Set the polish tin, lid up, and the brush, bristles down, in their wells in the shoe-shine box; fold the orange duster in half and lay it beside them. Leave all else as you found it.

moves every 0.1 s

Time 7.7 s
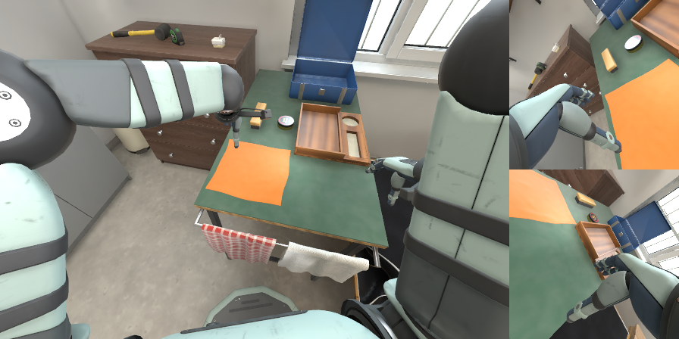C552 R582601318500600501486499599081t513490603i518589604m503590605r489590602e545512279 L487592357500600500514500401080t513510603i518411604m503411605r489410602e453521277 E492551

R499499499 L499499499
B504501505
B513503518
B526506536
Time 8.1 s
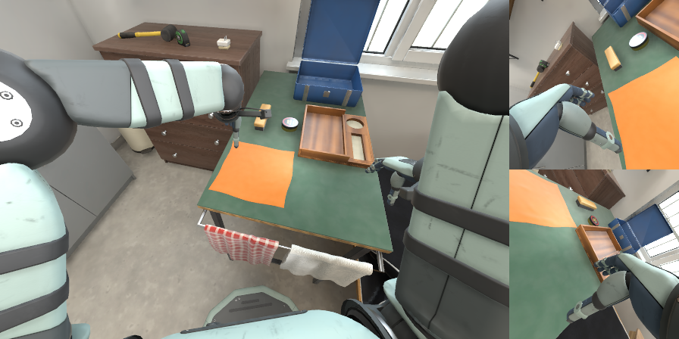C551 R582601319499600501486499599081t513490603i518589604m503590605r489590602e545512279 L486591358500600501514501401080t513510603i518411604m503411605r489410602e454521279 E492551

B537510551
B545512561
B548514566
B546513565
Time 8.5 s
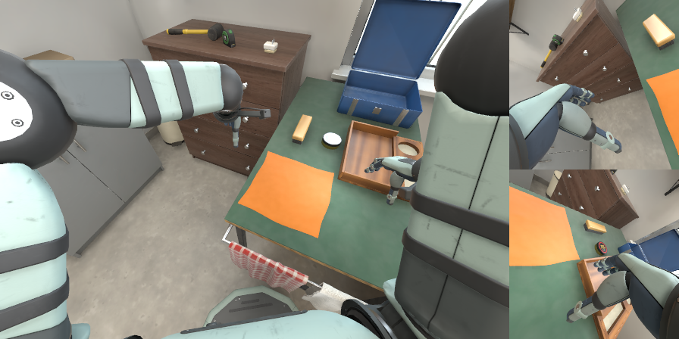C552 R582601318500600500486500599081t513490603i518589604m503590605r489590602e546512275 L486592357500600500514500401080t513510603i518411604m503411605r489410602e456521276 E492551

B541512558
B533509546
B521505529
hold
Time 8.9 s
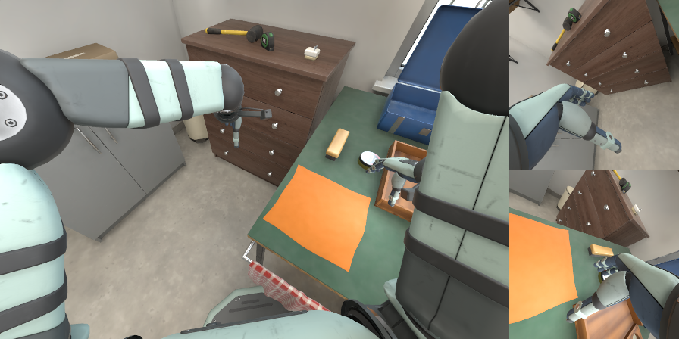C552 R583601318500600500486500599081t513490603i518589604m503590605r489590602e546511276 L487592356501600500514500401080t513510603i518411604m503411605r489410602e455520275 E492551

L502498496
hold
hold
hold
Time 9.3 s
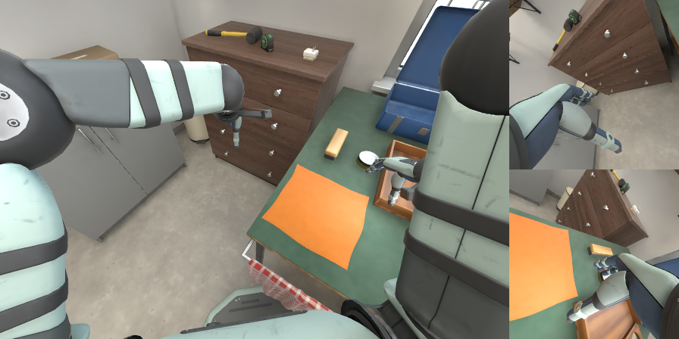C551 R582601319500600501486499599081t513490603i518589604m503590605r489590602e544512279 L487592357500600500514500401080t513510603i518411604m503411605r489410602e453521278 E492551

hold
hold
hold
L499499498 E497500
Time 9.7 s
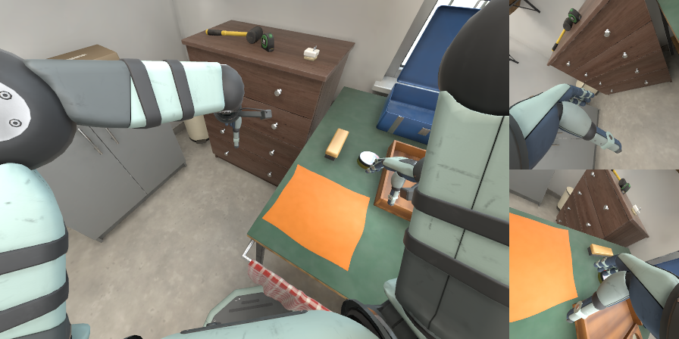C552 R582601319500600501486499599081t513490603i518589604m503590605r489590602e544512279 L487592357500600500514500401080t513510603i518411604m503411605r489410602e453521277 E492551

E479497
E451493
E425490
E417489
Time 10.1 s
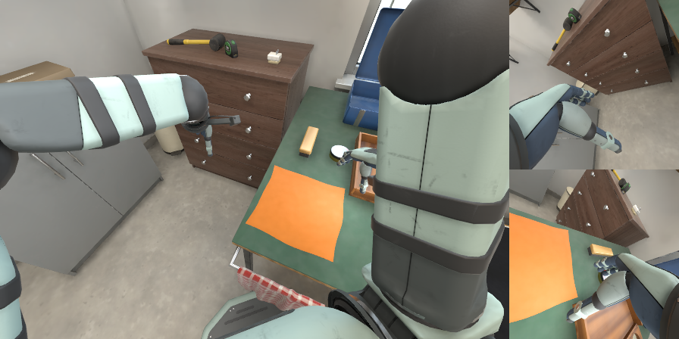C550 R563602333500600501466499594081t513490603i518589604m503590605r489590602e534512286 L461593351500600500534500406080t513510603i518411604m503411605r489410602e445521266 E481549

E433491
hold
hold
hold
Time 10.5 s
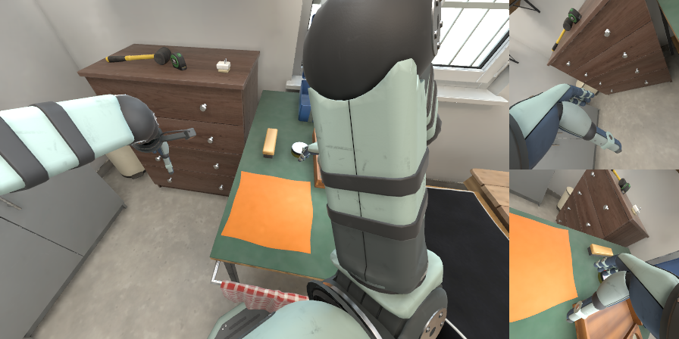C549 R543602342500600501450499586081t513490603i518589604m503590605r489590602e523513291 L440593342500600500550500414080t513510603i518411604m503411605r489410602e439522255 E470548

hold
hold
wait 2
R501502511500503500500
R502505524500506500500
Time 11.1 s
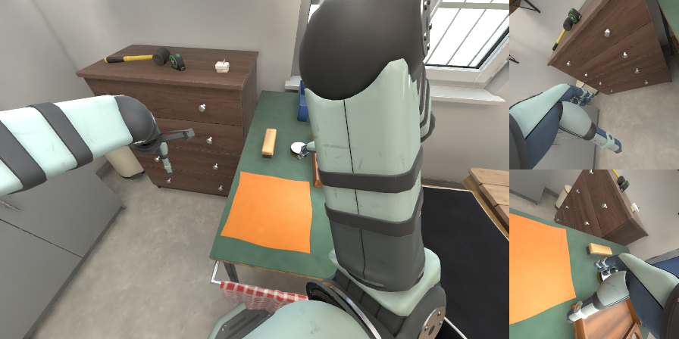C548 R543603346500600500452499588081t513490603i518589604m503590605r489590602e523513292 L439593341500600500551500414080t513510603i518411604m503411605r489410602e439522255 E470548

R504509538500508500500
R505511548500510500500
R505512554500512499500
R505511554501513499500
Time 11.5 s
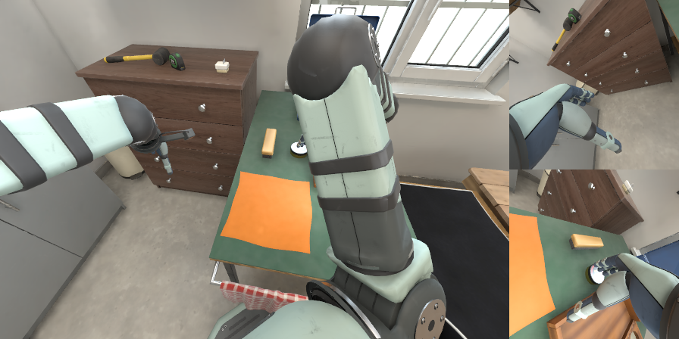C549 R545608366500600499465501594081t513490603i518589604m503590605r489590602e522520303 L439593341500600500551500414080t513510603i518411604m503411605r489410602e439522255 E470548

R505511554501513500500
R506511553501512500500
R506514553501512499500
R505517549501511499500
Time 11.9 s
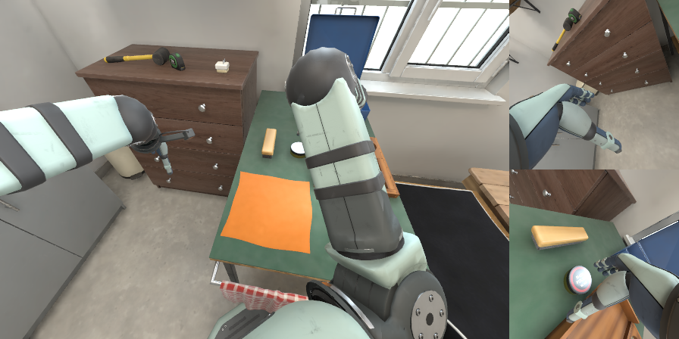C549 R547614389500600499482501598081t513490603i518589604m503590605r489590602e524530314 L439593341500600500551500414080t513510603i518411604m503411605r489410602e439522254 E470548

R503519534501508500500
R502519518501505500500e502521515
R501512507e499515509
R500505502
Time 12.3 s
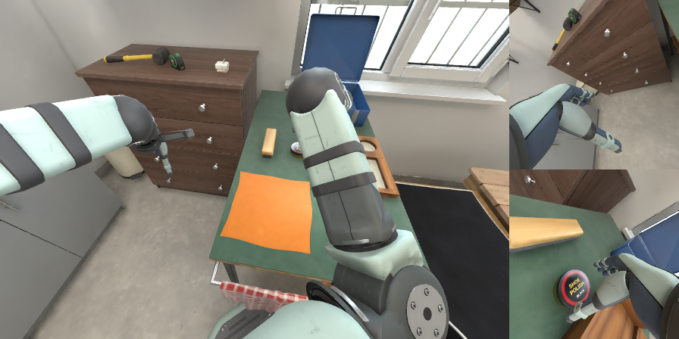C549 R547620397500600500489500599081t513490603i518589604m503590605r489590602e526538320 L439593341500600500551500414080t513510603i518411604m503411605r489410602e439522254 E470548

hold
L500499499
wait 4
R500498498
R500498497
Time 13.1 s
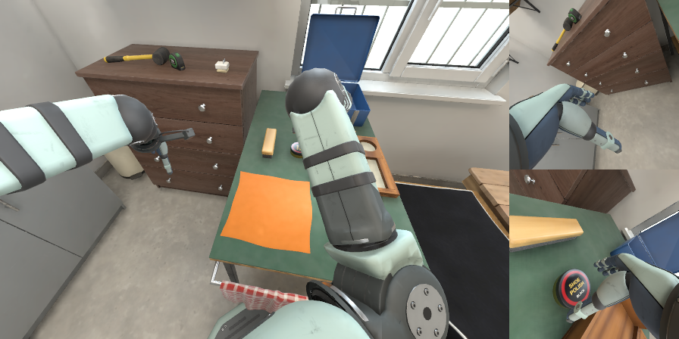C549 R547620397500600500489500599081t513490603i518589604m503590605r489590602e526539320 L439593341500600500551500414080t513510603i518411604m503411605r489410602e439522254 E470548

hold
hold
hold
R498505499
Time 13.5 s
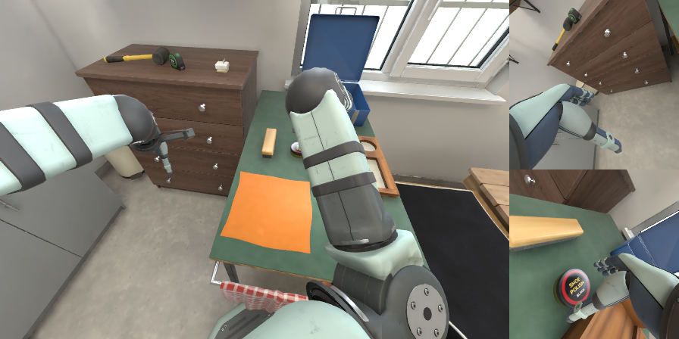C549 R547620397500600500489500599081t513490603i518589604m503590605r489590602e526538320 L439593341500600500551500414080t513510603i518411604m503411605r489410602e439522254 E470548

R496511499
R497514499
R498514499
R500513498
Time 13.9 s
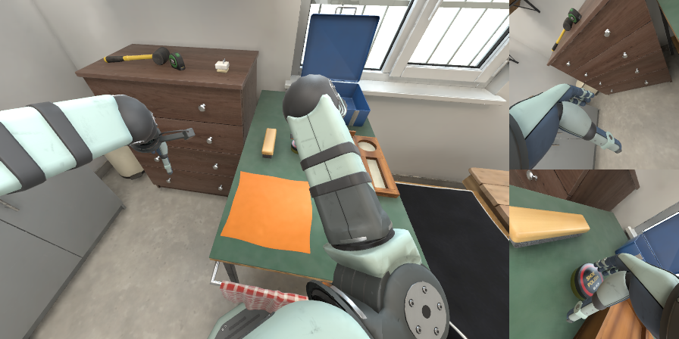C549 R546627397500600500489500599081t513490603i518589604m503590605r489590602e525541322 L439593341500600500551500414080t513510603i518411604m503411605r489410602e439522254 E470548

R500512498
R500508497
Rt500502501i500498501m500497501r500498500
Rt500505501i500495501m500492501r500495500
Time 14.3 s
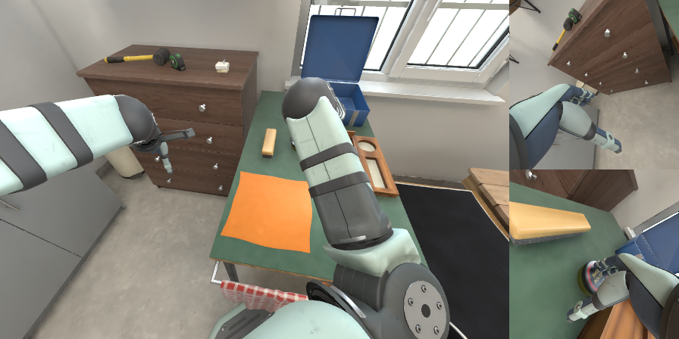C548 R546628398500600502489498599081t513491604i518588605m503591604r490589602e525543323 L439593342500600500551500414080t513510603i518411604m503411605r489410602e439522255 E470548

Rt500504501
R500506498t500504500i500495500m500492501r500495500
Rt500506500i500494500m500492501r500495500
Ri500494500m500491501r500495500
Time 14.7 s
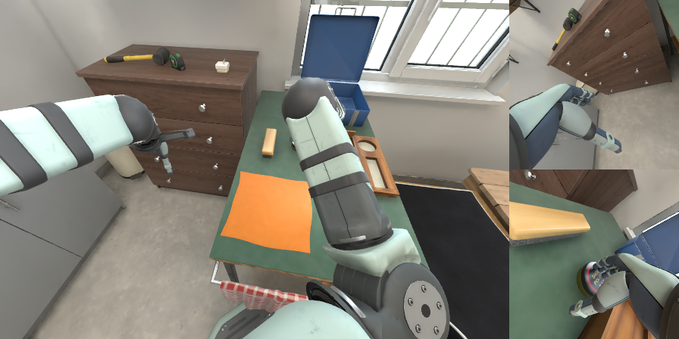C548 R546628398500600503488497599076t513498604i518584604m503589603r490582602e525543323 L439593341500600500551500414080t513510603i518411604m503411605r489410602e439522255 E470548

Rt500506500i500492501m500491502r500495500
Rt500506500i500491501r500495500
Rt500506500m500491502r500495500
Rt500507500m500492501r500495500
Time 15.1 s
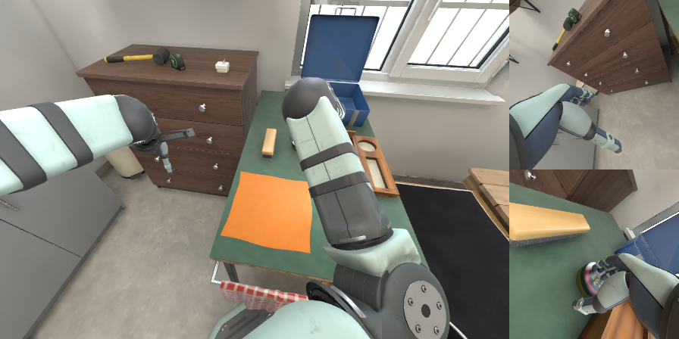C548 R546628398500600503488497599066t513504604i518580605m503586604r490576602e525543323 L439593341500600500551500414080t513510603i518411604m503411605r489410602e439522255 E470548

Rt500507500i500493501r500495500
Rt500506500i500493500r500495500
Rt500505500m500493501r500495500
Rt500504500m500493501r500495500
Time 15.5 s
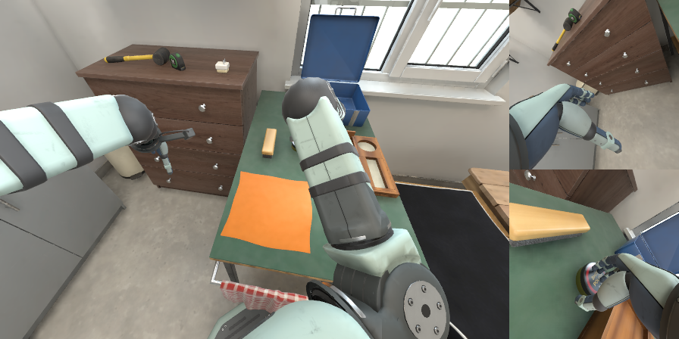C548 R546628398500600503488497599057t513511604i518577605m503584604r490570602e525543323 L439593341500600500551500414080t513510603i518411604m503411605r489410602e439522255 E470548

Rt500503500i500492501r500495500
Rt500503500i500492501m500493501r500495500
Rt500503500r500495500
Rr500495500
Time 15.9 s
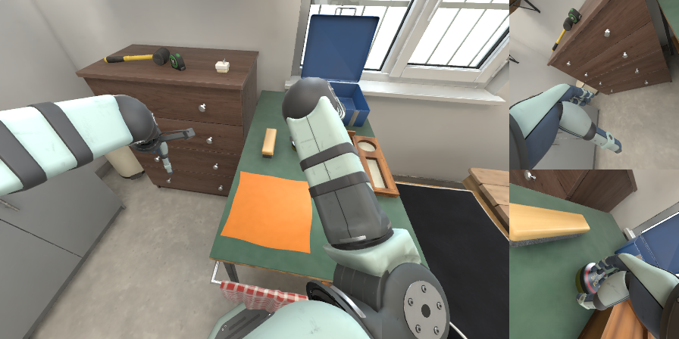C548 R546628398500600503488497599051t513515604i518576605m503582605r490564602e525543323 L439593341500600500551500414080t513510603i518411604m503411605r489410602e439522255 E470548

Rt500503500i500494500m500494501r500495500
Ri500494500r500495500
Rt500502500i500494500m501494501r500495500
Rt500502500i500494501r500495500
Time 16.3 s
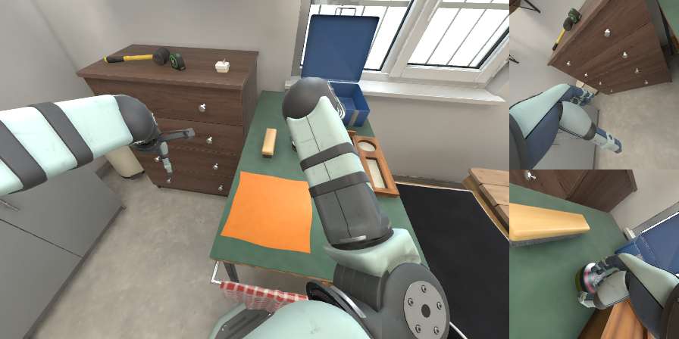C548 R546628398500600503488497599048t513517604i518574605m503581605r490557602e525543323 L439593341500600500551500414080t513510603i518411604m503411605r489410602e439522255 E470548

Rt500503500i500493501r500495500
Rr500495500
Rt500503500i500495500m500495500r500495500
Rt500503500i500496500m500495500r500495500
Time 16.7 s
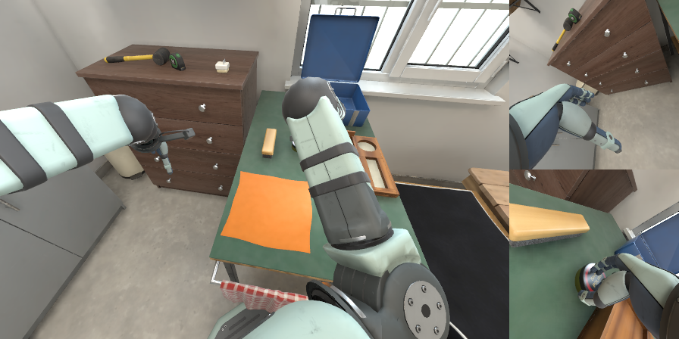C548 R546627398500600503488497599043t513520604i518573605m504578605r490551602e525543323 L439593341500600500551500414080t513510603i518411604m503411605r489410602e439522255 E470548

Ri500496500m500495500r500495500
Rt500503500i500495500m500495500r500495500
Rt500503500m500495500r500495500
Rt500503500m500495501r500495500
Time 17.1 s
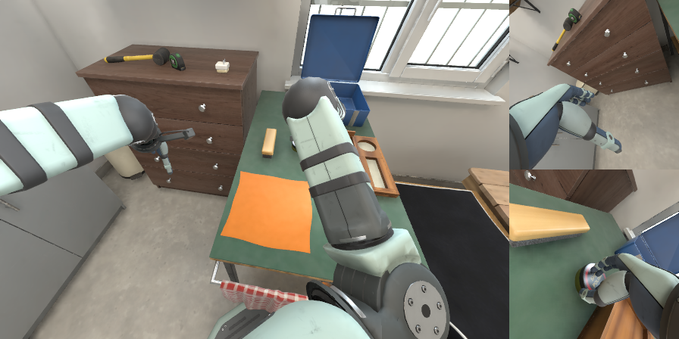C548 R546627398500600503488497599038t513523604i518573605m504575605r490545602e525543323 L439593341500600500551500414080t513510603i518411604m503411605r489410602e439522255 E470548

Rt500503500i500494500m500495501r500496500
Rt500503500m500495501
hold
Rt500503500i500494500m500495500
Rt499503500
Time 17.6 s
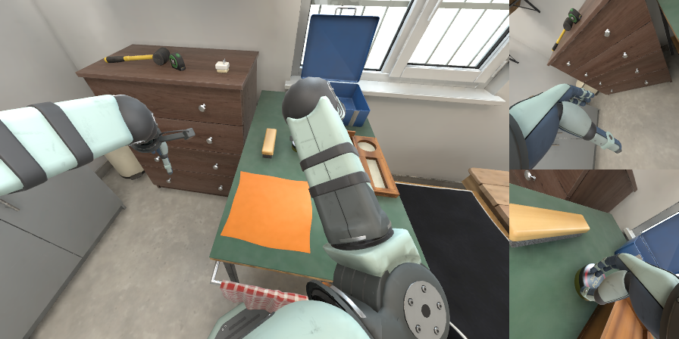C548 R546627398500600503488497599033t513527604i518571605m504573605r490542602e525543323 L439593341500600500551500414080t513510603i518411604m503411605r489410602e439522255 E470548

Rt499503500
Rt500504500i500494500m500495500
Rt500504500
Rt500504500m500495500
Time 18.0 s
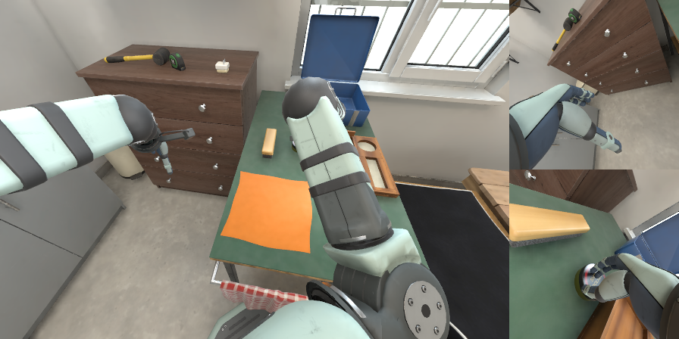C548 R546627398500600503488497599026t513531605i518570605m504569605r490542602e525543323 L439593341500600500551500414080t513510603i518411604m503411605r489410602e439522255 E470548

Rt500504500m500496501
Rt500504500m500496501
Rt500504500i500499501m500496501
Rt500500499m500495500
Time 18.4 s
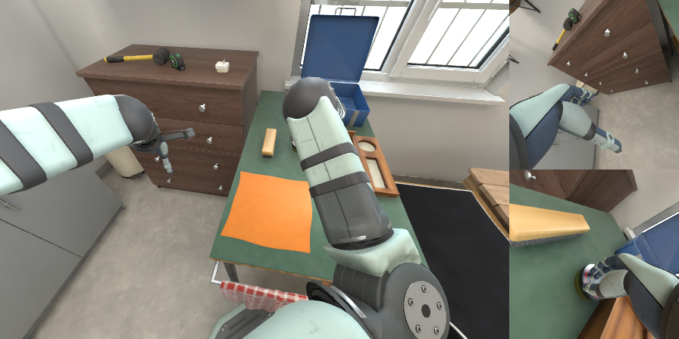C548 R546627398500600503488497599022t513534605i518569605m504567605r490542602e525543323 L439593341500600500551500414080t513510603i518411604m503411605r489410602e439522255 E470548

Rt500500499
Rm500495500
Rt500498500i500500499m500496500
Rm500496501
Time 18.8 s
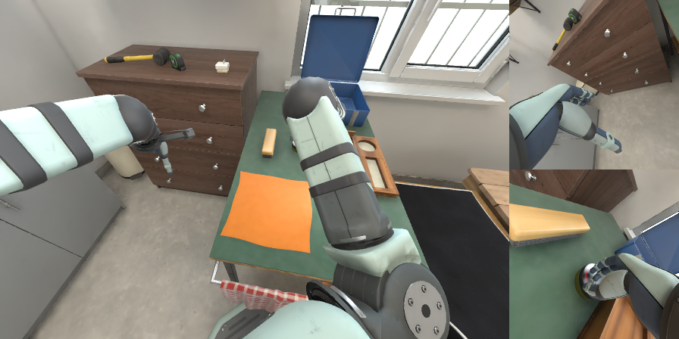C548 R546627398499600503488497599019t513534604i518570605m504562605r490542602e525543323 L439593342500600500551500414080t513510603i518411604m503411605r489410602e439522255 E470548

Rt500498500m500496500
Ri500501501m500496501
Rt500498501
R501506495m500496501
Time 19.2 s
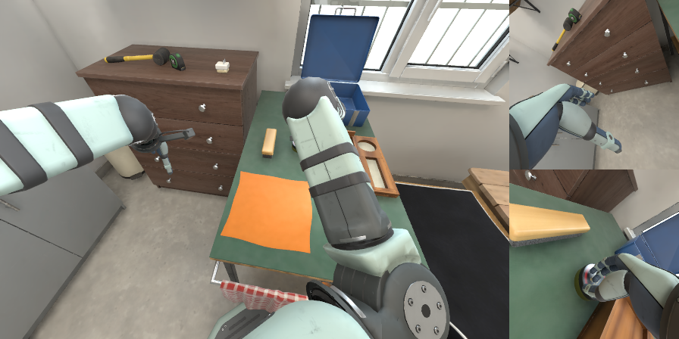C548 R546627398500600502488498599020t513532604i518569605m504559605r490542602e525543323 L439593342500600500551500414080t513510603i518411604m503411605r489410602e439522255 E470548

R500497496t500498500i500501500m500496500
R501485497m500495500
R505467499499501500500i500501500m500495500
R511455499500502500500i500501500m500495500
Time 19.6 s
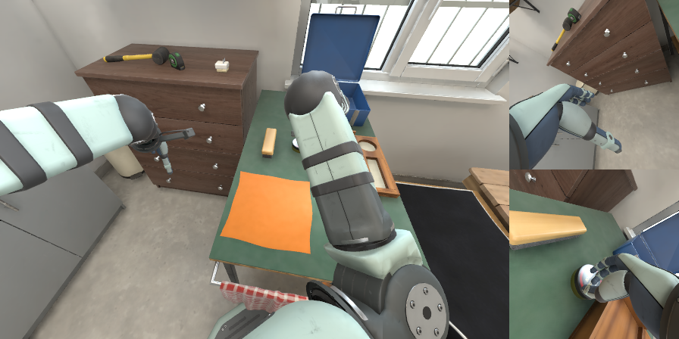C549 R547621396500600500489500599019t513530604i518571605m504554605r490542602e526538320 L439593341500600500551500414080t513510603i518411604m503411605r489410602e439522254 E470548

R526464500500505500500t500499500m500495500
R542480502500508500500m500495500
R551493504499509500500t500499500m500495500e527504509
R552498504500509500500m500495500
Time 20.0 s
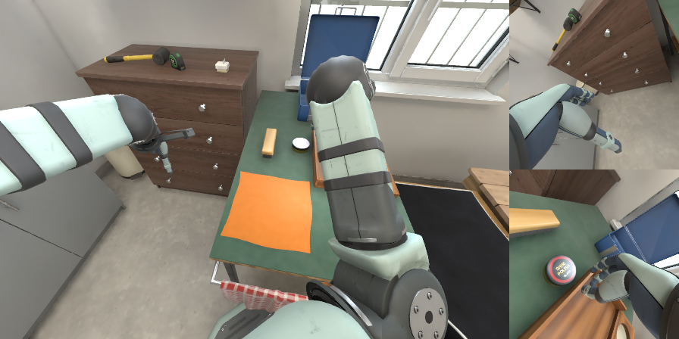C549 R563611398500600500499500600018t512529604i518571605m504548605r490542602e535535320 L439593341500600500551500414080t513510603i518411604m503411605r489410602e439522255 E470548

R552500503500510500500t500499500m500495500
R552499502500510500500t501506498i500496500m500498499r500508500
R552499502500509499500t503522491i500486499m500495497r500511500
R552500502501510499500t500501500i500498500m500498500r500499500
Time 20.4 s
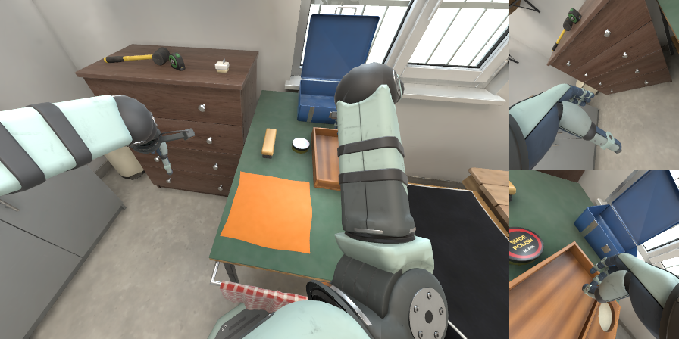C549 R585611400500600499513501599006t513536602i518567605m504543604r490548602e549538323 L439593341500600500551500414080t513510603i518411604m503411605r489410602e439522254 E470548

R552500503501510500500t499497502i500498500
R552500503500509500500t498493504i500499500r500494500
R551501503500509500500t499498502i500495500r500497499
R548502502501509500500t500502501i500495500
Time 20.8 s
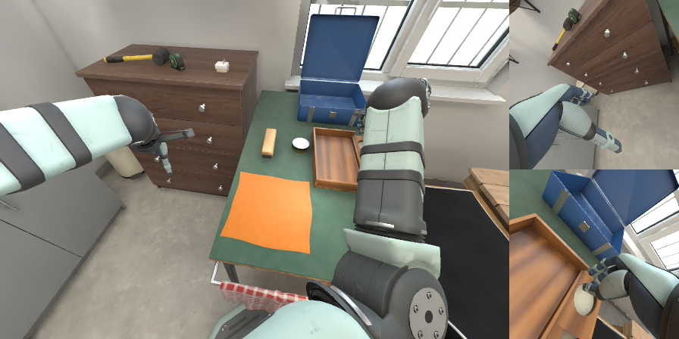C549 R607612402499600499527501596006t513534604i518563605m504542605r490543602e565544323 L439593341500600500551500414080t513510603i518411604m503411605r489410602e439522254 E470548

R538508501501507499500t500503500i500495500
R525515501500505499500i500495500r500499500
R512518500i500495500
R504517499i500495500
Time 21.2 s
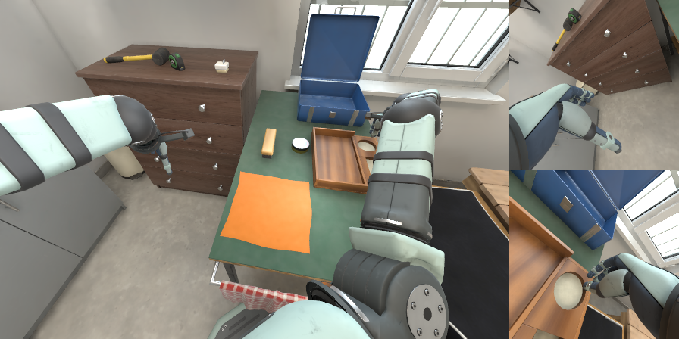C549 R619618403500600499534501594001t513536604i518557605m504542605r489542602e574553323 L439593341500600500551500414080t513510603i518411604m503411605r489410602e438522254 E470548

R500511498i500495500
R500504498i500495500
Ri500495500
R499499499i500495500
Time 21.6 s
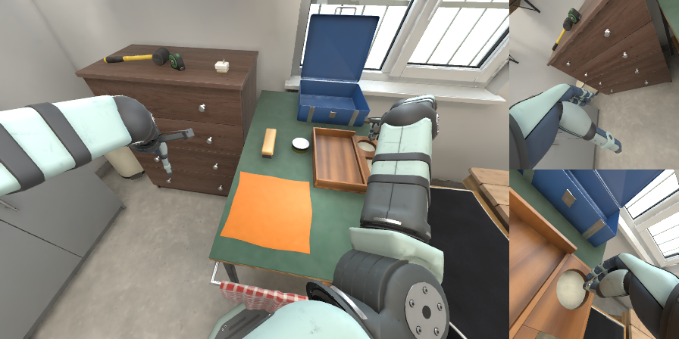C549 R620621403500600500534500594000t513536604i518551605m504542605r489542602e575555324 L439593341500600500551500414080t513510603i518411604m503411605r489410602e438522254 E470548

Ri500495500
Ri500495500
R499498498t500497500i500498500m500504500r500504500
R499492498t500493500i500503500m500507500r500508500
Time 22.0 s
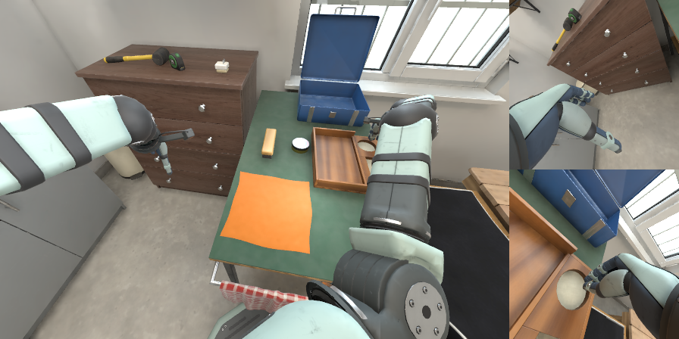C549 R620621403500600500534500594000t513535605i518546606m504543605r489543602e575555324 L439593341500600500551500414080t513510603i518411604m503411605r489410602e438522254 E470548

R497485498t500491500i500507500m500510500r500508500
R489479499501499500500t500489500i500510500m500511500r500509500
R480478499500498500500t500488500i500511500m500511500r500509500
R470485499500496500500t500488500i500511500m500511500r500510500
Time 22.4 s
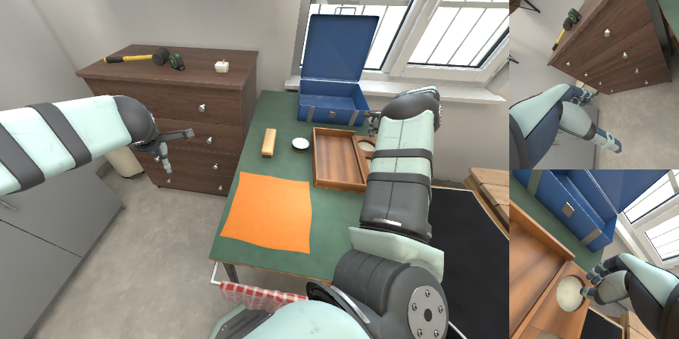C549 R615614403500600500533500594019t513524605i518555606m504555605r489554602e571549323 L439593341500600500551500414080t513510603i518411604m503411605r489410602e438522254 E470548

R464493499500495500500t500488500i500511500m500511500r500511500
R461498499500495500500t500488500i500511500m500511500r500512500e470491505
R460499500500494500500t500488500i500512500m500512500r500514500e470494505
R461499499500494500500t500488500i500512500m500512500r500514500
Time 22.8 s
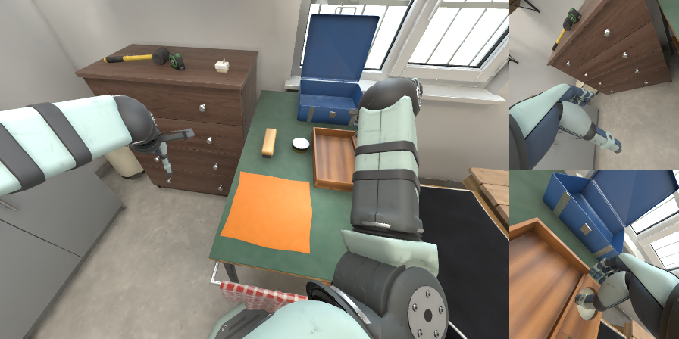C549 R600613404500600500525500597047t513510605i518569606m503569605r489568602e559543325 L439593341500600500551500414080t513510603i518411604m503411605r489410602e439522254 E470548

R461499499500495500500t500488500i500511500m500512500r500513500
R461499499500495500500t500488500i500511500m500511500r500511500
R460499500500494500500t500489499i500511499m500511500r500511500
R460499500500494500500t500491498i500509498m500509499
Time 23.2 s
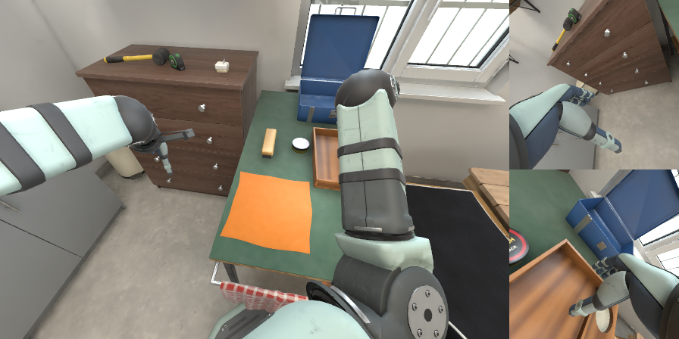C549 R583613404500600500517500598077t513495605i518585606m503584606r489584602e547540324 L439593341500600500551500414080t513510603i518411604m503411605r489410602e439522254 E470548

R461499499500495500500m500506500r500506500
R461499499500495501500t500497499m500503500
R461499500500495501500
R461499500500495500500
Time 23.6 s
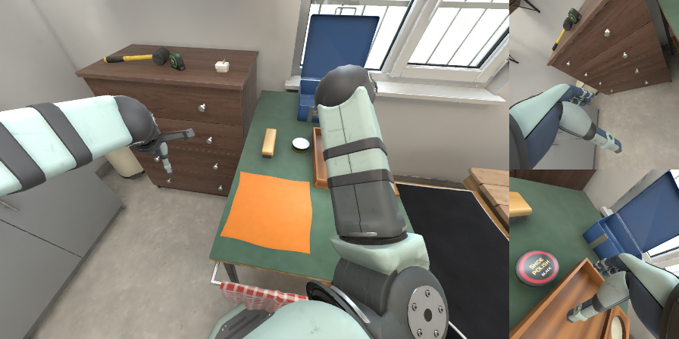C549 R567613404500600500510500600081t512490603i518587605m503590605r489590602e537538323 L439593341500600500551500414080t513510603i518411604m503411605r489410602e439522254 E470548

R461502500500494500500
R465507500500495500500
R471513499500496500500i500502499
R482514499
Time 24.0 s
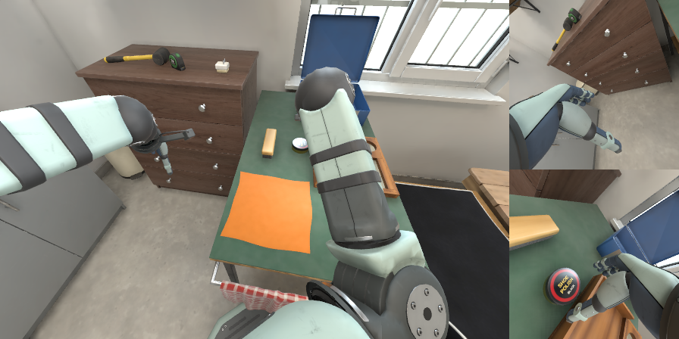C549 R552616404500600500503500600081t513489603i518587605m503590605r489590602e529539322 L439593341500600500551500414080t513510603i518411604m503411605r489410602e439522254 E470548

R493513499500499500500
R498508499
hold
hold
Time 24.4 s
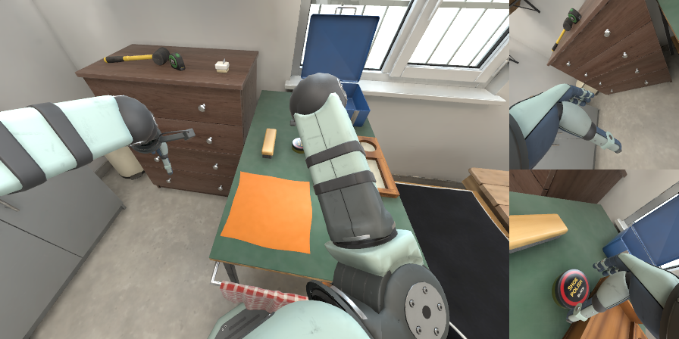C549 R550620404500600500502500600081t513489603i518586605m503590605r489590602e528541322 L439593341500600500551500414080t513510603i518411604m503411605r489410602e439522254 E470548

R500499498
hold
hold
hold
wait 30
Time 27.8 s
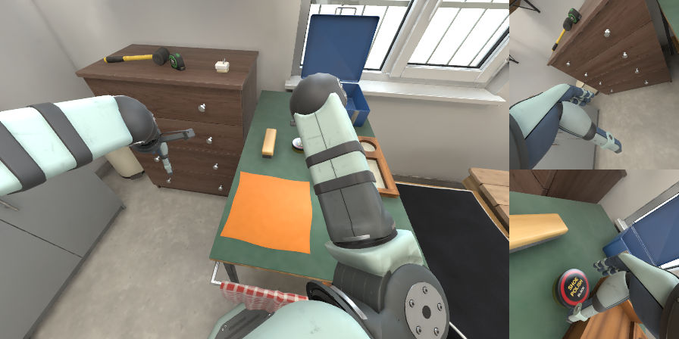C549 R550620404500600500502500600081t513489603i518587605m503590605r489590602e528541323 L439593341500600500551500414080t513510603i518411604m503411605r489410602e439522254 E470548

hold
R498505499
R496511499e494512504
R497515499e495513505
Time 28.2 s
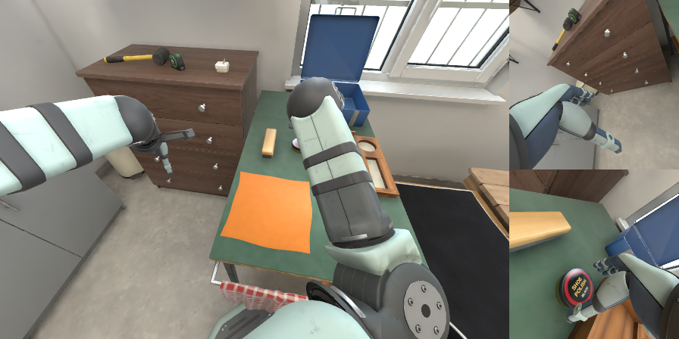C549 R549624404500600500502500600081t513489603i518588605m503590605r489590602e527543323 L439593341500600500551500414080t513510603i518411604m503411605r489410602e439522254 E470548

R498515499
R500514498
R500512498
R500507498
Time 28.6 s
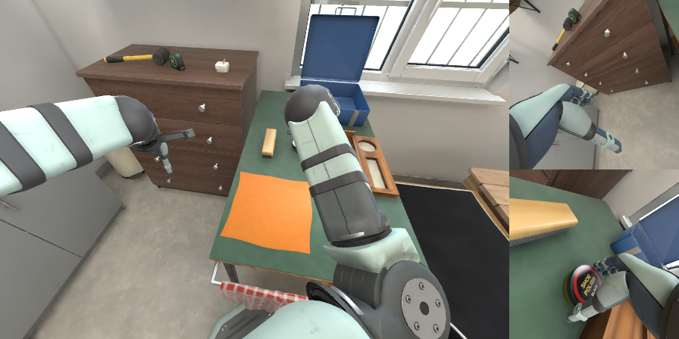C549 R549630404500600500502500600081t513489603i518588605m503590605r489590602e527547325 L439593341500600500551500414080t513510603i518411604m503411605r489410602e439522254 E470548

hold
R500500499
hold
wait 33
Rt500502501i500499500
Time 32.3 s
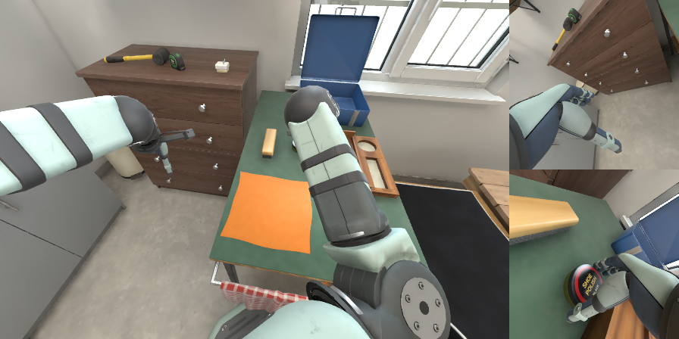C549 R549630404500600500502500600081t513489603i518588605m503590605r489590602e527547325 L439593341500600500551500414080t513510603i518411604m503411605r489410602e439522254 E470548

Rt500509502i500496501m500496500r500496500
Rt500510501i500493500m500493500r500493500
Rt500507501i500494500m500490500r500490500
Rt500504500i500505499m500495500r500496500
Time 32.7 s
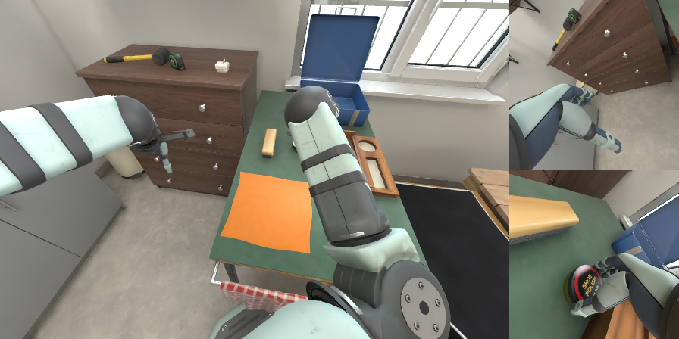C549 R549630404500600500502500600071t513497604i518581606m503582605r489581602e527547325 L439593341500600500551500414080t513510603i518411604m503411605r489410602e439522254 E470548

Rt500498500m500495500r500495500
Rt500502500i500500499m500499500r500496500
Rt500520501i500485502m500494500
Rt502539497i499476501m500490500
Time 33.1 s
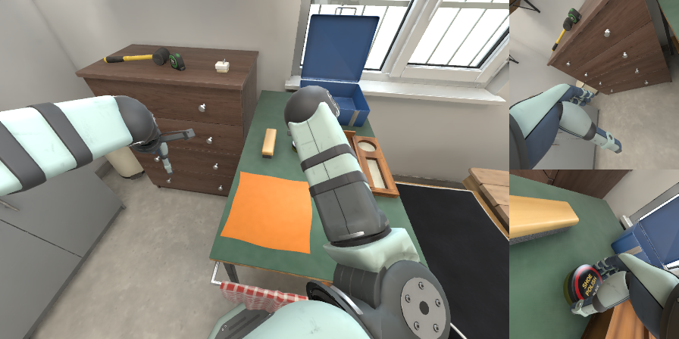C549 R549630404500600500502500600068t513500605i518580606m503581605r489577602e527547325 L439593341500600500551500414080t513510603i518411604m503411605r489410602e439522254 E470548

Rt503548491i499473499m500485499r500499500
Rt503546491i499473499m500484499
R499494499m501483498r500498500
R499486499i499472498r500493500
R499476499
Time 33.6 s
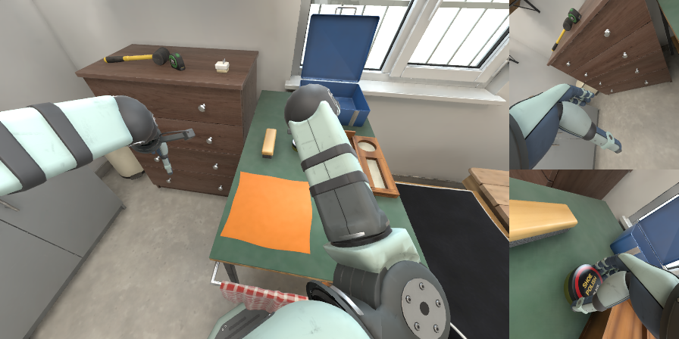C549 R549628404500600500502500600066t513502605i518580606m503581605r489576602e527546324 L439593341500600500551500414080t513510603i518411604m503411605r489410602e439522254 E470548

R500467498
R500466499i499473499r501496500
R500472499
R500483499
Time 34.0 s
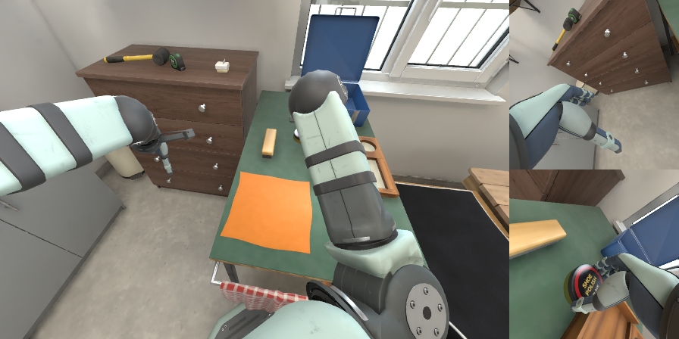C549 R549616404500600500502500600066t514501605i518580606m503580605r489575602e527539321 L439593341500600500551500414080t513510603i518411604m503411605r489410602e439522255 E470548

R500492499
hold
hold
R501499498
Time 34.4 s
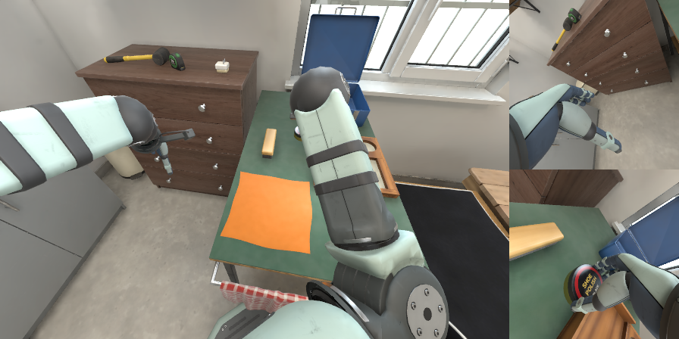C549 R549614404500600500502500600066t514501605i518580606m503580605r489575602e528538321 L439593341500600500551500414080t513510603i518411604m503411605r489410602e439522254 E470548

R510499498500501500500t501545490
R523499498500503500500
R537499498500505500500
R546500497500506500500
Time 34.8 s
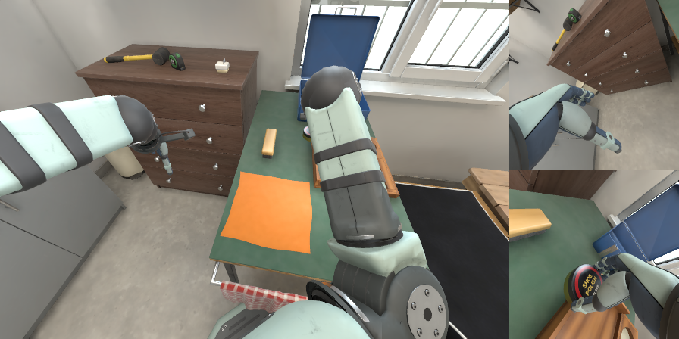C549 R561614404500600500507500600066t513501605i518580606m503580605r489575602e533538322 L439593341500600500551500414080t513510603i518411604m503411605r489410602e439522254 E470548

R552499497500507500500
R552499497500507500500
R552499497501508500500e530510506
R551499497501508500500
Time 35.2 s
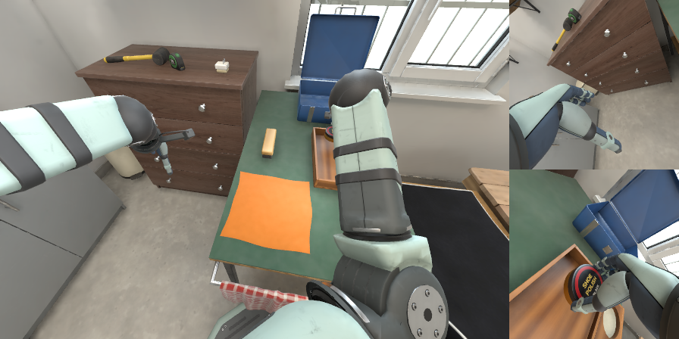C549 R583614404499600500518500598066t513501605i518580606m503580605r489575602e545540324 L439593341500600500551500414080t513510603i518411604m503411605r489410602e439522254 E470548

R552499497500507499500
R552499497500507499500
R552499497500507500500
R552500497501507500500
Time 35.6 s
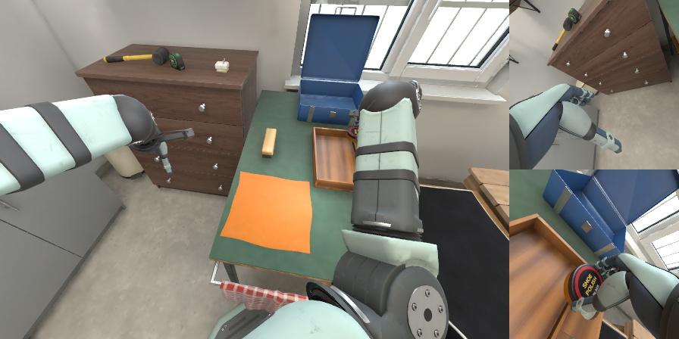C549 R605615403500600500528500596066t513501605i518580606m503580605r489575602e561545325 L439593341500600500551500414080t513510603i518411604m503411605r489410602e439522254 E470548

R547503497501506500500
R539506497500506500500
R524511498
R510513498501502499500
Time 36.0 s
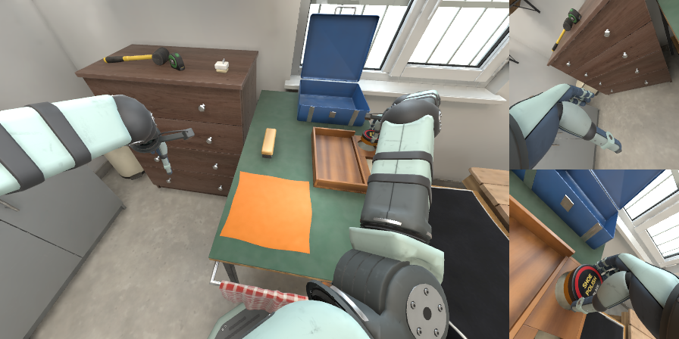C549 R619619403499600500534501594066t513501605i518580606m503580605r489575602e574553323 L439593341500600500551500414080t513510603i518411604m503411605r489410602e438522254 E470548

R502510498t500545491m501484499
R499503499
hold
R500499498
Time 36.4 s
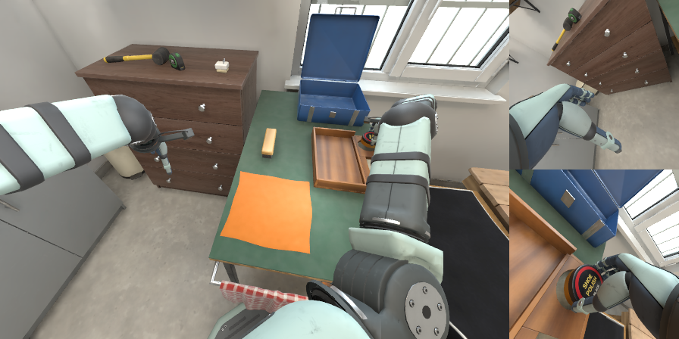C549 R620621403500600500535500594066t511501605i518580606m503580605r489576602e574554324 L439593341500600500551500414080t513510603i518411604m503411605r489410602e438522254 E470548

Rr501494500
hold
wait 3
R498498498
Rt503545491r500494500
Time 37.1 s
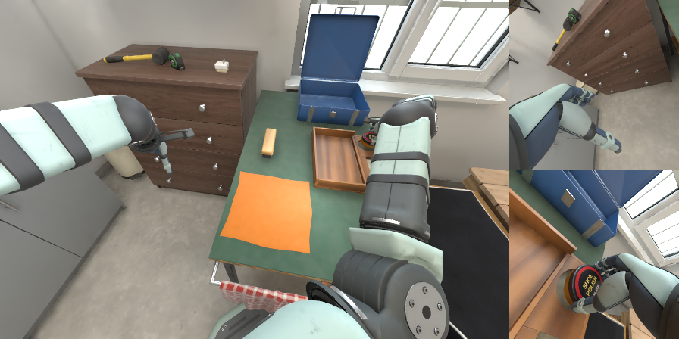C549 R620621403500600500535500594066t511501605i518580606m503580605r490576602e574554324 L439593341500600500551500414080t513510603i518411604m503411605r489410602e438522254 E470548

hold
hold
R499500498
R498502498
R497503498
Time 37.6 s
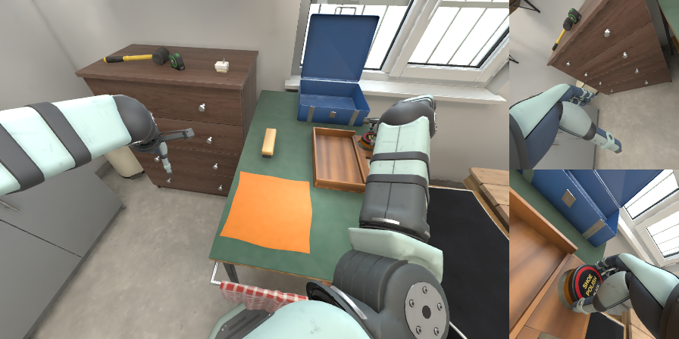C549 R619622403500600500535500594066t512501605i518580606m503580605r489576602e574554324 L439593341500600500551500414080t513510603i518411604m503411605r489410602e438522254 E470548

R496503498
R497503498
R498504498
R499504498
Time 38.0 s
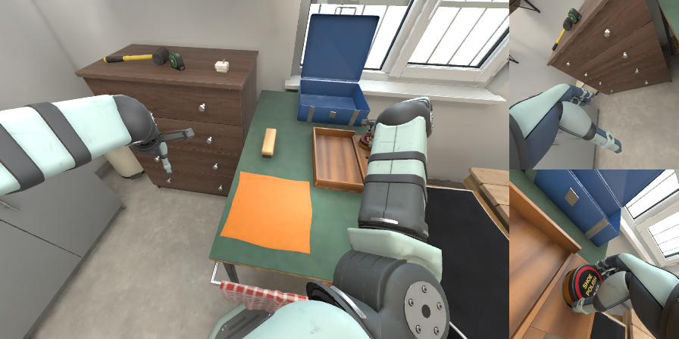C549 R619624403500600500535500594066t512501605i518580606m503580605r489576602e573555325 L439593341500600500551500414080t513510603i518411604m503411605r489410602e438522254 E470548

R499504498t504545491r501495500
R499504498
R499504499
R500504499
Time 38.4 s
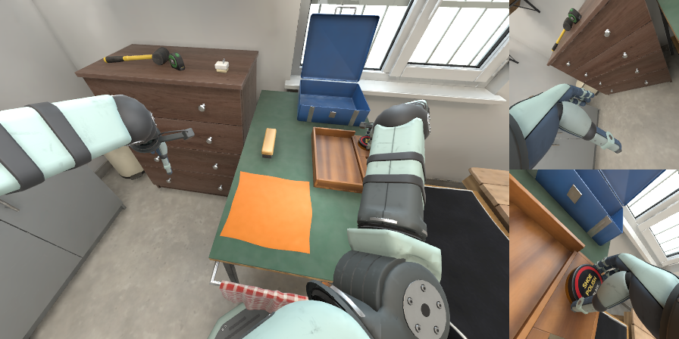C549 R618626403500600500535500594066t513501605i518580606m503580605r489575602e573556325 L439593341500600500551500414080t513510603i518411604m503411605r489410602e438522254 E470548

R500504498
R500504498
hold
hold
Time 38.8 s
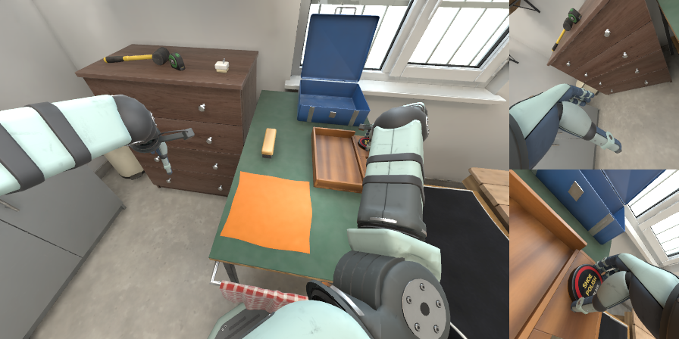C549 R619628403500600500535500594066t513501605i518580606m503580605r489575602e573557326 L439593341500600500551500414080t513510603i518411604m503411605r489410602e439522254 E470548

R499499499
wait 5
R499499498500500500500t501526499i499485501m500491500r500498500
Rt500502500i500499500m500499500r500499500
Rt500499500i500501500m500501500r500501500
hold
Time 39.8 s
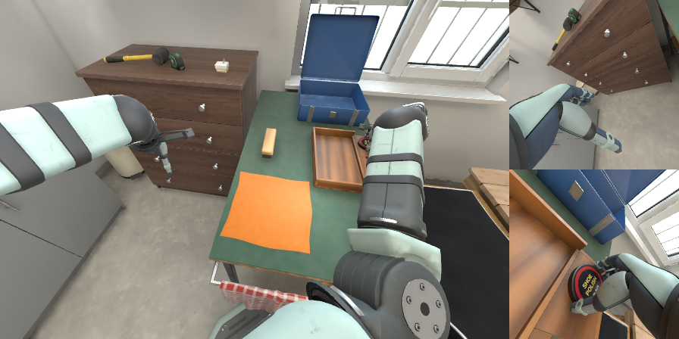C549 R618628403500600500535500594070t513499605i518581606m503581605r489576602e573557325 L439593341500600500551500414080t513510603i518411604m503411605r489410602e438522254 E470548

Rt500500501i500501500m500501500r500502500
Rm500501500
Rt500497500i500503500m500505500r500505500
Rt500492498i500506499m500508500r500509500
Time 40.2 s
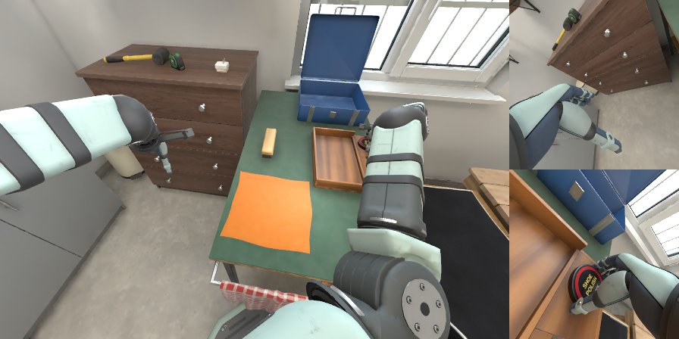C549 R618628403500600500535500594073t513497605i518583606m503583605r489578602e573557325 L439593341500600500551500414080t513510603i518411604m503411605r489410602e438522254 E470548

Rt500492498i500506499m500506500r500511500
Rr500508500
hold
hold
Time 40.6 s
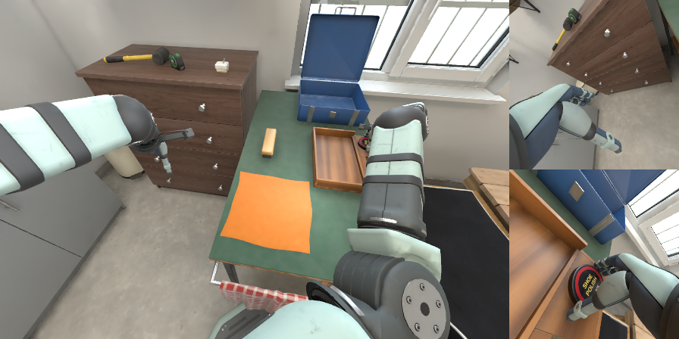C549 R618628403500600500535500594081t513490603i518589604m503589605r489590602e573557325 L439593341500600500551500414080t513510603i518411604m503411605r489410602e438522254 E470548

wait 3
R500498498
R499492498
R499482499
R496469499500498500500t500503501i500497501m500497500r500497500
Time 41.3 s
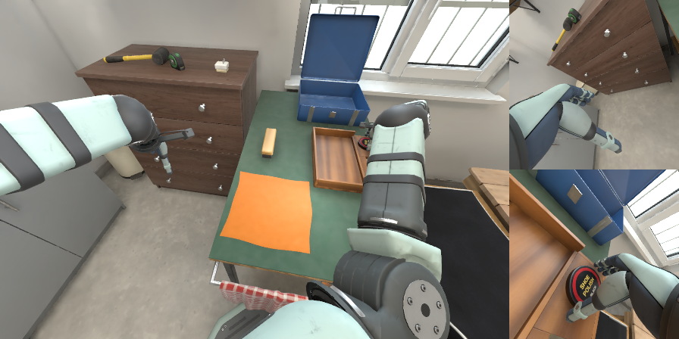C549 R618625403500600500535500594081t513489603i518589604m503589605r489590602e573555325 L439593341500600500551500414080t513510603i518411604m503411605r489410602e438522254 E470548

R491458499500496500500t500506501i500494501m500494500r500494500
R482460499500492500500t500509501i500491501m500491500r500491500
R472475500500486500500i500495500m500495500r500491500
R464491500500482500500t499505500i500496500m500495500r500496500
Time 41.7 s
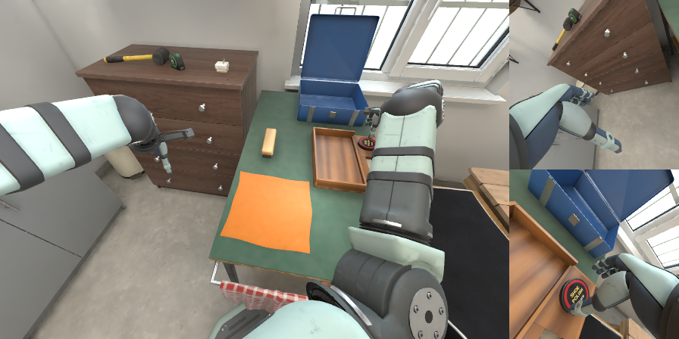C548 R611611403500600500523500597071t513498605i518580606m503581605r489581602e570547323 L439593341500600500551500414080t513510603i518411604m503411605r489410602e439522255 E470548

R462498500500481500500t499501500i500501500m500499500r500496500
R462499500500481501500t500511501i500494501m500496500
R461499500500481501500t500501500i500499500m500499500r501500500
R461499499500482500500t500501500i500499500r500499500
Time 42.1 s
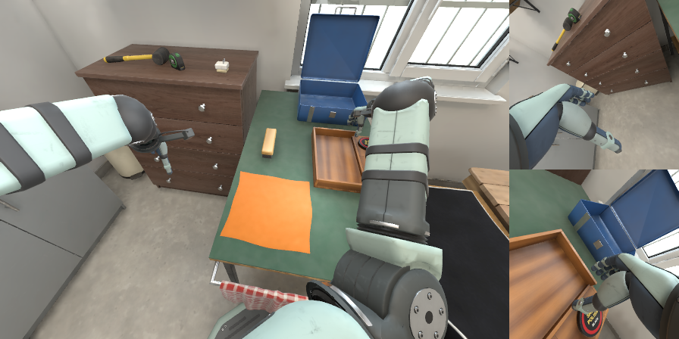C549 R595610404500600500495500600061t513504605i518577606m503578605r489577602e565544323 L439593341500600500551500414080t513510603i518411604m503411605r489410602e439522254 E470548

R462500499500482500500t501514499i500493500m500495500
R462500500500481501500t500499500i500501500m500499500r500500499
R462500500500481501500t500500499i500501500m500499500
R462499500500481500500t500492499i500503499
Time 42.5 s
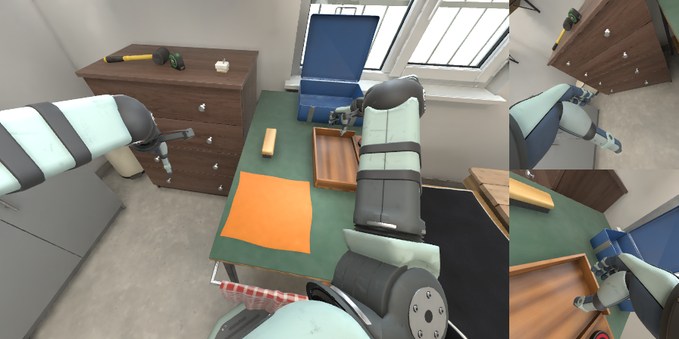C549 R579611404500600500468500595058t513506605i518577606m503576605r490577602e561544324 L439593341500600500551500414080t513510603i518411604m503411605r489410602e439522254 E470548

R462499500500482500500
R462499500500482500500t500497500r500500501
R462499499500481501500
R462499499500481501500
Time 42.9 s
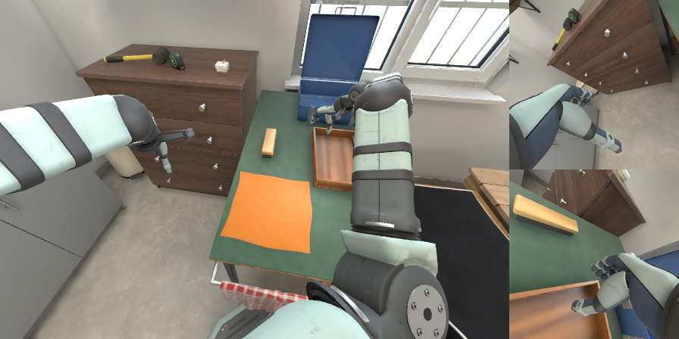C549 R563611404500600500443500582062t513502604i518577605m503576605r490578602e559546326 L439593341500600500551500414080t513510603i518411604m503411605r489410602e439522254 E470548

R462499499500482500500
R461499500500481500500
R461500500500481501500
R462501499500481501500
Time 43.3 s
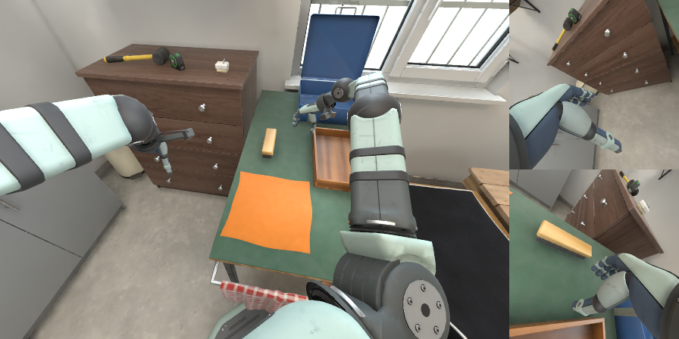C549 R547611405500600500423500563062t513502604i518577605m503576605r490578602e559553329 L439593341500600500551500414080t513510603i518411604m503411605r489410602e439522254 E470548

R462500499500481500500e506532507
R462499499500482500500
R462498499500482500500
R461500498500481500500
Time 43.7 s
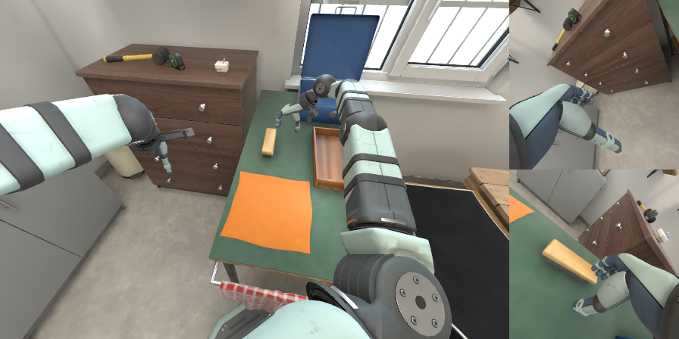C549 R531611406501600500409501540062t513502604i518577605m503576605r490578602e559564331 L439593341500600500551500414080t513510603i518411604m503411605r489410602e439522254 E470548

R460502498500481501500
R465507497500484501500
R477514496500489501500
R488514497501494500500
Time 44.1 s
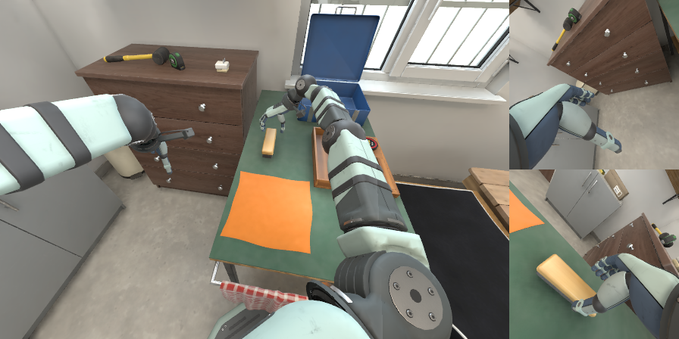C549 R518615405500600499402500519062t513502604i518577605m503576605r490578602e552571333 L439593341500600500551500414080t513510603i518411604m503411605r489410602e439522254 E470548

R495508498
R497503497500499500500
hold
R499499497
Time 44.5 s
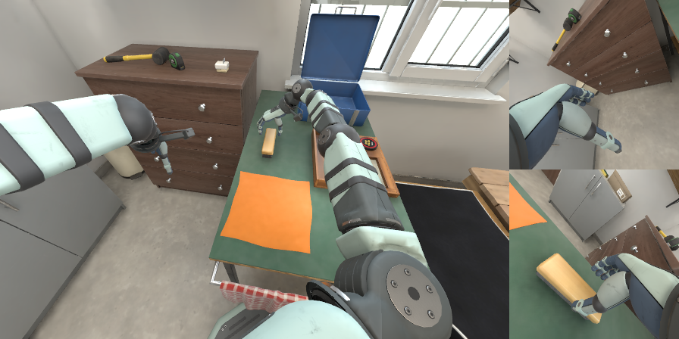C549 R516617406500600499401500516062t513502604i518577605m503576605r490578602e550573333 L439593341500600500551500414080t513510603i518411604m503411605r489410602e439522254 E470548

hold
hold
hold
hold
R500499496
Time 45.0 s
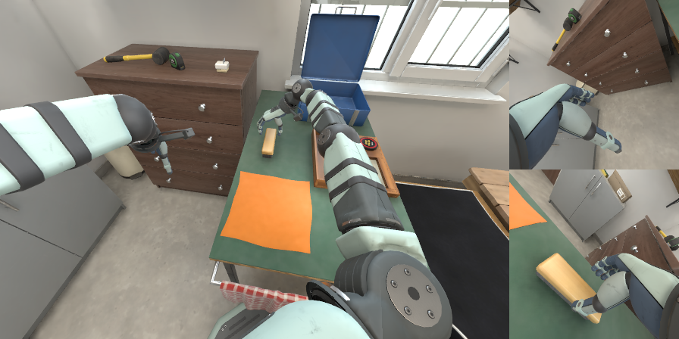C549 R516617406500600499401500516062t513502604i518577605m503576605r490578602e550573333 L439593341500600500551500414080t513510603i518411604m503411605r489410602e439522254 E470548

hold
R501499496
hold
hold
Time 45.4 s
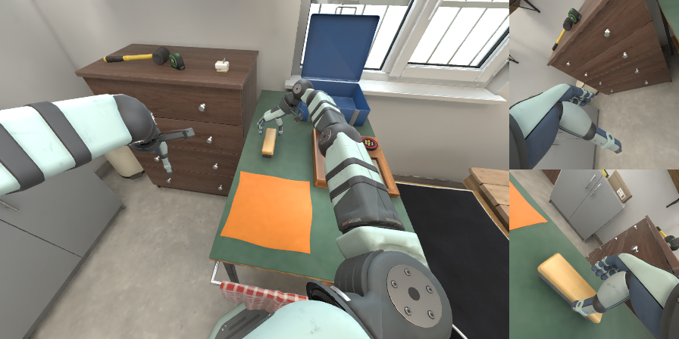C549 R517617405500600500401500516062t513502604i518577605m503576605r490578602e551572333 L439593341500600500551500414080t513510603i518411604m503411605r489410602e439522254 E470548

R499505496
R499511494
R499515494
R500514496
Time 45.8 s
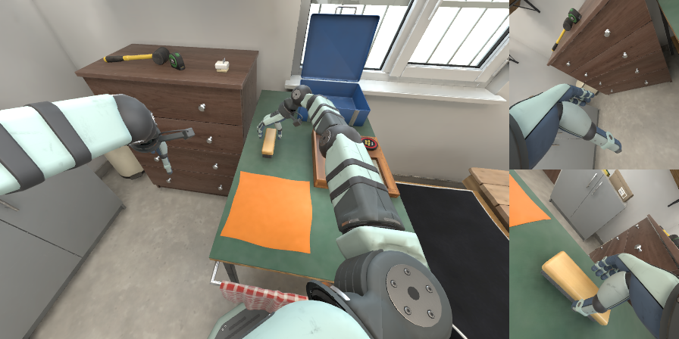C549 R516623404500600499401500516062t513502604i518577605m503576605r490578602e551573333 L439593341500600500551500414080t513510603i518411604m503411605r489410602e439522254 E470548

R500514497
R500512497
R500507497
R500502497
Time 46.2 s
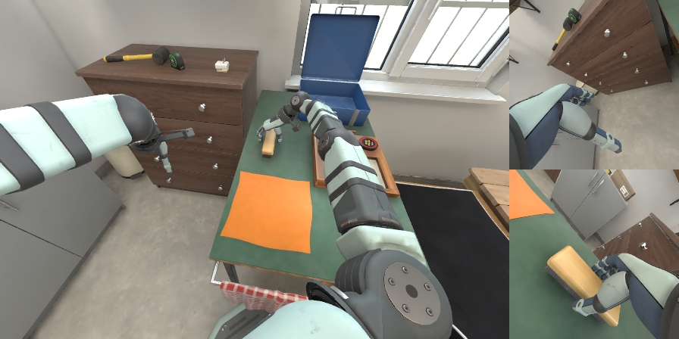C549 R516627404500600499401500516062t513502604i518577605m503576605r490578602e551576333 L439593341500600500551500414080t513510603i518411604m503411605r489410602e439522254 E470548

hold
Rt500503500i500497500m500498500r500499500
Rt500506500i500494500m500495500r500496500
Ri500494500
Rt500505500i500494500m500495500r500496500
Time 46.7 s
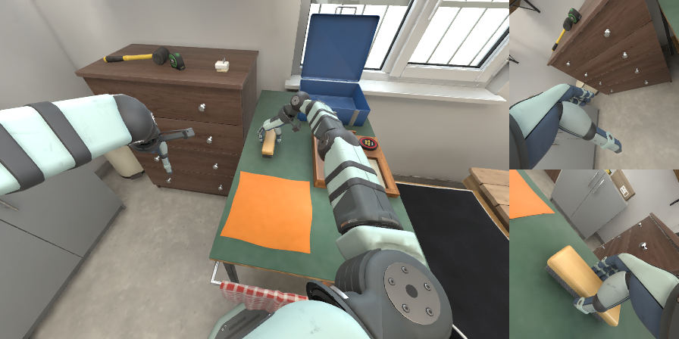C549 R516627404500600499401500516052t513507604i518571605m503572605r490574602e551576333 L439593341500600500551500414080t513510603i518411604m503411605r489410602e439522254 E470548

Rt500505500i500495500m500495500r500496500
Rt500505500i500495500m500495500r500496500
Rt500505500i500500501m500495500r500495500
Rt500499500i500501500m500495500r500495500
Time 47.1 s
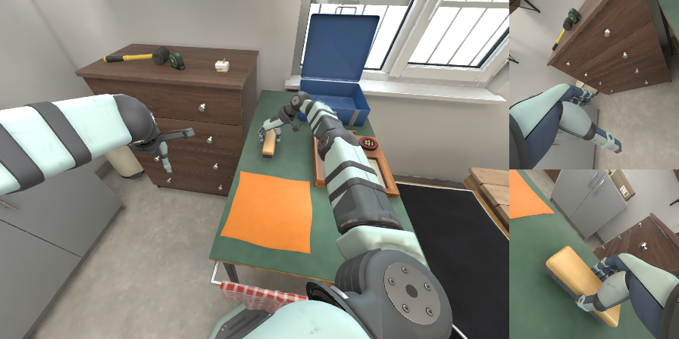C549 R516627404500600499401500516045t513510604i518569606m503568606r490569602e551576333 L439593341500600500551500414080t513510603i518411604m503411605r489410602e439522254 E470548

Rt500508499i500495499m500498499r500494500
Rt502526494i500484497m500493498r500494500
Rt504541486i499477495m500489497r500494499
Rt504543484i499476494m501488497r500493498
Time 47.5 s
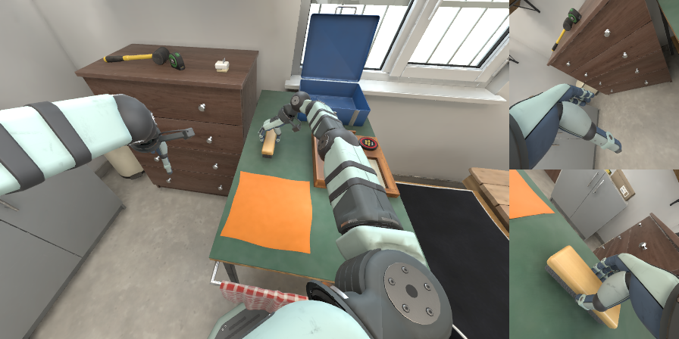C549 R516627404500600499401500516041t514513604i517566605m503566605r489566603e551576333 L439593341500600500551500414080t513510603i518411604m503411605r489410602e439522254 E470548

R500497497t504544482i499473493m501485496r500492498
R500489497
R499479497r501493499
R499468497t502543482
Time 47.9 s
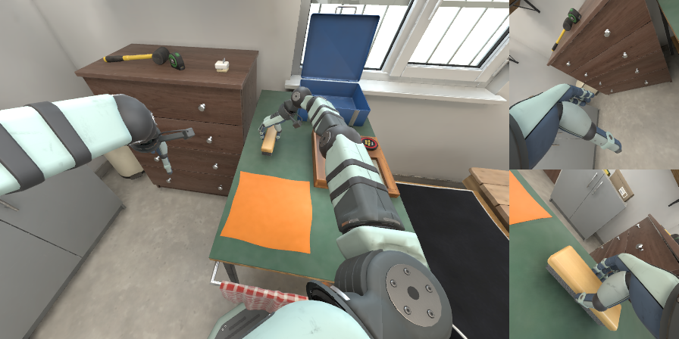C549 R516622404500600499401500516040t515513604i517566605m503566605r489565602e552573333 L439593341500600500551500414080t513510603i518411604m503411605r489410602e439522254 E470548

R499461497
R499464497e498488500
R499473497e498494501
R500485497
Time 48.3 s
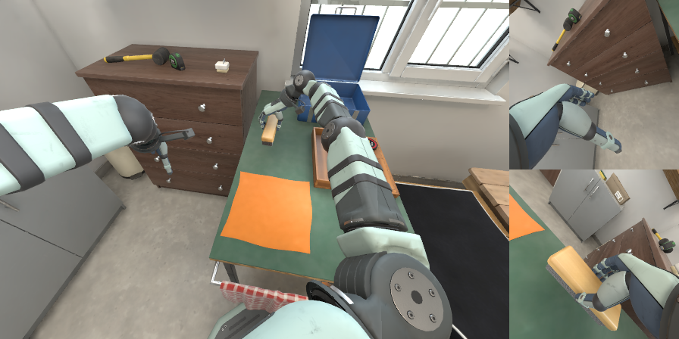C549 R516609404500600500401500516040t515513604i517566605m503566605r490565602e551568333 L439593341500600500551500414080t513510603i518411604m503411605r489410602e439522254 E470548

hold
Rt501543481
hold
B500500499
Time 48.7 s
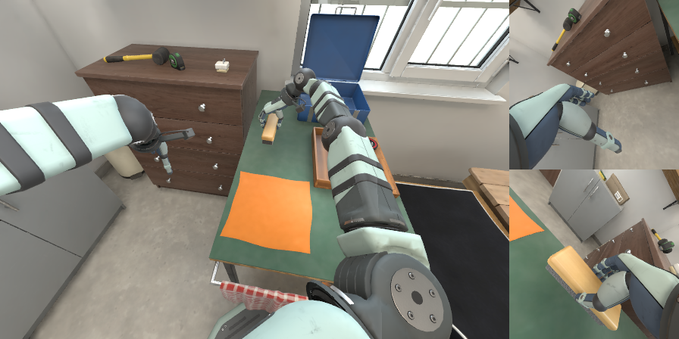C549 R516608404500600500401500516040t514513604i517566605m503566605r490565602e551567333 L439593341500600500551500414080t513510603i518411604m503411605r489410602e439522254 E470548

B499497492
Rt500543482 B496492478
B493486463
B490481449
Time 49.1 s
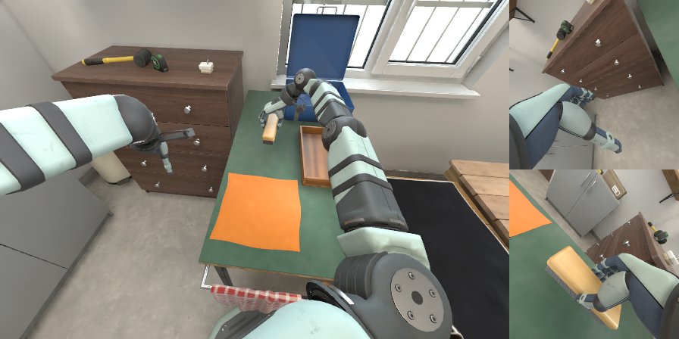C549 R517608404500600500401500516041t513513604i517566605m503566605r489566602e549567333 L440593341501600500551500414080t513510603i518411604m503411605r489410602e438522253 E470548

B487477438
B486476432
B485475429
B486475429
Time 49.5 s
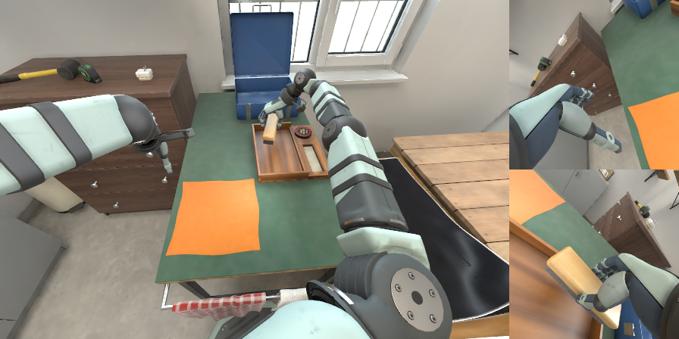C549 R517609404500600499401500516041t512513604i517566605m503566605r489566602e547567333 L439593341500600500551500414080t513510603i518411604m503411605r489410602e437522252 E470548

B487476433
B488479441
B490483453
B494488467
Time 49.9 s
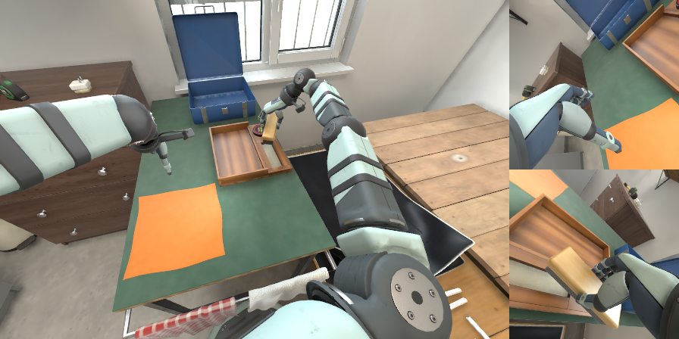C549 R516609404500600499401500516040t512513604i517566605m503566605r489566602e548567333 L439593341500600500551500414080t513510603i518411604m503411605r489410602e437522253 E470548

B497494483
hold
hold
hold
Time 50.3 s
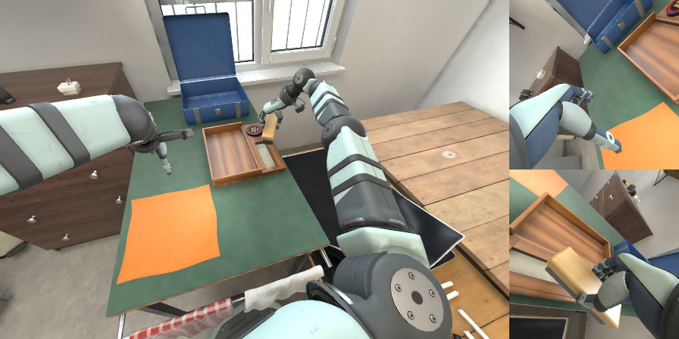C549 R516608404500600500401500516040t512513604i517566605m503566605r490566602e552567333 L439593341501600500551500414080t513510603i518411604m503411605r489410602e439522254 E470548

hold
R501499496500499500500
R498499492500496500500
R495500487500492500500 L498500498
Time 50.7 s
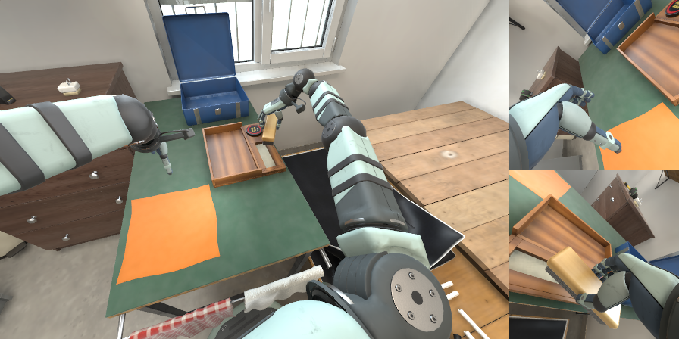C549 R516609403500600499401500512041t512513604i517566605m503566605r490566602e551567333 L439593341500600500551500414080t513510603i518411604m503411605r489410602e439522254 E470548

R494501481500488500500
R493501477501484500500
R493501474500482501500
R493502474500482501500
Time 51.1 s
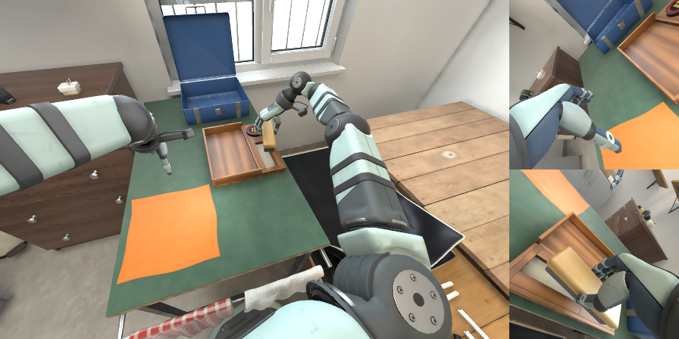C549 R513610394500600500401500489040t512513604i517566605m503566605r490566602e552565332 L439593341500600500551500414080t513510603i518411604m503411605r489410602e439522254 E470548

R493506476500483500500 L500499499
R494510480500486500500
R496515486500491500500
R498517492500496500500
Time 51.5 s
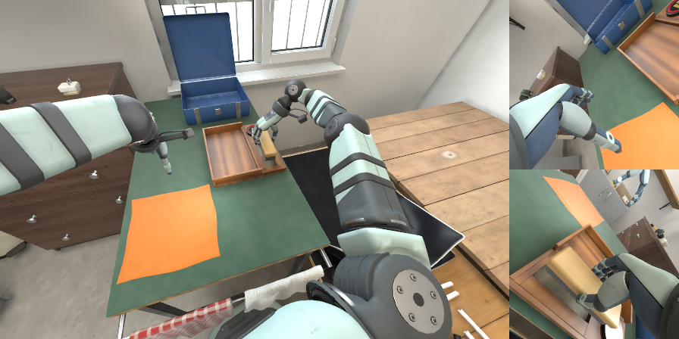C549 R511615388500600500404500472041t512513604i517566605m503566605r490566602e552565332 L439593341500600500551500414080t513510603i518411604m503411605r489410602e439522254 E470548

R499512495
R500505497
hold
hold
hold
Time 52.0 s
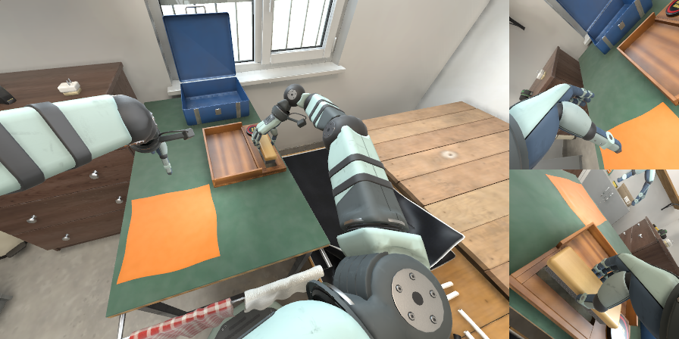C549 R511618388500600500404500471040t512513604i517566605m503566605r490566602e552567333 L439593341500600500551500414080t513510603i518411604m503411605r489410602e439522254 E470548

R500500498500499500500
R501502497
R502503497500499500500
R502504497
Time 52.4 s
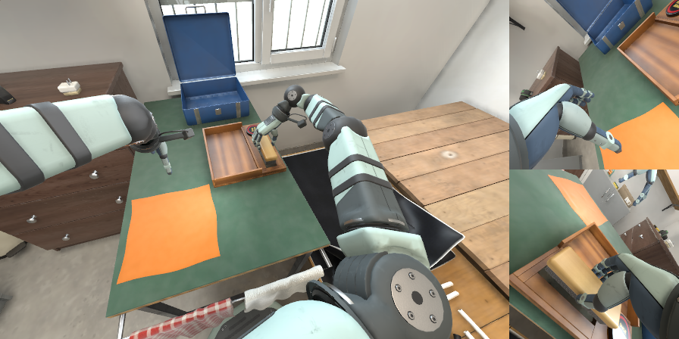C549 R512619388500600500405500470040t512513604i517566605m503566605r490566602e552568333 L439593341500600500551500414080t513510603i518411604m503411605r489410602e439522254 E470548

R502504497500499500500
R501504497
R500504497501499500500
R500505497
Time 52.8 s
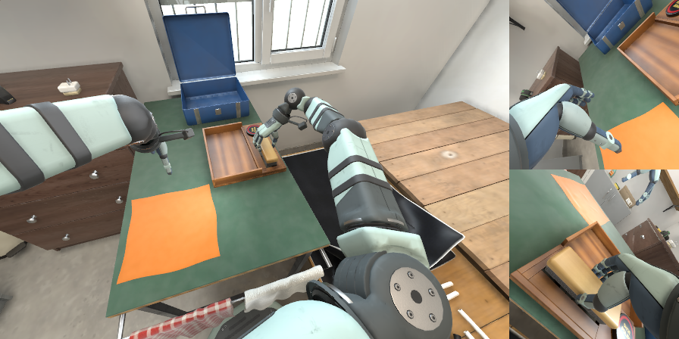C549 R512622387500600500405500469040t512513604i517566605m503566605r490566602e552569333 L439593341500600500551500414080t513510603i518411604m503411605r489410602e439522254 E470548

R500505497
R500504498
R500504498
R500504497
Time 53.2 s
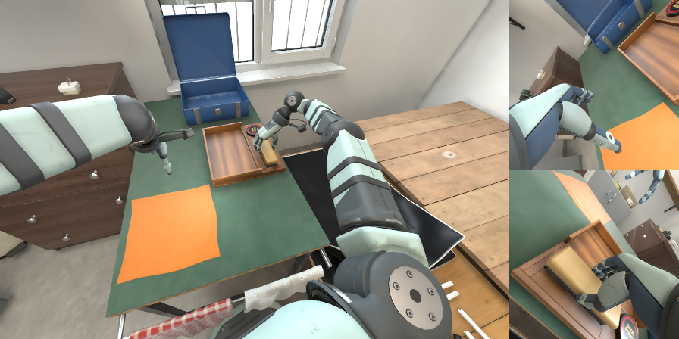C549 R512624388500600500405500468040t512513604i517566605m503566605r490566602e552570333 L439593341500600500551500414080t513510603i518411604m503411605r489410602e439522254 E470548

R500504497
R499504498
hold
R500499497
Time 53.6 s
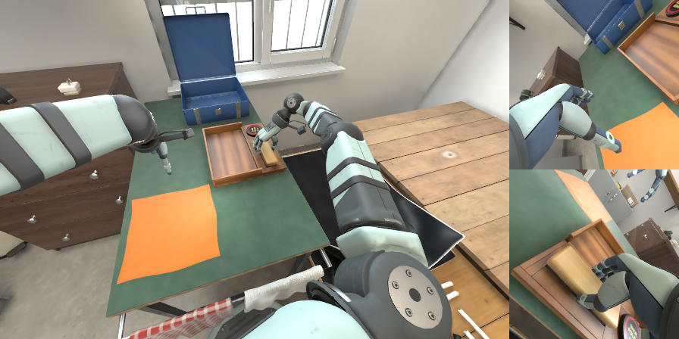C549 R512626388500600500405500468040t512513604i517566605m503566605r490566602e552571333 L439593341500600500551500414080t513510603i518411604m503411605r489410602e439522254 E470548

hold
R500499498
hold
hold
hold
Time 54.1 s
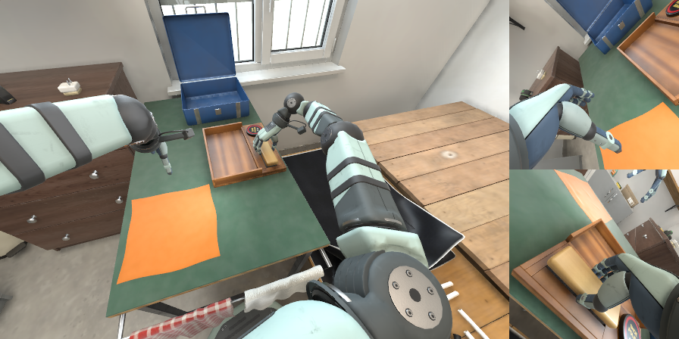C549 R512625388500600500405500468041t512513604i517566605m503566605r490566602e552571333 L439593341500600500551500414080t513510603i518411604m503411605r489410602e439522254 E470548

Rt501536488i501478495m500489498r500494499 L500501494500504500500t500499500i500501500m500501500r500502500
Rt500515498i501492499m500496499r500498500 L500502490501509500500t500496501i500504501m500505500r500505500
Rt500499500i499500500m501500500r500501500 L500504485501513500500t500492501i500508501m500508500r500508500
Ri499501500m500501500 L501505481501516501500t500490501i500510501m500510500r500510500
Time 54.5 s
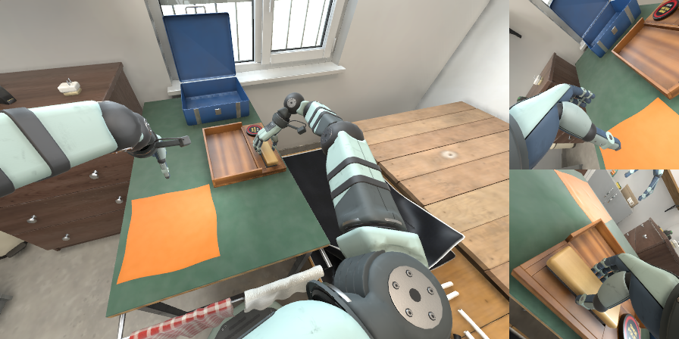C549 R512625388500600500405500468043t512511605i517566605m503567605r489567603e552571333 L439594338500600501540501409078t513506604i518415605m503415605r490415602e434520251 E470548

Ri499501500r500501500 L502506480501518501500t500489500i500511500m500511500r500510500
R500496498t500501500i500501500m500501500r500501500 L502506480501518500500t500489500i500510500m500511500r500511500
R500487498t500499500i500502500m500503500r500503500 L501506479501519500500t500490500i500505500m500503500r500505500
R498476497t500495500i500506500m500506500r500505500 L501506479502519500500t500499500i500500499m500501500r500501500
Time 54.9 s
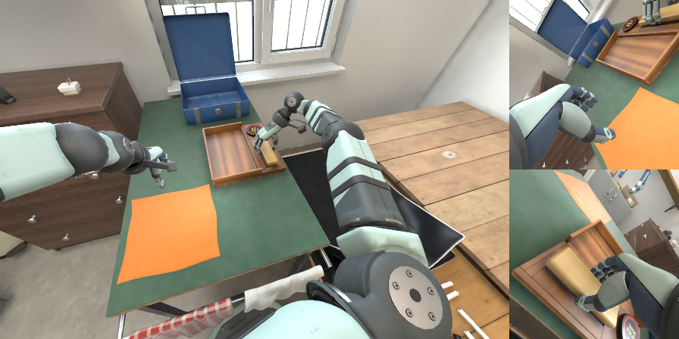C549 R512624388500600500405500468046t512510604i517568605m503569605r489568602e552570333 L440597330499600503515503401053t513493605i518428606m503427605r490427602e425518243 E470548

R495463495t500494500i500506500m500506500r500505500 L501506479502519499500t500499500i500502500m500502500r500501500
R489457491t500497500i501504500m500503500r500502500 L501506479501518499500t500488499i500507500m500505500r500502500
R475466483500501499500t500501500i501500500m500499500 L501506479501518500500t501472495i500515499m500508499
R462482474i501498500r500499500 L502506480501519500500t500501500i500501500m500501500
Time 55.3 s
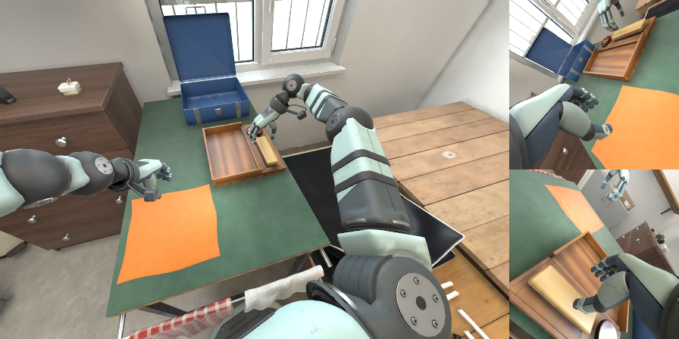C549 R507609384500600500405501469056t512506604i517574605m503573606r489572603e550559331 L441600322500600505487505401036t513481604i518435605m503431605r490428602e416520236 E470548

R456493469500502499500i500497500m500497500e465460488 L501506480501519499500t500511501i500495500
R456498469500502499500e460460482 L501506480501518499500
R457500469501502499500t500501500 L501506479501518499500
R457502469501502499500 L502506479501519499500
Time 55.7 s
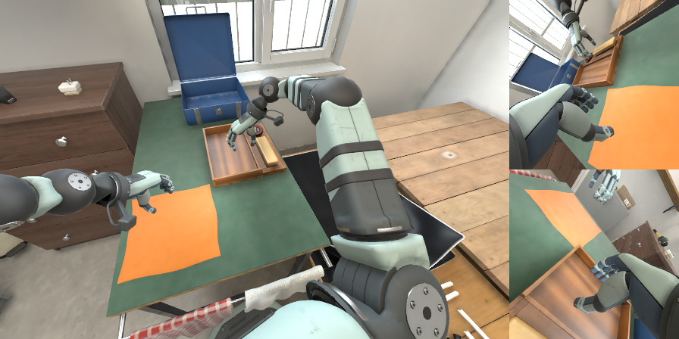C549 R489607372502600501404502471051t512507604i518571605m503571606r489572603e535542325 L442603314503600506461507408049t513491605i518430605m503430605r490429602e408523230 E470548

R457501470500502498500 L501506480501519499500
R456501471500502498500 L501506481501518499500
R455501470501502499500 L502506480501518499500
R455501470501502499500 L502506480501518499500
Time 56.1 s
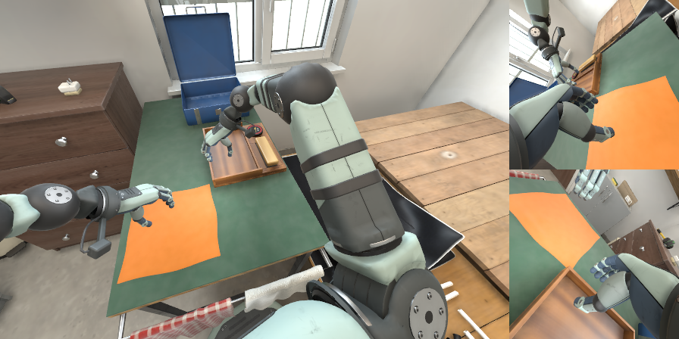C549 R470608359505600501403505474051t512508604i517571605m503571606r489572603e519535315 L443606305506600507437509423049t513492605i518430605m503430605r490429602e402526225 E470548

R456501470 L502506480501519499500e488511494
R456501470500502499500 L502508480501519499500
R456501471500502499500 L502511481501518499500
R457502471501502499500 L502516482501518499500
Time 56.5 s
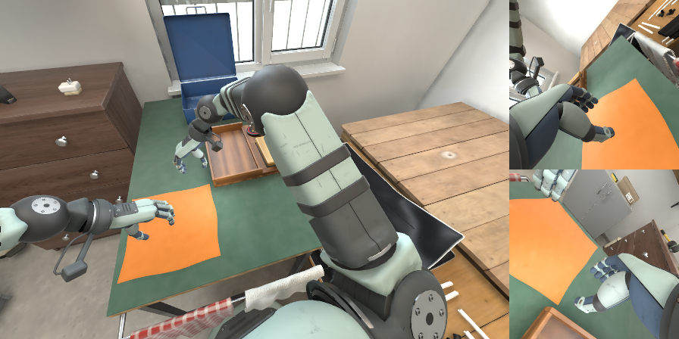C548 R451609347507600501403507477051t512508604i517571605m503571606r489572603e508533307 L444609297509599507419511443049t513492605i518430605m503430605r490429602e398530223 E470548

R458507471501502499500 L502531485500515499500
R461515473e480510491 L501542489500510499500
R469529480500501499500e487515501 L501541494500505500500
R480538486e492519508 L501531498
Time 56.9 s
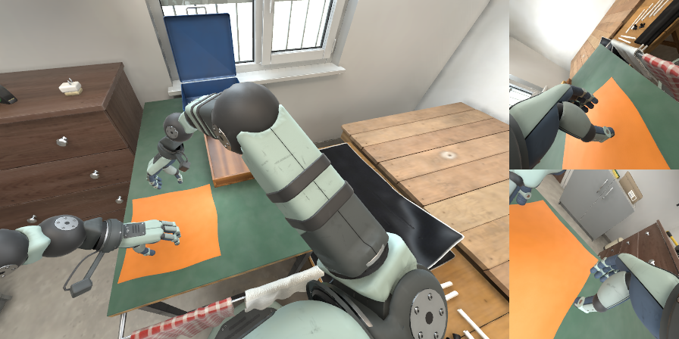C548 R434616336509600502403509479051t512508604i517571605m503571606r489572603e500537302 L444625293511599506411512457050t513492605i518430605m503430605r490429602e395537229 E470548

R492536492e494519509 L502517499
R500526497e497514508
R502514499e500509507
R502506500e503505506
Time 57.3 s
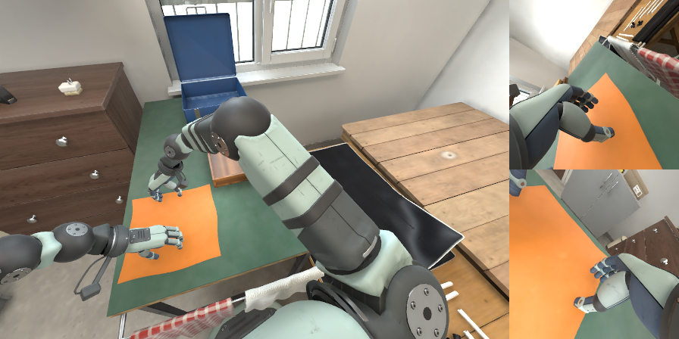C548 R432628334509600502403509479051t512508604i517571605m503571606r489572603e498542305 L444629292511599506411512457050t513492605i518430605m503430605r490429602e395539231 E470548

hold
R501500500
hold
R501499499
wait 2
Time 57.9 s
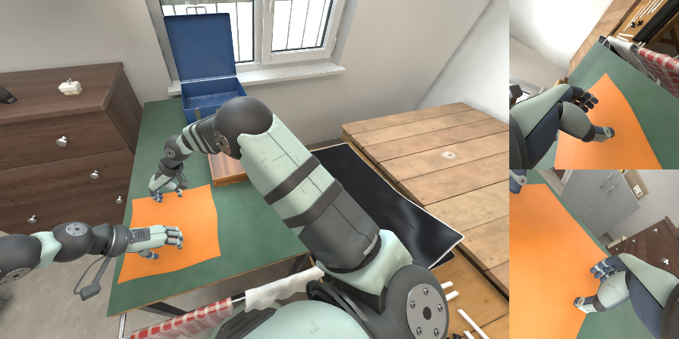C548 R432629334509600502403509480051t512508604i517571605m503571606r489572603e499542306 L444629292511599506411512457050t513492605i518430605m503430605r490429602e395539231 E470548

R502499500
R503499502 L502499500
hold
hold
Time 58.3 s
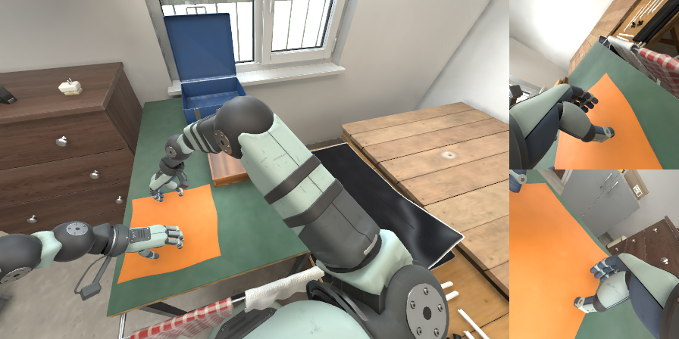C548 R432629335508600502403509479051t512508604i517571605m503571606r489572603e499542306 L444629292511599506411512457050t513492605i518430605m503430605r490429602e395539231 E470548

hold
R501501499 L501501499
R500509499 L500509500
R499515499 L499515501499500500500
R499512500 L500512501
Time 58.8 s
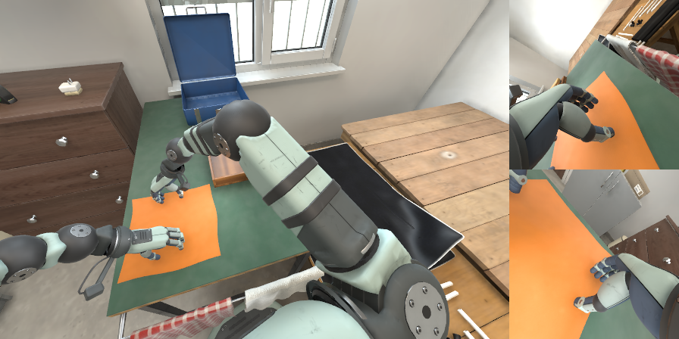C548 R432632335509600502403509479051t512508604i517571605m503571606r489572603e498545307 L444632293511599505411512457050t513492605i518430605m503430605r490429602e394541233 E470548

R501505500 L501505500
R502502499 L502502499
Rm500501500
L501502501
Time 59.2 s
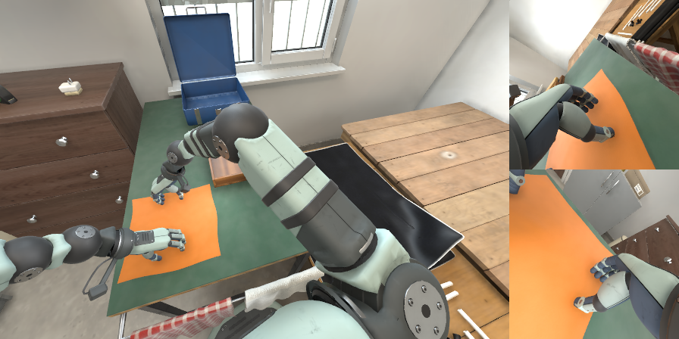C548 R431633335508600502402508479050t512508604i517571605m503570605r489572603e498546307 L444634293511599505411512457050t513492605i518430605m503430605r490429602e394542234 E470548

L501502501
R502502499m500501500 L501503500
Lt499499500
hold
Ri501499500
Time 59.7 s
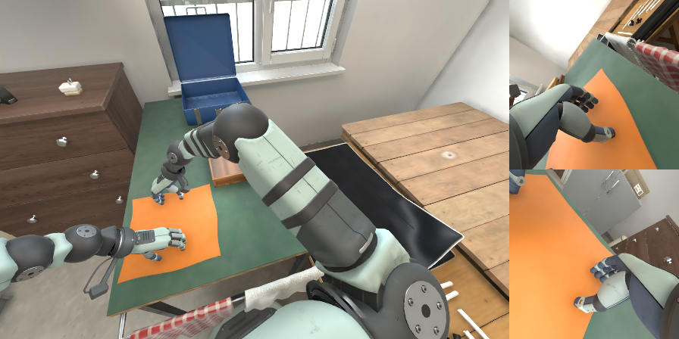C548 R431633335508600502402508480050t512508604i518571605m503570605r489572603e497546307 L444634293510599505411511457050t513493605i518430605m503430605r490429602e394542235 E470548

Lt498498500
Rm500501501
R503502500
R506503500m500502501 L504502501
R510502501 L508501502
R512502502 L511501502
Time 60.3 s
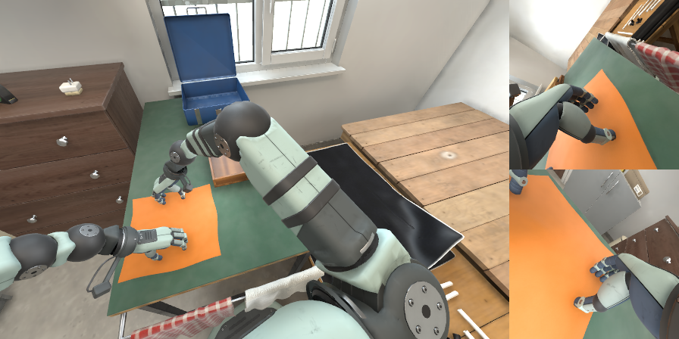C548 R433633336507600502402508479053t512508604i518570605m503575606r489572603e498545308 L446634294510599504411511456054t512496604i518430605m503430605r490429602e395542236 E470548

R513503503m500497500 L512501503t498494499
R513503503m500494500 L512500503t499492500
R513502503i499500500m500491500 L511500503t500491500
R513502503m500489500 L511500502t501494500
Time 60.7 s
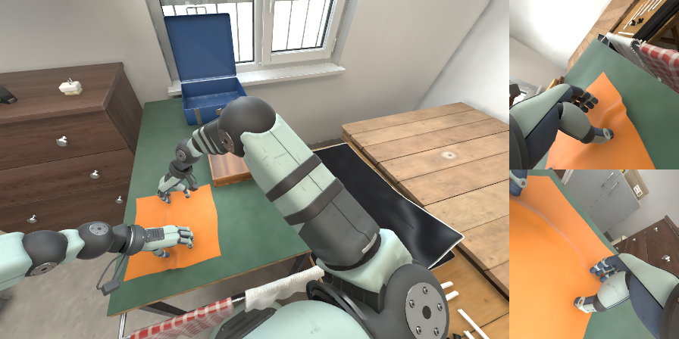C548 R437633337507600502402507479053t512508604i518570605m503576605r489572603e500543308 L450634295510599505411511457050t511492604i518430605m503430605r490429602e397542238 E470548

R513502502m500489500 L511500502
R513501502m500490499 L511500502t502496500
R512501502m500492499r500499500 L510500502
R508501501 Lt502498500
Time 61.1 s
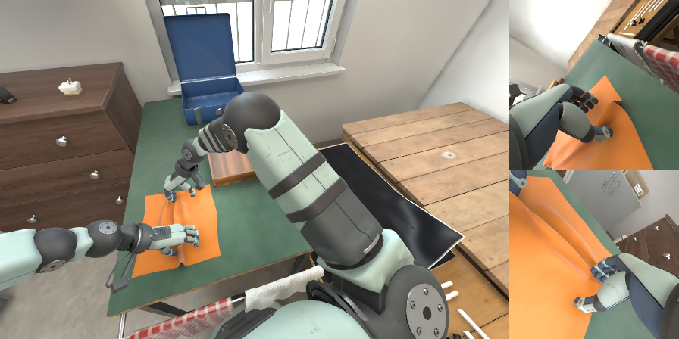C548 R441633338508600502402508479049t512508604i517571605m503567605r489571602e502542308 L453634296511599505411512457048t511490604i518430605m503430605r490429602e398542240 E470548

Ri501500500m500497500 L503500500
Ri501499500m500499500 Lt503498500
R502501500 Lt503499500
Rm501500500 Lt503499501
R502501500500500500500t500503500i500497500m500499500r500497500 Lt501498500i500503500m500503500r500503500
R501500499500500502500t500504500r500494500 L500500499499500502500t501496500i500502500m500501500r500507500
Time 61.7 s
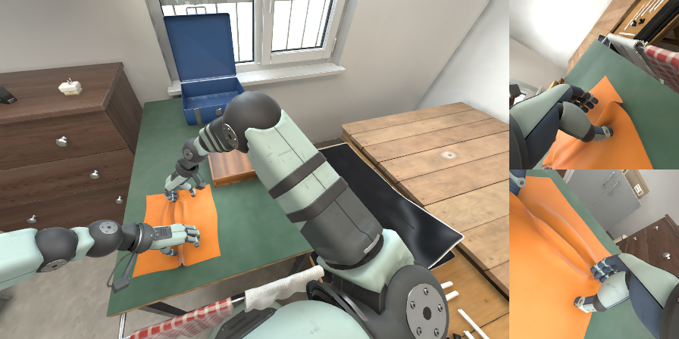C548 R441633338507600502402508479048t512509604i518571605m504567605r489569603e502542308 L453634296510599505411511457046t512490604i518431605m503431605r490430602e398542241 E470548

R500500499499500504500t500501500i500499500r500499500 L499500499498500504500t501499500i500501500r500501500
R500500499499500505500t500503500i500496500m500498500r500498500 L500500499498500505500t501497500i500503500m500503500r500502500
R500501499499500505500t500505500i500495500m500496500r500496500 L500501499498500504500t500496500i500505500m500505500r500504500
R499501499499500505500 L499501499498500504500i500505500m500505500
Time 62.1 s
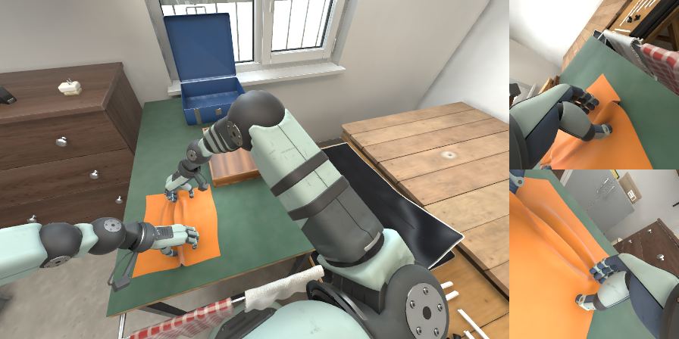C548 R440634337500600500402500479040t513513604i518567605m504564605r489565603e503542310 L452635295504600501410504457039t513486604i518435605m503434605r490435602e400539242 E470548

R498500499t500504500i500495500m500496500r500495500 L498500499499500504500t500496500i500505500m500505500r500505500
R498500499500500502500t500504500i500495500 L498500499t500496500i500504500m500505500r500504500
R498500498500500501500t500504500i500495500m500496500r500495500 L498500498i500502500m500501500r500505500
R498500498t500505500i500495500 L498500498t500501500m500501500r500501500
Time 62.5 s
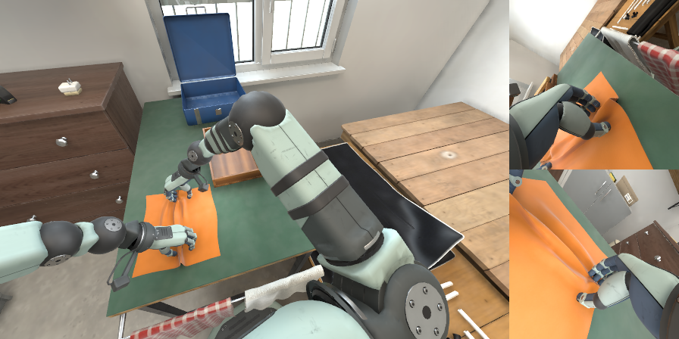C548 R439634337498600500402498479032t513516605i518561605m504560605r489560603e503543311 L451635295501600501410502457030t513482604i518439605m504438605r490440602e401538242 E470548

R498500499t500505500i500495500m500496500r500495500 L498500498t500498500i500503500m500503500r500503500
R498500499t500505500i500495500m500496500 L498499498t500496500i500505500m500505500r500503500
R498500499t500506500i500495500m500496500r500496500 L498499498m500505500r500505500
R498500499t500506499i500496500m500496500 L498500498t500496500i500505500m500505500r500504500
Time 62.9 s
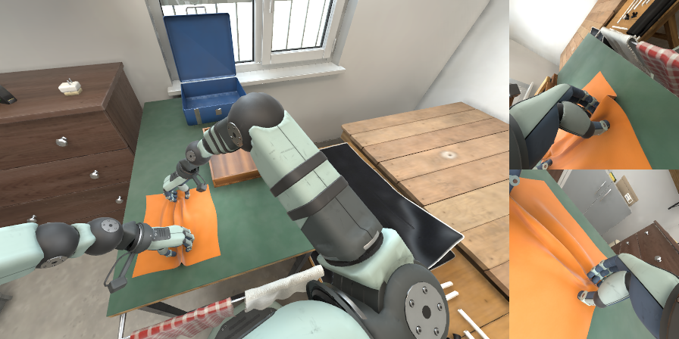C548 R438634337498600500402498479024t513519605i518556605m504555605r489555603e503543311 L450635294501600501410502457023t513479604i518444605m504443605r490444602e401538241 E470548

R498500499t500507499i500495500m500496500r500496500 Lt500496500i500505500m500505500r500505500
R498500499t500506500m500496500 L499500498t500496500i500505500m500505500r500504500
R498500499i500495500m500496500r500494500 L498499498t500496500i500505500m500505500r500505500
R498500498t500504500i500494500m500496500r500494500 L498499498t500496500i500505500m500505500r500505500
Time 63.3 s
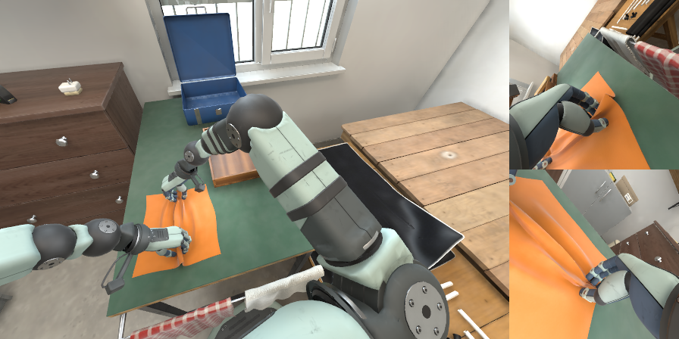C548 R437634337498600500402498479015t513524605i518551606m504551605r489550603e503544311 L449635294501600501410502457012t513475604i518449605m504449605r490450602e400538241 E470548

Rt500507499m500495500r500494499 Lt500496500i500505500m500505500r500505500
R499500499t500507499i499494499m500495500r500494499 Lt500496500i500505500m500506500r500505500
Rt500507500i499494500m500495500r500494500 L500499500t500496500i500506500m500506500r500506500
R500499500t500501500i500494500m500495500r500495500 L500498500t500495500i500506500m500506500r500506500
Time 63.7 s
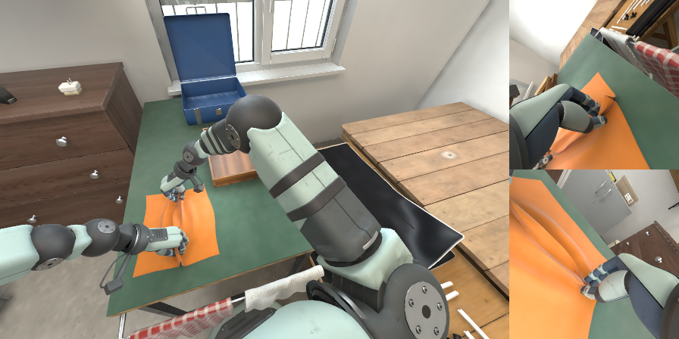C548 R436634337498600500402498479004t512528605i517545606m504546606r489543602e502544310 L449635293501600501410502457002t513470605i518455606m504456606r490456603e400538240 E470548

R501497500i500494499m500495500r500495500 L500497499t500495500i500506499m500506500r500506500
R501495500i500494498m500494499r500496500 L501495499t500494500i500507498m500506499r500505500
R501491499m500494499 L501491499t500496499i500504499m500502499
R501486499t501509498m500499499 L501487500t500488496i499507497m500504497
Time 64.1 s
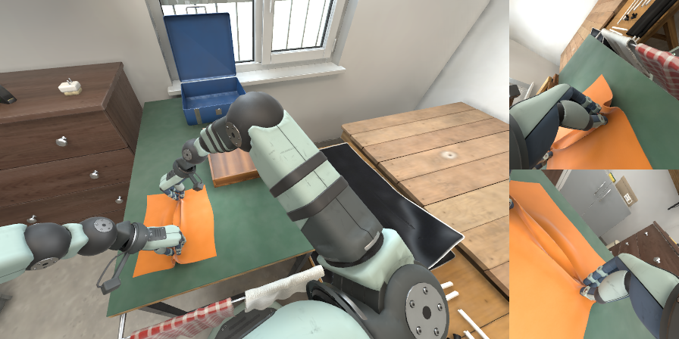C549 R436631336498600500402498479002t513526605i518540605m504540605r489539602e503543310 L449632293501600501410502457000t513471606i518458605m503459606r489461603e401537239 E470548

R501483499t501515496i499495498m500499498 L501484500t501483494i499510496m500505497
R501483499t502519494i499493497m500498498 L501483499t501480493i498511495m501506497
R501485500 L501485499
R501489500 L501490499i497509496
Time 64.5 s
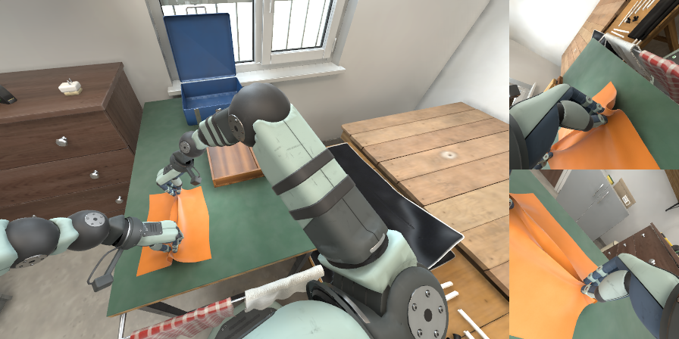C548 R436625337498600500402498479000t513529605i518541605m503542605r489538602e504539308 L449626293502600501410502457000t513471606i521461605m504459606r489462603e401533236 E470548

R501494500i499491496 L501495500i496508496
hold
hold
Rt501517494 Li498510496
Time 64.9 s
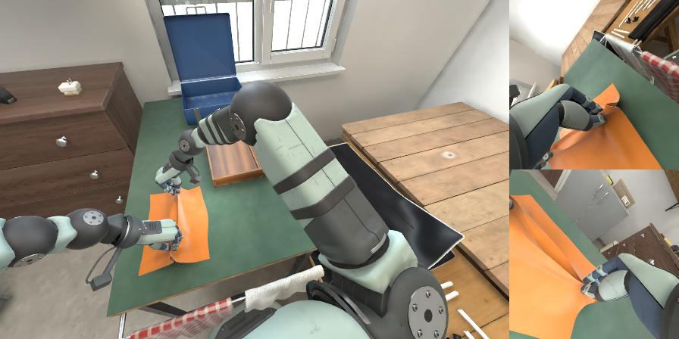C548 R436624337498600500402498479000t513529605i519541605m503542605r489538602e505538308 L449625293502600501410502457000t512470605i518459605m504459606r489462603e402532235 E470548

L501499499
Le495506499
Le488513497
Li496508496e484519496
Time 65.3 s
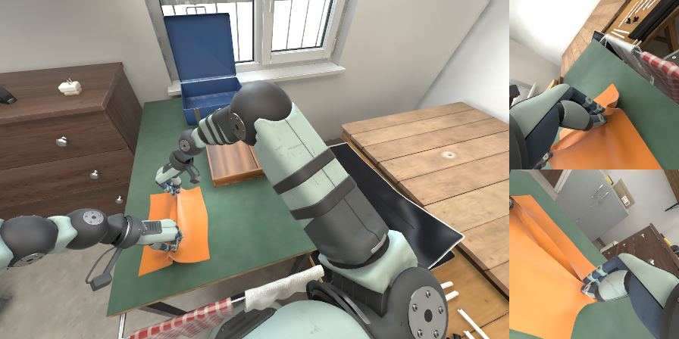C548 R436624337498600500402498479000t513529605i519541605m503542605r489538602e504538308 L449625293502600501410502457000t513470606i521461604m504459606r489462603e399535234 E470548

Le484521496
Le485522496
R501498499 L501498500i495507497e487521497
R501489499 L501489500e494506495
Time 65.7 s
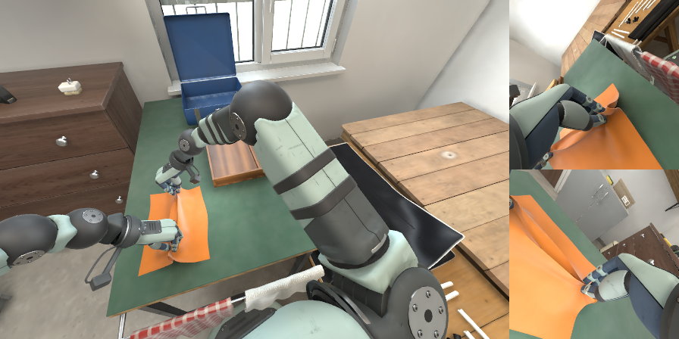C548 R436623336498600500402498479000t513529605i519541605m503542605r489538602e505538308 L449624293502600501410502457000t512470605i520460605m504459606r489462603e393543232 E470548

R501477499 L501478499i496508496
R501464500 L502465499i498509496
R501457500 L502458499
R501454502 L501454502
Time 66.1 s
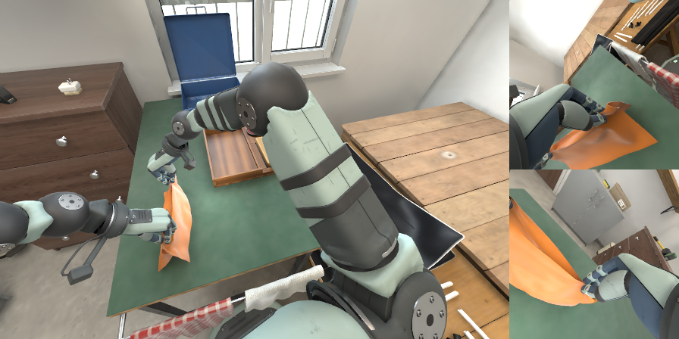C548 R436608337498600500402498479000t513529605i519541605m503542605r489538602e508532305 L449609293501600501410502457000t513470605i520460605m504459606r489462603e394538227 E470548

R502456505501500500500 L502455506500499500500
R504464519504501502500 L504464520503498501500
R506475534507503503500 L507475535506497501500
R508487547509503504500 L510487547508496501500
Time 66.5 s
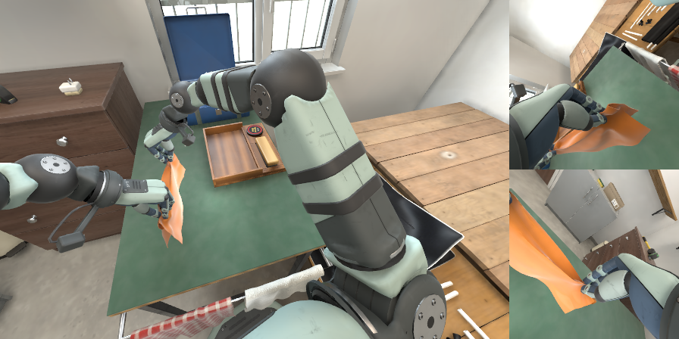C548 R437595347495600507402497482000t513529605i519541605m503542605r489538602e512528306 L451596305501600507411504454000t513470605i520460605m504459606r489462603e399531228 E470548

R510496552511503505500 L511495553509495501500
R510500553511504505500 L510499555510495502500
R510500552512505504500 L510500554510495502500e517508536
R509500552512505504500 L511500553511495502500
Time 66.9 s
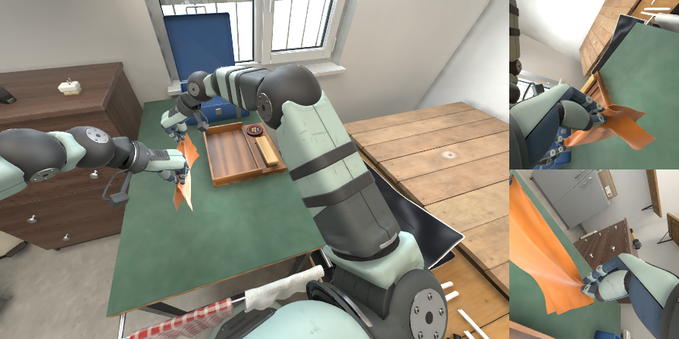C549 R441594370490597524401493487000t513529605i519541605m503542605r489538602e514535312 L454595328497598520415508448000t513470605i520460605m504459606r489461603e406532242 E470548

R509500552512504504500 L511500553510494502500
R509500552512504504500 L510500554510494503500r500501499
R509501552512505504500 L510500554510494503500
R510504548511505504500 L512504550510495502500
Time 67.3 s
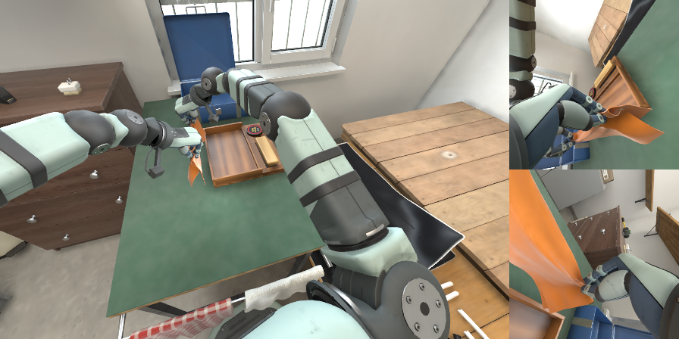C549 R444594393486591540401489491000t513529605i519541605m503542606r489538602e516548321 L458595351492594532419512443000t512469605i520460605m504459606r489461603e417536256 E470548

R512509542510504503500 L514509545509495502500
R516517530507503502500 L516517531506496502500
R520524517504501501500 L519524517
R521525507 L520527508
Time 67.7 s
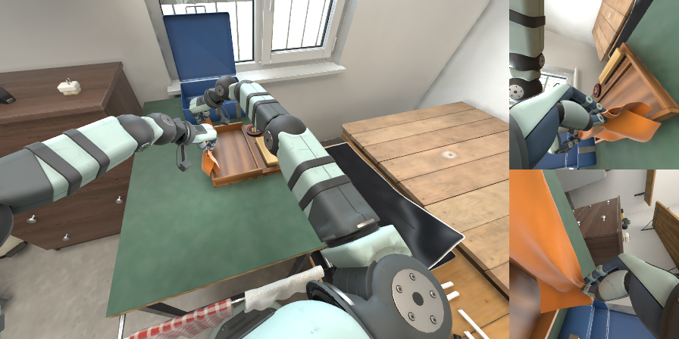C549 R451602406485587547401487493000t513529605i519541605m503542606r489538602e518563327 L465603364489592538421515440000t512469605i520460605m504459606r489460603e427543266 E470548

R521526503 L520527504
R521524503 L522526503501500500500
R523522503 L522523504e512522513
R523521503 L523522505e513524513
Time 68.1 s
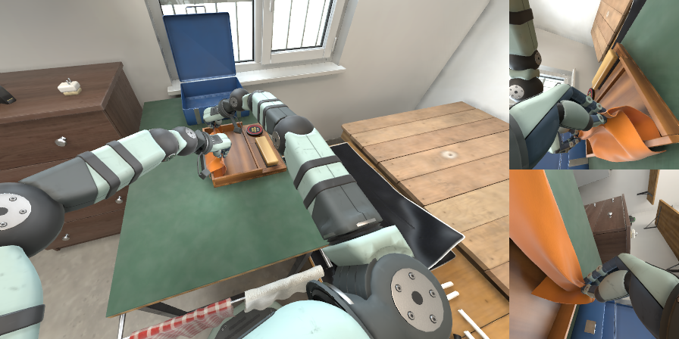C549 R460613409485587548401487493000t513529605i519541605m503542606r489538602e523564329 L474613367489592538421515441000t512469605i520460605m504459606r489460603e432550272 E470548

R523521503 L523522504
R523520503 L523521504
R523518503 L522520504
R522516503 L522517504
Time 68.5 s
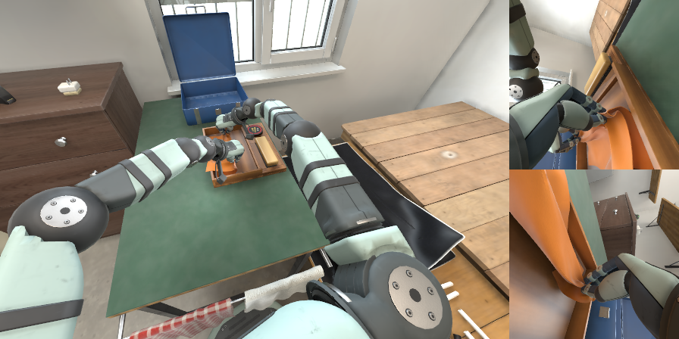C549 R470622411485587548401487493000t513529605i519541605m503542606r489538602e528569331 L484622370488592538421515441000t512469605i520460605m504459606r489460603e439558276 E470548

R521514503 L522516504
R521513503 L521514503
R519512503 L519513503
R512507501501501500500 L512509501
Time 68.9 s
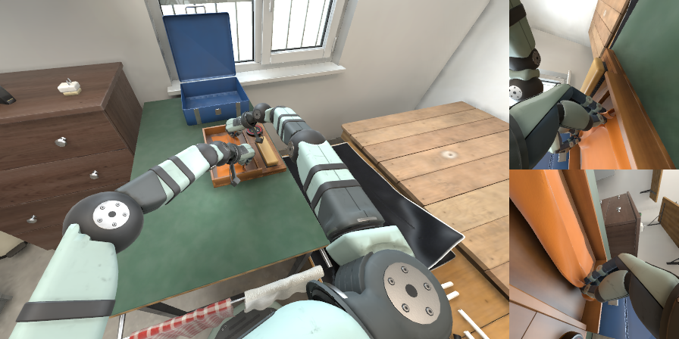C549 R478627414485587548401487493000t513529605i519541605m503542606r489538602e533576332 L492628372488592538421515441000t512469605i520460605m504459606r489460603e448565279 E470548

R505502498
hold
hold
hold
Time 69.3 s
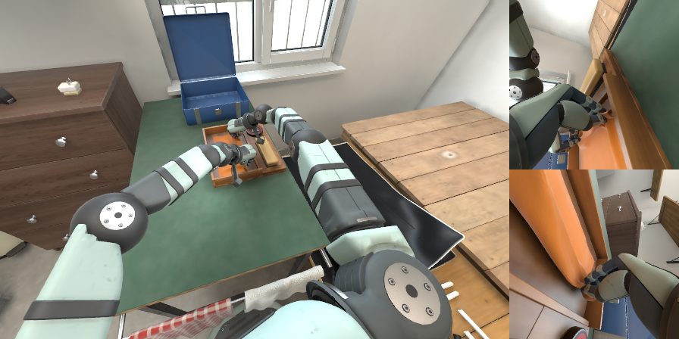C549 R479628414486586548401487494000t513529605i519541605m503542606r489538602e534575332 L493628372489592538421515441000t512469605i520460605m504459606r489460603e450566279 E470548

R501499497t501516494i498492497 L501500498t502483493i496508496r501501499
R503499498500499500500t501506498i499502501m500505500r499509501 L503500499t501493497i498500500m499496500r499492501
R504498498t500489500i500519502m500515500r498524502 L504499499t500511500i499483502m499481501r499479502
R504499498500500500500t500478500i500529501m500525500r499530500 L504499499t501523500i501472501m499474500r500472500e504508501
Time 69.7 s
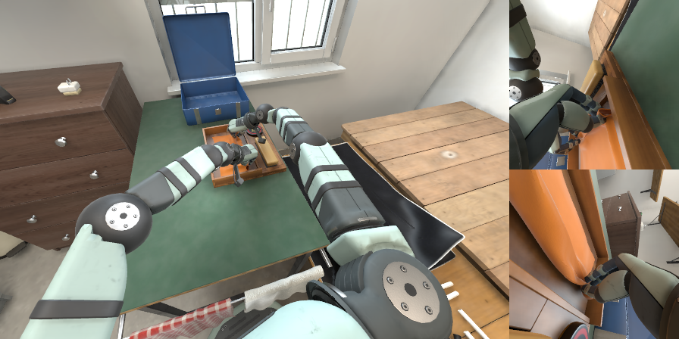C549 R480628415485587548401487493012t513527605i518550607m503551606r488553604e534577332 L494628373488592538421515441009t512472605i519452607m503448607r488447605e451566279 E470548

R503498497t500476500i499525499m501520499r501524499 L503499499t501525500i499475500m500479499r501476499e502511501
R503499497i499516498m500516499r502512498 L502499499t500516499i499482498m500485498r502487498e502512501
R503498497t500494499r501506499 L503498500501500500500r501494498e503514501
R504498498t500498500m500504500 L503498499e503516501
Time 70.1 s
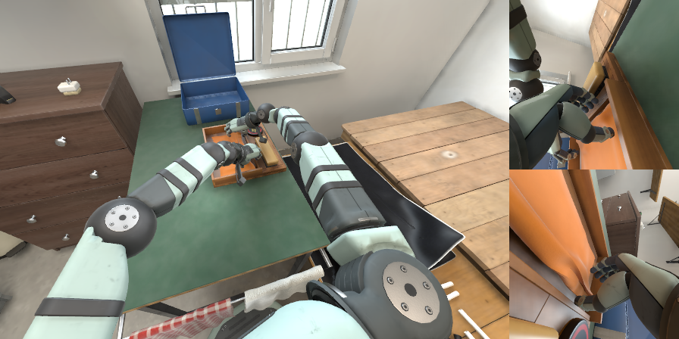C549 R481627415485587548401487493049t513510604i518571605m503571605r489571602e535577333 L496628373488591539421515441051t513493604i518429605m503429605r490429602e451570279 E470548

R504497498t499497500 L502498499e504516502
R503496497 L501496498e503510501
R502495497t499494500 L501496497e503503500
R501494497t500497500 L500494498
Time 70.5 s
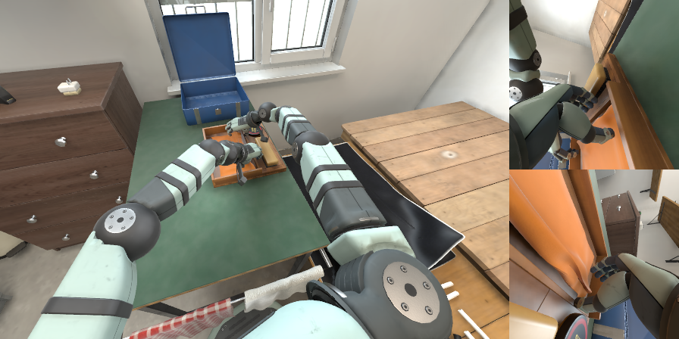C549 R482626415485587548401487494053t512506604i518572605m503571605r489572602e536577333 L497627373488591539421515441052t512493604i518429605m503428605r490428602e451574280 E470548

R501490497t500499500 L500491498
R500488496t500501500 L500489498
R499487496 L499487498
R498487496 L499487498
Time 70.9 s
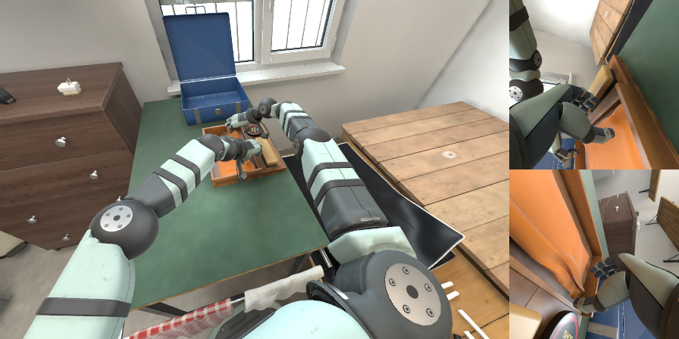C549 R482622415485587548401487493053t513507604i518572605m503571605r489572602e536574333 L497623373488591539421515441052t512493604i518428605m503428605r490428602e451572280 E470548

R498488496 L498488498
R499490496 L498490498
R500493496 L499494498
hold
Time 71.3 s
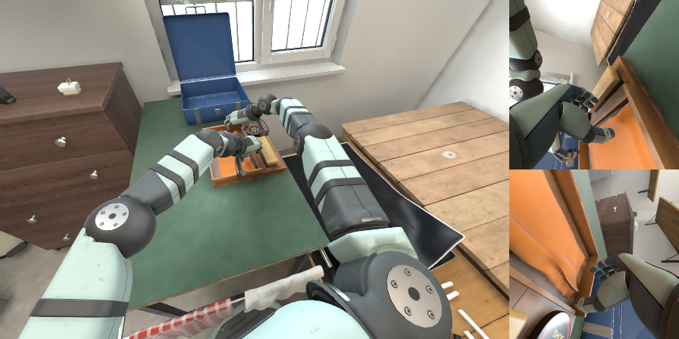C549 R482619415485587548401487493052t513507604i518572605m503571605r489572602e536571332 L496620373488591539421515441052t512493604i518428605m503428605r490428602e451569279 E470548

hold
hold
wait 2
L498499496
hold
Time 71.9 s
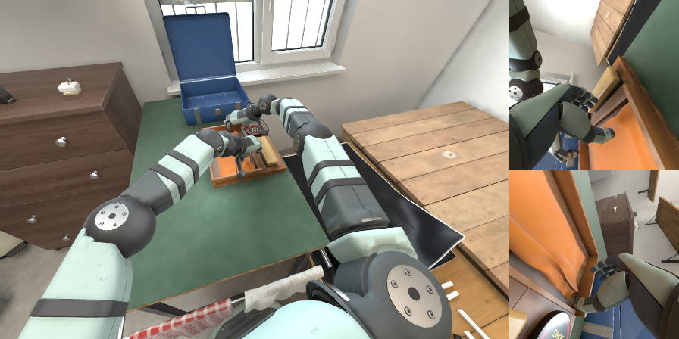C549 R482619415485587548401487493052t513507604i518572605m503571605r489572602e536571332 L496620373488591539421515441052t512493604i518428605m503428605r490428602e451569279 E470548

L498499497
hold
hold
hold
R500489497t500497500i500503500m500504500r500503500 L499489497t500502500i500497500m500497500r500497500
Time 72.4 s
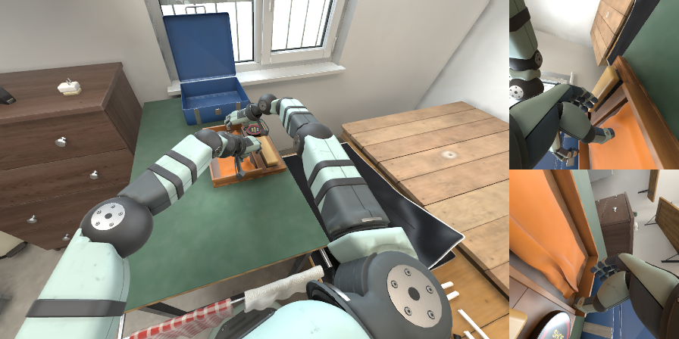C549 R482619415485587548401487493052t513507604i518572605m503571605r489572602e536571332 L496620373488591539421515441052t512493604i518428605m503428605r490428602e450569279 E470548

R501478495t500493500i500507500m500507500r500507500 L499478496t500506500i500494500m500494500r500494500
R505466490499500500500t500490500i500510500m500510500r500510500 L496467489499500500500t500509500i500491500m500491500r500491500
R511461483497499499500t500489500i500509500m500511500r501510500 L493462479497501500500t500511500i500490500m500489500r500491500
R519464476495498498500t500489499i500508500m500511500r501509500 L488465469496502499500t500511499i499492500m500489500r500489500
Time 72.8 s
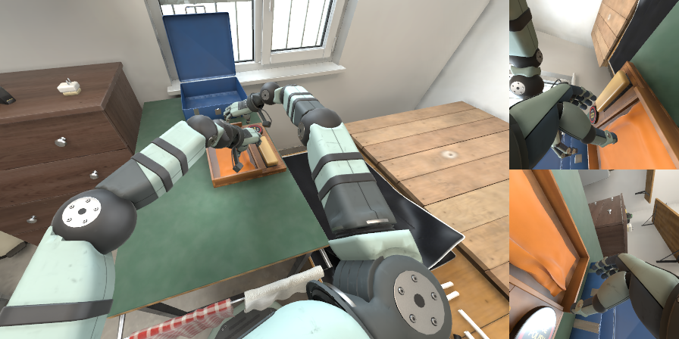C549 R484607412485587546401487493072t512497605i518582605m503582605r489582603e537559331 L494608369488592537421514441070t512502604i518419605m503419605r489419602e445561278 E470548

R525472471494498497500i500507499m500508500r500507500 L486472462495503499500t500509499i499494500m500491500r500493500
R527477469493498497500t500496499r500505500 L484478458494503499500i500495499r500494500
R525480470493497497500 L485480459494502500500
R521484475495498497500 L488484466495502500500
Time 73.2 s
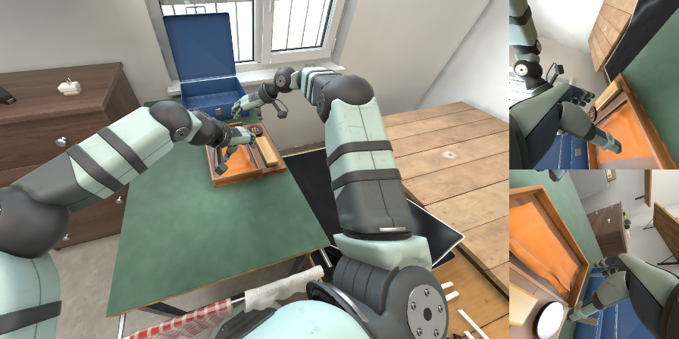C549 R495597401488592538401491491081t512490603i518589604m503589605r490590602e542542325 L489597353491595531419511443080t512511603i518413605m503411605r489411602e430552272 E470548

R516488481496499498500 L492489476496502500500
R508493489 L495494487
hold
hold
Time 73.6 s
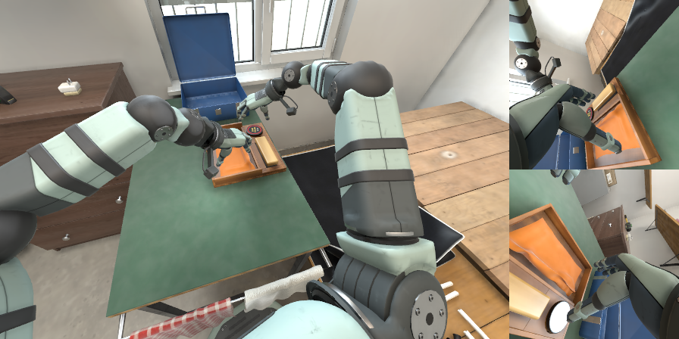C549 R500594396489593534401492490081t512490603i518589604m503589605r490590602e544537322 L486594346491596528418509444080t512511603i518415605m503411605r489410602e426550269 E470548

hold
L500499498
hold
R499499498
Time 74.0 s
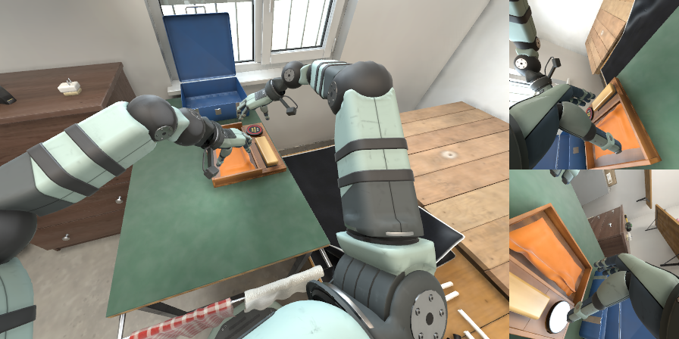C549 R500594396489593534401492490081t512490603i518589604m503589605r490590602e544537322 L487594346491596528418509444080t512511603i518415605m503411605r489410602e426550269 E470548

R498499497
hold
hold
hold
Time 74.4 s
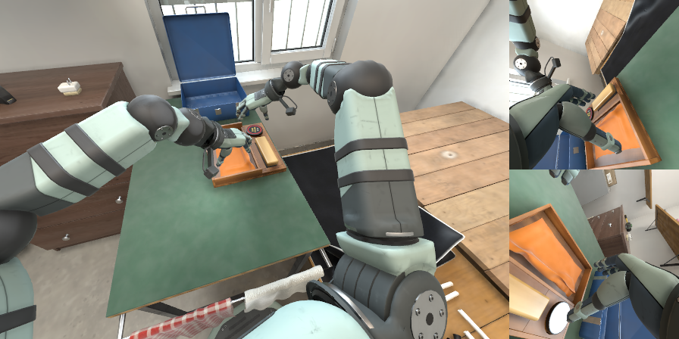C549 R499594396489593534401492490081t512490603i518589604m503589605r490590602e543536322 L487594346491596528418509444080t512511603i518415605m503411605r489410602e426550269 E470548

hold
hold
hold
hold
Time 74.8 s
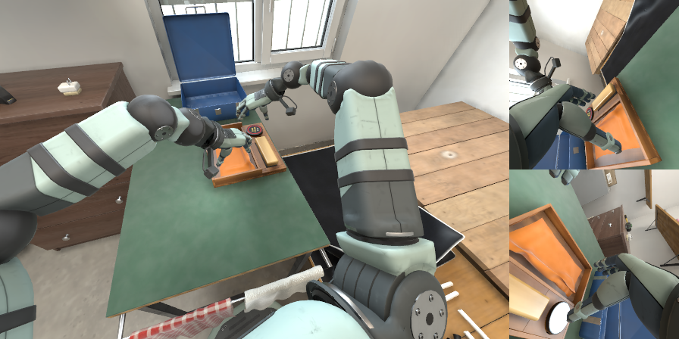C549 R499594396489593534401492490081t512490603i518589604m503589605r490590602e543536322 L487594346491596528418509444080t512511603i518415605m503411605r489410602e426550269 E470548

hold
hold
hold
hold
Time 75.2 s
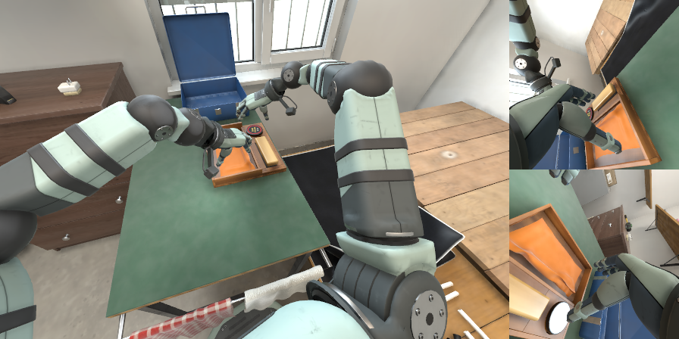C549 R499594396489593534401492490081t512490603i518589604m503589605r490590602e543536322 L487594346491596528418509444080t512511603i518415605m503411605r489410602e426550269 E470548

done
